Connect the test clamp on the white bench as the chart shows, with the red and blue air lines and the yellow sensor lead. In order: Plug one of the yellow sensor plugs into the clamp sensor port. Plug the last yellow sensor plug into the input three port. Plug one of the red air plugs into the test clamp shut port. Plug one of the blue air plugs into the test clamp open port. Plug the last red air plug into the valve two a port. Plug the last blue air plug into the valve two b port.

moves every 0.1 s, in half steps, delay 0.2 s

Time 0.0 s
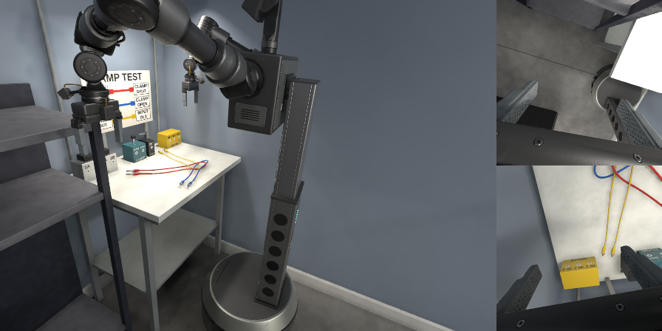C524 R419573622500600500468500405110e448479572 L400569418500600500532500595110e445477382

hold
B496500503
B487500512
B473499523
L510496493 B460499535
R511490490 L516496490 B449498544
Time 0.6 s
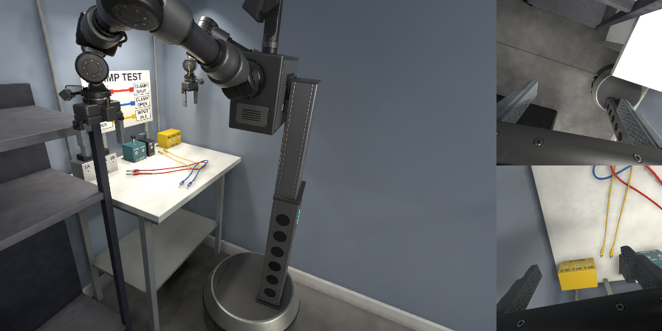C524 R418574619501600500470500405110e449479571 L404569415501600500530500595110e448477380

B441497550
B436497555
B434497555
B437497554
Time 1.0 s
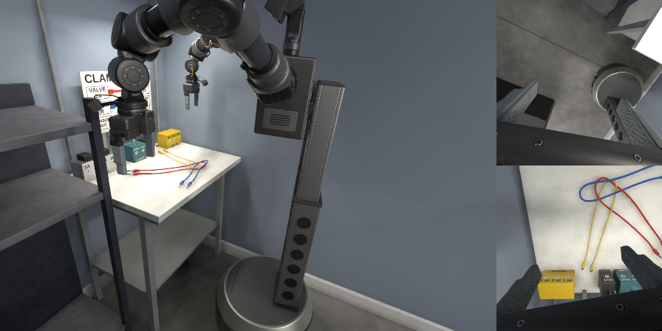C524 R427573597500600500483500402110e461479555 L440569392500600500518500598110e484477366

B441497550
B450498542
B460499533
B473499523
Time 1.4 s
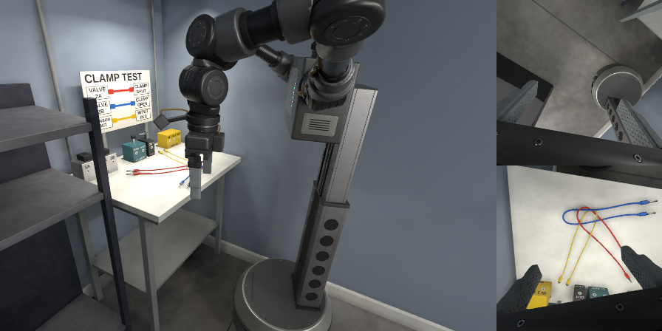C524 R440572574500600500497500400110e480479537 L484569374500600500503500600110e532477354

R491506505 B487500511
R490508507 L486502507 B497500507
L487502505 B503500513
R495504502 B505500526
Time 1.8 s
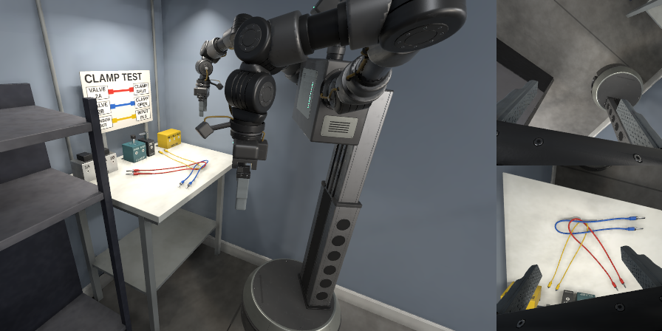C524 R446572566500600500503500400110e490479530 L502569368500600500497500600110e555477351

R500498496 L504500495 B506500539
B508500550
R505496494 B510500560
R500500496 L501502498 B511500568
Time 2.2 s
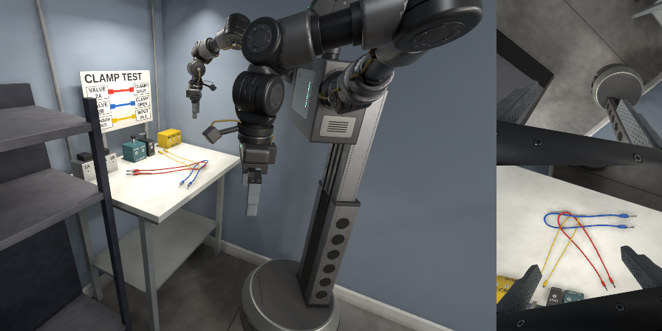C524 R438573555500600500511500401110e487479524 L509569362500600500489500599110e562477349

B512500573
L498500499 B513501578
L503498499 B513501581
B513501584
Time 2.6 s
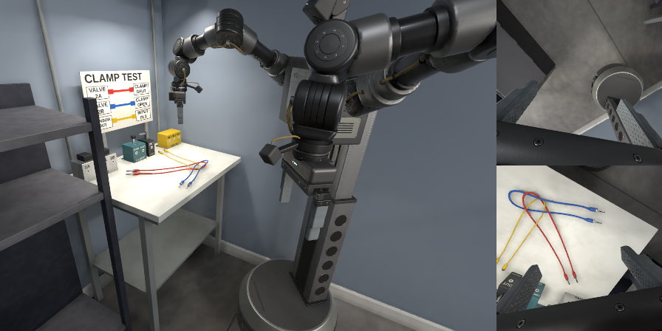C524 R424573519500600500533500406110e478479498 L537569347500600500467500594110e594477346

B513501582
B513501580
B512501575
B511501569
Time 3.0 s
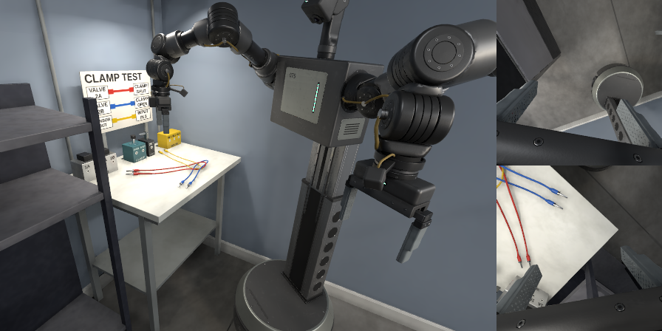C524 R420573478500600500554500416110e477479471 L570569338500600500446500584110e625477351

B510500561
B509500552
L499500502 B507500542
R498500504 B505500531
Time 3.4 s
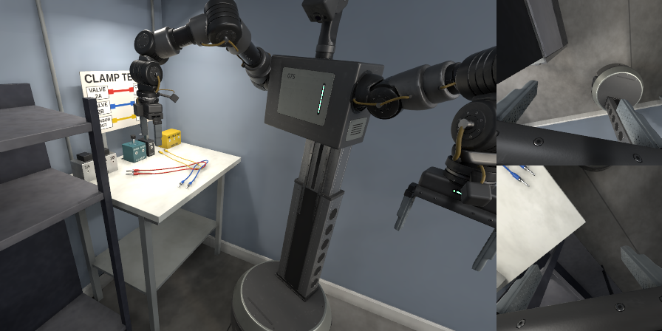C524 R423573448500600500569500427110e480479451 L595569337500600500431500573110e647477360

B503500518
L495498502
R498500505
hold
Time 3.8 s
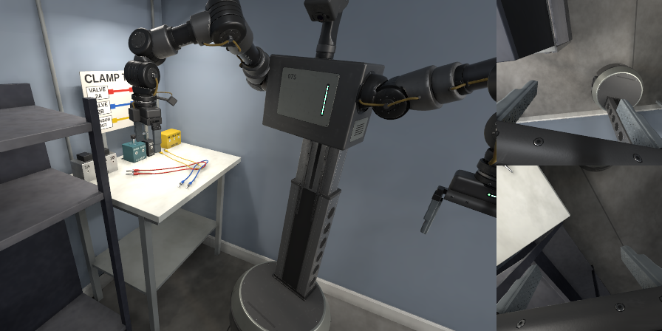C524 R425573438500600500573500432110e482479444 L604569337500600500427500568110e654477363

hold
hold
hold
R500502500 L500502500
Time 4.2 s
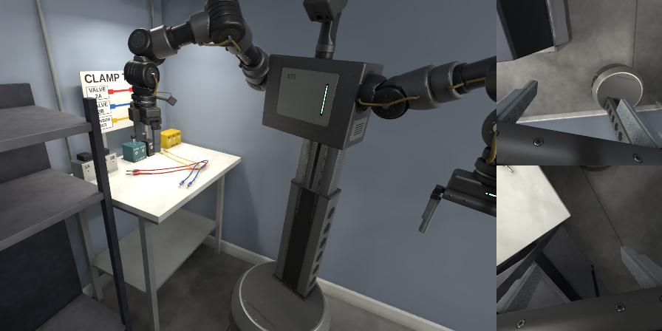C524 R424573438500600500573500432110e482479444 L603569337500600500427500568110e654477363

R499510502e500510500 L499508502e500510500
R499524502e500524500 L499522502e500524500
R500540500e500540500 L500540500e500540500
R500552500e498550499 L500552500e499550497
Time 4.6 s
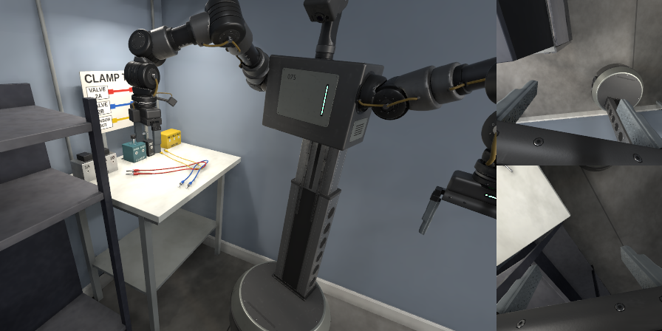C524 R424574439500600500573500432110e481479444 L603570337500600500427500568110e654477363

R501560498e499556497 L501560498e500554496
R500554500e499552497 L500554500e499550497
R500548500e500548500 L500548500e500546500
R499542502e500544500 L499542502e501544503
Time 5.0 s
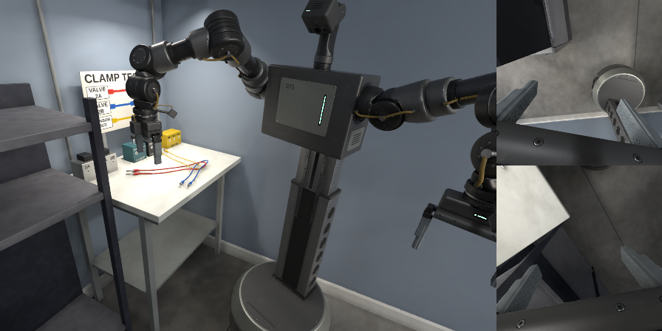C524 R424584438500600500573500432110e481488444 L603581337500600500427500568110e654486363

R501546503e500546500 L499546502e500548500
R499544502e500544500 L499544502e500546500
R500544500e500544500 L500544500e500546500
R500542500e500544500 L500542500e502544501
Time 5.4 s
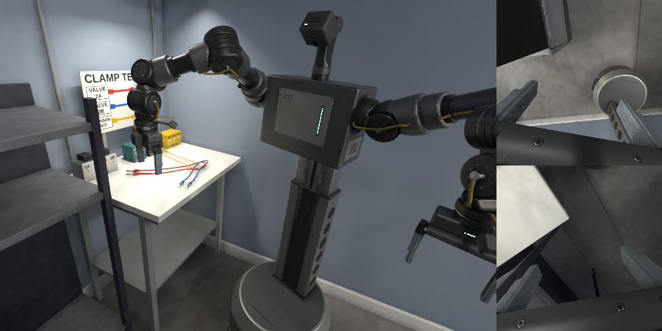C524 R424593439500600500573500432110e481497444 L603590337500600500427500568110e654495363

R500544500e500544500 L500544500e500544500
R500538500e501540503 L502538501e501540503
R500526500e503530503 L500526500e500532504
hold
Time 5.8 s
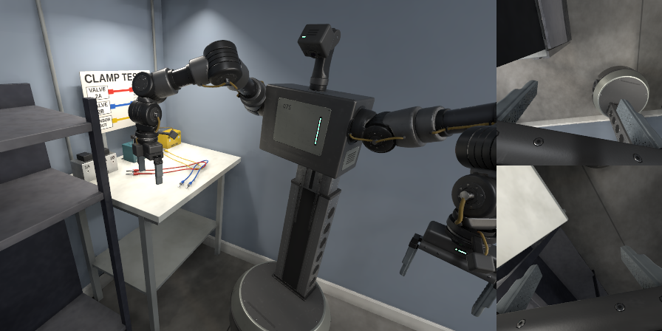C524 R424602438500600500573500432110e481506444 L603598337500600500427500568110e654504363

hold
hold
hold
hold
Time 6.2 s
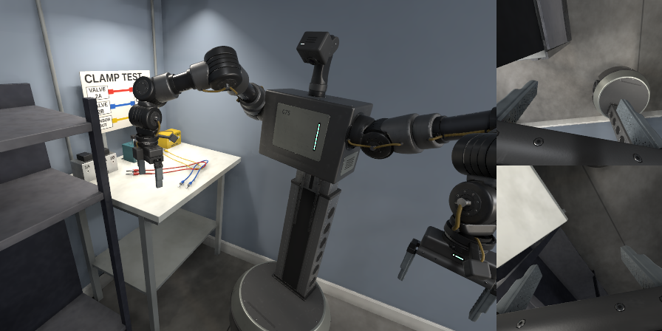C524 R424604438500600500573500432110e482510444 L603600337500600500427500568110e654508363

R497502516501514498500
R493504534501528498494
R488504556503544497500
R484506570504554495491
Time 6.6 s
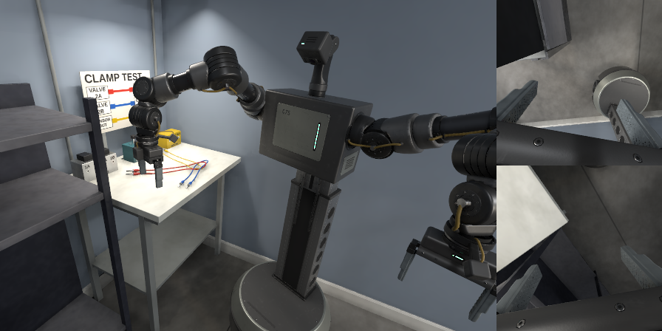C524 R424604440501600500569500428110e481510444 L603600337500600500427500568110e654508363

R482506578503562493500
R481506579503566493496e452484533
R482506578502566495500e450482537
R484506578501566494496
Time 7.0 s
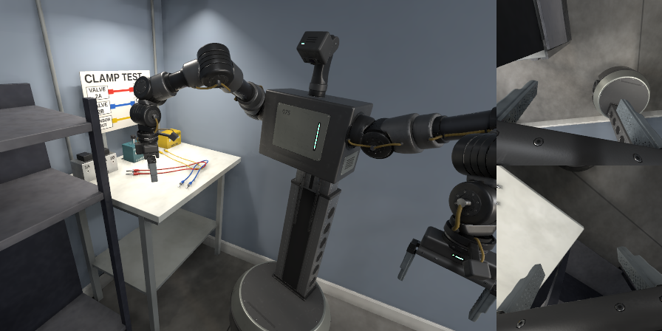C524 R421605453504600501538500408097e475508448 L603600337500600500427500568110e654508363

R484506578501566494500
R482506578501564494496
R481506575499564493500
R482506578499566493496
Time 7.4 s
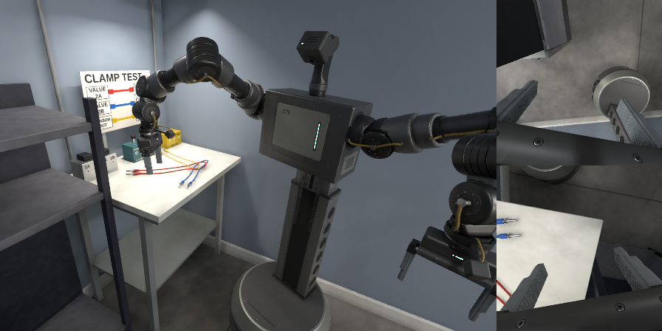C524 R417607470509600499489500401089e463505457 L603600337500600500427500568110e654508363

R482506578499566493500e443488562
R483508576498564495496e445486567
R481508575496564494500e449486569
R481506575495564496496
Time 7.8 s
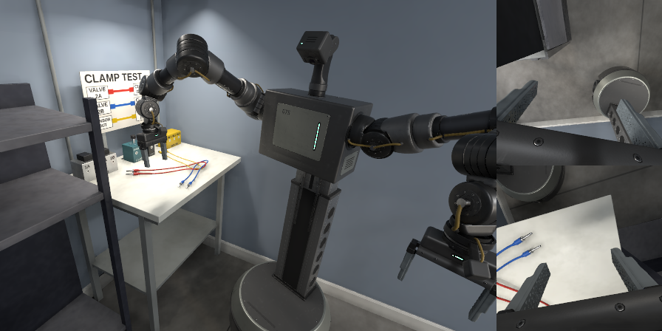C524 R414608485512599492447500415081e452502469 L603600337500600500427500568110e654508363

R480506577495566496500
R481506575495566496496
R479506576493566497500
R477506575493564497497
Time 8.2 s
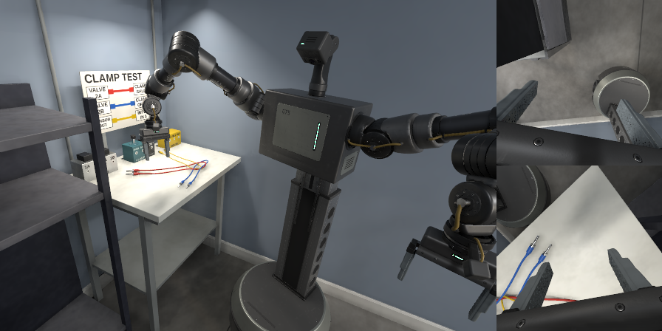C524 R411609498511598485419500441073e445501479 L603600337500600500427500568110e654508363

R479506576495564498500e468492584
R479506576494564499496
R479504576493566501500
R478506578493566501496 L502500501
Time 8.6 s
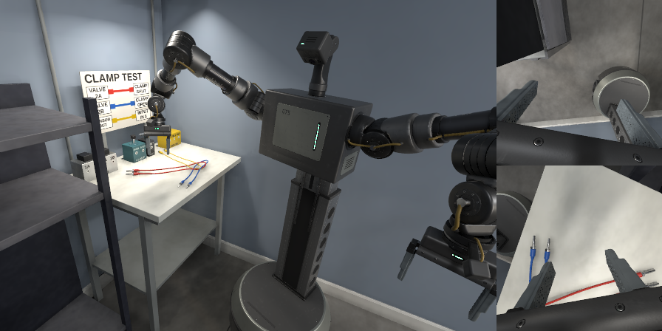C524 R406610513505597477402501482066e437500495 L603600337500600500427500568110e654508363

R476506577495564502500
R476506577495564502496
R475506579495566502500e493496574
R477506580494566504496
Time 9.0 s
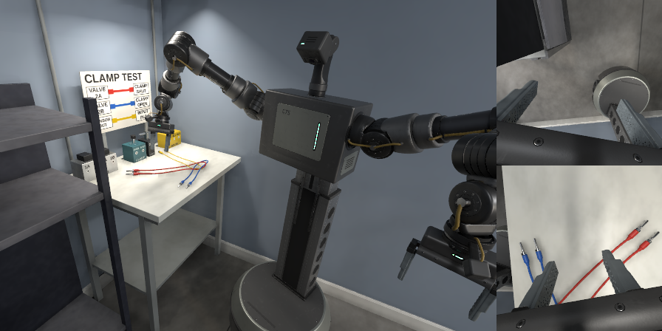C524 R402611528493596473403500526058e433499510 L603600337500600500427500568110e654508363

R477506580494566504500
R477506580496564505496
R476506581496566505500
R476506581497566507496
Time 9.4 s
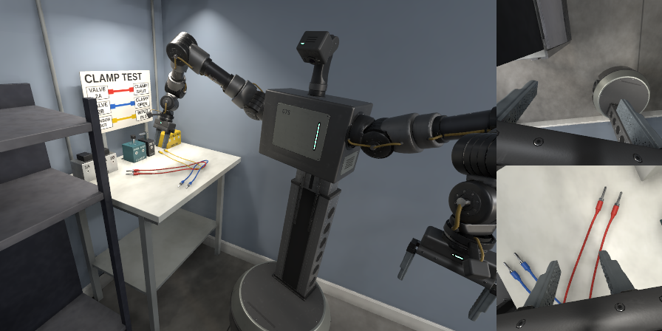C524 R396613545478595476428501569050e432499527 L603600337500600500427500568110e654508363

R475504583497566507500
R477504584499564508497e502504538
R477506584499564506500e502506534
R478506582499566506496
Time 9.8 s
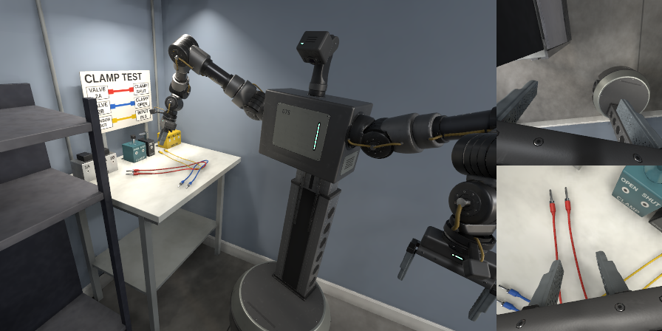C524 R392614559467593485460500591043e432500533 L603600337500600500427500568110e654508363

R480506583501566507500
R479504585501564507496
R481506586501566507500
R483506587503566508497
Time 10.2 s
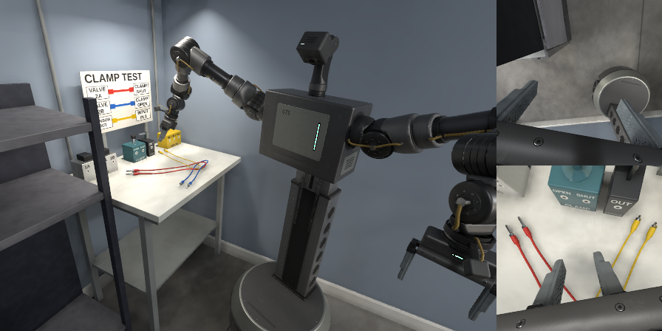C524 R388615575460591501503500600035e432502539 L603600337500600500427500568110e654508363

R483504580503562508500e493516510
R486504575504556506500e493516510
R488502560505548504500e494516508
R492502547503536503500e494514504
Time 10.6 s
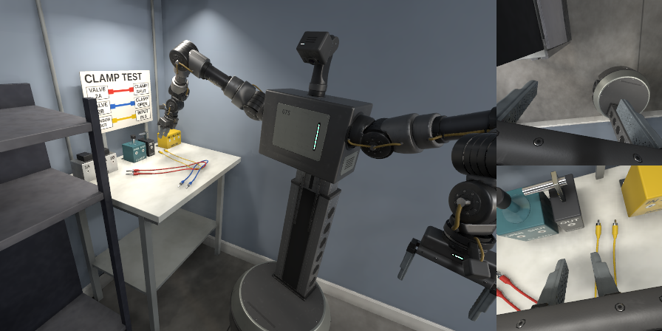C524 R384616592460589519544501590032e430506541 L603600337500600500427500568110e654508363

R496502524501520503500e497508503
R499500511502508501503
hold
hold
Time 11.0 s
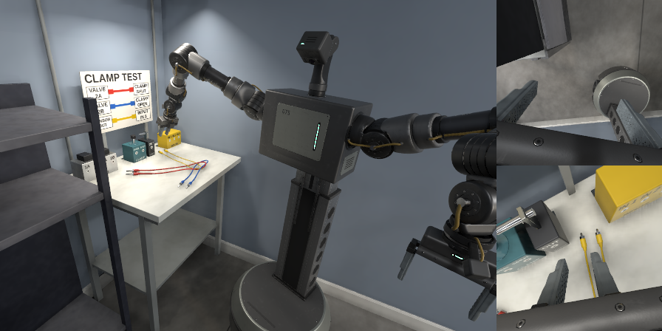C524 R383617600463588529562500578032e429508543 L603600337500600500427500568110e654508363

R501500498500500500495
R500500500
hold
hold
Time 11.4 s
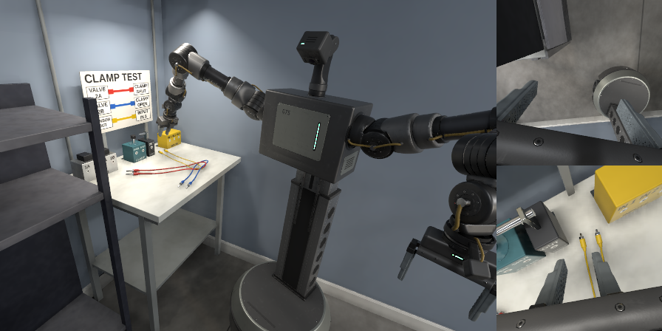C524 R383617600463588529562500578030e429508542 L603600337500600500427500568110e654508363

R497520503
R494540508500498500500
R490564513
R487576518
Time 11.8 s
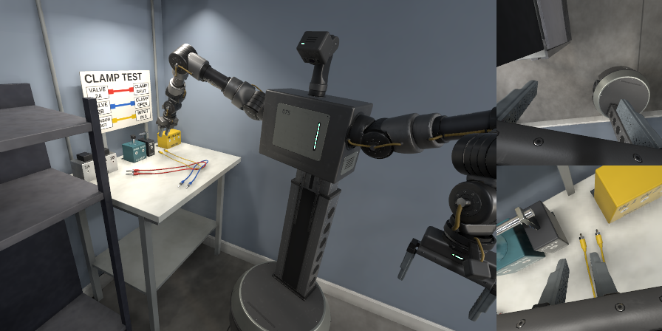C524 R383619600463588529562500578030e429509543 L603600337500600500427500568110e654508363

R485582518
R488578517500498500500
R491564511
R494546508e497540525
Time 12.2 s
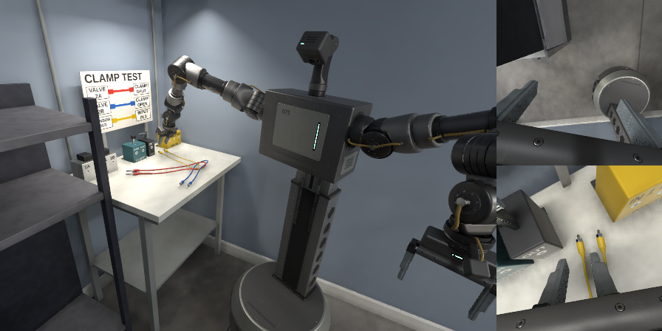C524 R380635604463588529561500579030e425524550 L603600337500600500427500568110e654508363

R496526505e502520521
Re502506510
hold
hold
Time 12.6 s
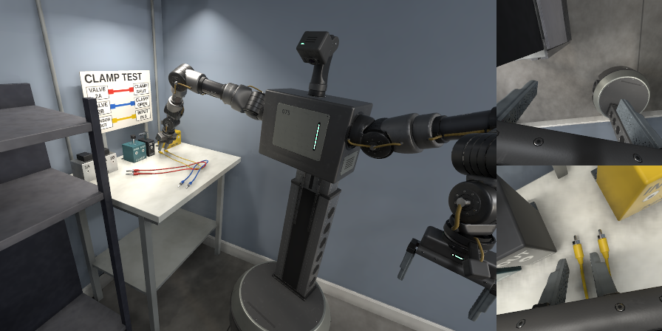C524 R379642605463588529561500579030e425529553 L603600337500600500427500568110e654508363

hold
hold
R498500499
R499500497
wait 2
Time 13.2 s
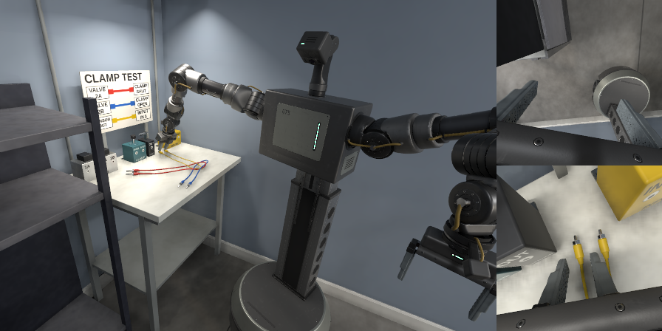C524 R379642605463588529561500579030e425529553 L603600337500600500427500568110e654508363

hold
R499500502
R497502503
R495506506
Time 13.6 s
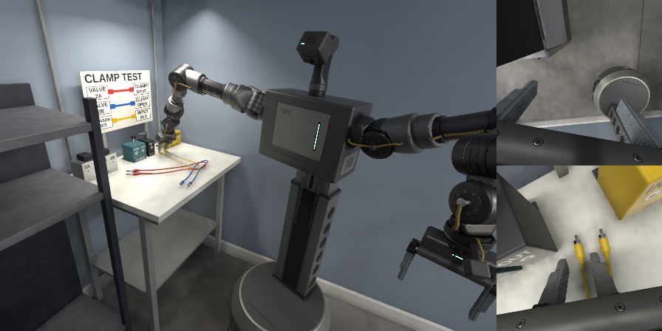C524 R378642604463588529561500579030e425529553 L603600337500600500427500568110e654508363

R492508507500498500500
R492508507
R493506506
R493506506
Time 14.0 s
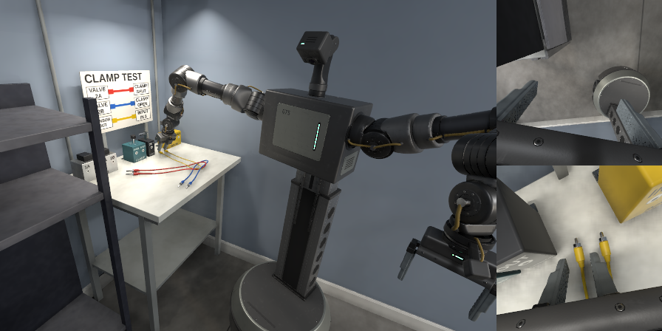C524 R377643606463588529561500580030e425531554 L603600337500600500427500568110e654508363

R492506507
R492508507
R492508507500498500500
R495508506
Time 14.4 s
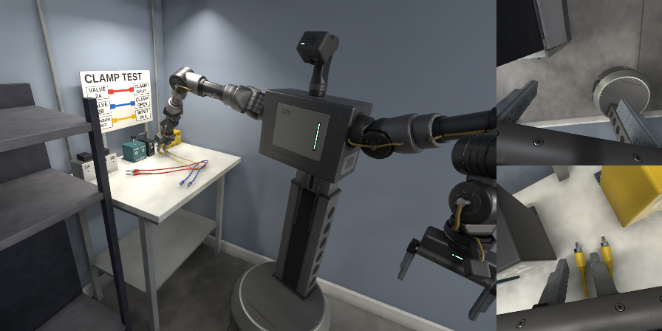C524 R376644607463588528560500580030e425533555 L603600337500600500427500568110e654508363

R497508503
R500508500
R500508500
R502508501
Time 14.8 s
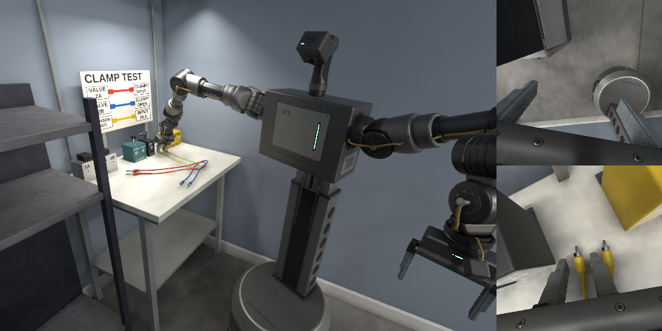C524 R375646608462588528560500580030e425535557 L603600337500600500427500568110e654508363

R502508501
R500508500
R500508500
R500508500
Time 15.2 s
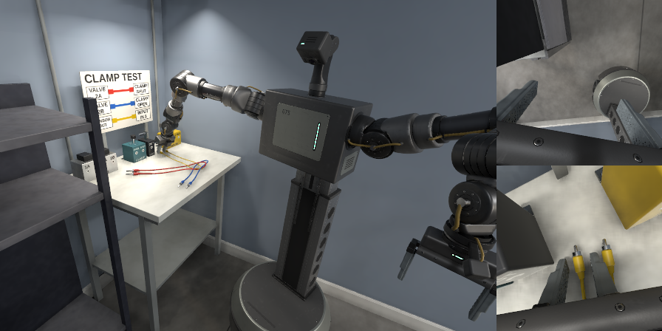C524 R375648608462588528560500580030e425536557 L603600337500600500427500568110e654508363

R500506500
R500506500
R500510500
R500502500
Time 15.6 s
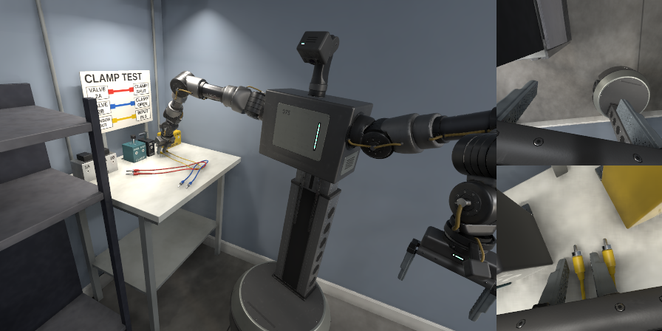C524 R375648608462588528560500580030e425537558 L603600337500600500427500568110e654508363

hold
R498502499
hold
hold
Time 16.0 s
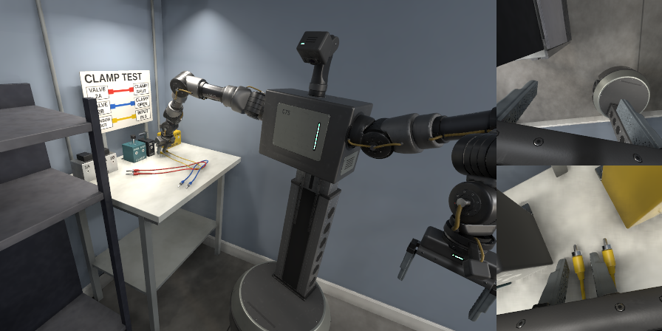C524 R375648608462588528560500580030e425537558 L603600337500600500427500568110e654508363

hold
R498500499500500500470
R496498498
R496498498500502500500
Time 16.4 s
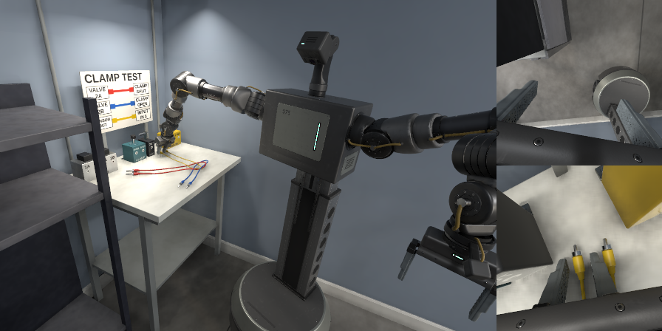C524 R375648608462588528560500580030e425537557 L603600337500600500427500568110e654508363

R501496498
R506486496
R510472493
R514456489
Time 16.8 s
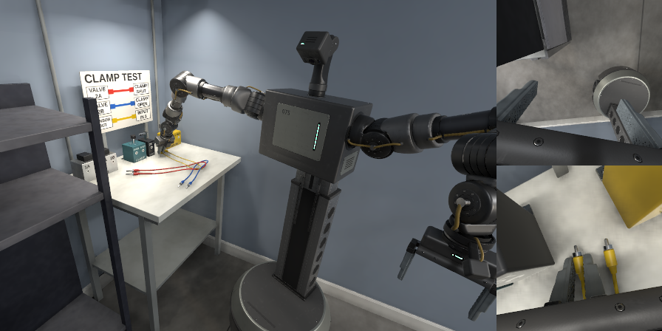C524 R375648607463588528560500580013e425537557 L603600337500600500427500568110e654508363

R517448486
R517454488
R512466492
R506482496
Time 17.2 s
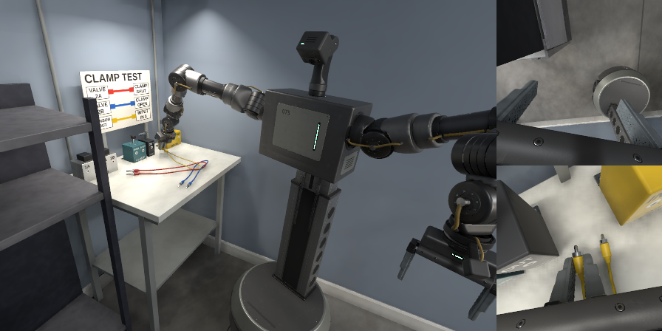C524 R378639605462588528560500580013e425528552 L603600337500600500427500568110e654508363

hold
R500500500
hold
hold
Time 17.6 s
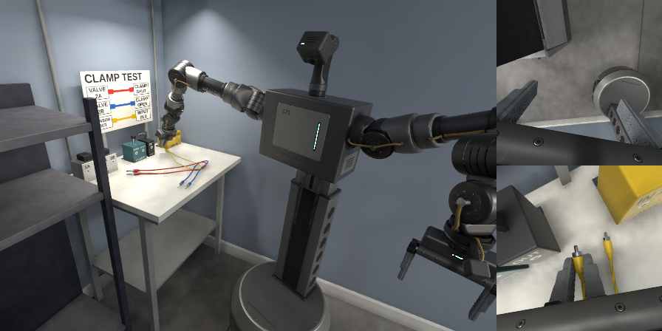C524 R379636604463588528560500580013e425525551 L603600337500600500427500568110e654508363

hold
hold
R502498501
hold
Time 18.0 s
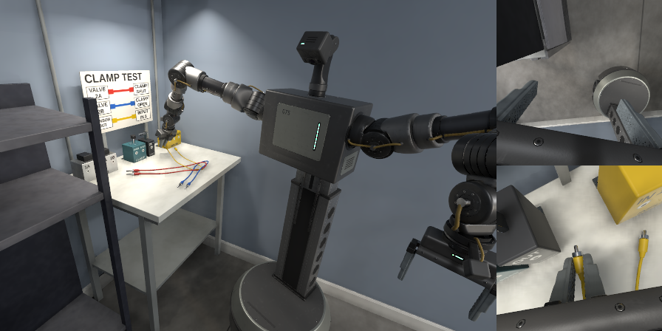C524 R379636604463588528560500580013e425525551 L603600337500600500427500568110e654508363

hold
hold
hold
hold
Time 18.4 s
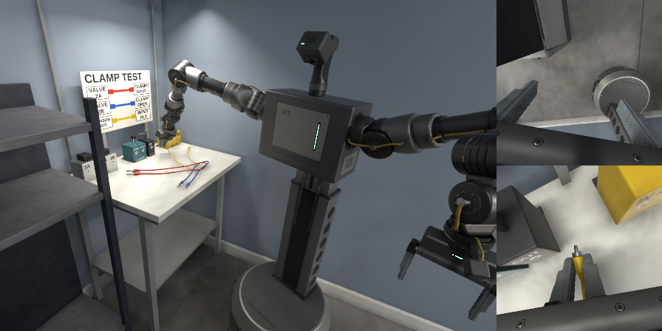C524 R379636604463588528560500580013e425525551 L603600337500600500427500568110e654508363

hold
hold
hold
hold
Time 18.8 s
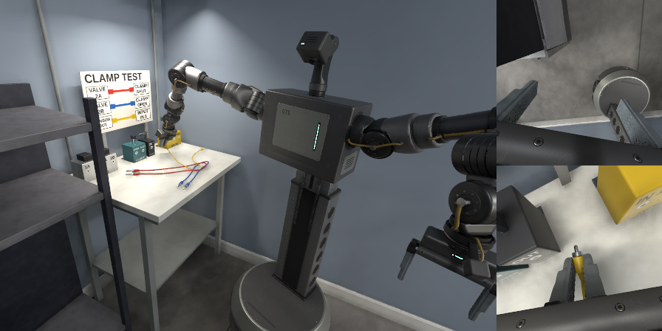C524 R379636604463588528560500580013e425525551 L603600337500600500427500568110e654508363

hold
hold
hold
hold
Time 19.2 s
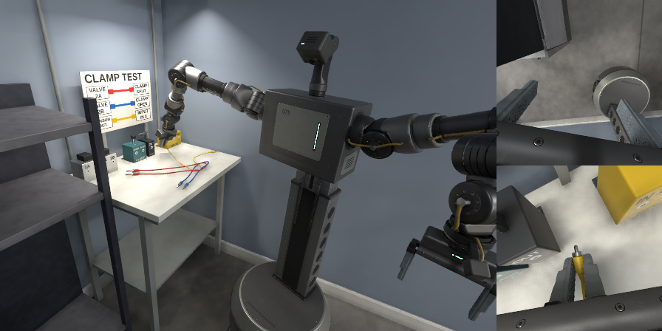C524 R379636604463588528560500580013e425525551 L603600337500600500427500568110e654508363

hold
hold
hold
hold
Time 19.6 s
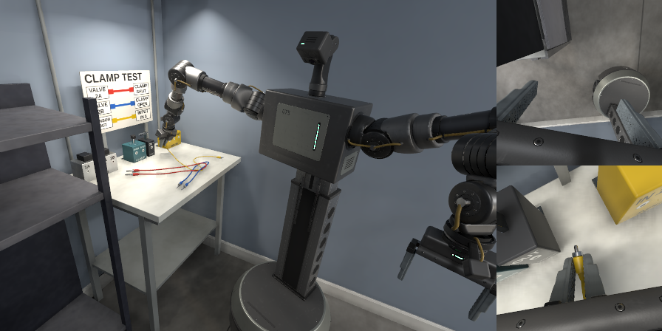C524 R379636604463588528560500580013e425525551 L603600337500600500427500568110e654508363

hold
R499498482500492500500
R499494464500482500500
R495492443500472500500
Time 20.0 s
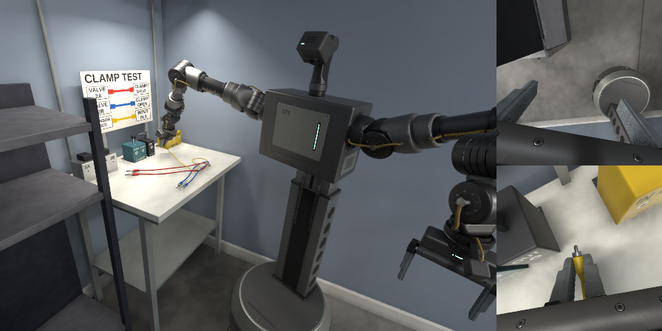C524 R379636604463588528560500580013e425525551 L603600337500600500427500568110e654508363

R493494438498470499500
R486500450498474499500
R482508472498482499500
R485508489
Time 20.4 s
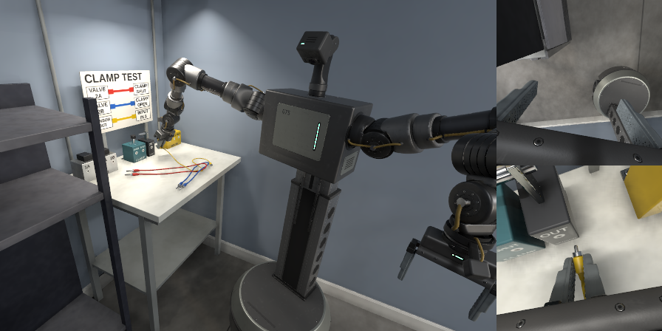C524 R378635594458588521545500589013e424523547 L603600337500600500427500568110e654508363

hold
hold
hold
hold
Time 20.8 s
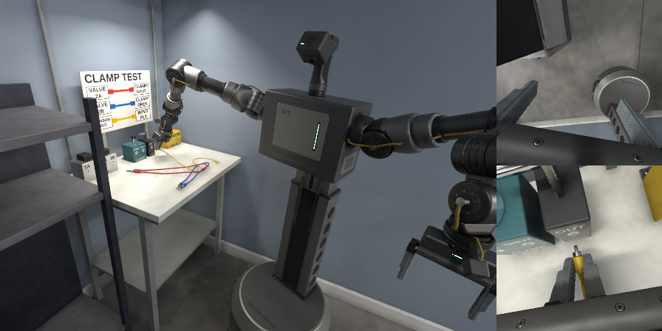C524 R375636592457589518540500592013e424524546 L603600338500600500427500568110e654508363

hold
hold
hold
hold
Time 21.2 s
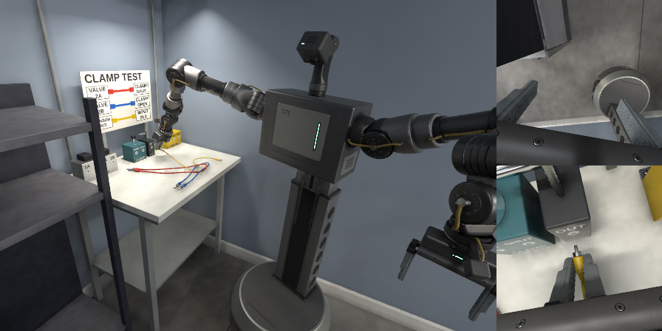C524 R376636592457589518540500592013e424524546 L603600337500600500427500568110e654508363

hold
hold
R499500502
R494500504
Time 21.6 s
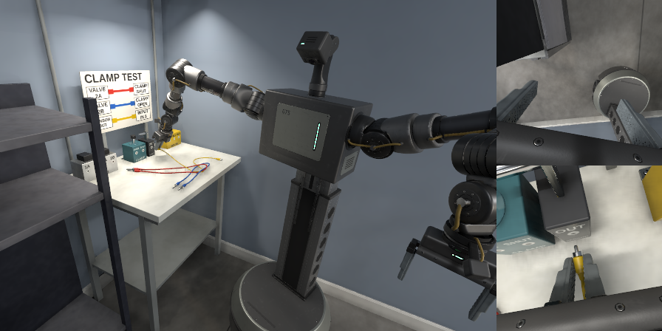C524 R376636591457589518540500592013e424524546 L603600337500600500427500568110e654508363

R489500504
R487500505e502502510
R489500506
R489498506
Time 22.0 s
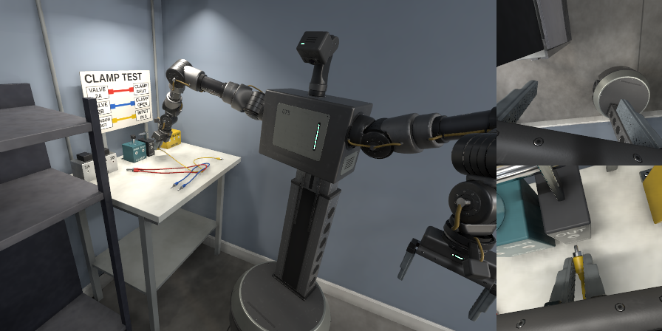C524 R374636592458589518540500592013e424525547 L603600337500600500427500568110e654508363

R489498504
R488498503
R489500506
R489500506
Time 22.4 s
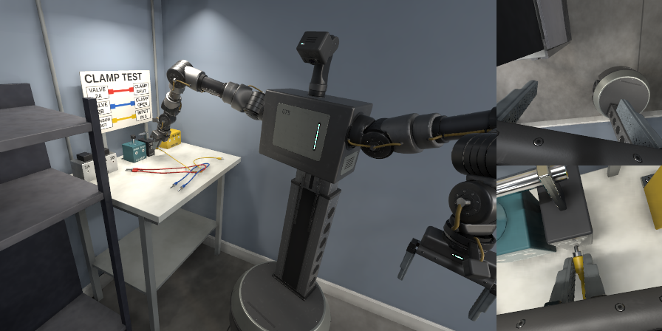C524 R372636593457589518540500592013e424525548 L603600337500600500427500568110e654508363

R486498507501500503500
R485498509
R482498510
R478498510
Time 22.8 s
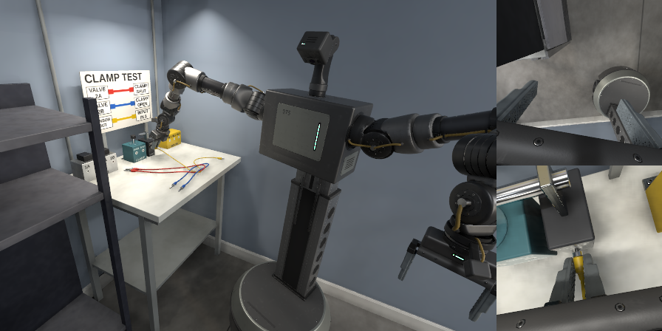C524 R371636594458589518540501592013e424526549 L603600337500600500427500568110e654508363

R475498511
R480498511
R481498509
hold
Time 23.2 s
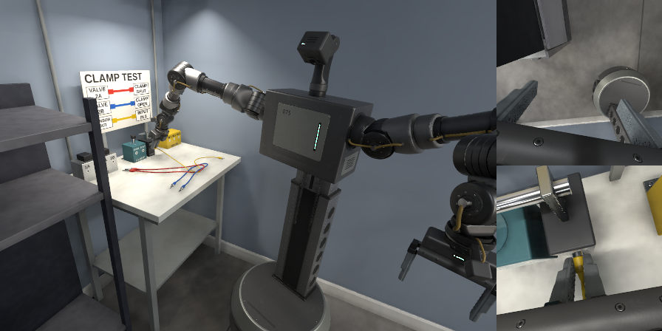C524 R369636594459589517540501592013e424527550 L603600337500600500427500568110e654508363

R486498507
R491498505
R495498502
R500498500
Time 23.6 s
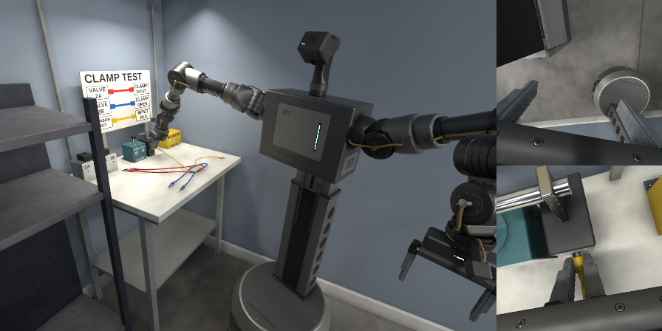C524 R369636594459589517540501592013e424527550 L603600337500600500427500568110e654508363

R505498498
R508498497
hold
hold
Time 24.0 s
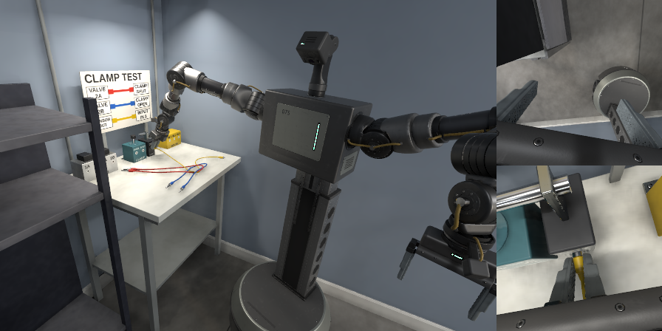C524 R369636594457588519540500592013e424527549 L603600337500600500427500568110e654508363

hold
hold
hold
hold
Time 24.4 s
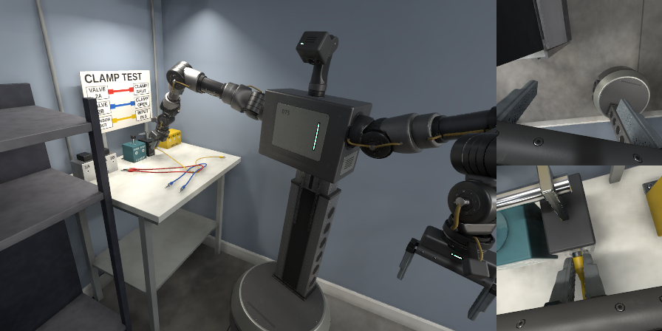C524 R369636594456588519540500592013e424526548 L603600338500600500427500568110e654508363

hold
hold
hold
hold
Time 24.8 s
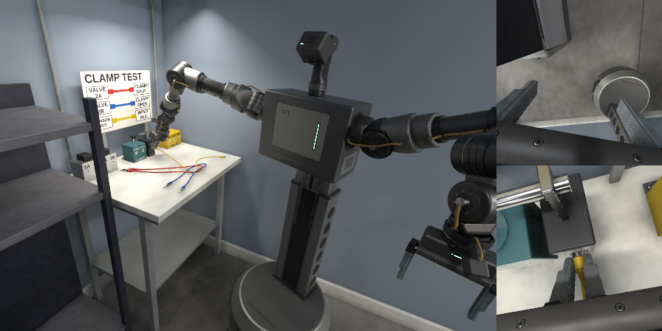C524 R369636594456588519540500592013e424526548 L603600338500600500427500568110e654508363

hold
hold
hold
hold
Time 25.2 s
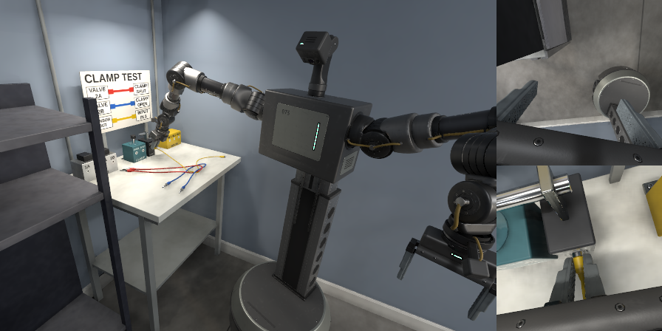C524 R369636594456588519540500592013e424526548 L603600338500600500427500568110e654508363

hold
hold
hold
hold
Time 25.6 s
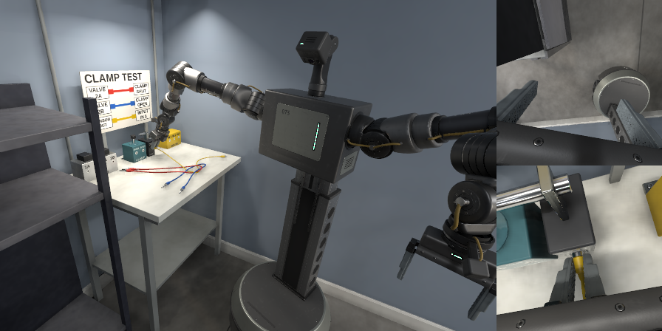C524 R369636594456588519540500592013e424526548 L603600338500600500427500568110e654508363

hold
hold
hold
hold
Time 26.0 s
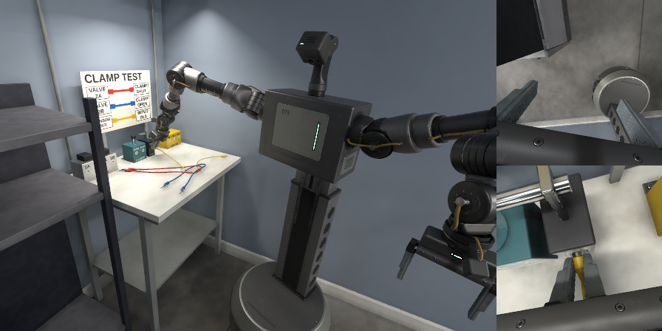C524 R369636594456588519540500592013e424526548 L603600338500600500427500568110e654508363

hold
hold
hold
hold
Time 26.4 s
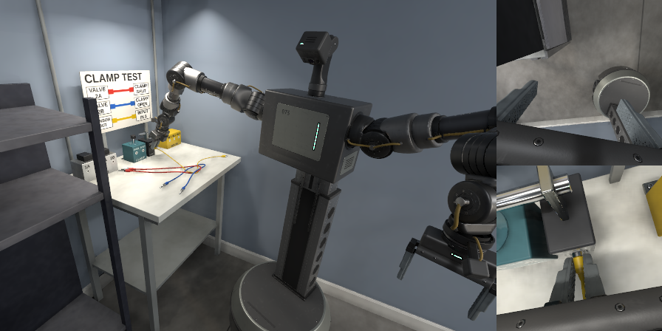C524 R369636594456588519540500592013e424526548 L603600338500600500427500568110e654508363

hold
hold
hold
hold
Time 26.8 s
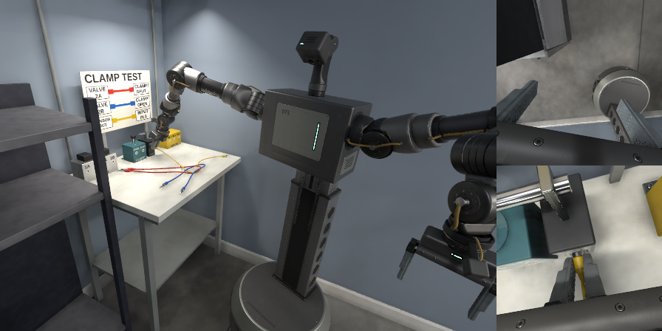C524 R369636594456588519540500592013e424526548 L603600338500600500427500568110e654508363

hold
hold
hold
hold
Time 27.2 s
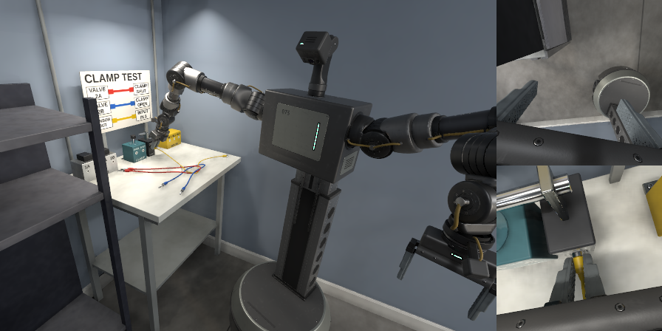C524 R369636594456588519540500592013e424526548 L603600338500600500427500568110e654508363

hold
hold
hold
hold
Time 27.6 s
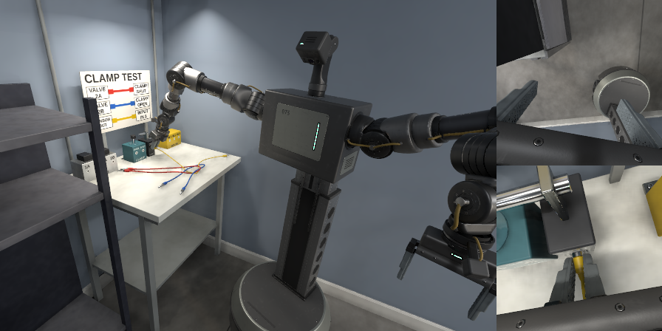C524 R369636594456588519540500592013e424526548 L603600338500600500427500568110e654508363

hold
hold
hold
hold
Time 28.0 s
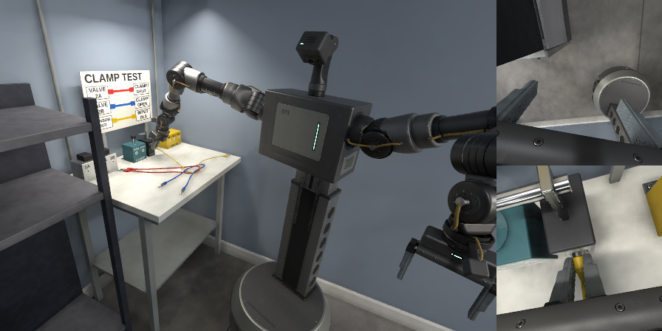C524 R369636594456588519540500592013e424526548 L603600338500600500427500568110e654508363

hold
hold
hold
hold
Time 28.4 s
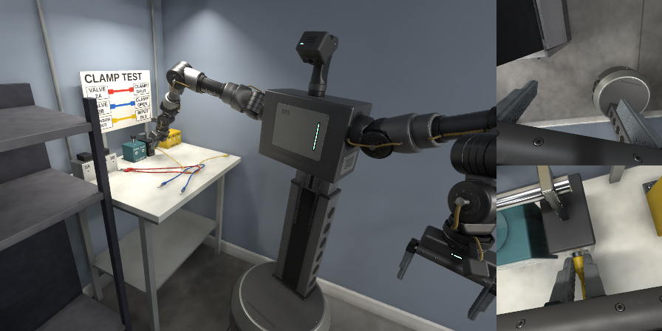C524 R369636594456588519540500592013e424526548 L603600338500600500427500568110e654508363

hold
hold
hold
hold
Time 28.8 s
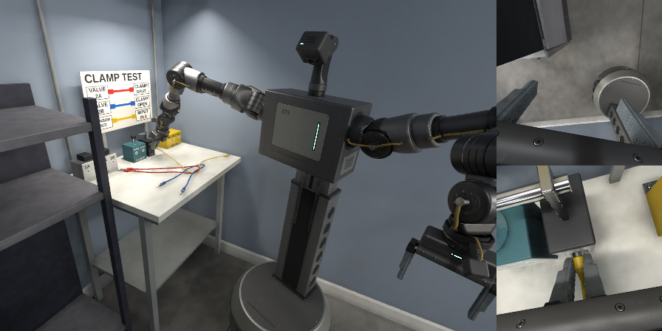C524 R369636594456588519540500592013e424526548 L603600338500600500427500568110e654508363

hold
hold
hold
hold
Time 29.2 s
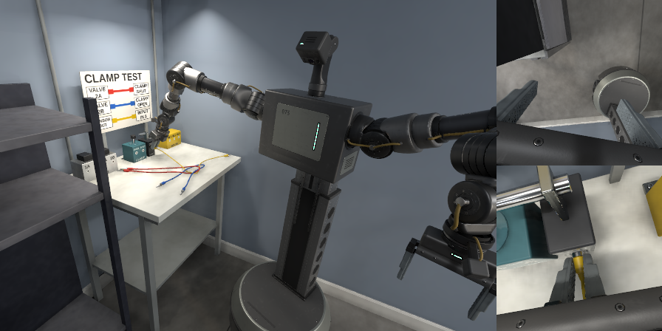C524 R369636594456588519540500592013e424526548 L603600338500600500427500568110e654508363

hold
hold
hold
hold
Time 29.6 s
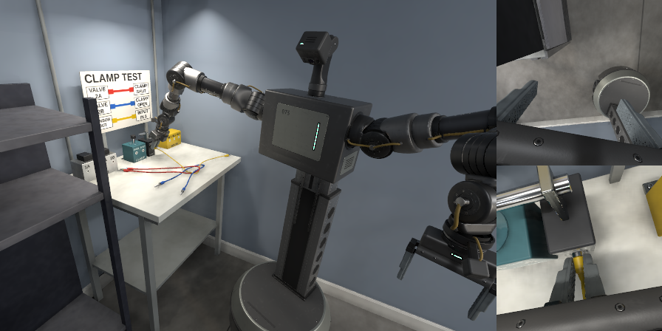C524 R369636594456588519540500592013e424526548 L603600338500600500427500568110e654508363

hold
hold
hold
hold
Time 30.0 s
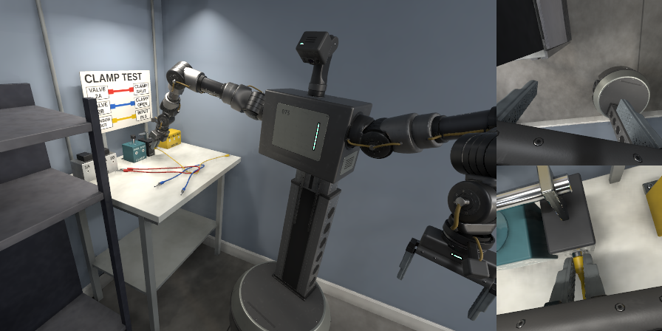C524 R369636594456588519540500592013e424526548 L603600338500600500427500568110e654508363

hold
hold
hold
hold
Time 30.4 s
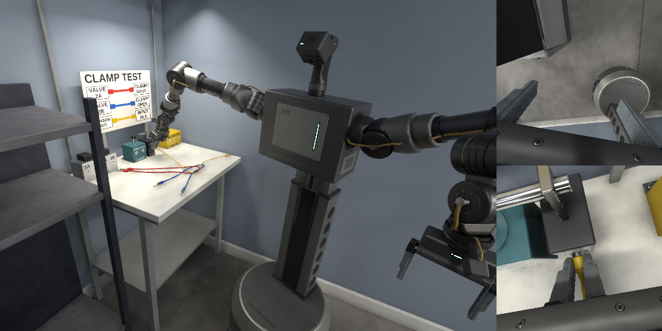C524 R369636594456588519540500592013e424526548 L603600338500600500427500568110e654508363

hold
hold
hold
hold
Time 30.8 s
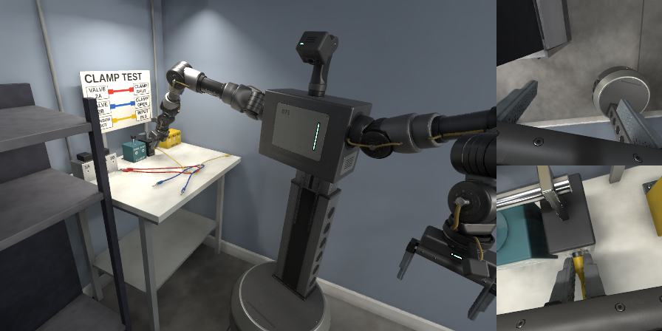C524 R369636594456588519540500592013e424526548 L603600338500600500427500568110e654508363

hold
hold
hold
hold
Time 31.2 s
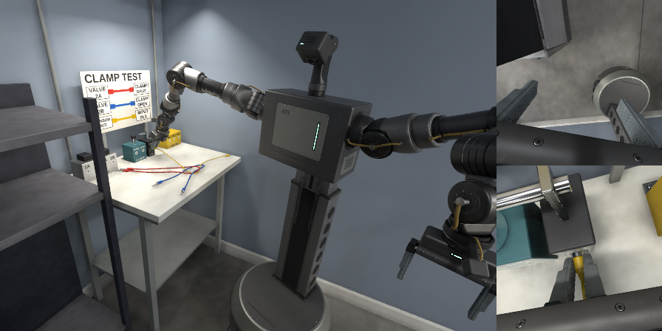C524 R369636594456588519540500592013e424526548 L603600338500600500427500568110e654508363

hold
hold
hold
hold
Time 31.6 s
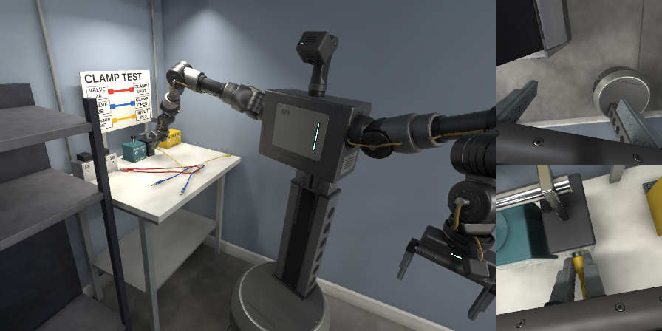C524 R369636594456588519540500592013e424526548 L603600338500600500427500568110e654508363

hold
hold
hold
hold
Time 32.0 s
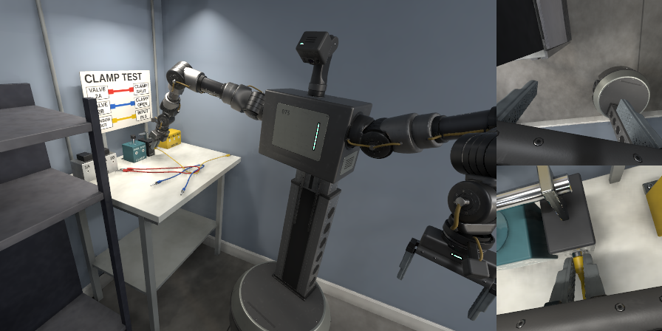C524 R369636594456588519540500592013e424526548 L603600338500600500427500568110e654508363

hold
hold
hold
hold
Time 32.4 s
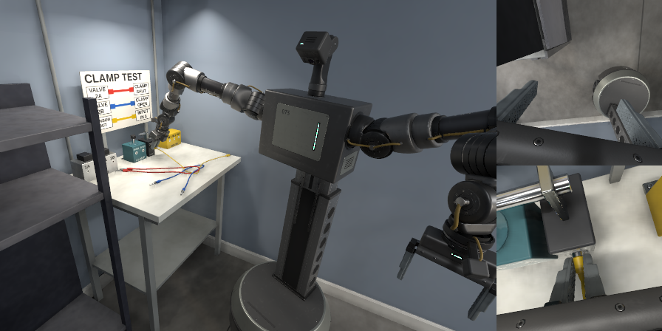C524 R369636594456588519540500592013e424526548 L603600338500600500427500568110e654508363

hold
hold
hold
hold
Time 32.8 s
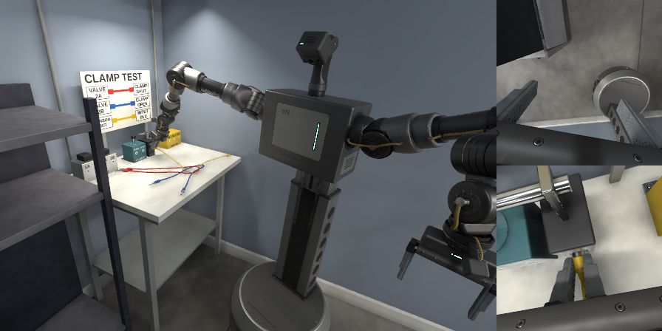C524 R369636594456588519540500592013e424526548 L603600338500600500427500568110e654508363

hold
hold
hold
hold
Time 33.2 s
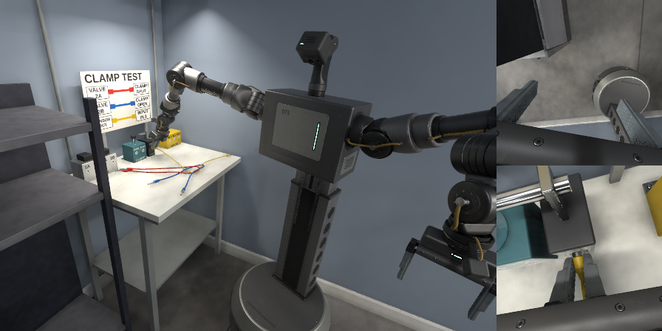C524 R369636594456588519540500592013e424526548 L603600338500600500427500568110e654508363

hold
hold
hold
hold
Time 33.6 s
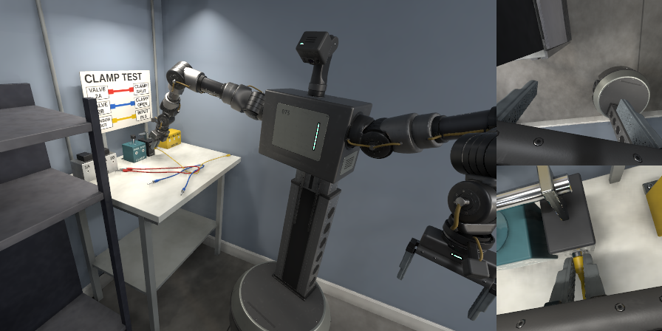C524 R369636594456588519540500592013e424526548 L603600338500600500427500568110e654508363

R503498499500500500500
hold
hold
hold
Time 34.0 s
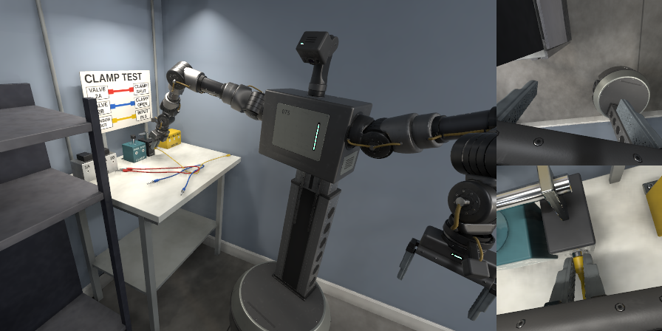C524 R369636594456588519540500592013e424526548 L603600337500600500427500568110e654508363

R500500500
hold
hold
hold
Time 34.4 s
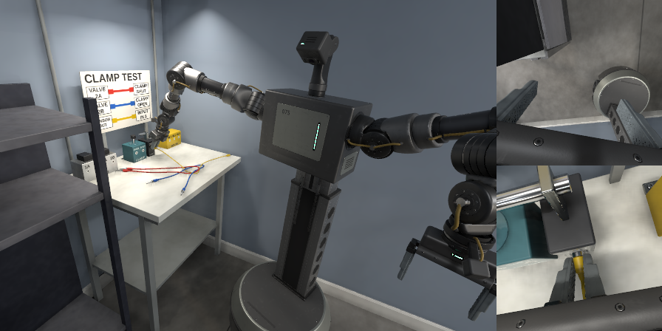C524 R369636594456588519540500592013e424527548 L603600337500600500427500568110e654508363

R500500500500500500517
hold
hold
hold
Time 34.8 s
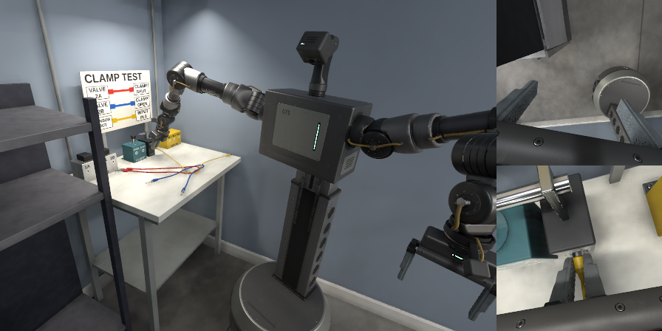C524 R369636594456588519540500592014e424527549 L603600337500600500427500568110e654508363

hold
R508484497499500497500
R519460493
R542442495500512500500
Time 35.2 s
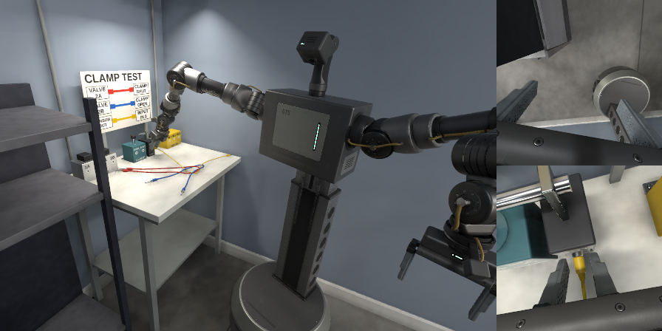C524 R370636594456588519540500592030e424527549 L603600337500600500427500568110e654508363

R568440505500530500500
R592456515500548500500
R603476525500560500500
R608494527500566500500
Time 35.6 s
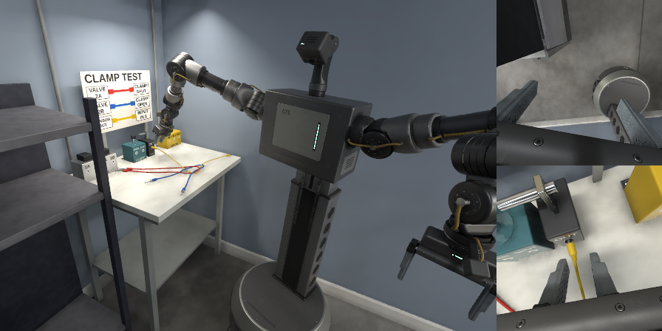C524 R379626594459588524551501586030e426517544 L603600337500600500427500568110e654508363

R609500530501566498500e507478485
R612498529501568498500
R613496527501568498500
R616496526501568498500
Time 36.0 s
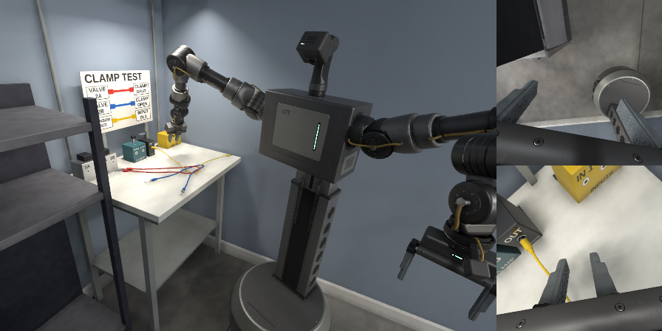C524 R402624600475588540585501552030e428509539 L603600337500600500427500568110e654508363

R616498526501568498500
R614498525500568500500
R614498525498568499500e508492526
R613496523498568499500e509494533
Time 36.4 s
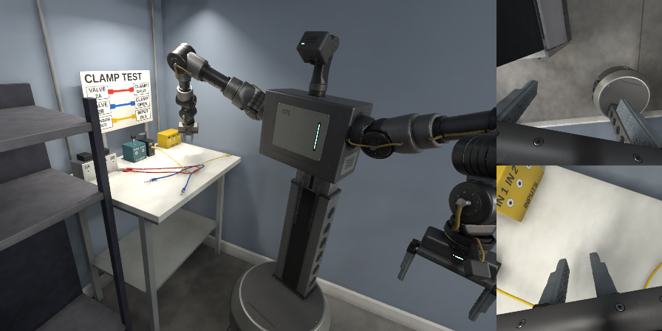C524 R425623605495588547600500509030e428508539 L603600337500600500427500568110e654508363

R615496524499568497500e508498535
R612496520501566498500e508502536
R613498518501566498500
R609498517500564500500
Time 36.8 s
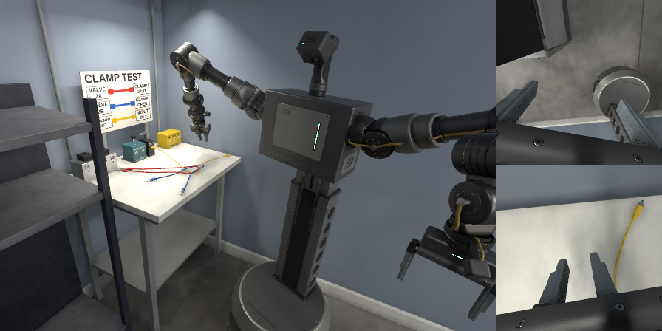C524 R444623609514589544595500470030e430507544 L603600337500600500427500568110e654508363

R608498518500564500500
R590496515500554500500
R568498511499542497500
R541498506499526497500
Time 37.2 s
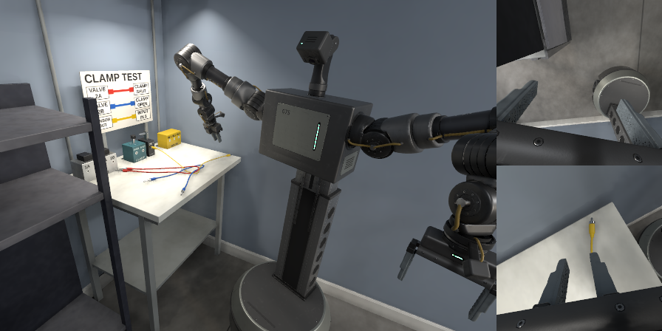C524 R467622613532589533571501430030e432509555 L603600337500600500427500568110e654508363

hold
hold
R500500500
hold
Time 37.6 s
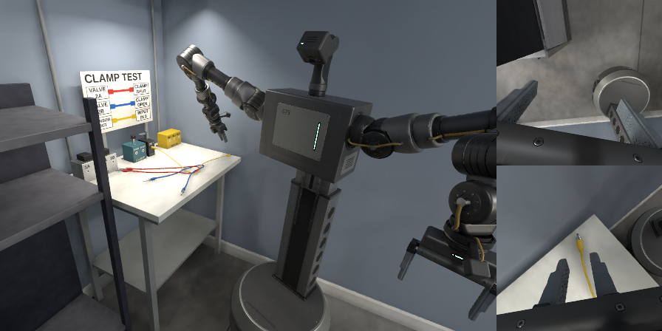C524 R472622613537588529562499422030e433509558 L603600337500600500427500568110e654508363

hold
hold
hold
hold
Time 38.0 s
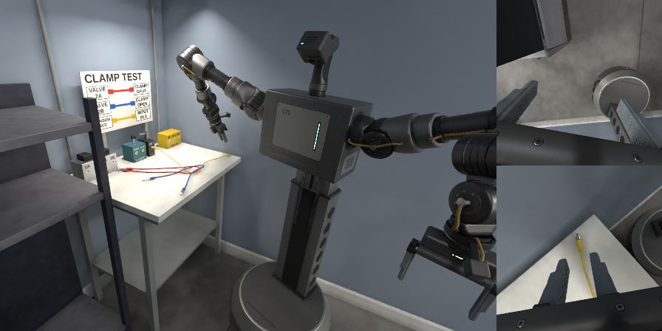C524 R472622613537588529562499422030e433509558 L603600337500600500427500568110e654508363

hold
hold
hold
hold
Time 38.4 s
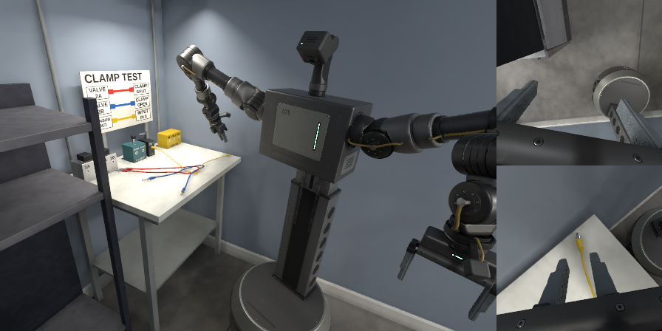C524 R472622613537588529563499422030e433509558 L603600337500600500427500568110e654508363

hold
hold
hold
hold
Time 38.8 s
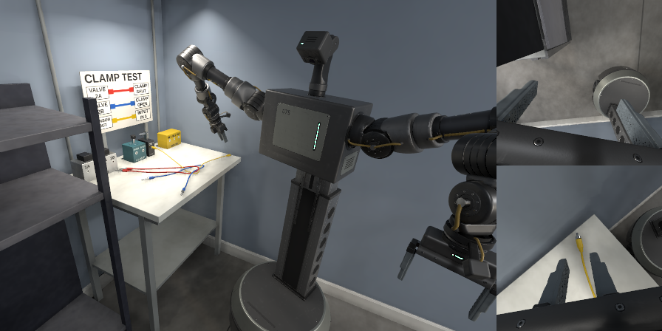C524 R472622613537588529563499422030e433509558 L603600337500600500427500568110e654508363

hold
hold
hold
hold
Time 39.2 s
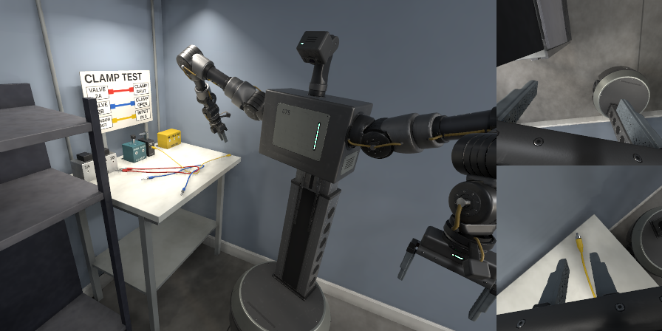C524 R472622613537588529563499422030e433509558 L603600337500600500427500568110e654508363

hold
hold
hold
hold
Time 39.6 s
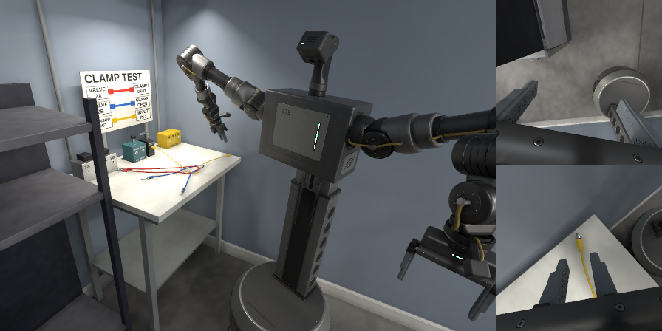C524 R472622613537588529563499422030e433509558 L603600337500600500427500568110e654508363

hold
hold
hold
hold
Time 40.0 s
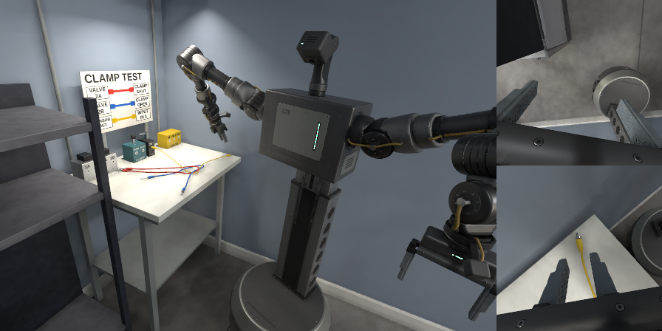C524 R472622613537588529563499422030e433509558 L603600337500600500427500568110e654508363

hold
hold
hold
hold
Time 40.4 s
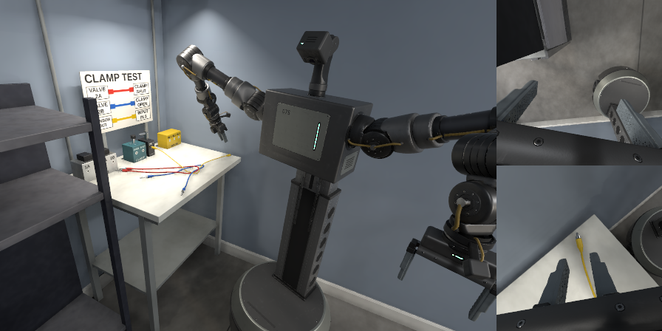C524 R472622613537588529563499422030e433509558 L603600337500600500427500568110e654508363

hold
hold
hold
hold
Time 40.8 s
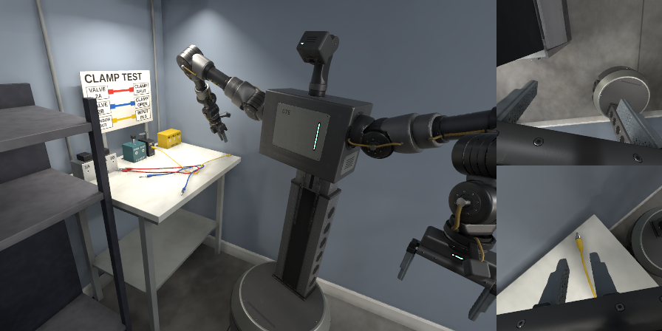C524 R472622613537588529563499422030e433509558 L603600337500600500427500568110e654508363

hold
hold
hold
hold
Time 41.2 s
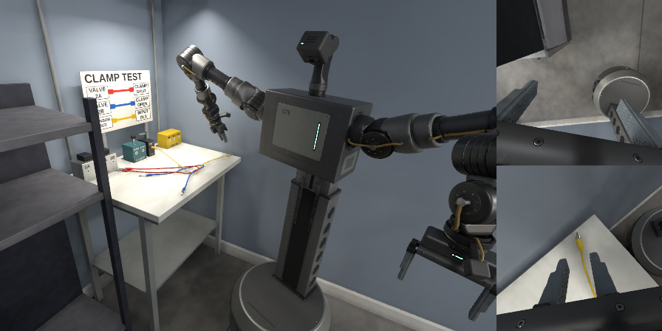C524 R472622613537588529563499422030e433509558 L603600337500600500427500568110e654508363

hold
hold
hold
hold
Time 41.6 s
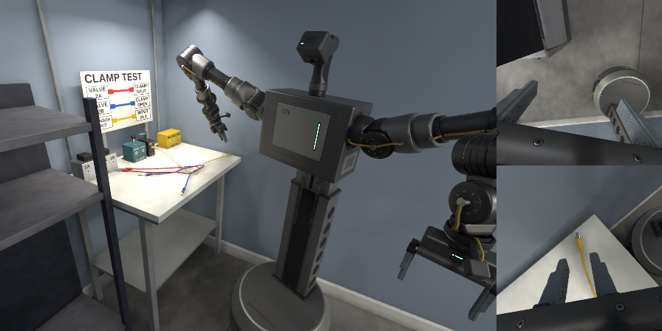C524 R472622613537588529563499422030e433509558 L603600337500600500427500568110e654508363

hold
hold
hold
hold
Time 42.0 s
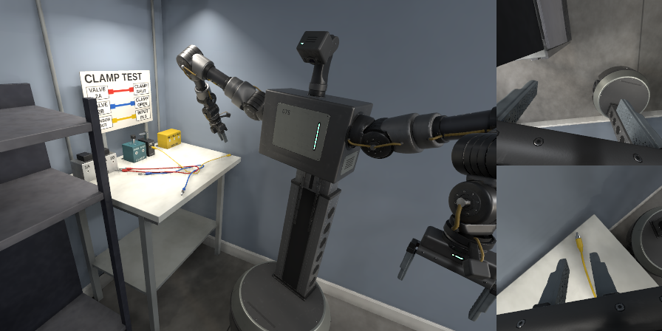C524 R472622613537588529563499422030e433509558 L603600337500600500427500568110e654508363

hold
hold
hold
hold
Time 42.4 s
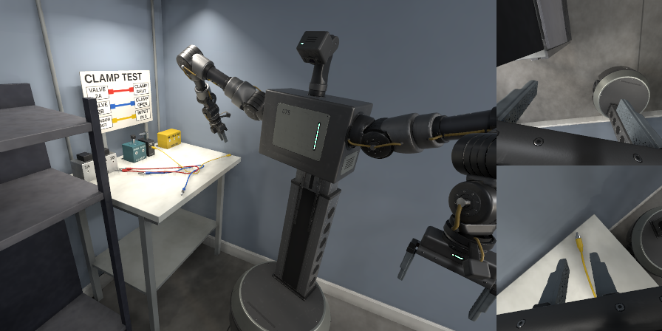C524 R472622613537588529563499422030e433509558 L603600337500600500427500568110e654508363

hold
hold
hold
hold
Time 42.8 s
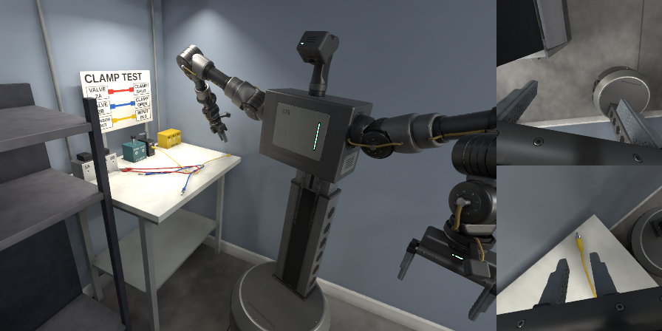C524 R472622613537588529563499422030e433509558 L603600337500600500427500568110e654508363

hold
hold
hold
hold
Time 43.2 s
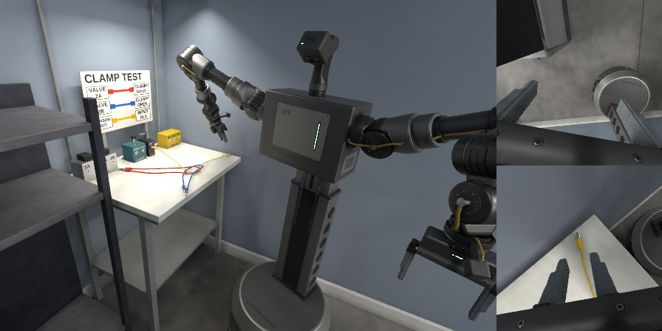C524 R472622613537588529563499422030e433509558 L603600337500600500427500568110e654508363

hold
hold
hold
hold
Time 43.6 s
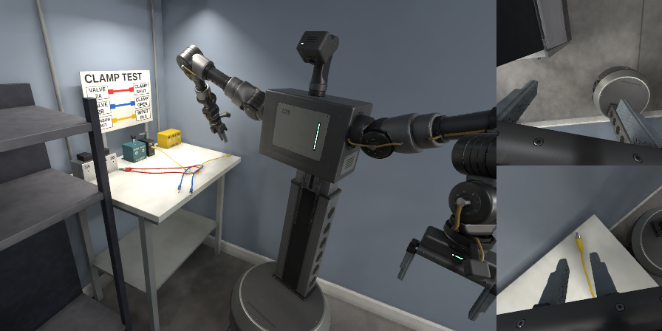C524 R472622613537588529563499422030e433509558 L603600337500600500427500568110e654508363

R506522505
R511548509500498500500
R517574516500496500500e500556553
R519584517
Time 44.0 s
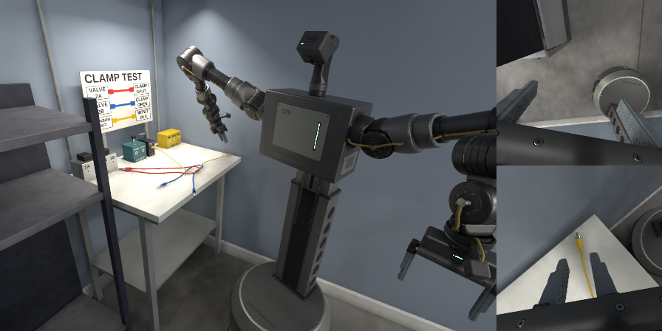C524 R473626614537588529563499422030e433513560 L603600337500600500427500568110e654508363

R519576515
R515558511500498500500
R508530506
hold
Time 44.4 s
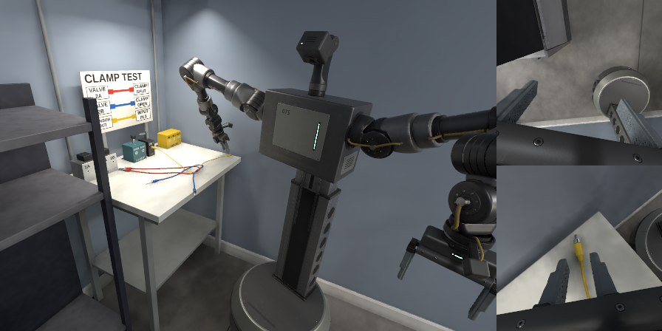C524 R477640617537588529564499423030e433524570 L603600338500600500427500568110e654508363

R500500500
hold
hold
hold
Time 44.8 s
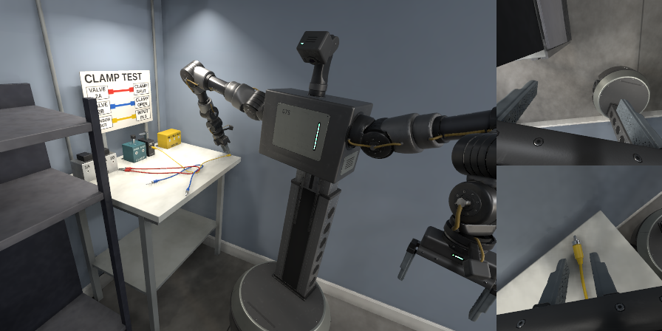C524 R477642617536588530565499424030e433525571 L603600337500600500427500568110e654508363

hold
hold
hold
hold
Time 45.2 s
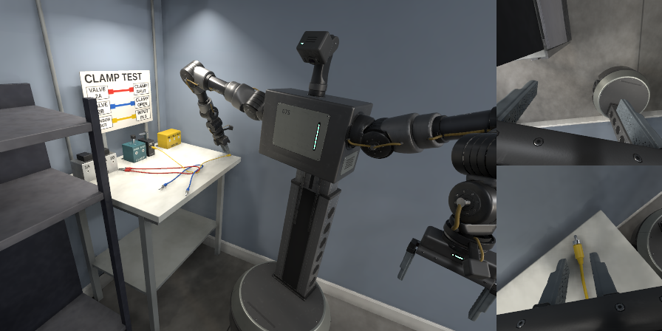C524 R477642617536588530565499424030e433525571 L603600337500600500427500568110e654508363

hold
hold
hold
R511512509502500501500
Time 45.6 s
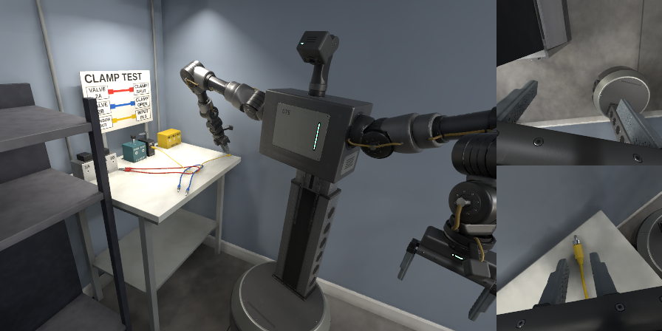C524 R477642617536588530565499424030e433525571 L603600337500600500427500568110e654508363

R519524515
R522532519
R514530513
R507520508
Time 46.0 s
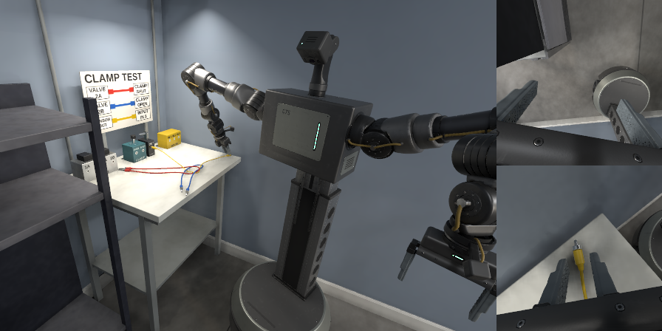C524 R479645619536588530564500424030e434528573 L603600337500600500427500568110e654508363

R504508502
hold
R501500498500500500470
hold
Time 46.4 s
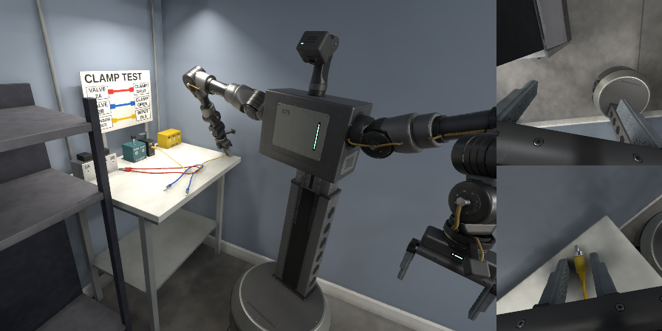C524 R481648621536588531565500424030e435532576 L603600337500600500427500568110e654508363

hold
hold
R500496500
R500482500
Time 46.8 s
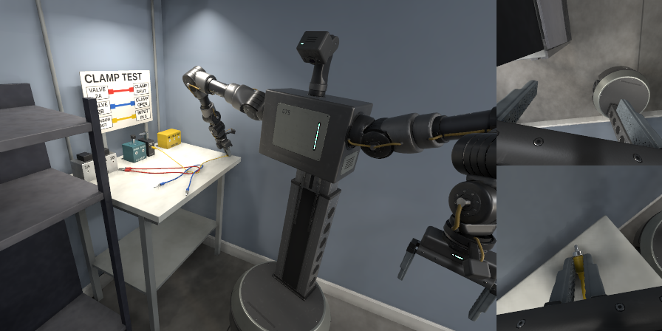C524 R481648621536588530565500424013e435532576 L603600337500600500427500568110e654508363

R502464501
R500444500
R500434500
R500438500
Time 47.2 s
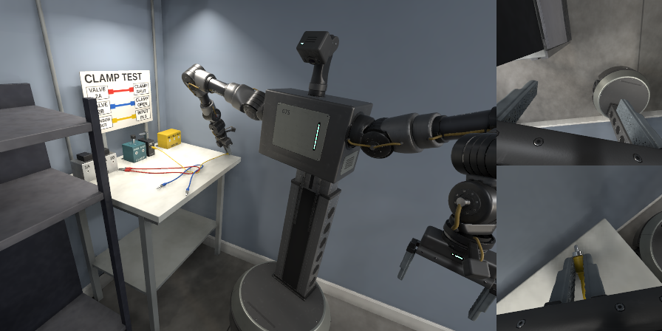C524 R481644621536588531565500424013e434529574 L603600337500600500427500568110e654508363

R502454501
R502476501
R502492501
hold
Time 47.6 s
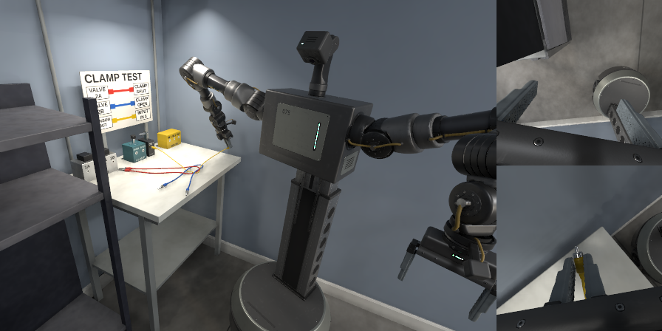C524 R481633621536588531565500424013e433522568 L603600337500600500427500568110e654508363

hold
hold
hold
hold
hold
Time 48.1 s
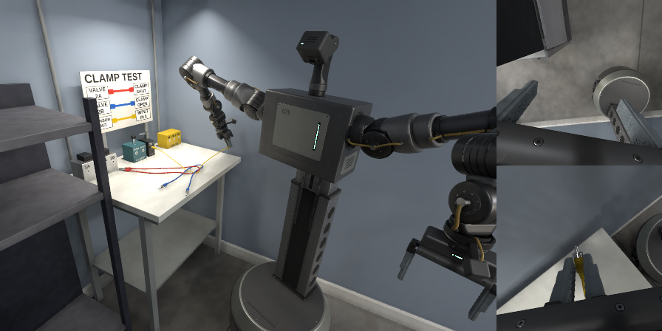C524 R481633621536588530565500424012e433521568 L603600337500600500427500568110e654508363

hold
hold
R479492508500488500500
R454486519500472500500
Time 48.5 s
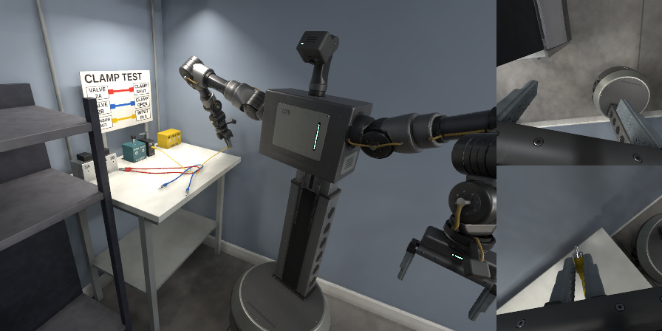C524 R481633621536588530565500424012e433521568 L603600337500600500427500568110e654508363

R429482529500454500500
R417486533500442500500
R412490535500436500500e498488486
R415496532502434501500
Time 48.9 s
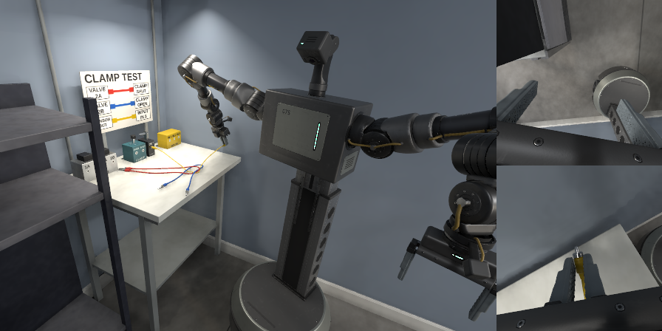C524 R469630625527588539582500443012e432519564 L603600337500600500427500568110e654508363

R420498532501432503500
R421500530499432502500
R421500530500434500500
R421500528500434500500
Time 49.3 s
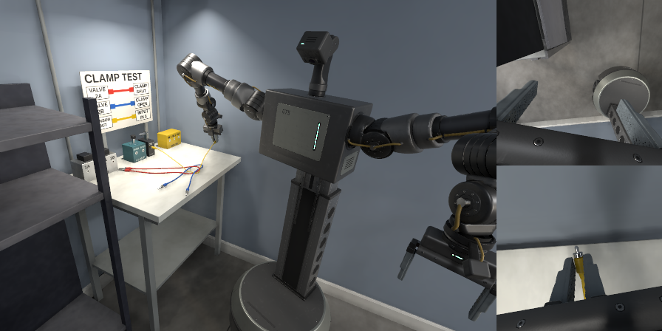C524 R455629631509588546598500480012e432518563 L603600337500600500427500568110e654508363

R422500526502434501500
R420500525501432503500
R421500523500432500500
R423500524500434500500
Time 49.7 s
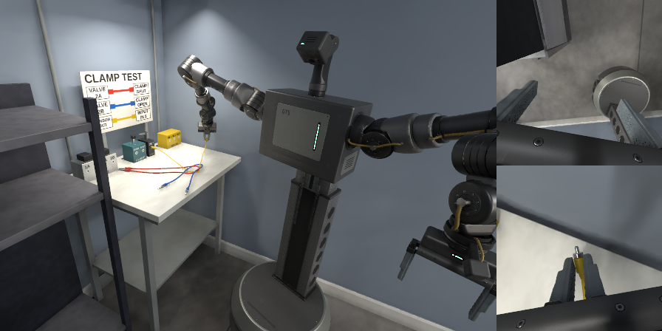C524 R437629637486588545595500530012e432521566 L603600337500600500427500568110e654508363

R421502519500434500500
R421502515499434502500
R419502514499434502500
R418504516499436502500
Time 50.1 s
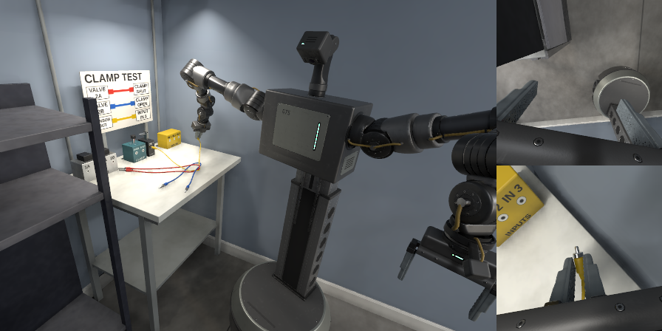C524 R422630640468588535573500568012e434526572 L603600337500600500427500568110e654508363

R419514523500446500500
R421524530500458500500
R435530532501476503500
R454526529501492503500
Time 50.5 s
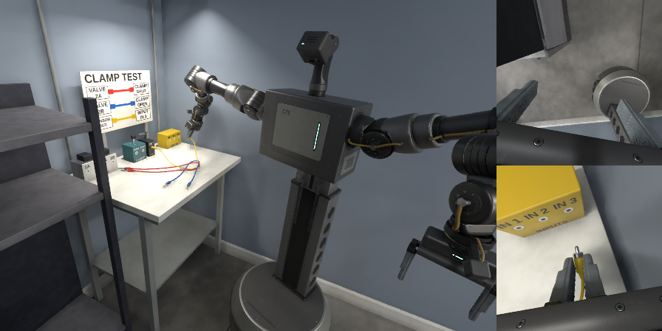C524 R408631644459588521546500589012e436532578 L603600337500600500427500568110e654508363

R474516519
hold
hold
hold
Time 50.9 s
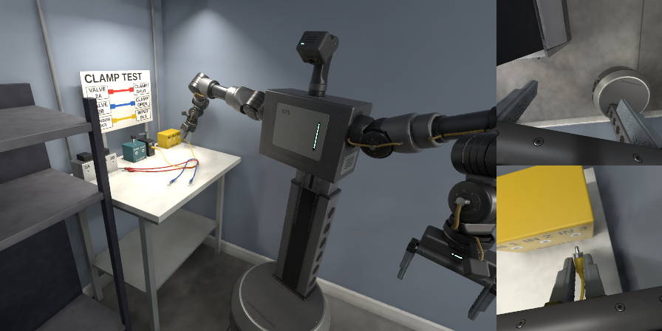C524 R399636648456588519539500592012e440540585 L603600338500600500427500568110e654508363

hold
hold
hold
hold
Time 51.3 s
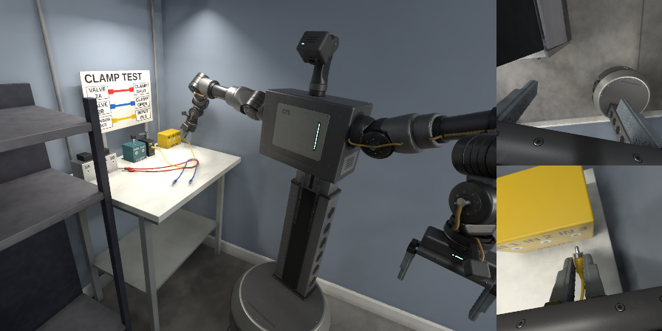C524 R399636648456588519540500592012e440540585 L603600337500600500427500568110e654508363

hold
hold
hold
hold
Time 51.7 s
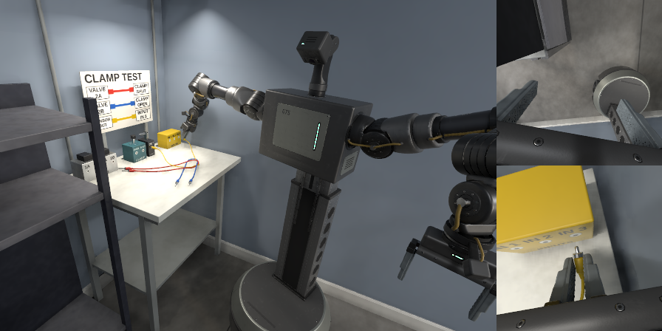C524 R400636648456588519540500592012e440540585 L603600337500600500427500568110e654508363

hold
hold
hold
hold
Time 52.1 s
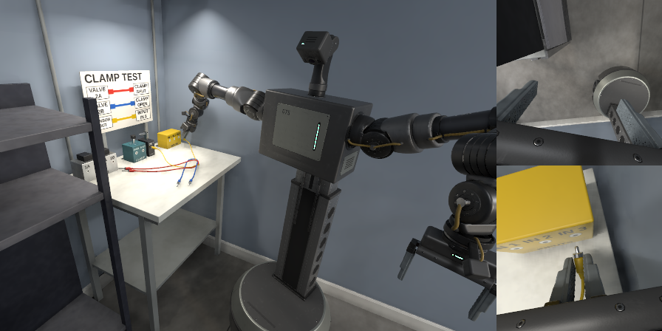C524 R399636648456588519540500592012e440540585 L603600337500600500427500568110e654508363

hold
hold
hold
hold
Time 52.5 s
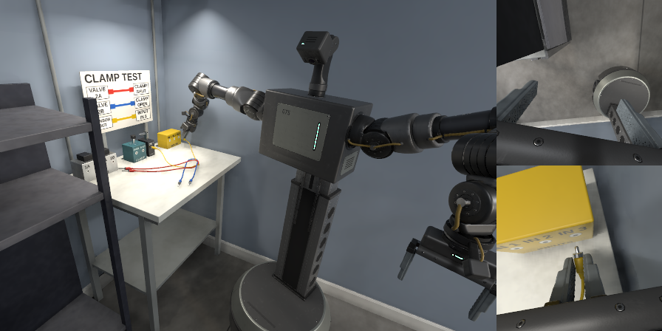C524 R399636648456588519540500592012e440540585 L603600337500600500427500568110e654508363

hold
hold
hold
hold
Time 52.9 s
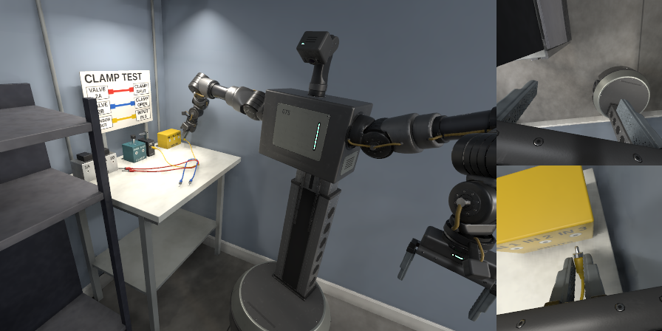C524 R400636648456588519540500592012e440540585 L603600337500600500427500568110e654508363

hold
hold
hold
hold
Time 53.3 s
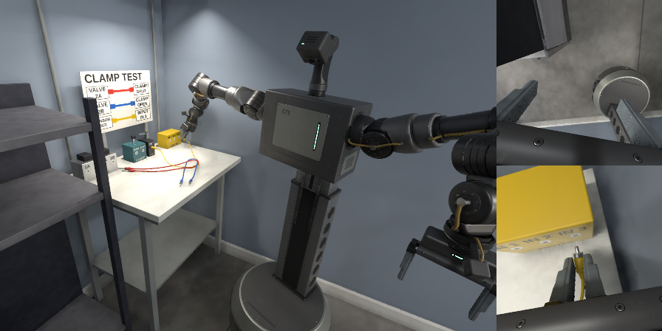C524 R400636648456588519540500592012e440540585 L603600337500600500427500568110e654508363

hold
hold
hold
hold
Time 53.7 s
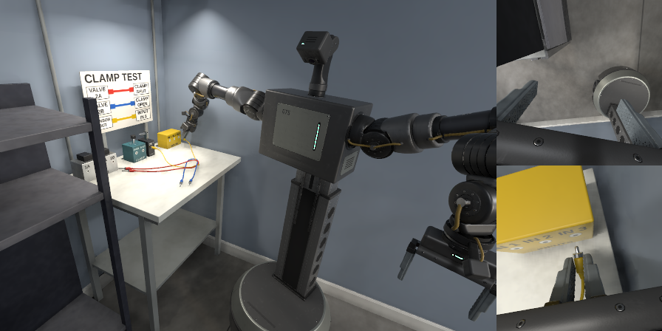C524 R400636648456588519540500592012e440540585 L603600337500600500427500568110e654508363

hold
hold
hold
hold
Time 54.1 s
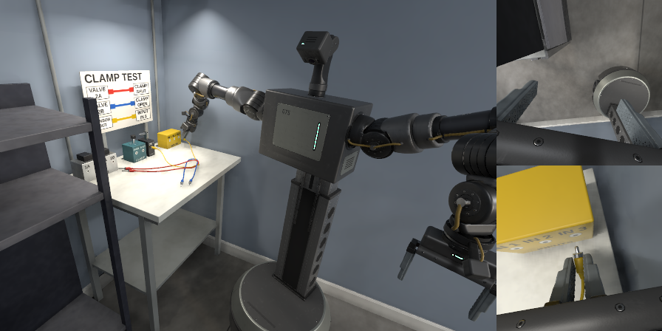C524 R400636648456588519540500592012e440540585 L603600337500600500427500568110e654508363

hold
hold
hold
hold
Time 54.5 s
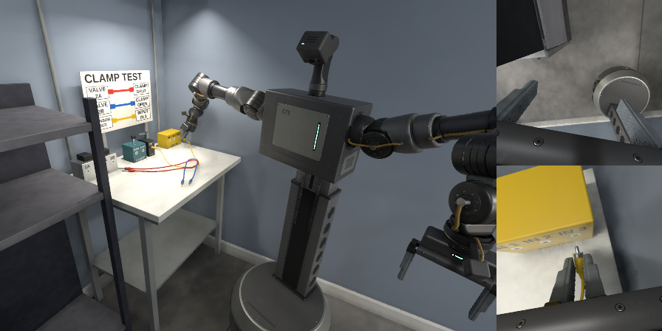C524 R400636648456588519540500592012e440540585 L603600337500600500427500568110e654508363

hold
hold
hold
hold
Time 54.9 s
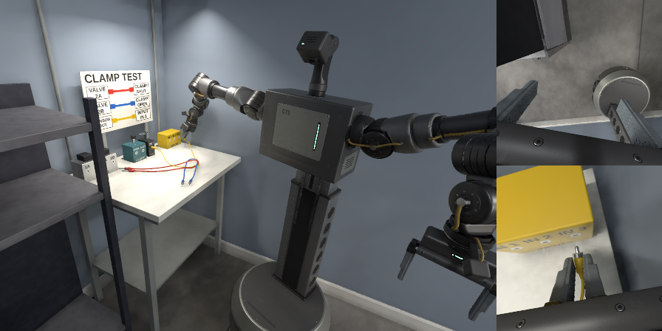C524 R400636648456588519540500592012e440540585 L603600337500600500427500568110e654508363

hold
hold
hold
hold
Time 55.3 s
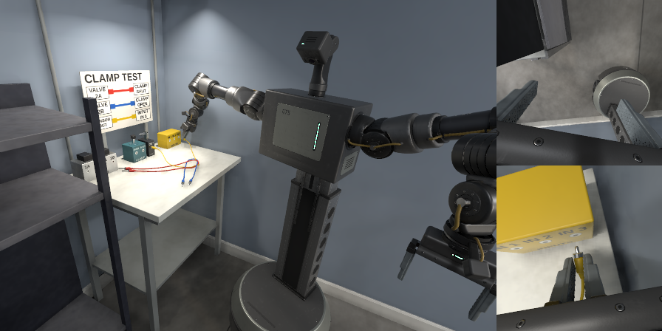C524 R400636648456588519540500592012e440540585 L603600337500600500427500568110e654508363

hold
hold
hold
hold
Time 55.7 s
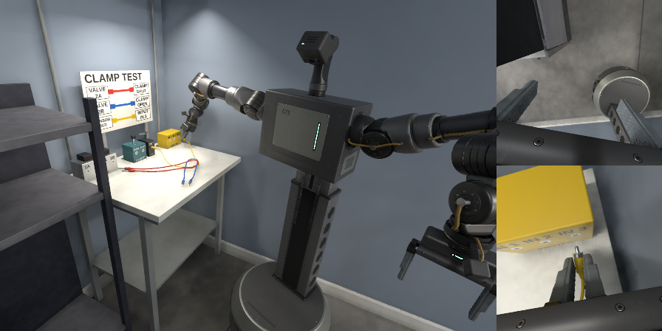C524 R400636648456588519540500592012e440540585 L603600337500600500427500568110e654508363

hold
hold
hold
hold
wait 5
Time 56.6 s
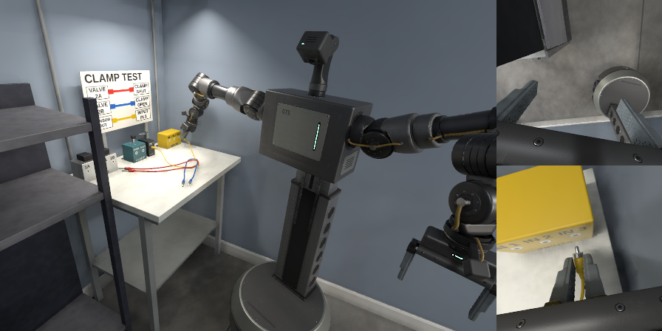C524 R400636648456588519540500592012e440540585 L603600337500600500427500568110e654508363

hold
hold
hold
hold
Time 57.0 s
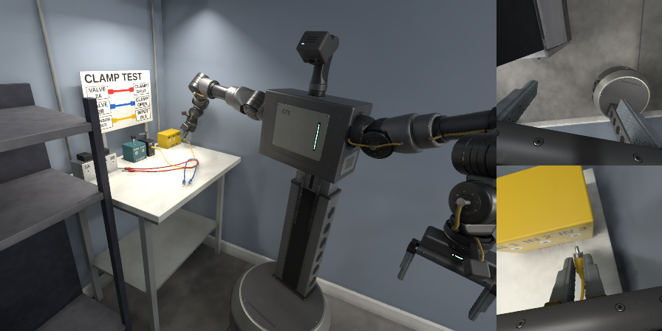C524 R400636648456588519540500592012e440540585 L603600337500600500427500568110e654508363

hold
R499500502
R496502505
R491502505
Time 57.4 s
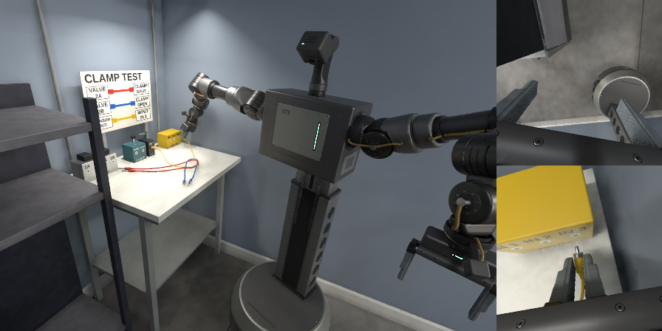C524 R400636648456588519540500592012e440540585 L603600337500600500427500568110e654508363

R489502506
R490502507
R490502507500498500500
R490502507
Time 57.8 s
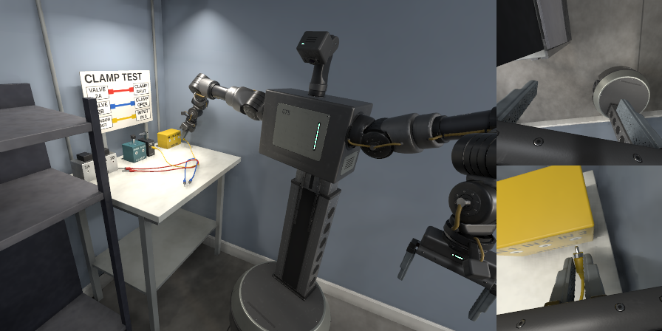C524 R398636649456588519540500592012e441541586 L603600337500600500427500568110e654508363

R489500506
R489500506
R487498505
R487498505
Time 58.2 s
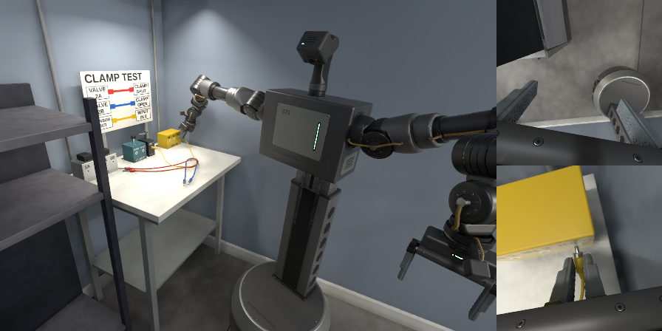C524 R396636651456588519539500592013e442543587 L603600337500600500427500568110e654508363

R483498508
R478498510
R475500511
R474498510
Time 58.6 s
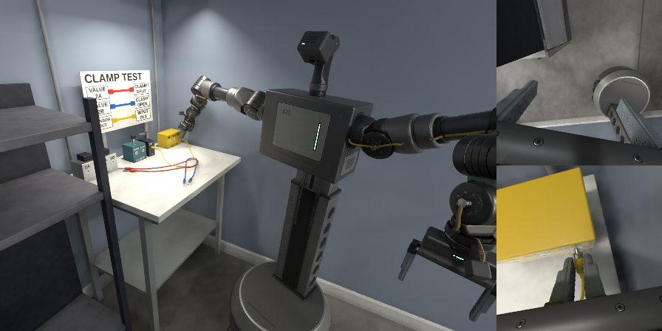C524 R395636651458589518539500592013e443545588 L603600337500600500427500568110e654508363

R474498510
hold
R484500506
R492500503
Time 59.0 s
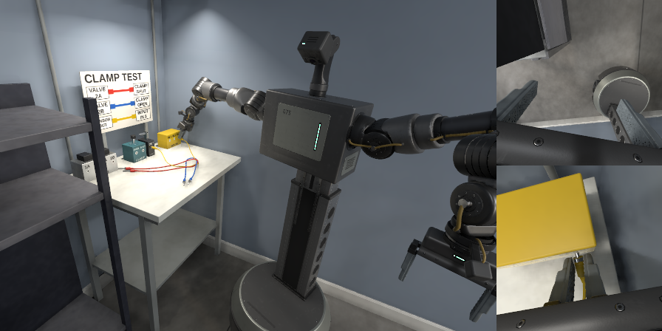C524 R394636652458589518539500592014e443546589 L603601337500600500427500568110e654508363

R497500501
R501500498
R506500496
R511500496
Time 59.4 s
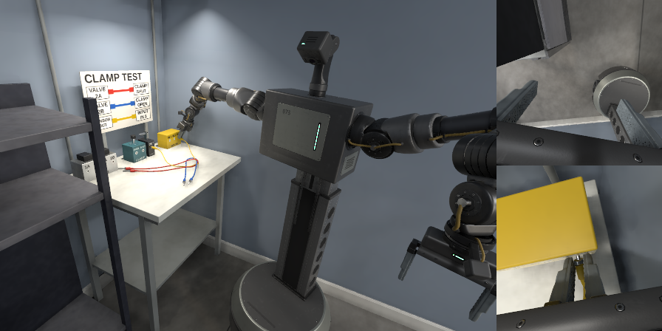C524 R393636652457588518539500592013e442545588 L603600337500600500427500568110e654508363

R514500493
hold
hold
hold
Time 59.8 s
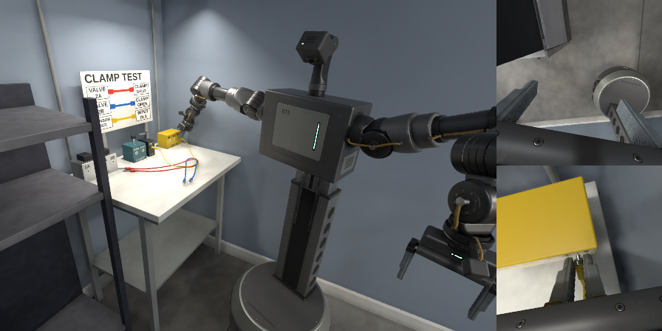C524 R394636652456588519539500592013e442544587 L603600338500600500427500568110e654508363

hold
hold
hold
hold
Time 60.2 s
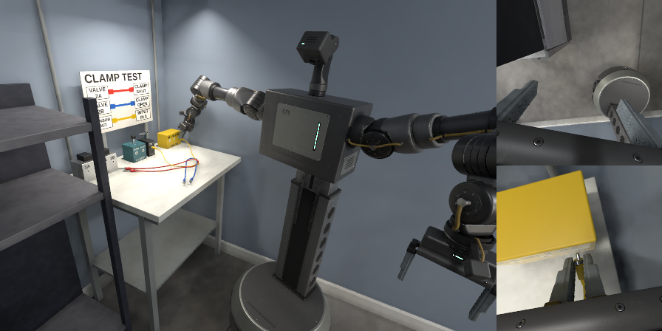C524 R395636651456588519539500592013e442543587 L603600337500600500427500568110e654508363

hold
R498498499
R496498500
hold
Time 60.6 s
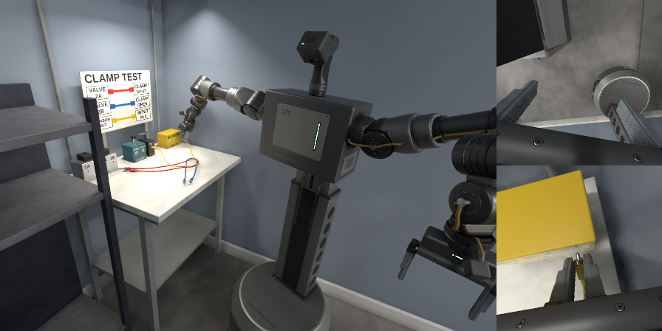C524 R395636651456588519539500592013e442543587 L603600337500600500427500568110e654508363

R498500499
hold
hold
hold
hold
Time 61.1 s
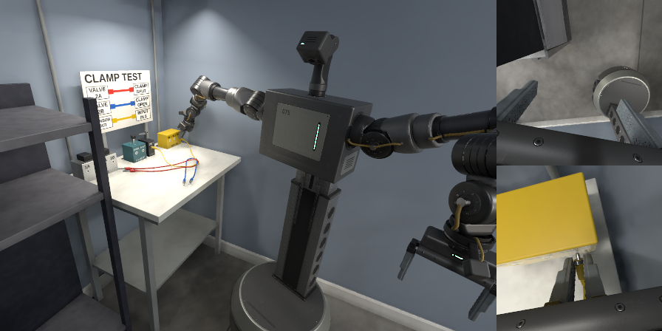C524 R394636651456588519539500592013e442543587 L603600337500600500427500568110e654508363

hold
R500498500500500500506
hold
hold
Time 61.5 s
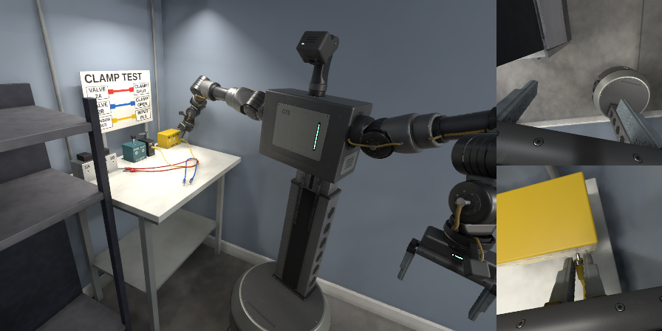C524 R394636651456588519539500592013e442543587 L603600337500600500427500568110e654508363

hold
R500500500500500500506
hold
hold
R502500501500500500490
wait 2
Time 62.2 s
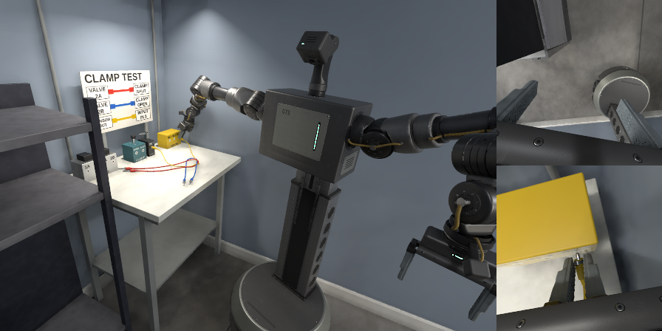C524 R394636651456588519539500592013e442543587 L603600337500600500427500568110e654508363

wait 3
R498500499
R493500501
R489500504
R489500506
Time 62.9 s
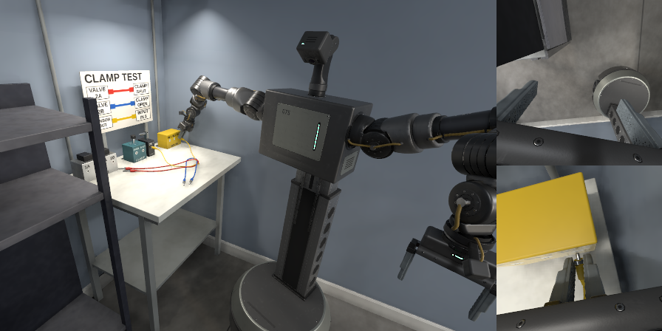C524 R394636651456588519539500592013e442544587 L603600337500600500427500568110e654508363

R485498504
R482498505
hold
hold
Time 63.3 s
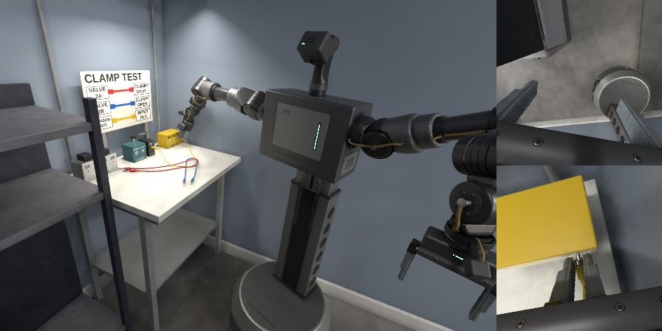C524 R394636652457588518539500592013e443545588 L603600337500600500427500568110e654508363

R488500503
R493500501
R498498499
R502498496
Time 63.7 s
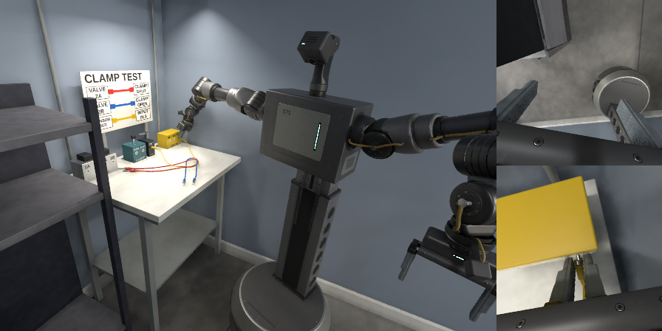C524 R393636652458589518540500592013e443545589 L603600337500600500427500568110e654508363

R507498494
R510498493
R512498492
hold
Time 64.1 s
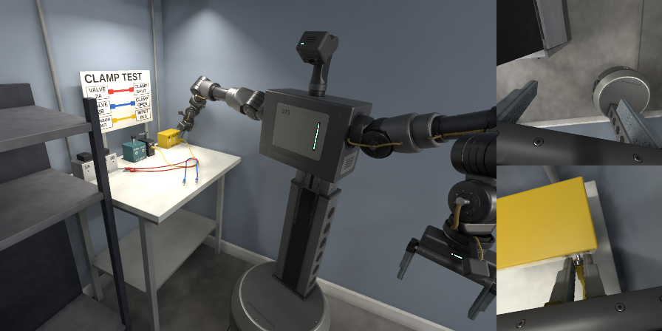C524 R393636652456588519539500592013e442544587 L603600338500600500427500568110e654508363

hold
hold
hold
hold
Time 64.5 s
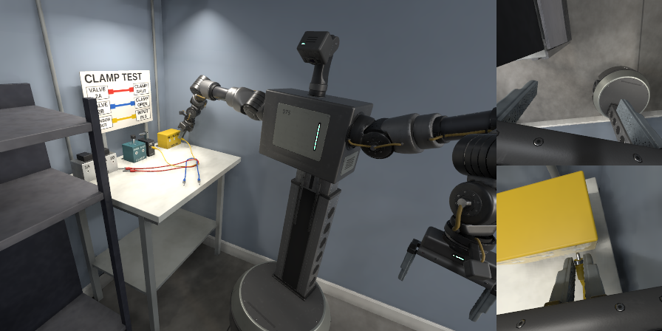C524 R395636650456588519539500592013e442543587 L603600337500600500427500568110e654508363

hold
hold
hold
hold
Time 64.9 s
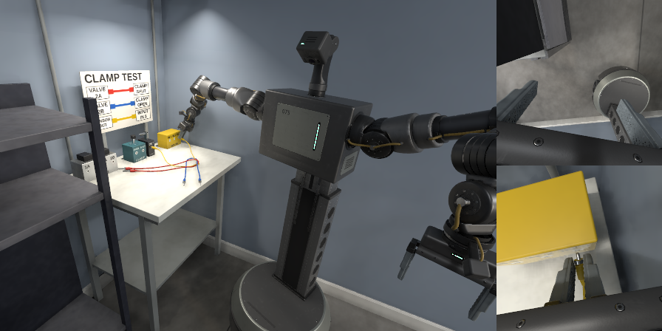C524 R395636651456588519539500592013e442543587 L603600337500600500427500568110e654508363

hold
R500500500
hold
hold
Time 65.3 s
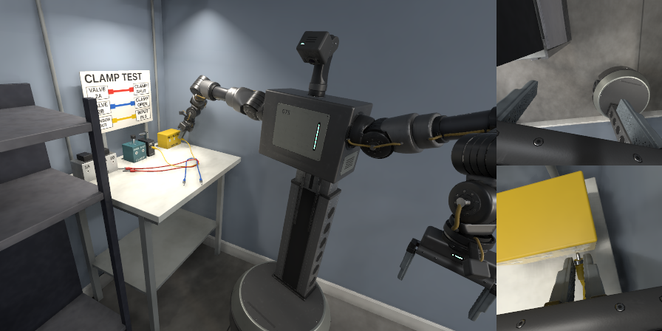C524 R395636651456588519539500592013e442543587 L603600337500600500427500568110e654508363

hold
hold
hold
hold
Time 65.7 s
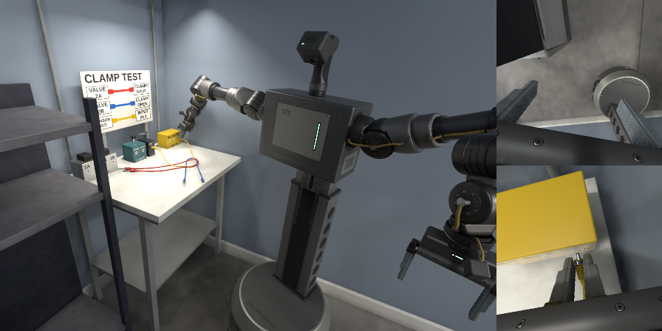C524 R395636651456588519539500592013e442543587 L603600337500600500427500568110e654508363

hold
hold
hold
hold
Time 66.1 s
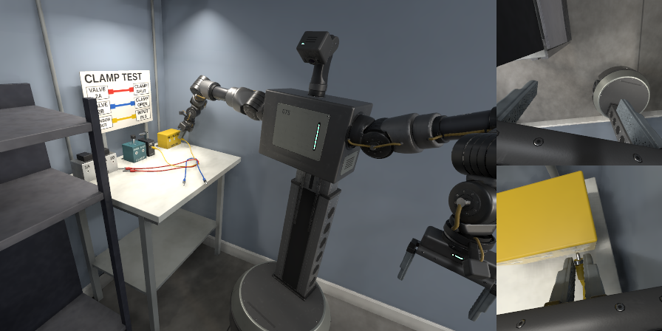C524 R395636651456588519539500592013e442543587 L603600337500600500427500568110e654508363

hold
hold
hold
R514506493500504500500
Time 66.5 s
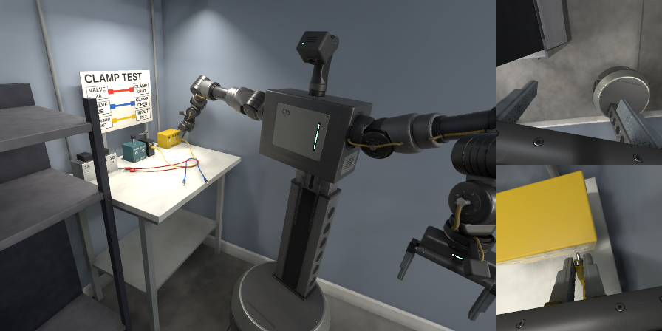C524 R395636651456588519539500592013e442543587 L603600337500600500427500568110e654508363

R526512486500512500500
R527516484500522500500
R518516484500530500500
R513516486499536497500
R511518485499538497500
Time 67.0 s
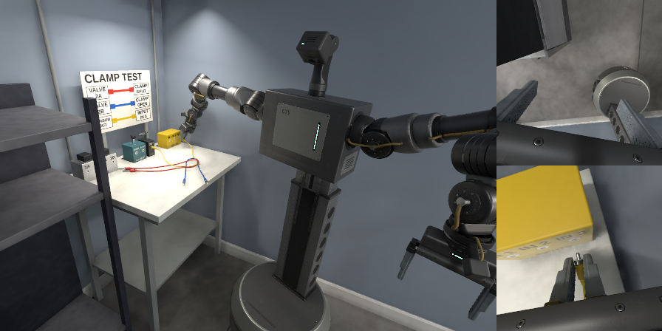C524 R399638649458588523548500588013e439539584 L603600337500600500427500568110e654508363

R508518486500538500500
R510522487500534500500
R507526490500526500500
R505528494500516500514
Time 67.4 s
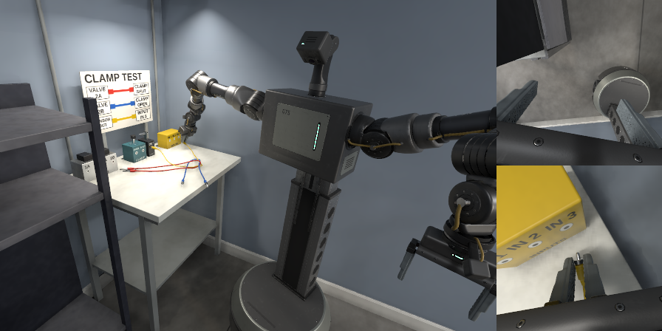C524 R401642646465588532568501573013e437536581 L603600337500600500427500568110e654508363

R503520499500508500510
R500508500
hold
hold
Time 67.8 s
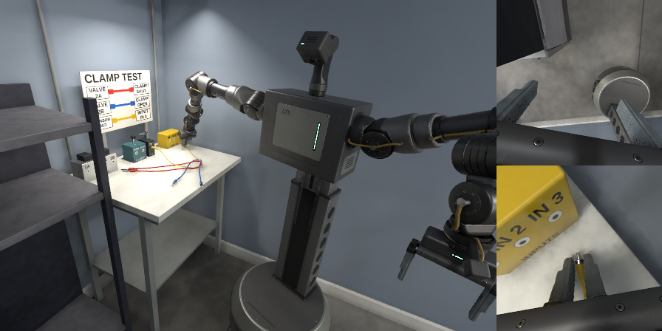C524 R402646645468588535575501566020e437538581 L603600337500600500427500568110e654508363

hold
R502500501
R503504497
R508506493
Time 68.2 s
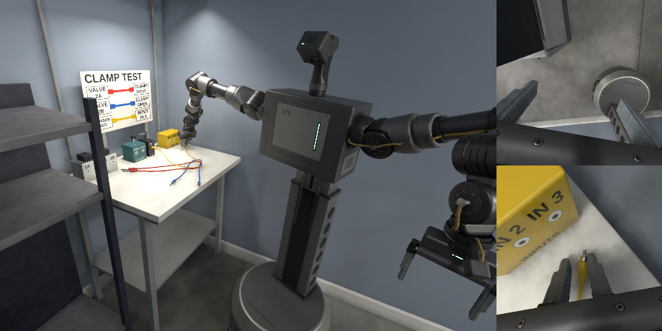C524 R401646645469588535575500566023e437538581 L603600337500600500427500568110e654508363

R510506487
R510504487
hold
hold
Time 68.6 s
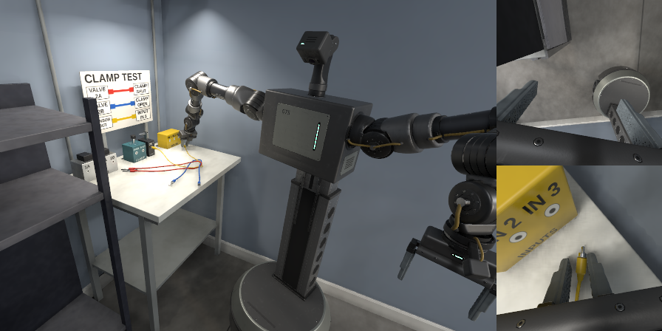C524 R403647644469588535575500566023e437537581 L603600337500600500427500568110e654508363

R500500500
hold
hold
hold
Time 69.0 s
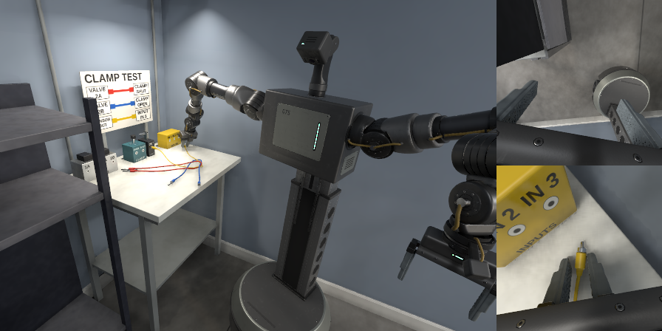C524 R403648643469588535575500566023e437537580 L603600337500600500427500568110e654508363

hold
hold
hold
R499500502500510500500
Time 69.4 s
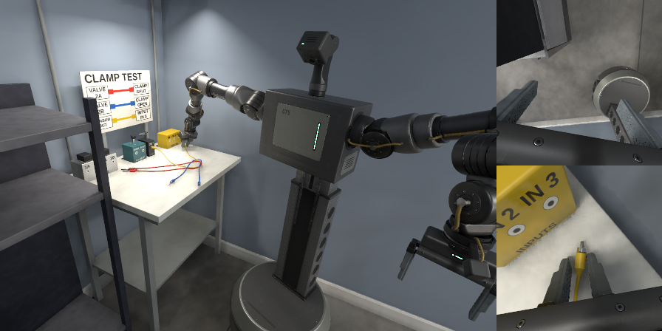C524 R404648643469588535575500566023e437537580 L603600337500600500427500568110e654508363

R498502504500522500500
R498500505500528500500e503496503
R498500505500526500500
R499500502500518500500
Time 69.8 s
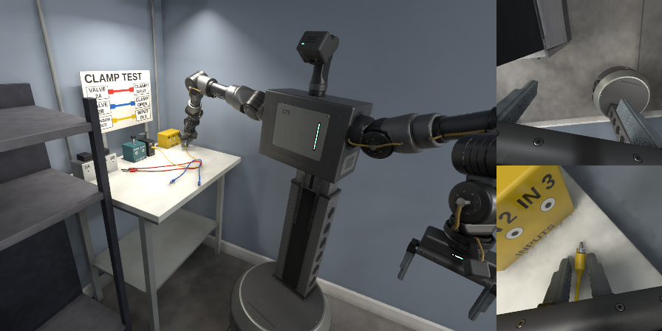C524 R403648643472588538581501559023e437537580 L603600337500600500427500568110e654508363

hold
hold
R500500500500500500477
hold
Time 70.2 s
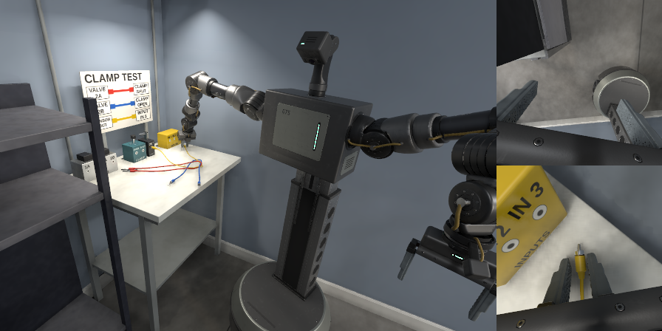C524 R403648643476588541587501550023e437536581 L603600337500600500427500568110e654508363

hold
hold
hold
hold
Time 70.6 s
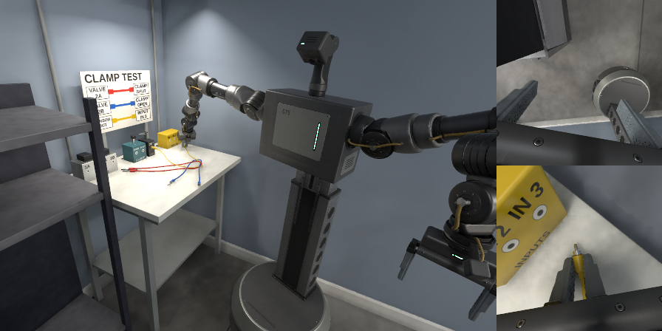C524 R403648643476588541587501550013e437536581 L603600337500600500427500568110e654508363

R500498500500498500500
R500490500500492500500
R500482500500484500500
R500472500500474500500
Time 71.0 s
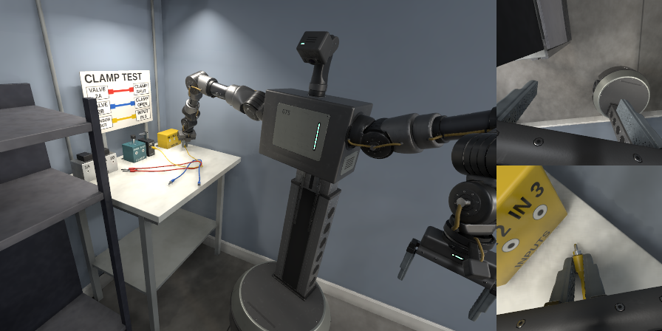C524 R403648643476588540586501551013e437536581 L603600337500600500427500568110e654508363

R502468501500466500500
R498468504500462500500
R499474508500460500500
R496478514500460500500
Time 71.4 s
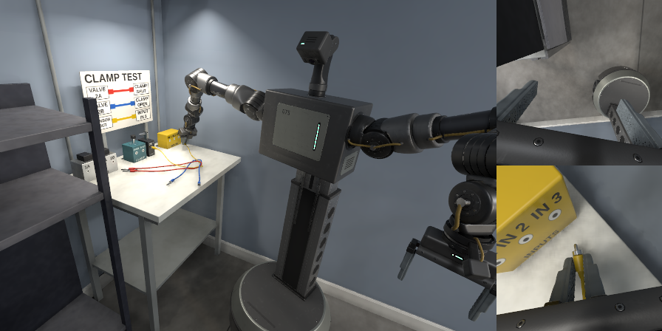C524 R403642644468588534573500568013e437533579 L603600337500600500427500568110e654508363

R498482514500460500500
R495484515500462500500
R496486514500464500500
R490488513500472500500
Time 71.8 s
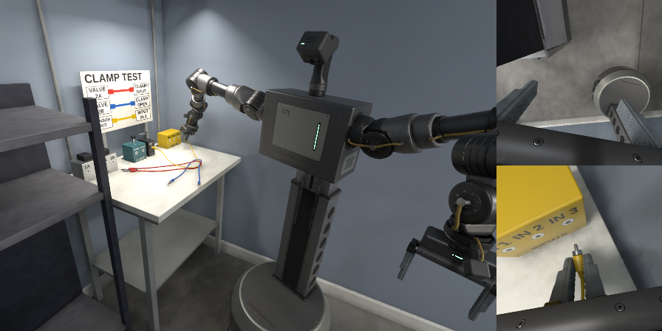C524 R402638646461588526555500583013e438535581 L603600337500600500427500568110e654508363

R486492511500480500500
R488496508
R496498505
R499498502499500502500
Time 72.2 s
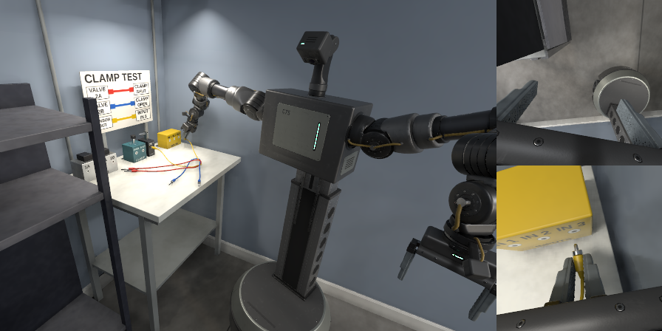C524 R400636648457588519540500592013e440539585 L603600337500600500427500568110e654508363

R500498500
hold
hold
R497500501
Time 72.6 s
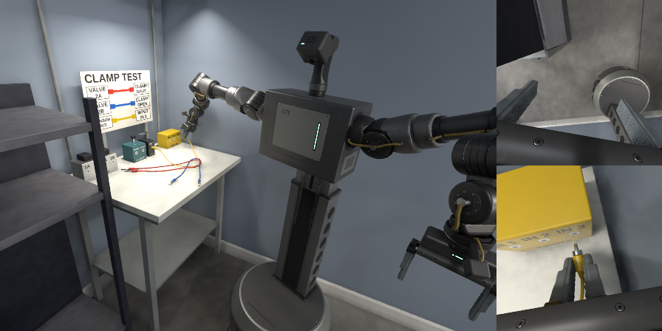C524 R400636648456588518539500592013e441540586 L603600337500600500427500568110e654508363

R492500503
R489500504
R489500506
R490500507
R489500506
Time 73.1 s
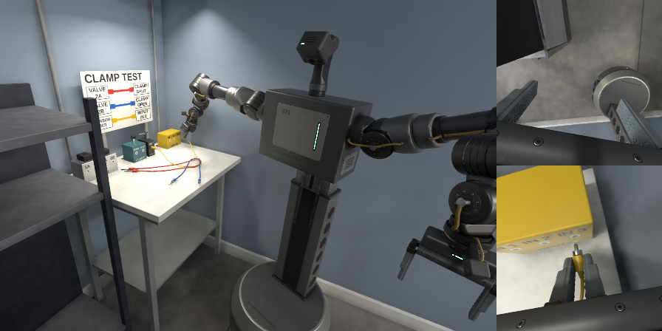C524 R399636649456588518539500592013e441541586 L603600337500600500427500568110e654508363

R489500506
R489500506
R487500505
R487500505
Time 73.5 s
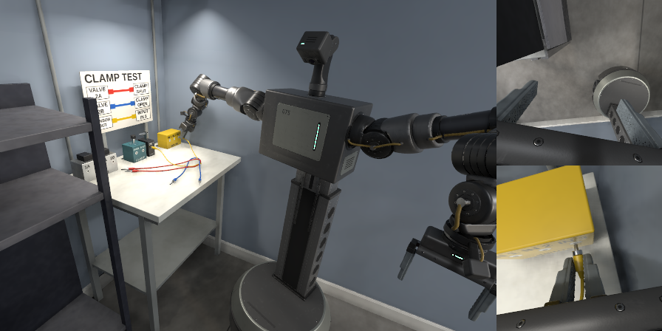C524 R397636650457588518540500592013e442542587 L603600337500600500427500568110e654508363

R484500506
R481500507
R478500510
R475500511
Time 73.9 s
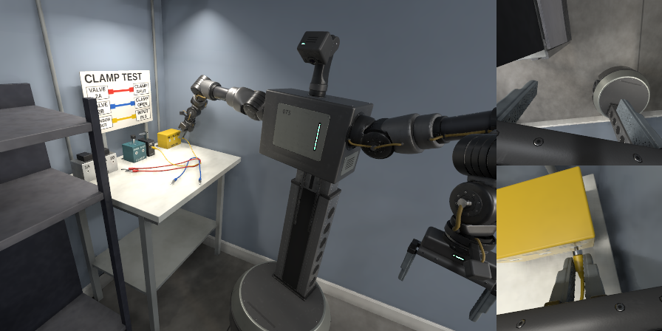C524 R396636651458589518540500592013e442544588 L603600337500600500427500568110e654508363

R479500508
hold
R483500508
R487500505
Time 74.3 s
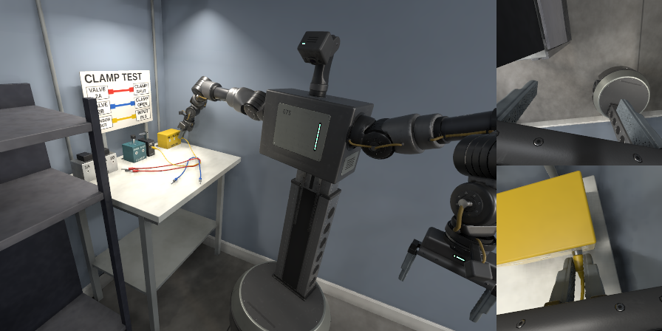C524 R395636651458589517540501592013e443545589 L604601337500600500427500568110e654508363

R492500503
R497500501
R501500498
R506500496
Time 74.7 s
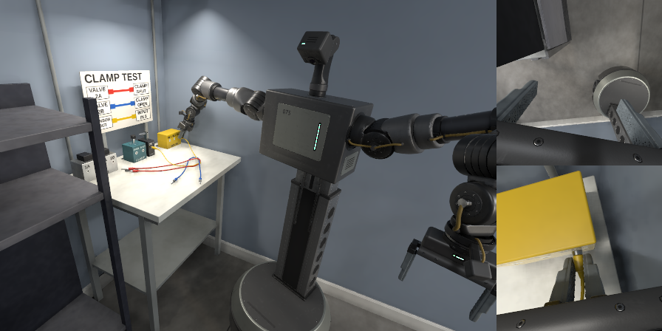C524 R395636651458589518540501592013e442544588 L603600337500600500427500568110e654508363

R507500494
hold
hold
hold
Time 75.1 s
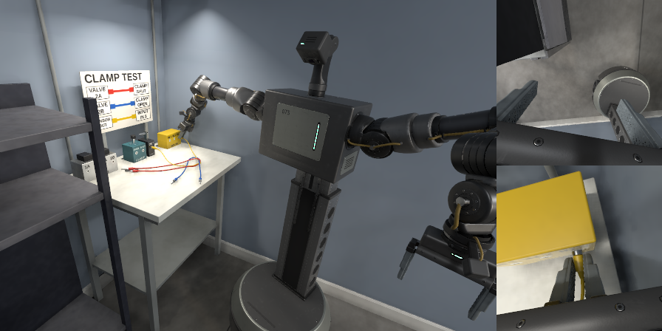C524 R395636651456588519540500592013e442543587 L603600338500600500427500568110e654508363

R501498498500500500500
hold
hold
hold
R500500500
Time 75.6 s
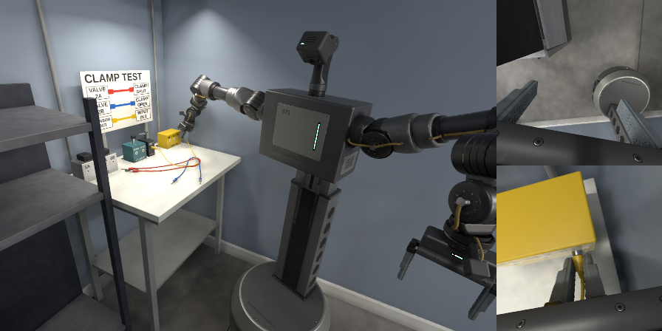C524 R395636651456588519540500592013e442543587 L603600337500600500427500568110e654508363

hold
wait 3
R500500500500500500517
hold
hold
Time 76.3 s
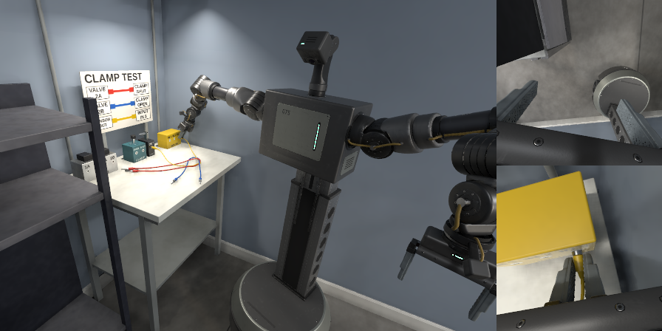C524 R395636651456588519540500592013e442543587 L603600337500600500427500568110e654508363

hold
hold
hold
R507486494
R516464485499498497500
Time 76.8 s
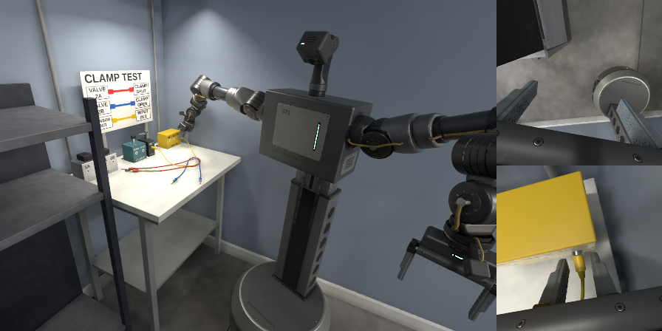C524 R395636651456588519540500592030e442543587 L603600337500600500427500568110e654508363

R514446465499494497500
R507446437498490499500
R491460408500484500500
R479480387500480500500
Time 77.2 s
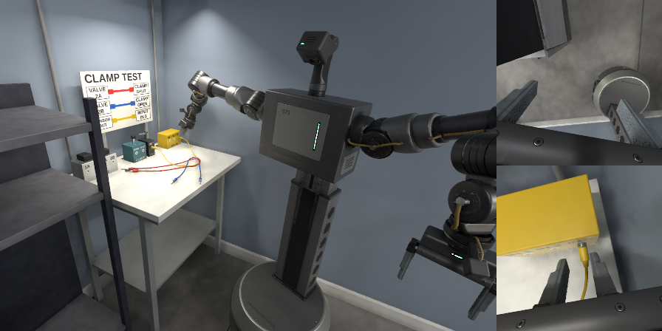C524 R397629647456588518538500593030e440537584 L603600338500600500427500568110e654508363

R470496377500476500500
R468502373498476499500
R469502376499476497500
R467500375498476499500
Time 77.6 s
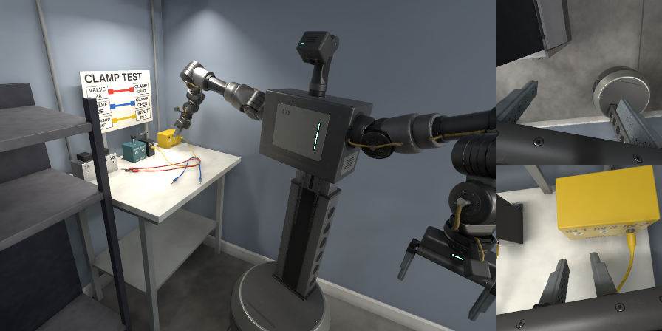C524 R392626622453588511523500597030e432524568 L603600337500600500427500568110e654508363

R469500376500476500500
R469498376500476500500
R469500376500476500500e486476434
R469500376498478499500e490476436
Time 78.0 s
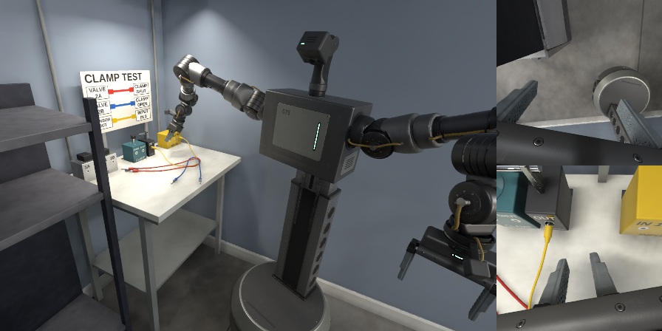C524 R386626598452588504507499600030e428519554 L603600337500600500427500568110e654508363

R469500376498478499500e490480434
R470498377501476498500e490484430
R470500377500476500500
R469500376500476500500
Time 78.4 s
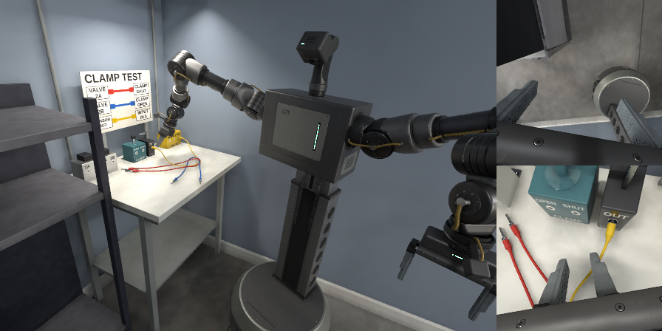C524 R380626574453588496492500600030e426515541 L603600337500600500427500568110e654508363

R469504376500478500500
R470508378500478500500
R470530396498480499500
R473558424498486499500
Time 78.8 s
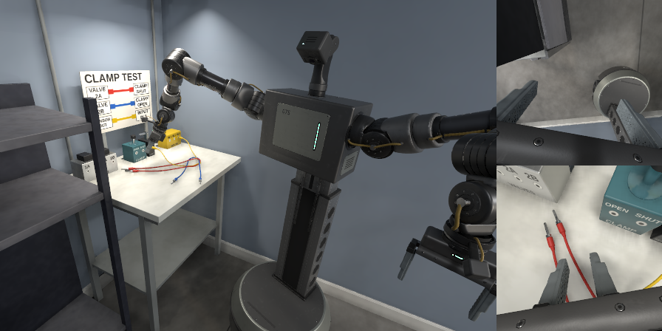C524 R375626552454588490478499598030e425514530 L603600337500600500427500568110e654508363

R480574458500492500500
R484570482e483564484
R491548496e488554483
R498522499
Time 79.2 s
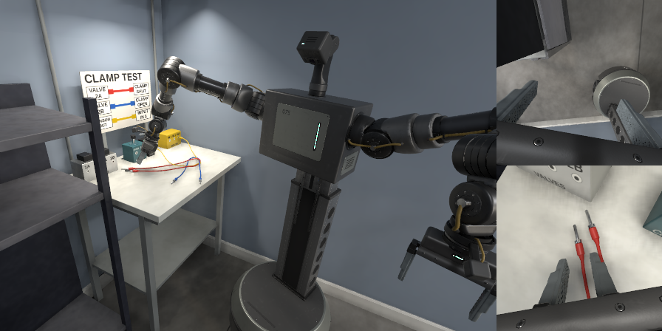C524 R370637539455588486470499595030e422522521 L603600337500600500427500568110e654508363

hold
hold
hold
hold
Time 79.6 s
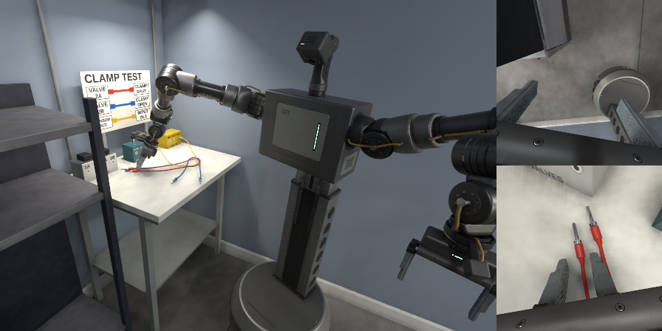C524 R369642538455588486469499595030e421529519 L603600337500600500427500568110e654508363

hold
hold
R500500500
hold
hold
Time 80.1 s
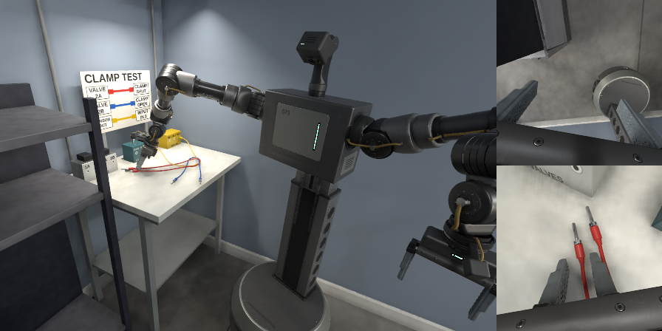C524 R369642539455588486469499595030e421529519 L603600337500600500427500568110e654508363

hold
R486512498499500497500e497520492
R476524494e493544481
R473534492e493556477
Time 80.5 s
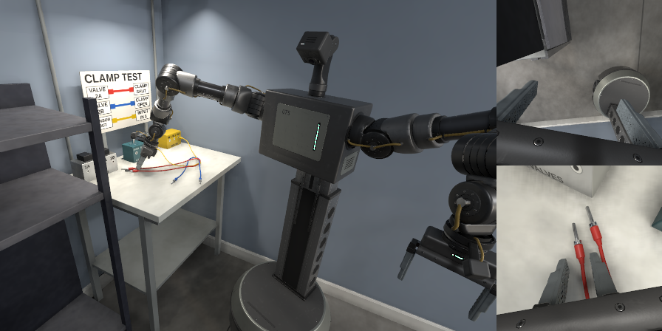C524 R368642539455588486470500595030e420530519 L603600337500600500427500568110e654508363

R481532494500498500500e496552476
R491522496e498534486
Re499516493
hold
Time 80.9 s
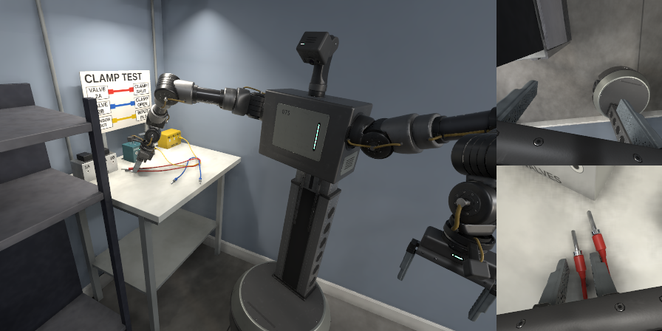C524 R365648537456589485469500595030e419538515 L603600337500600500427500568110e654508363

R500500500500500500470
hold
hold
hold
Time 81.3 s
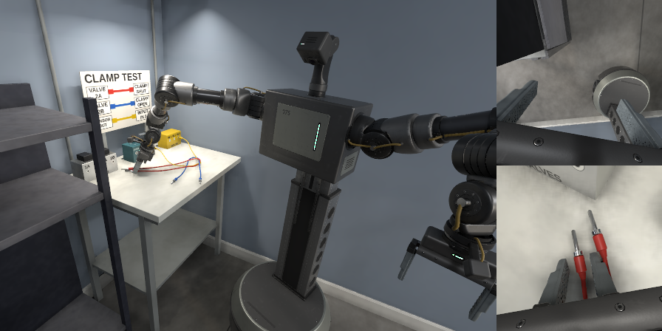C524 R365648537456589485469500595025e419540514 L603600337500600500427500568110e654508363

hold
hold
R500496500
R500482500e502490490
R500462500e504486477
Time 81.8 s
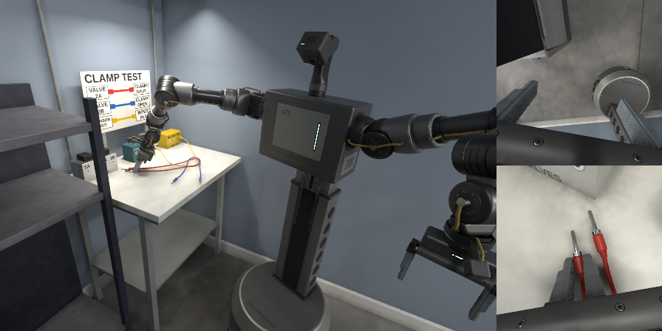C524 R364648537456589485469500595013e419540514 L603600337500600500427500568110e654508363

R500442500
R500434500
R500440500
R500456500
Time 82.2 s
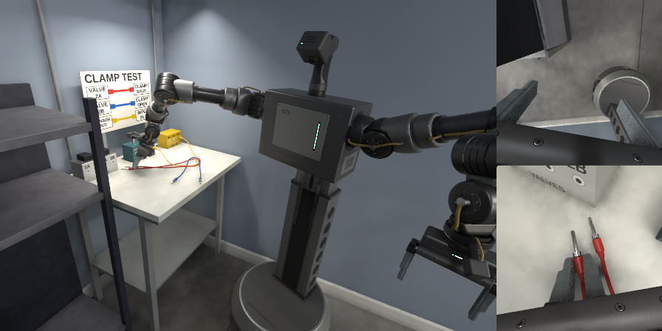C524 R364640537456589485469500595013e420537511 L603600337500600500427500568110e654508363

R500476500
hold
hold
hold
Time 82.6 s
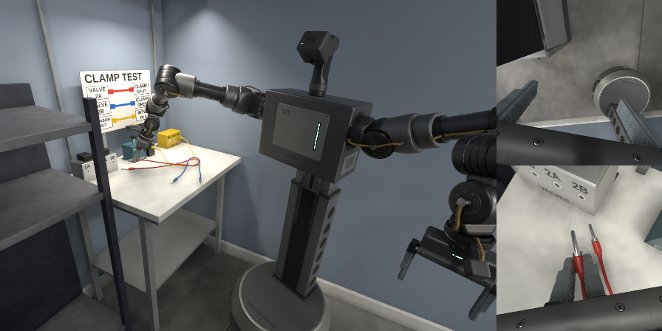C524 R364633537456589485469500595013e421530510 L603600337500600500427500568110e654508363

hold
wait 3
R510490518500508500500
R518480537500518500500
R530472564500532500500
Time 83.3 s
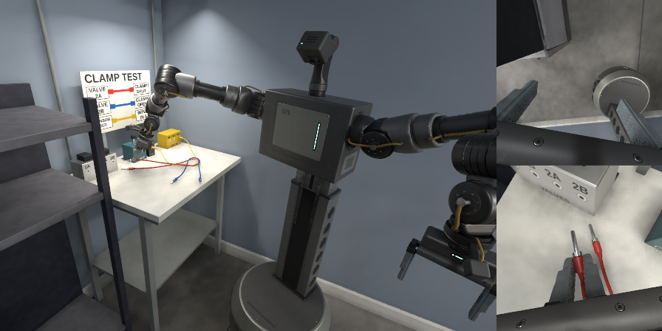C524 R365632538456589486470500595013e422529510 L603600337500600500427500568110e654508363

R539474584500544500500
R544484592500554500500
R542496592500558500500
R540504591501560498500e500494513
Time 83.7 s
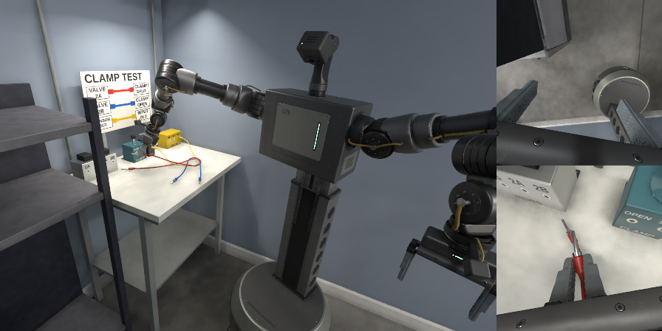C524 R371628550453588496492500600013e422525511 L603600337500600500427500568110e654508363

R533510587501556498500e498500519
R512524576501546498500
R487536562502532501500
R470540541502516501500
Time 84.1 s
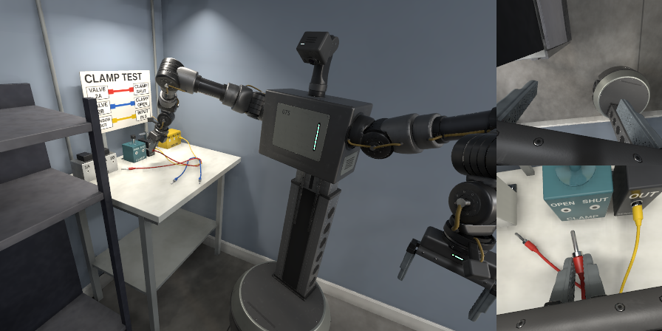C524 R378629569456589515533500594013e422525516 L603600337500600500427500568110e654508363

R470534523
R481518509
R495506502500500500500
hold
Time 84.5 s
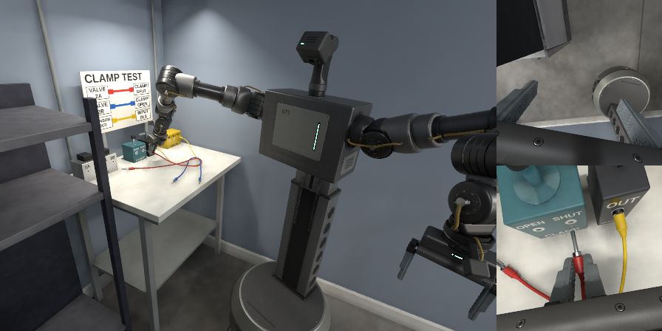C524 R373636575458589519540500592013e420531519 L603600337500600500427500568110e654508363

hold
hold
hold
hold
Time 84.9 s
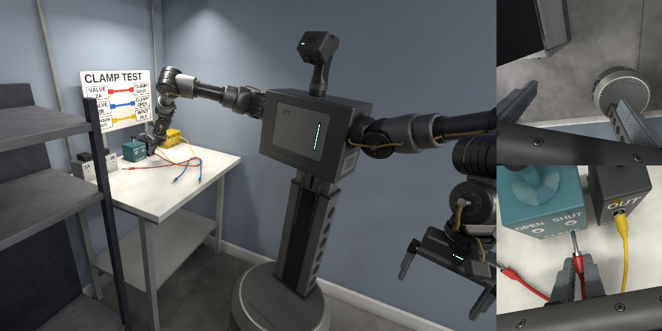C524 R372636575457589519540500592013e420532520 L603600337500600500427500568110e654508363

R497498501
R493498501
R489498504
R489500504
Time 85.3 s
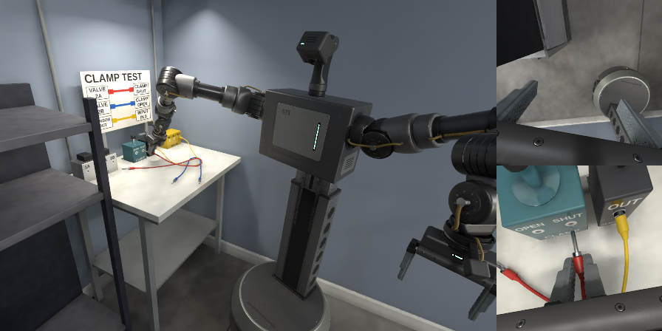C524 R372636575457589519540500592013e420532520 L603600337500600500427500568110e654508363

R489500506
R489500506
R489500506
R489500506
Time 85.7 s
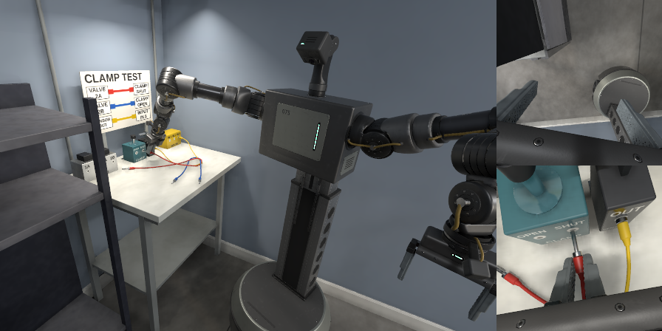C524 R370636576458589519540500592013e420532521 L603600337500600500427500568110e654508363

R484498506
R484498506
R487498505
R487496505
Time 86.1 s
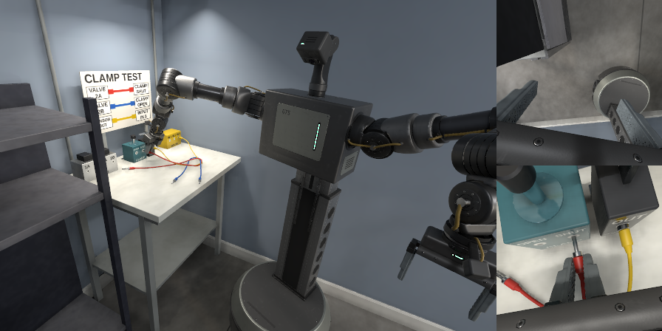C524 R368636577458589518540500592013e420534523 L603600337500600500427500568110e654508363

R485498504
R484498506
R485498504
R482498505
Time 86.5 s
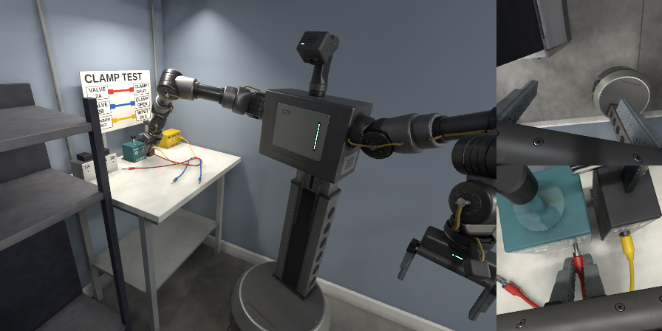C524 R366636578459589518540500592013e419534524 L603600337500600500427500568110e654508363

R479498508
R476498509
R476498509
R479498508
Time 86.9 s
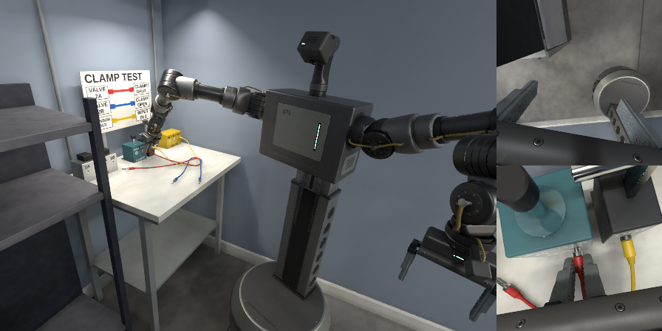C524 R364636579459589518540500592013e419535525 L603600337500600500427500568110e654508363

R479498508
R479498508
hold
R481498507
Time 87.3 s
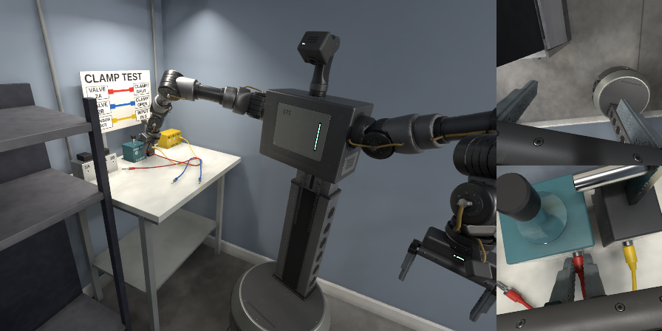C524 R363636579460590518540500592013e419536527 L604601337500600500427500568110e654508363

R487498505
R492498503
R496498500
R501498498
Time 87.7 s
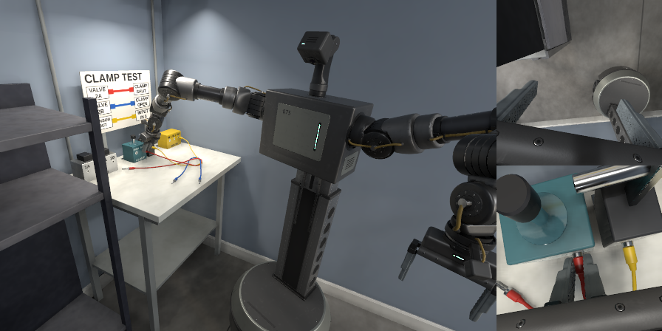C524 R363636579459590518540500592013e419536527 L603600337500600500427500568110e654508363

R506498496
R509498495
hold
hold
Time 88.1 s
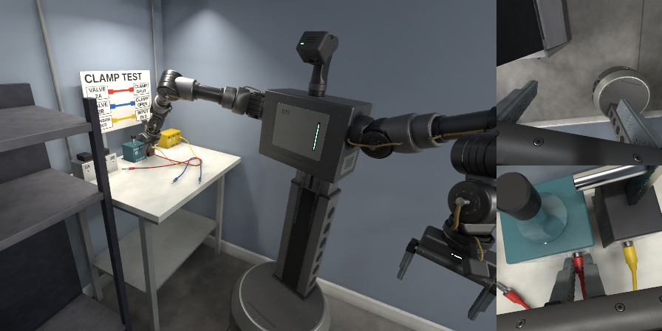C524 R363636579457589519540500592013e419535525 L603600338500600500427500568110e654508363

R503496499500500500500
hold
hold
hold
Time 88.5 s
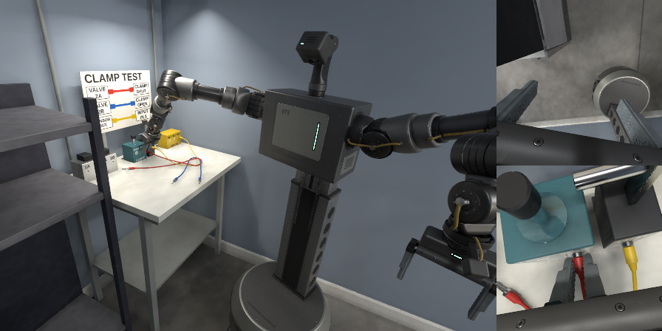C524 R363636579457588519540500592013e419536525 L603600337500600500427500568110e654508363

R500498500
hold
hold
hold
hold
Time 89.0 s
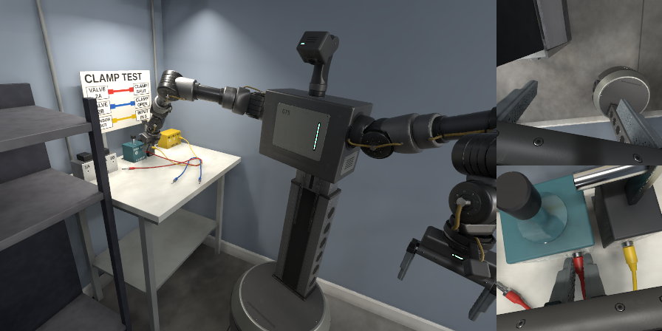C524 R363636579457588519540500592013e419536525 L603600337500600500427500568110e654508363

R500498500500500500517
hold
hold
hold
hold
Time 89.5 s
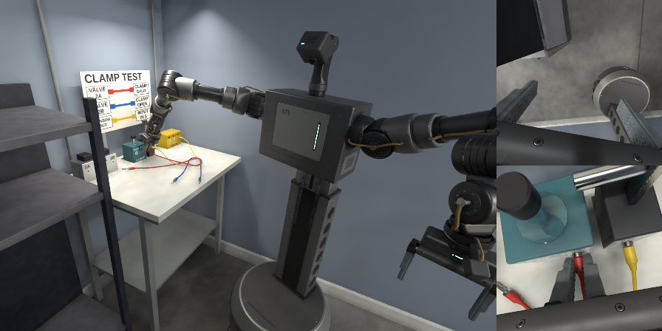C524 R363636579458589519540500592013e419536525 L603600337500600500427500568110e654508363

hold
R508488497
R518464490
R538446480500488500500
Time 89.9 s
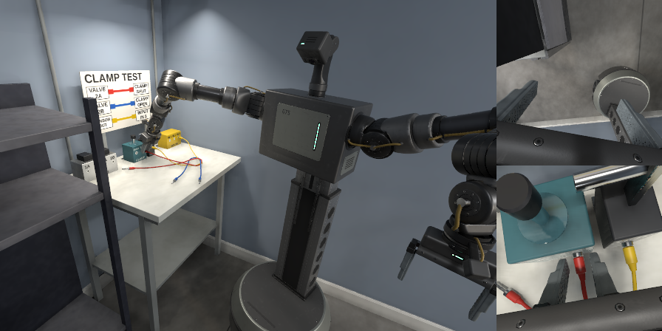C524 R363636579457588519540500592030e419535525 L603600337500600500427500568110e654508363

R560444466498468499500
R578460459498450499500
R584480455500440500500
R587496454500434500500e505480528
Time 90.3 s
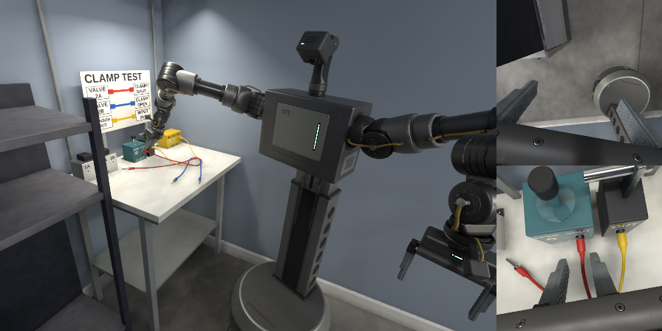C524 R371627574455589513528500596030e421528521 L603600337500600500427500568110e654508363

R588502452498430499500
R590502451498430499500
R593500450498430499500
R593500450498432499500e507486556
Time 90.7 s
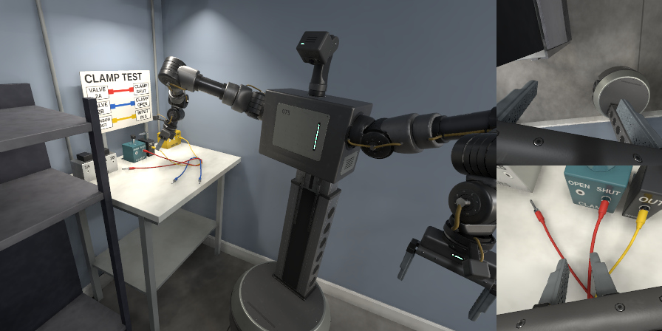C524 R388625565454589493484500599030e422523524 L603600337500600500427500568110e654508363

R592500452498432499500e514474566
R592500452498430499500e519466568
R597502452498430499500e516474556
R597502452498430499500e516476547
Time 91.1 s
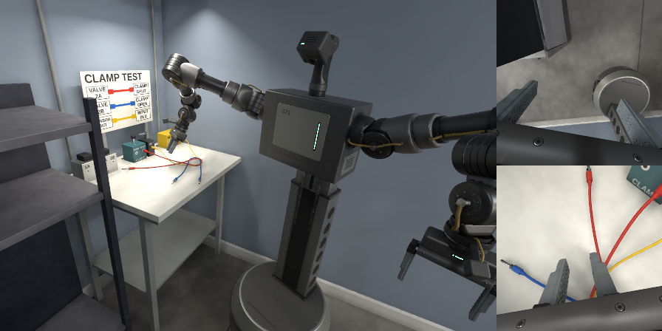C524 R408625555463589472438499578030e424518537 L603600337500600500427500568110e654508363

R596500454498430499500e511484529
R596500454499430497500e506494511
R598500454499430497500
R598504454499432497500
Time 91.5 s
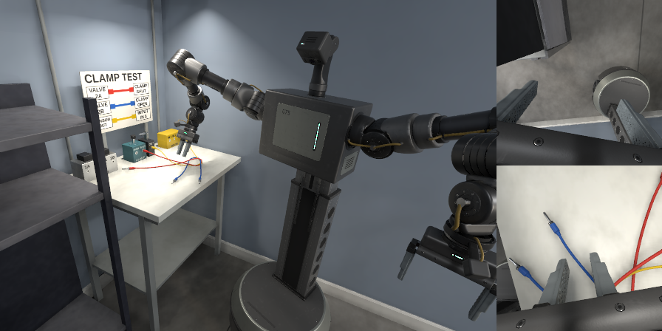C524 R424625547477588459412499548030e426515543 L603600337500600500427500568110e654508363

R597512456499432497500
R586534460499440497500
R567562464498454499500
R543578473498472499500
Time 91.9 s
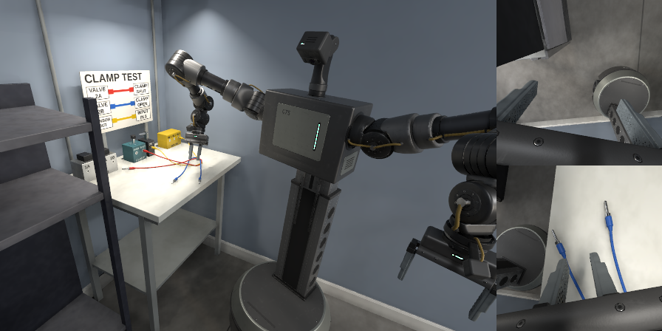C524 R443626539498588453400500505030e425516540 L603600337500600500427500568110e654508363

R520572485
R505548494
R502522496
hold
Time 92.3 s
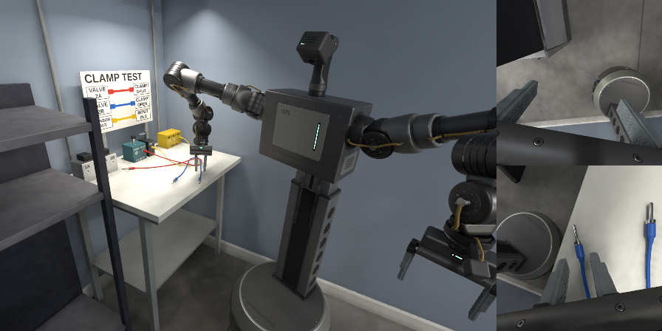C524 R450641534506588453401500488030e422529542 L603600338500600500427500568110e654508363

hold
hold
R501512489500498500500
R502526477
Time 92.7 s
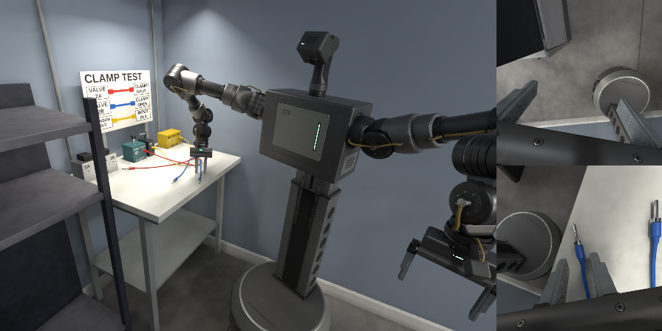C524 R450641533506588453401500488030e422530542 L603600337500600500427500568110e654508363

R503534475502496501500
R502532481
R502520490
R502508496
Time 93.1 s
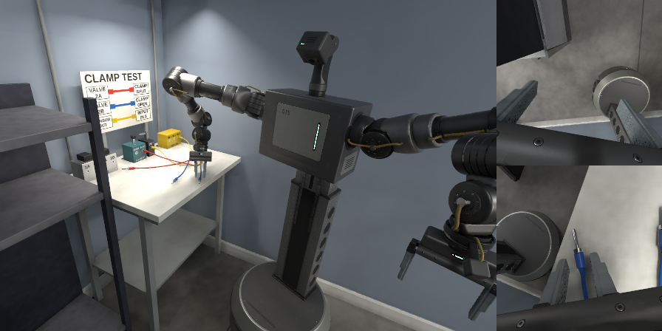C524 R450647529506588454401500486030e421534540 L603600337500600500427500568110e654508363

hold
R500500500500500500470
hold
hold
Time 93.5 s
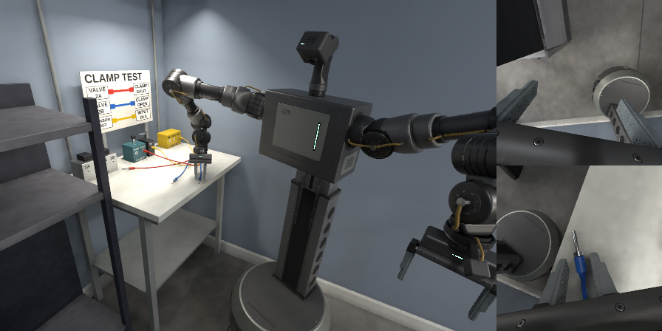C524 R451648529506588454401500486030e421535540 L603600337500600500427500568110e654508363

hold
hold
hold
R500496500
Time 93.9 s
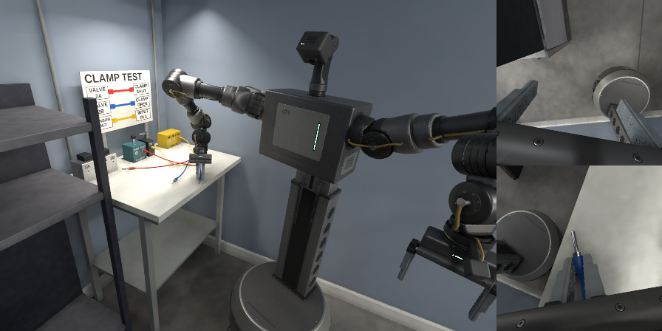C524 R450648529506588454401500486012e421535540 L603600337500600500427500568110e654508363

R500482500
R500464500
R500444500
R500434500
R501440498
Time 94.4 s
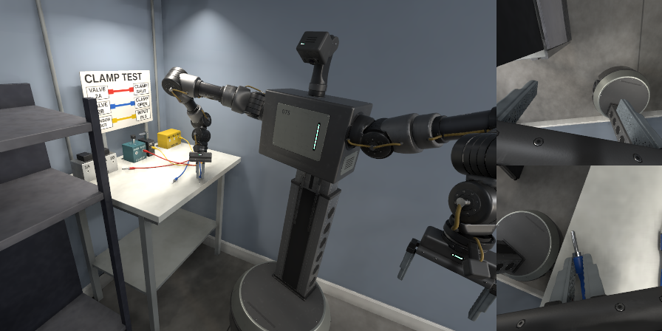C524 R450645529506588454401500486012e421532539 L603600337500600500427500568110e654508363

R501456498
R500476500
hold
hold
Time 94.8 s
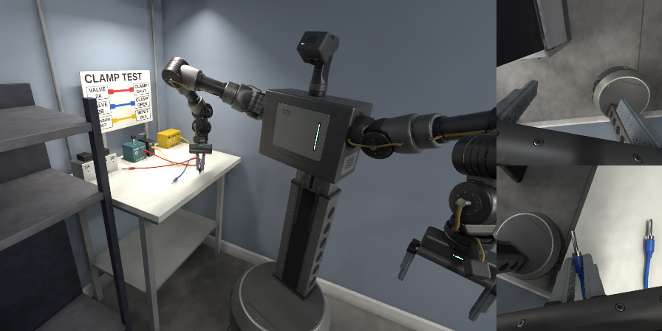C524 R451634529506589454401500486012e423522535 L603600337500600500427500568110e654508363

hold
hold
hold
hold
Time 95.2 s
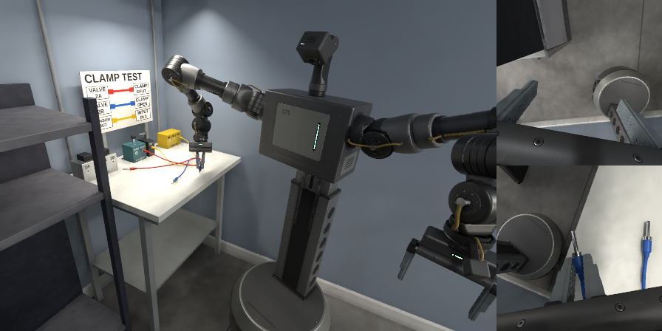C524 R450632529506588454401500486012e423521534 L603600337500600500427500568110e654508363

R479494508500512500500
R456488515500526500500
R432484524500542500500
R420486527500554500500
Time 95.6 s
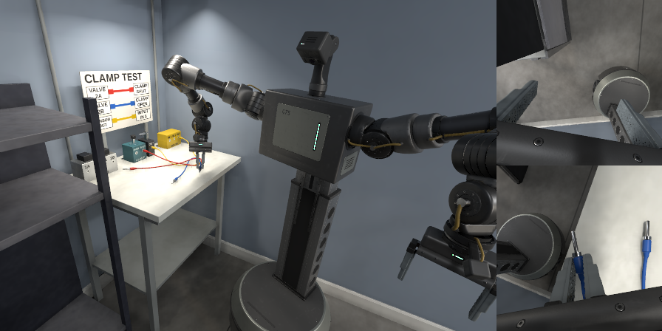C524 R448632530504588454400500491012e423520535 L603600337500600500427500568110e654508363

R413490531500562500500e511482525
R416494530499564502500e507486519
R420498532501564503500e504492511
R422500531502564501500e502496501
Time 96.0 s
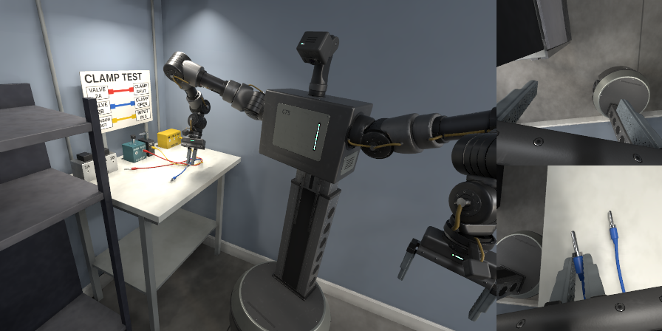C524 R435630534491588454402501521012e425517537 L603600337500600500427500568110e654508363

R422502531502564501500
R422502531502564501500
R424500531501564503500
R426500532501564503500
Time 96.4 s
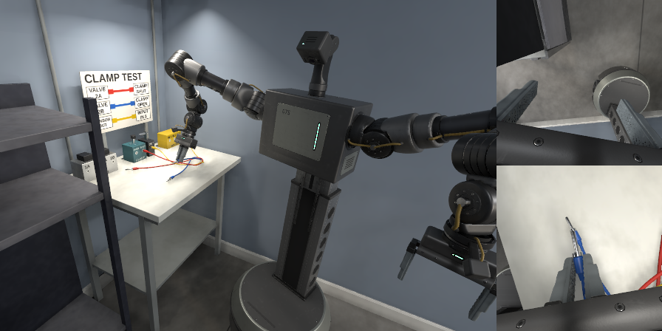C524 R420630540473589463420501560012e425516538 L603600337500600500427500568110e654508363

R428500533502564501500
R429502531500564500500
R426500532500564500500
R428500533502564501500e500504438
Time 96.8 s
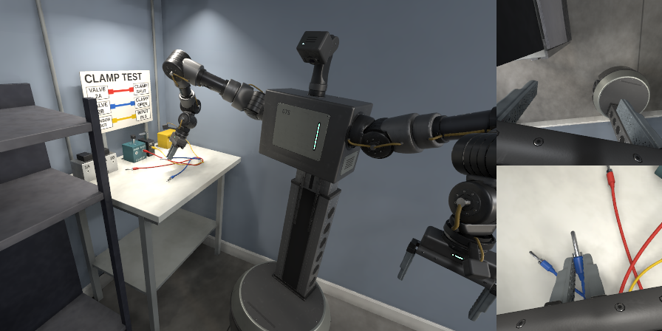C524 R405630546459588478452500588012e424516532 L603600337500600500427500568110e654508363

R430500534502564501500
R430502534502564501500
R430502534502562501500
R429506536503560499500
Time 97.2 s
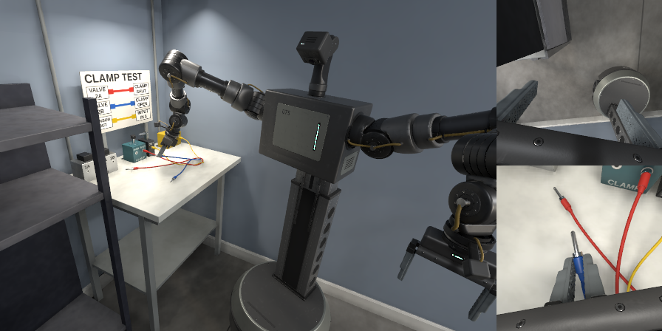C524 R391630553453588497493500600012e424516520 L603600337500600500427500568110e654508363

R426516537503550499500
R429524536500536500500e488538508
R438528529500520500500e487536523
R456526524
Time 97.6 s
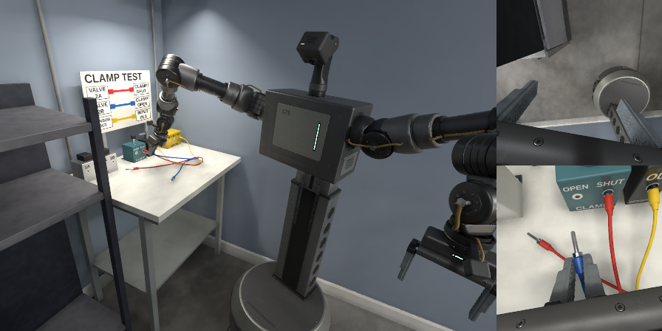C524 R377631559456588515532500595012e423521512 L603600337500600500427500568110e654508363

R476516513
hold
hold
hold
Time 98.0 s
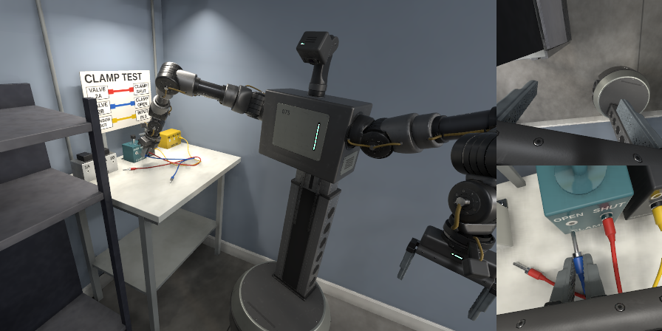C524 R367636564457589519540500592012e421528516 L603600338500600500427500568110e654508363

hold
hold
hold
hold
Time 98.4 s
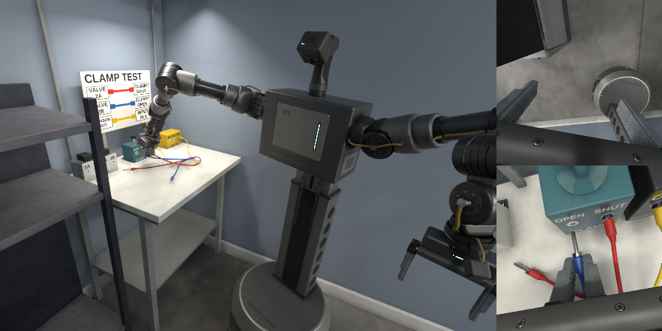C524 R367636564457588519540500592012e421528516 L603600337500600500427500568110e654508363

hold
hold
hold
hold
hold
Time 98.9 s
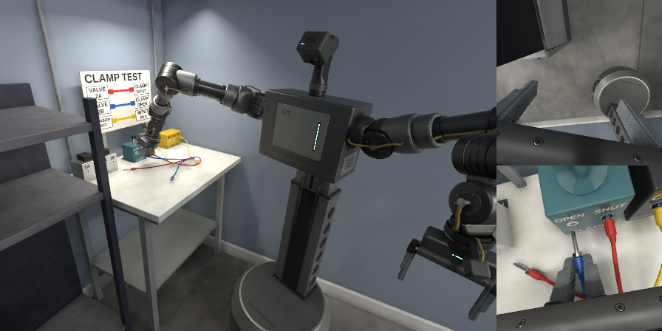C524 R367636564457588519540500592012e421528516 L603600337500600500427500568110e654508363

R497500501
R494498504
R490498507
R488498508
R488500508
R489500506
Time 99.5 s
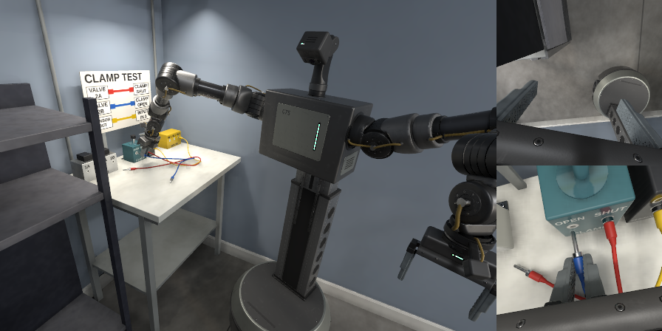C524 R366636564457588519540500592012e421528517 L603600337500600500427500568110e654508363

R489500504
R488498503
R487498505
R487498505
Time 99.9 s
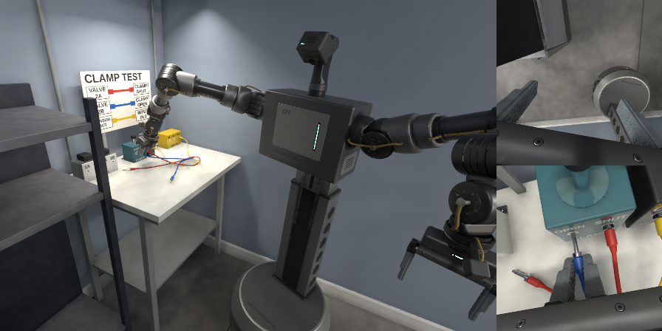C524 R364636566458589519540500592012e421529519 L603600337500600500427500568110e654508363

R487498505
R487498505
R484498506
R484498506
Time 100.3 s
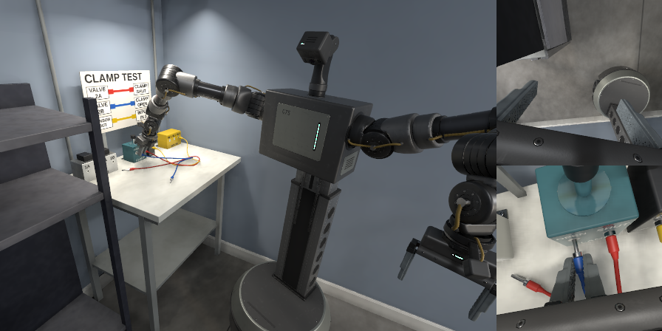C524 R362636567458589519540500592012e420530520 L603600337500600500427500568110e654508363

R484498506
R481498507
R479498508
R476498509
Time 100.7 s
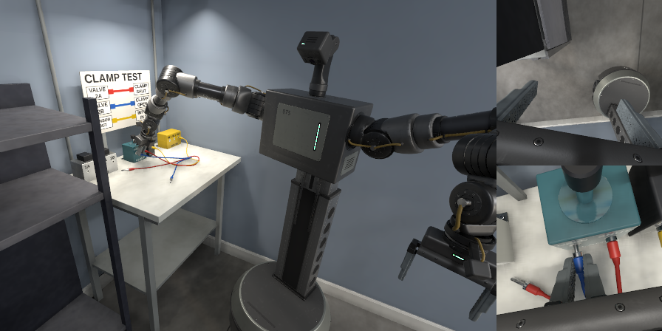C524 R360636567459589518540500592012e420531522 L603600337500600500427500568110e654508363

R476498509
R479498508
R481498509
R479498508
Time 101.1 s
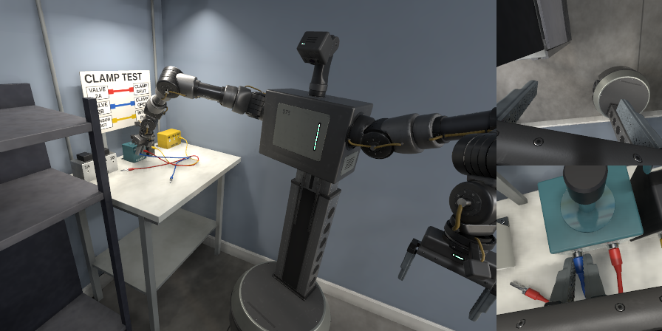C524 R358636568459589518540500592012e420532523 L603600337500600500427500568110e654508363

R481498507
R485498504
R490498502
R496498500
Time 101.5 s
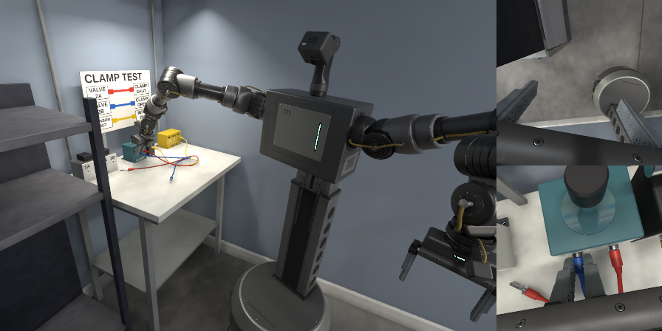C524 R358636568459590518540500592012e420532523 L604600337500600500427500568110e654508363

R500498500
R505498498
R509498495
hold
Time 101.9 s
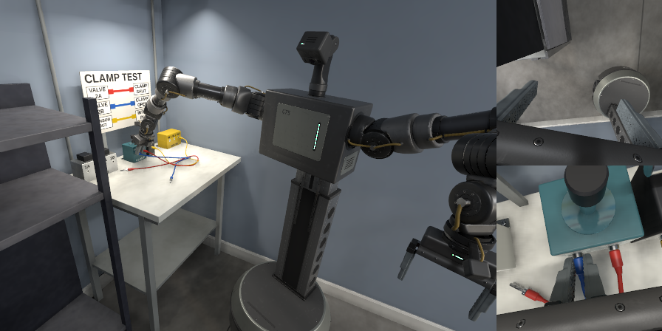C524 R358636568458589519540500592012e420532522 L603600337500600500427500568110e654508363

hold
hold
hold
R503496499500500500500
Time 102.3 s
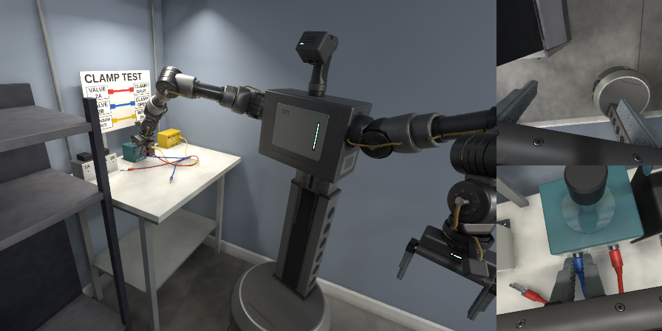C524 R358636568457588519540500592012e420532521 L603600338500600500427500568110e654508363

hold
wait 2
R500498500
hold
hold
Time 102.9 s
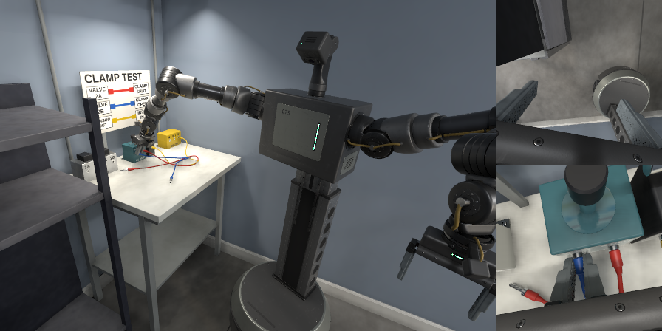C524 R358636568457588519540499592012e420532521 L603600337500600500427500568110e654508363

hold
R500500500
hold
hold
hold
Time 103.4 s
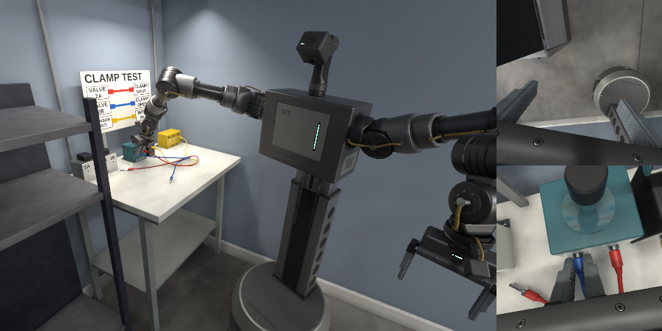C524 R358636568457588519540500592012e420532521 L603600337500600500427500568110e654508363

R500500500500500500517
hold
hold
hold
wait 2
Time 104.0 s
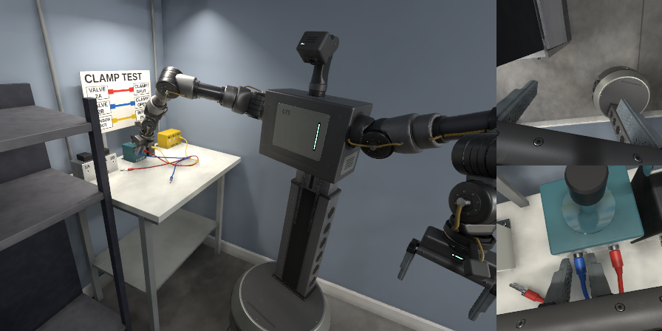C524 R358636568457588519540500592029e420532521 L603600337500600500427500568110e654508363

R502498501
R511480496
R521458488498496499500
R521448472498480499500
R518452460500460500500
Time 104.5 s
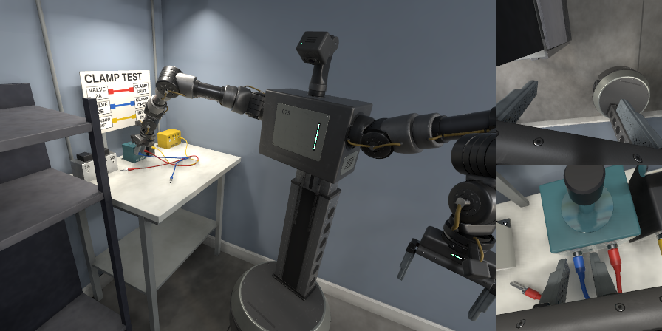C524 R360633567457588519539500592029e421529520 L603600337500600500427500568110e654508363

R511474452500444500500
R504492449500438500500
R500508452501438498500
R499512453501438498500e496512524
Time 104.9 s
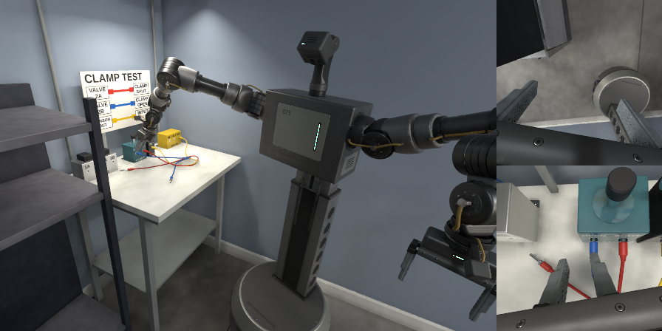C524 R362626560453588506513500599029e422523518 L603600337500600500427500568110e654508363

R500516452498440499500e494520528
R501522450497440501500e492530527
R497540453498444499500e490548522
R495558458500450500500e488560525
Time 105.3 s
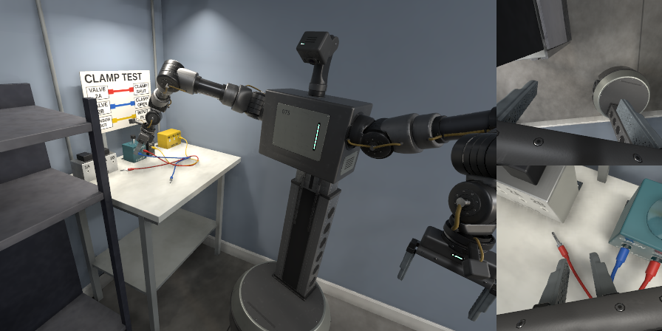C524 R362629549456588485467500594029e421527523 L603600337500600500427500568110e654508363

R491562472500468500500e491558520
R493554486e494546513
R496530494498496499500e497530507
R501512498
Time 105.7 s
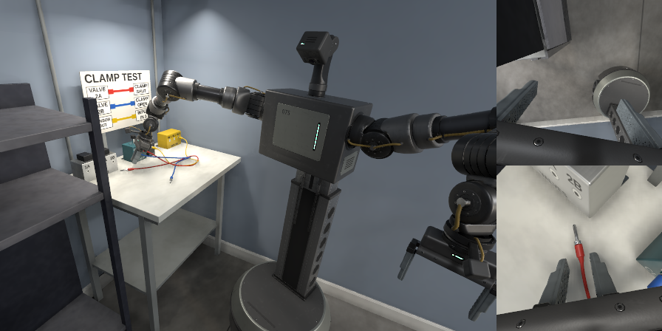C524 R361639543461589475446499584029e419536526 L603600337500600500427500568110e654508363

hold
hold
hold
R489510495499502502500e499516493
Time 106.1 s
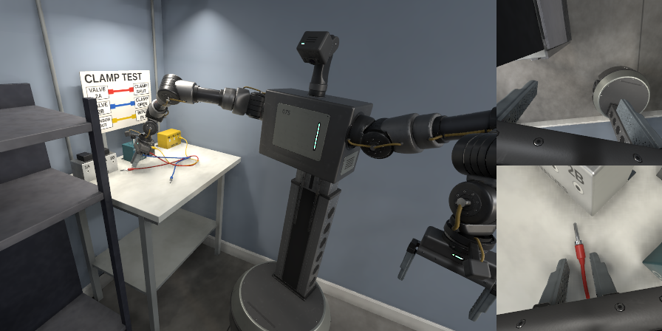C524 R361642543461589474445500584029e419540527 L603600337500600500427500568110e654508363

R479522488499504502500e499532482
R479530488e498548479
R484530491500502500500e498546479
R493520497
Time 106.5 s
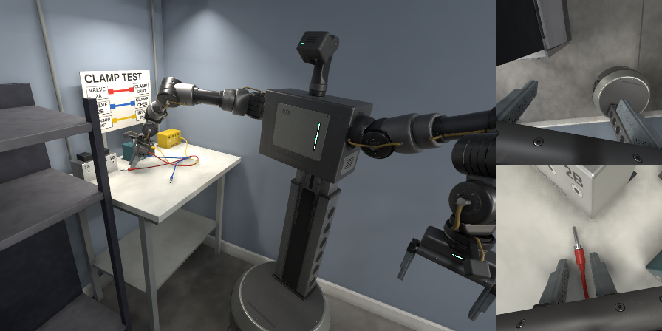C524 R358645541460588475447500585029e418545525 L603600337500600500427500568110e654508363

hold
hold
R502500501500502500470
R500500500
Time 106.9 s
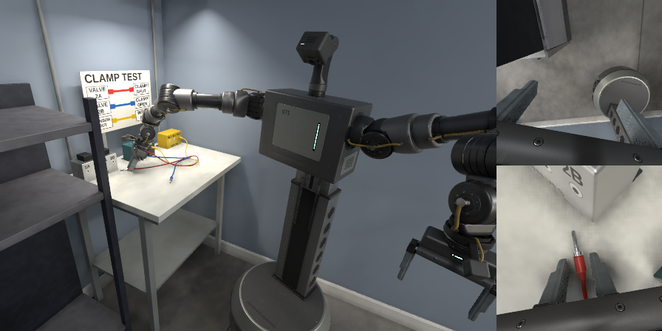C524 R357648541460588475447500585029e418549524 L603600337500600500427500568110e654508363

R498500499500500500500
hold
hold
hold
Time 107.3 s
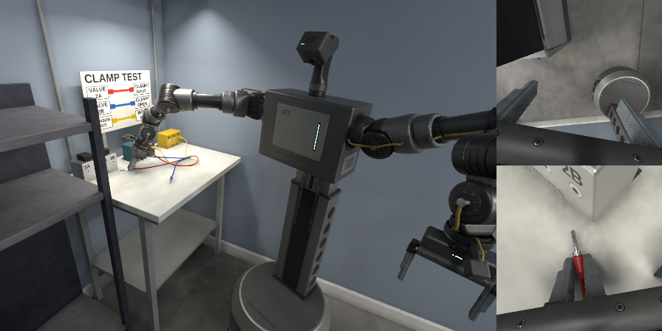C524 R357648541460588475447500585013e418549523 L603600337500600500427500568110e654508363

R502496501
R500482500
R501464498
R501444498
R501434498
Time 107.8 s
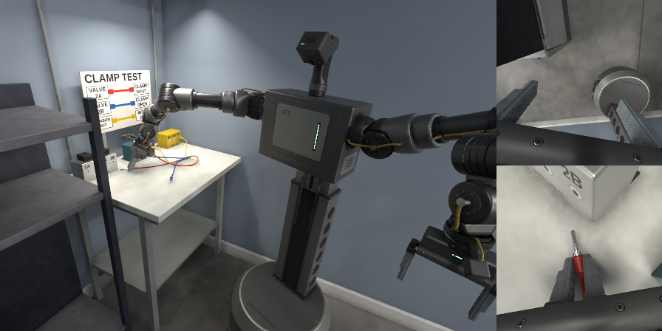C524 R357645541460588475447500585012e418547523 L603600337500600500427500568110e654508363

R501440498
R500454500
R499476502
hold
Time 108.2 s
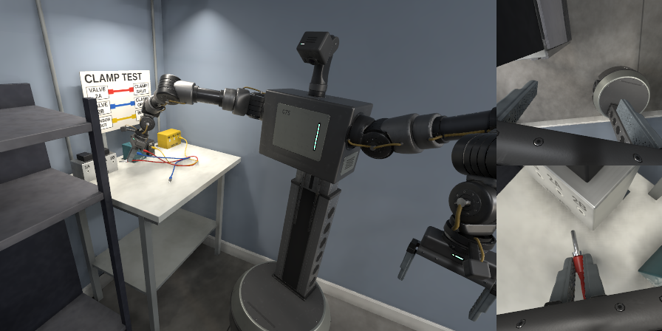C524 R357634541460588475447500585012e419538521 L603600337500600500427500568110e654508363

hold
R500500500
hold
R500494491500508500500
R498482475500520500500
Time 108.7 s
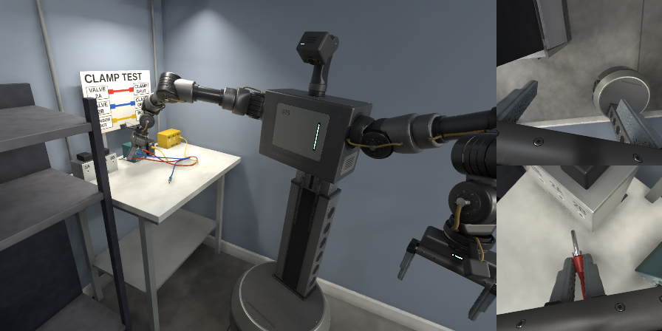C524 R357632541460588475447500585012e419537521 L603600337500600500427500568110e654508363

R496474456502536501500
R494472445502552501500
R495478438502562501500
R494486440500566500500e532468400
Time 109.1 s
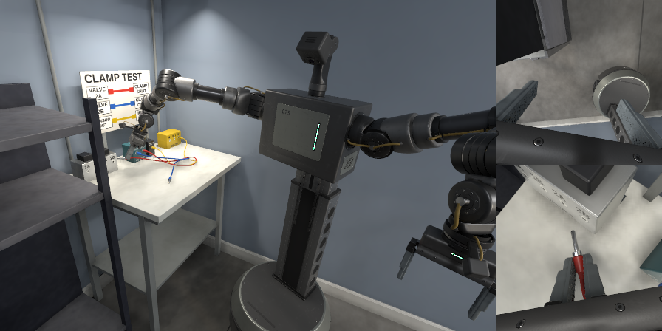C524 R356630537457588480458500591012e420533514 L603600338500600500427500568110e654508363

R494496445500566500500e532480411
R494502451500568500500e531494417
R489512456500566500500e528522420
R480528462500560500500e515546443
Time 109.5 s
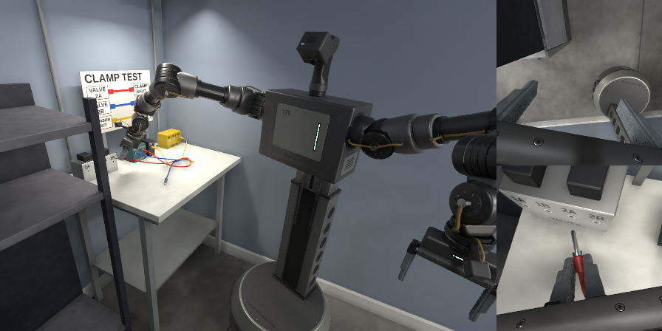C524 R355627524453588502504500600012e427527491 L603600337500600500427500568110e654508363

R473540477500544500500e503560470
R469544495500524500500e493560497
R477536507e490548508
R488520508e496526505
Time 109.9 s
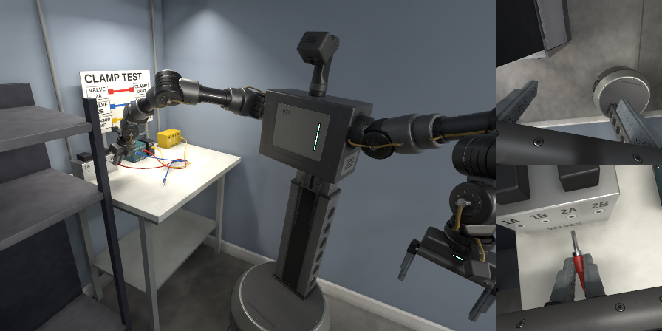C524 R352631518456588517537500593012e429534484 L603601337500600500427500568110e654508363

hold
hold
hold
hold
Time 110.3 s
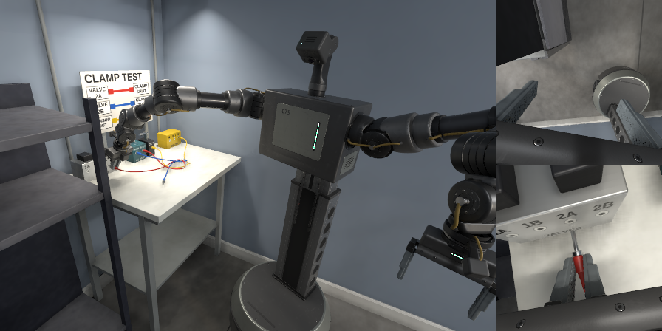C524 R349636519457588519540500592012e428541485 L603600338500600500427500568110e654508363

hold
hold
R497500503
R492498503
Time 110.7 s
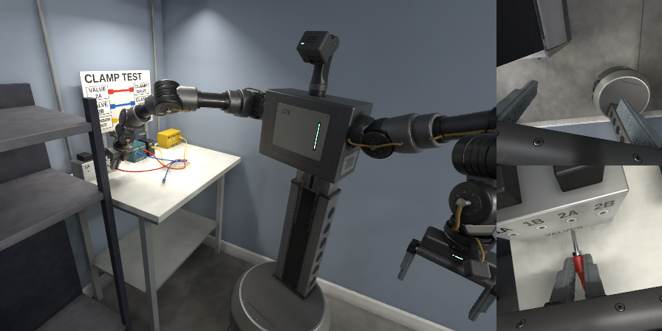C524 R349636519457588519540500592012e428541485 L603600337500600500427500568110e654508363

R489500506
R487500505
R489500506
R489500506
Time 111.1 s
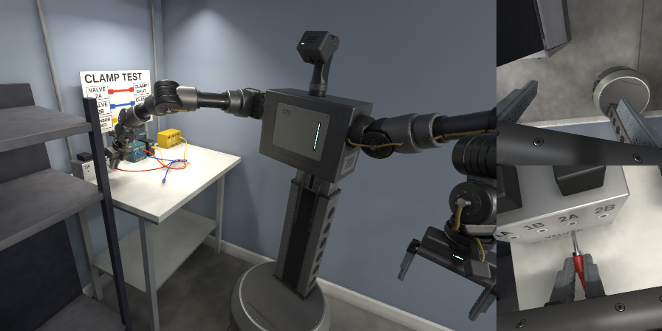C524 R348636519457588519540500592012e427541486 L603600337500600500427500568110e654508363

R489500506
R489500506
R489498506
R487498505
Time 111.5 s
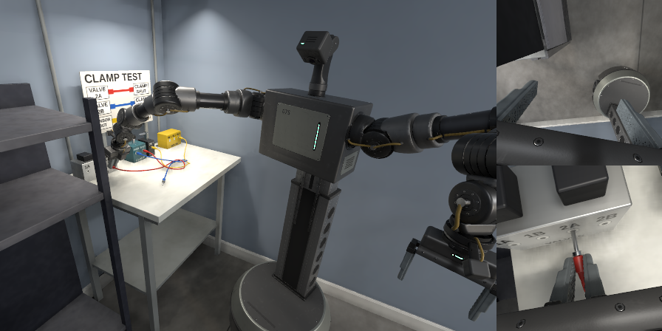C524 R345636521457588519540500592012e426542488 L603600337500600500427500568110e654508363

R487498505
R488498503
R487498505
R484500506501500503500
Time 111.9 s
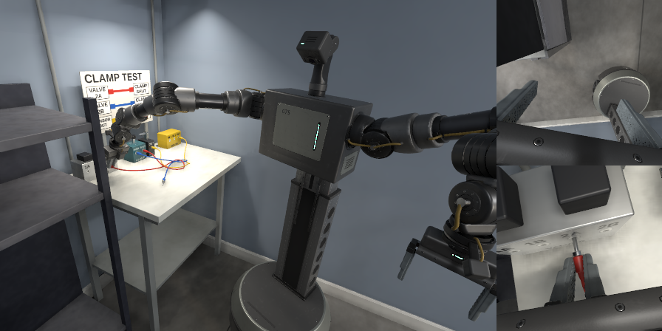C524 R343636522457589519540500592012e425543491 L603600337500600500427500568110e654508363

R484500506
R484500506
R481500507
R479500508
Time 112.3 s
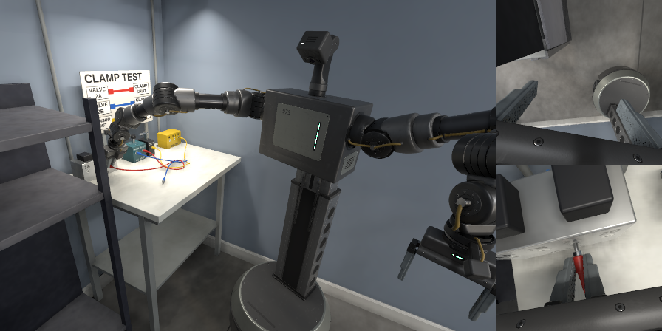C524 R342636522458589519540500592012e424544493 L603600337500600500427500568110e654508363

R476500509
R476500509
R479500508
R479500508
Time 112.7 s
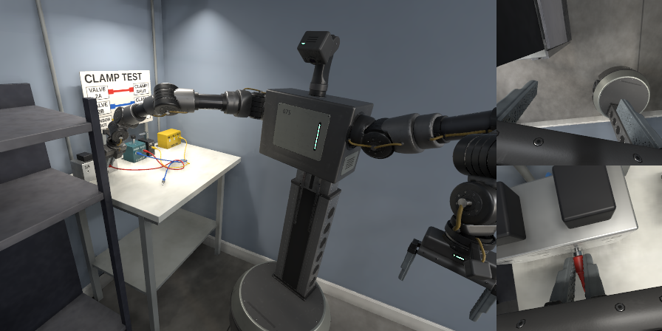C524 R339636523458589519540500592012e423546496 L603600337500600500427500568110e654508363

hold
hold
R484500506
R488500503e502508486
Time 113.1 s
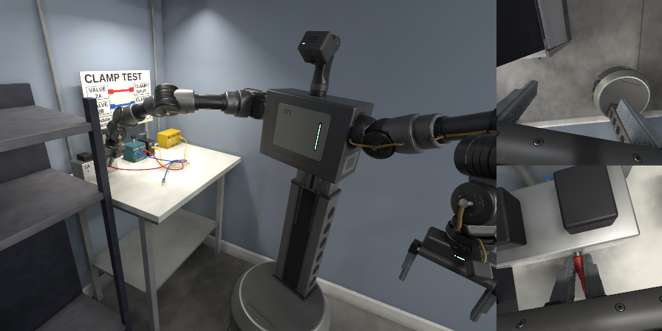C524 R339636524459589519540499592012e422547498 L604601337500600500427500568110e654508363

R493500501e505508480
R497500501
R501500498
R506498496
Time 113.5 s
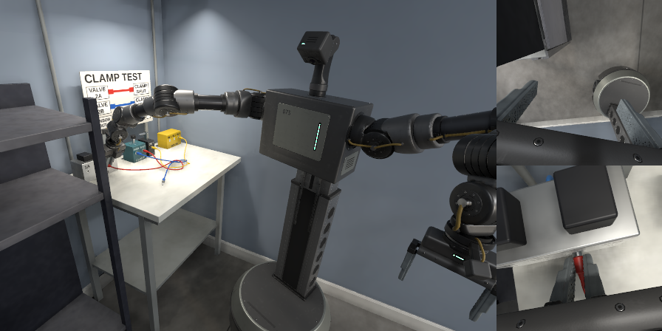C524 R339636524458589519540500592012e423547495 L603600337500600500427500568110e654508363

R508498497
hold
hold
hold
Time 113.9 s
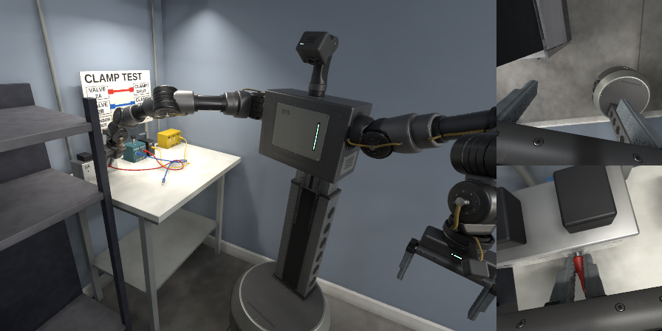C524 R339636524456588519540500592012e424547493 L603600337500600500427500568110e654508363

R503496499500500500500
hold
hold
hold
R502498501
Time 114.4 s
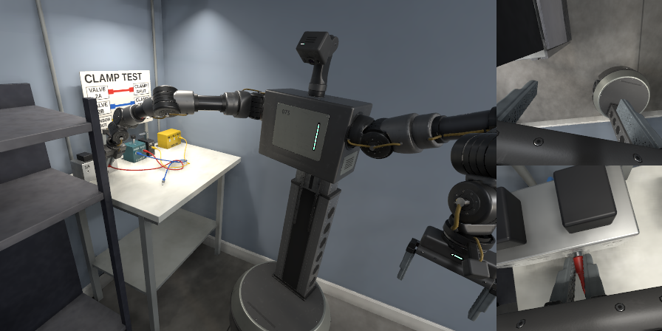C524 R339636524456588519540500592012e424547494 L603600337500600500427500568110e654508363

hold
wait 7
R500500500500500500517
hold
hold
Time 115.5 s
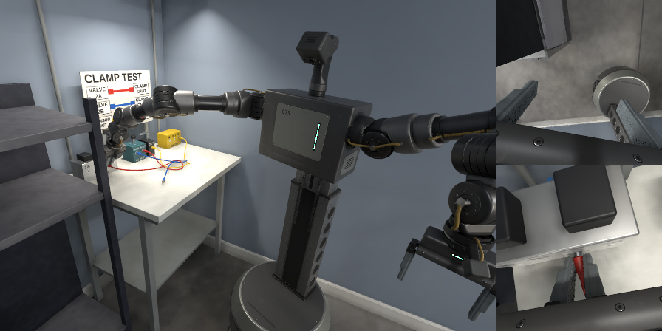C524 R339636524456588519540500592012e424547494 L603600337500600500427500568110e654508363

hold
R506486496
R518464490
R534448487501488498500
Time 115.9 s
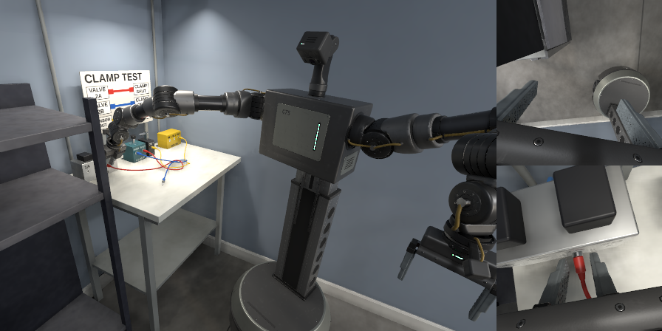C524 R339636524456588519540500592029e424546493 L603600337500600500427500568110e654508363

R555446490501466498500
R567460493501446498500
R570478497500436500500
R567496498498434499500
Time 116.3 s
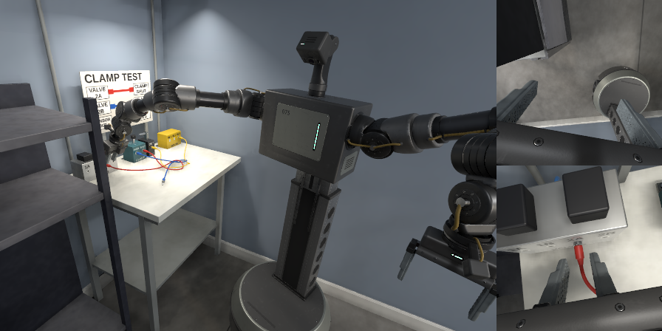C524 R347627522454588513526499596029e428536486 L603600337500600500427500568110e654508363

R566502499498432499500
R568504500499432497500e488490532
R570502501501432498500
R571500499500432500500
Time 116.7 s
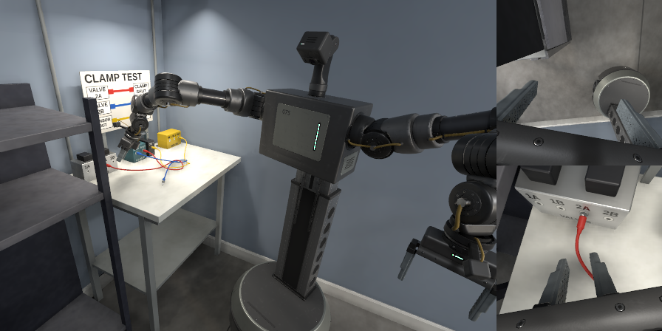C524 R360625521453588492482500598029e428534487 L603600337500600500427500568110e654508363

R572500502500430500500e481490555
R572502500498430499500e481468575
R574502501499430497500e484452589
R574502501499432497500e489448592
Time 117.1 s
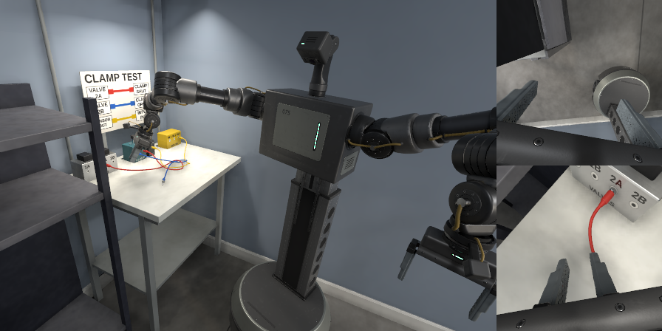C524 R372625521460588476446499584029e425533493 L603600337500600500427500568110e654508363

R576500502499430497500e494458581
R576502502499430497500e497466573
R576502502499430497500e500470562
R575506504501432498500e499484550
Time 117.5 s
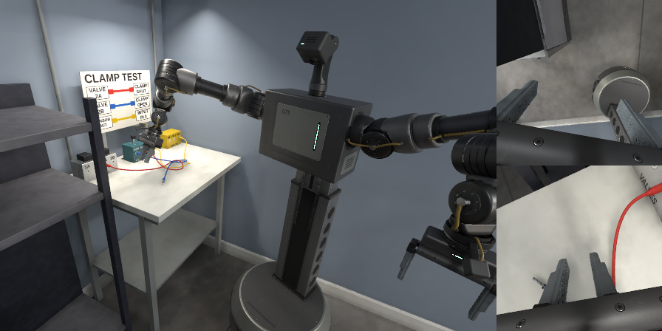C524 R386625521475588460414499551029e423524509 L603600337500600500427500568110e654508363

R575514504499432497500e499494537
R569536503501438498500e493520521
R554560496500450500500
R538574493501468498500
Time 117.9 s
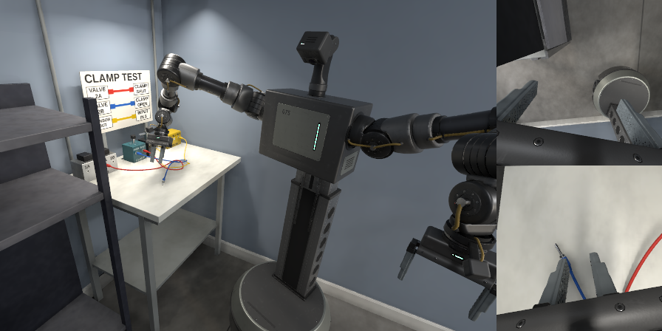C524 R402627522498588453400499503029e423521519 L603600337500600500427500568110e654508363

R519570491499484497500
R507548494
R502524496500500500500
hold
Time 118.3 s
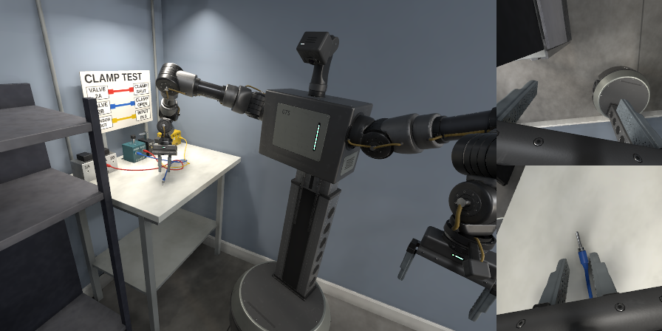C524 R409639521508588454401500484029e420530518 L603600337500600500427500568110e654508363

hold
hold
R495512498500498500500
R494526495
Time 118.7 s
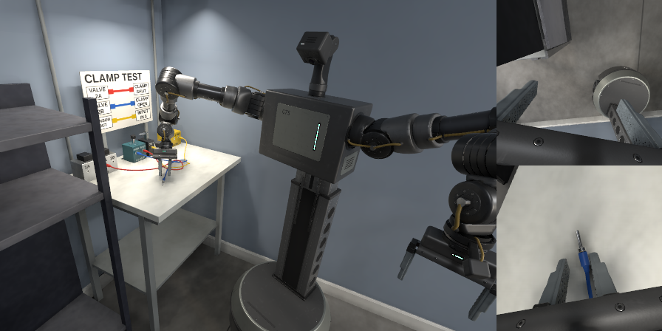C524 R409642520508588454401500483029e420532518 L603600337500600500427500568110e654508363

R494532493500498500500
R497528492
R500516496
hold
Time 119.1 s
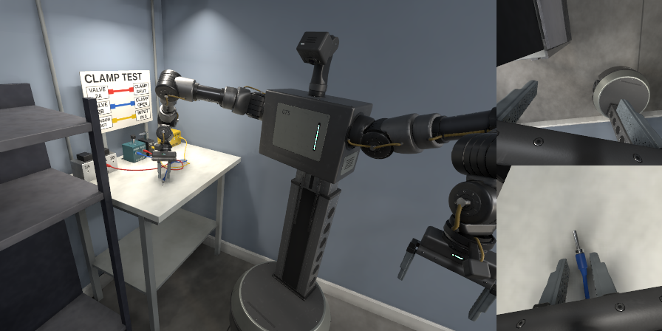C524 R408646519508588454402500482029e419536518 L603600337500600500427500568110e654508363

hold
R500500500500500500470
hold
hold
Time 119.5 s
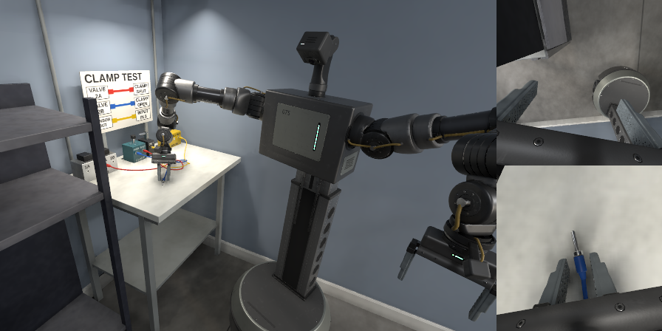C524 R408648519508588454402500482029e419538518 L603600337500600500427500568110e654508363

hold
R500496500
R500482500
R500464500
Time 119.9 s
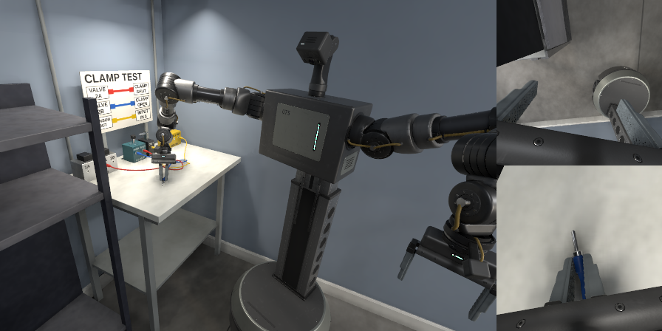C524 R408648519508588454402500482012e419538518 L603600337500600500427500568110e654508363

R500444500
R502434501
R501438498
R501454498e509460500
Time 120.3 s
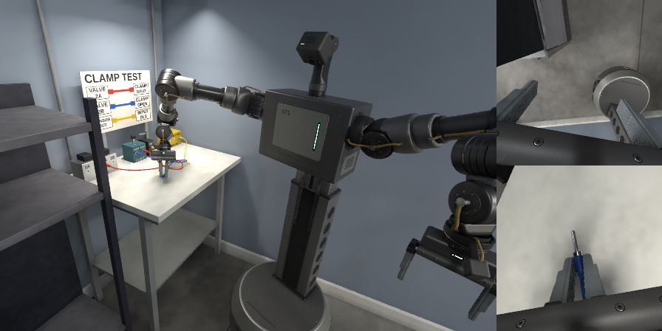C524 R408642519508588454402500482012e420533517 L603600337500600500427500568110e654508363

R500476500
hold
hold
hold
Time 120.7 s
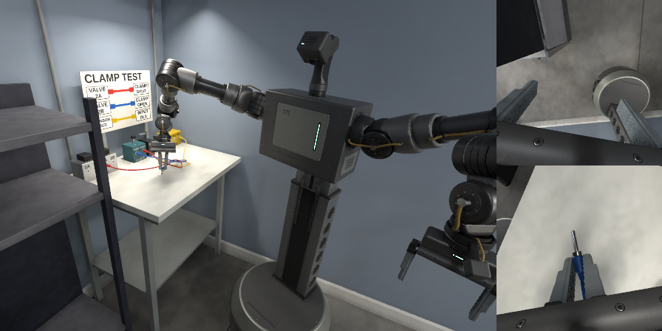C524 R408632519508588454402500482012e422524516 L603600337500600500427500568110e654508363

hold
R487488500500512500500
R470476499500526500500
R453468501500544500500
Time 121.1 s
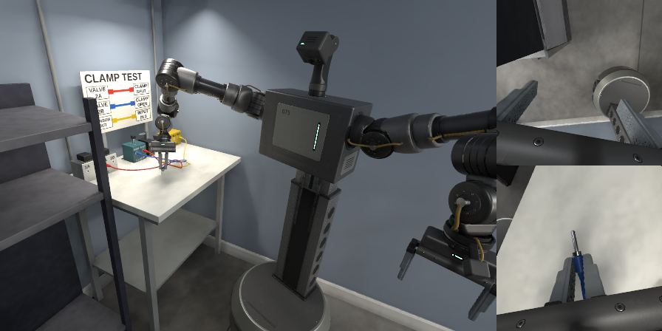C524 R408632519508588454402500483012e422524517 L603600337500600500427500568110e654508363

R444466503500556500500
R443472505499564502500
R443478505499566502500
R445486506501566503500
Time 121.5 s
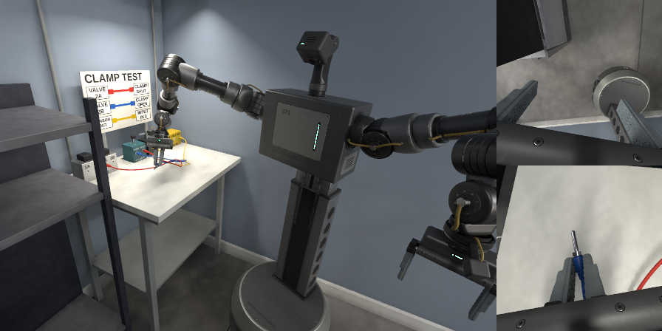C524 R399626519494588453401501513012e424517518 L603600337500600500427500568110e654508363

R447492506502566501500e511476485
R449496505500566500500
R451498506500566500500
R453500507500566500500
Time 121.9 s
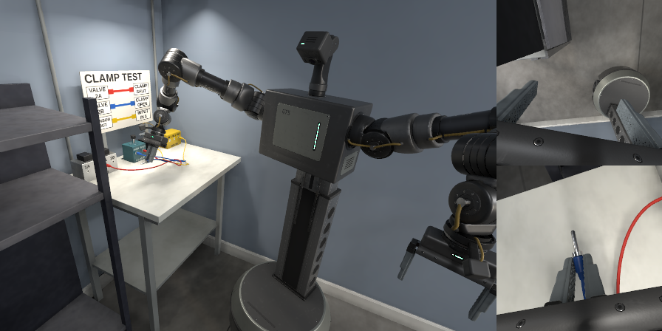C524 R388624520474588461416500555012e426513517 L603600337500600500427500568110e654508363

R455502508502568501500
R456502509502566501500
R456502509502566501500e510498450
R456502511500566500500e511504448
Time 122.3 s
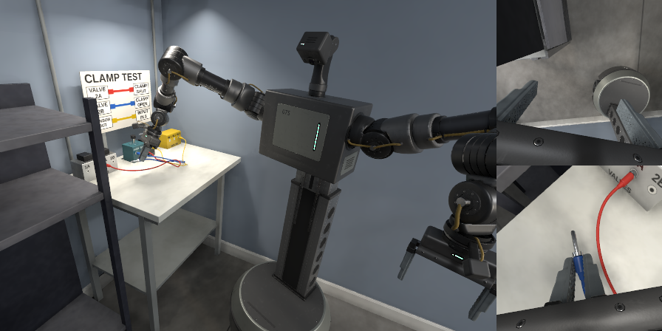C524 R380624521461588473444500583012e427512511 L603600337500600500427500568110e654508363

R456500509500568500500e513518429
R458502510500566500500e513536414
R458504510502566501500e514552407
R456510511502562501500e509558427
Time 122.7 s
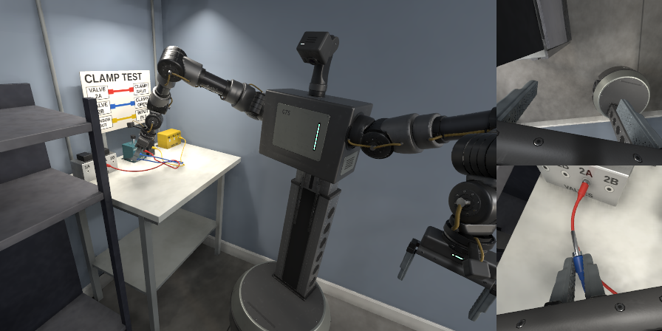C524 R371625523454588492485501599012e429513500 L603600338500600500427500568110e654508363

R452516513500558500500e500558456
R447530520500546500500e488568483
R445544523500532500500e480572504
R453548520
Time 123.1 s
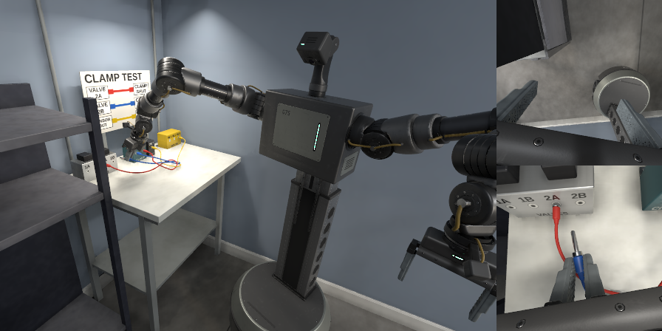C524 R363626525455588512526500597012e430524487 L603601337500600500427500568110e654508363

R463540514499506502500
R479522508
hold
hold
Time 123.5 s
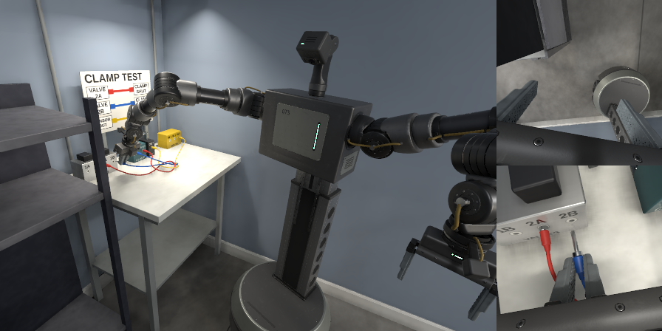C524 R353636529457588519540500592012e426537490 L603600337500600500427500568110e654508363

hold
R500500500
R497502503
R494502504
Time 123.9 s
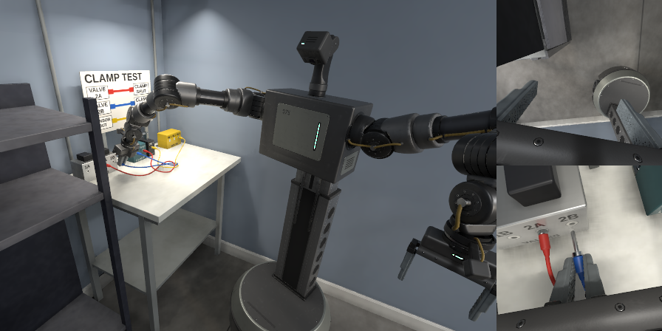C524 R353636529456588519540500592012e426537490 L603600337500600500427500568110e654508363

R490502507
R489500506
R489500506
R488498503
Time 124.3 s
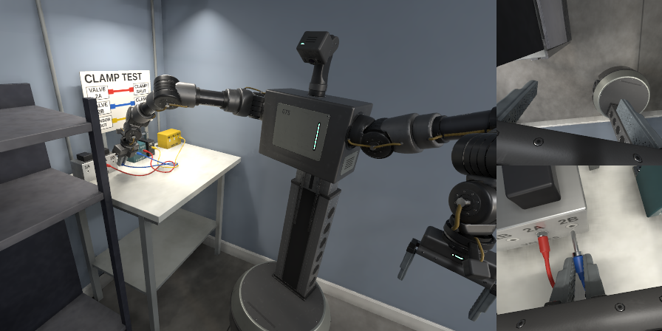C524 R351636530457588519540500592012e425538492 L603600337500600500427500568110e654508363

R489500506
R487498505
R489500506
R489500506
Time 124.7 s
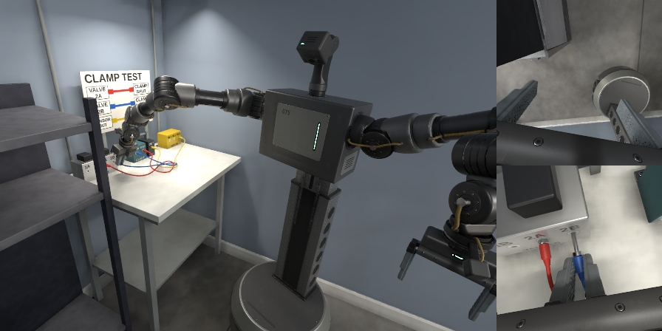C524 R349636531457588519540500592012e424539493 L603600337500600500427500568110e654508363

R489500506
R487500505
R484500506
R484500506
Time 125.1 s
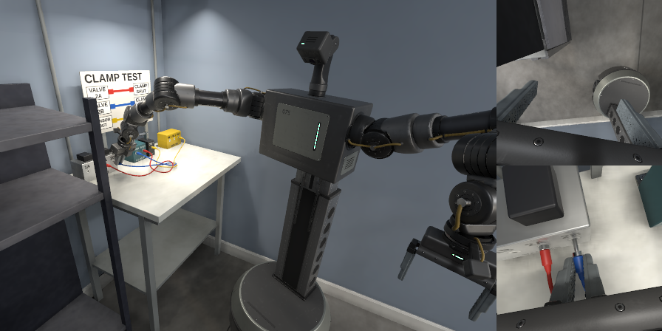C524 R347636532457588518540500592012e423540496 L603600337500600500427500568110e654508363

R484500506
R483500508
R480500511
R475500511
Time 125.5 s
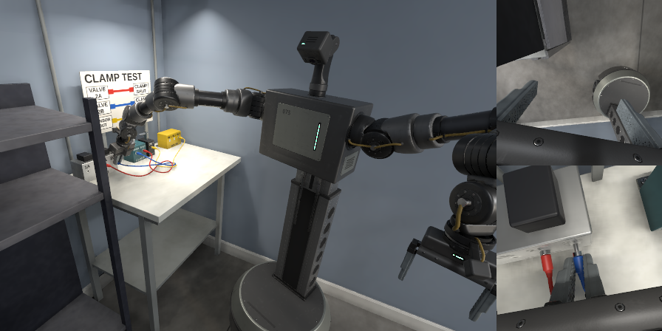C524 R346636533458589518540500592012e423541497 L603600337500600500427500568110e654508363

R473500512
R475500511
R481500509
hold
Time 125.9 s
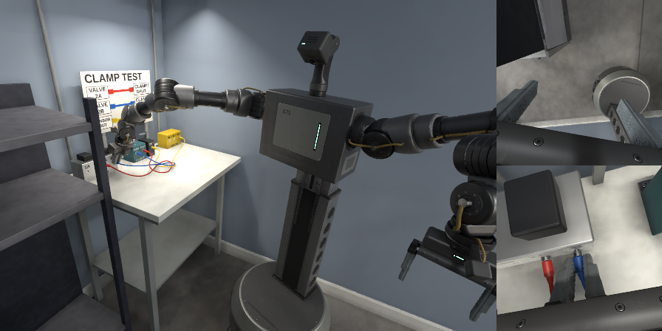C524 R344636534458589518540500592012e422542499 L603600337500600500427500568110e654508363

hold
R489500506
R492500503
R497500501
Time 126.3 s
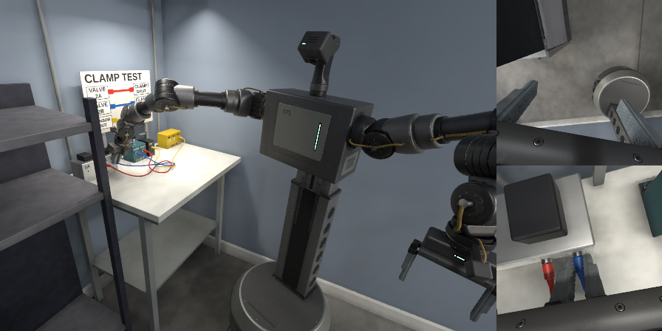C524 R343636534458589518540500592012e422542500 L604601337500600500427500568110e654508363

R503500499
R505498498
R511498496
hold
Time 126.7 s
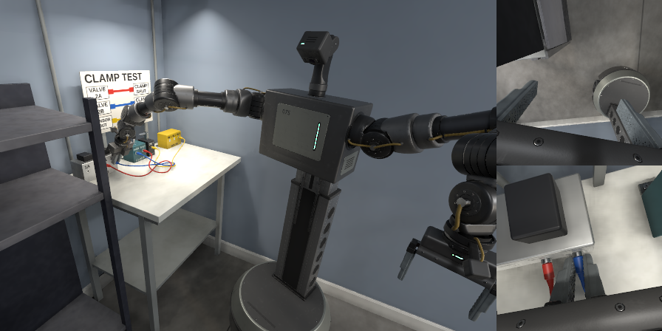C524 R343636534457588518540500592012e422542499 L603600337500600500427500568110e654508363

hold
hold
R503496499500500500500
hold
hold
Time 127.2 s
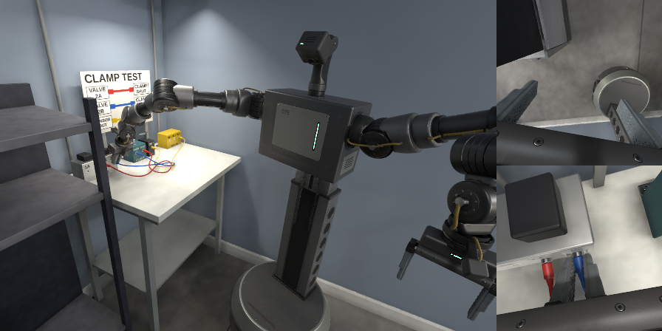C524 R343636534456588519540500592012e423541497 L603600337500600500427500568110e654508363

hold
R500498500
hold
hold
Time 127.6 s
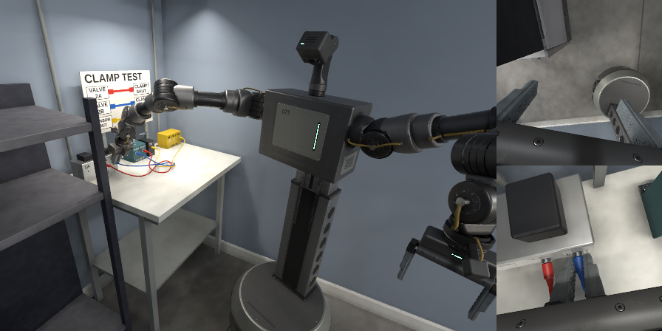C524 R343636534456588519539500592012e423542498 L603600337500600500427500568110e654508363

hold
R500498500500500500523
hold
hold
hold
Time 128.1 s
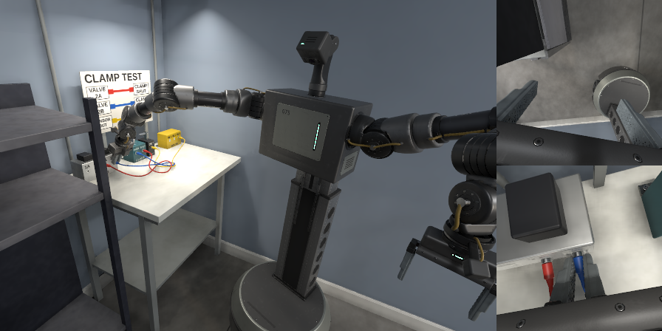C524 R343636534456588518539500592022e423542498 L603600337500600500427500568110e654508363

hold
R508486497
R519466491499502497504
R534440489
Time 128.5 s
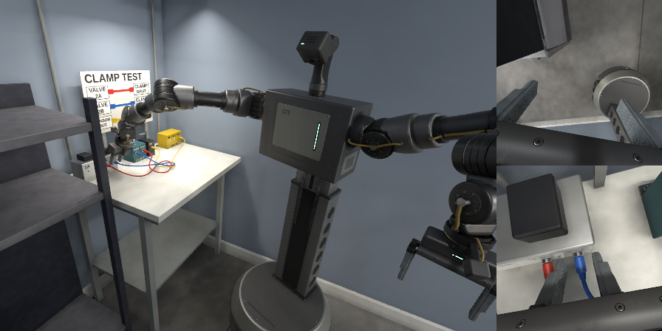C524 R343636534456588519539500592035e423542498 L603600337500600500427500568110e654508363

R548422491500500500513
R564416494
R578420498500500500508
R584430503
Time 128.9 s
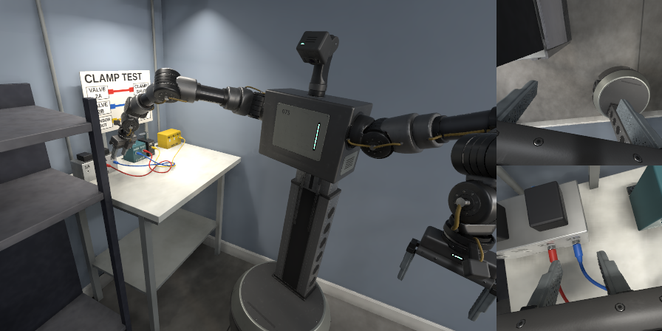C524 R352622532456588518540501592048e428527490 L603600337500600500427500568110e654508363

R582434504501500498503
R569446503
R552460502e529452485
R532478502
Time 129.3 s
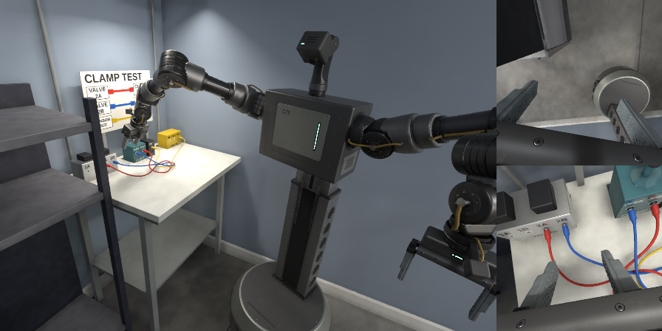C524 R368609532456588518539500592060e436513483 L603600337500600500427500568110e654508363

hold
hold
hold
hold
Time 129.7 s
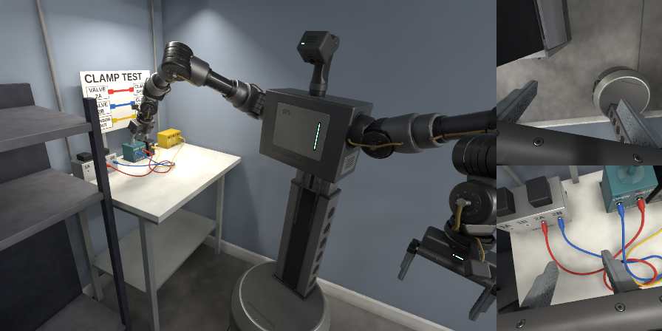C524 R372606532457588518540500592060e438510482 L603600337500600500427500568110e654508363

hold
hold
hold
hold
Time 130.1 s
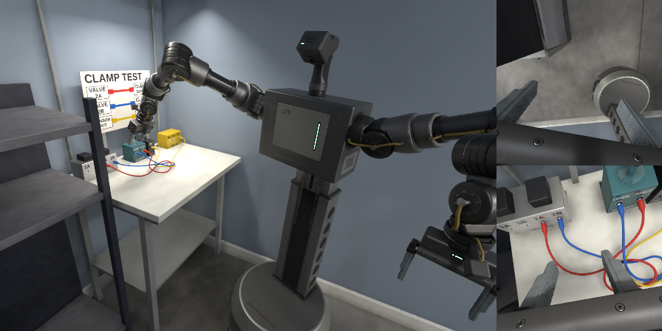C524 R372606532457588519540500592060e438510482 L603600337500600500427500568110e654508363

hold
hold
hold
hold
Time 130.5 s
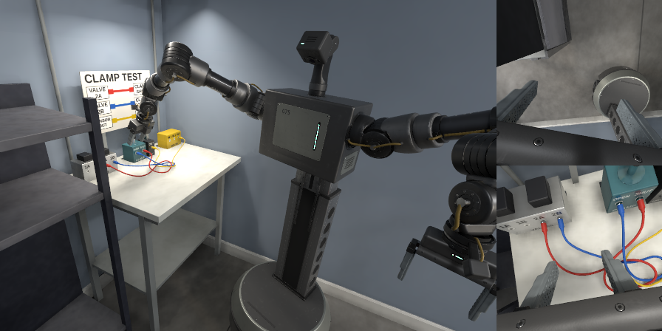C524 R372606532457588519540500592060e438510482 L603600337500600500427500568110e654508363

hold
hold
hold
hold
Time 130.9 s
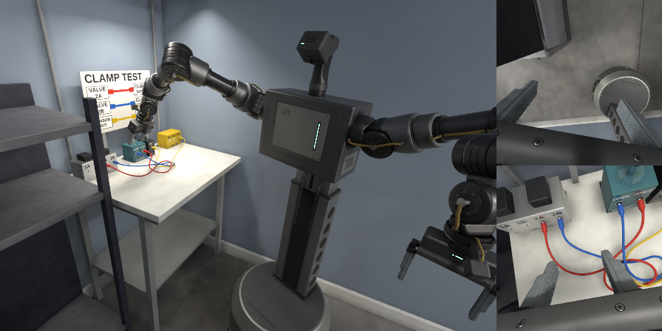C524 R372606532457588519540500592060e438510482 L603600337500600500427500568110e654508363

done
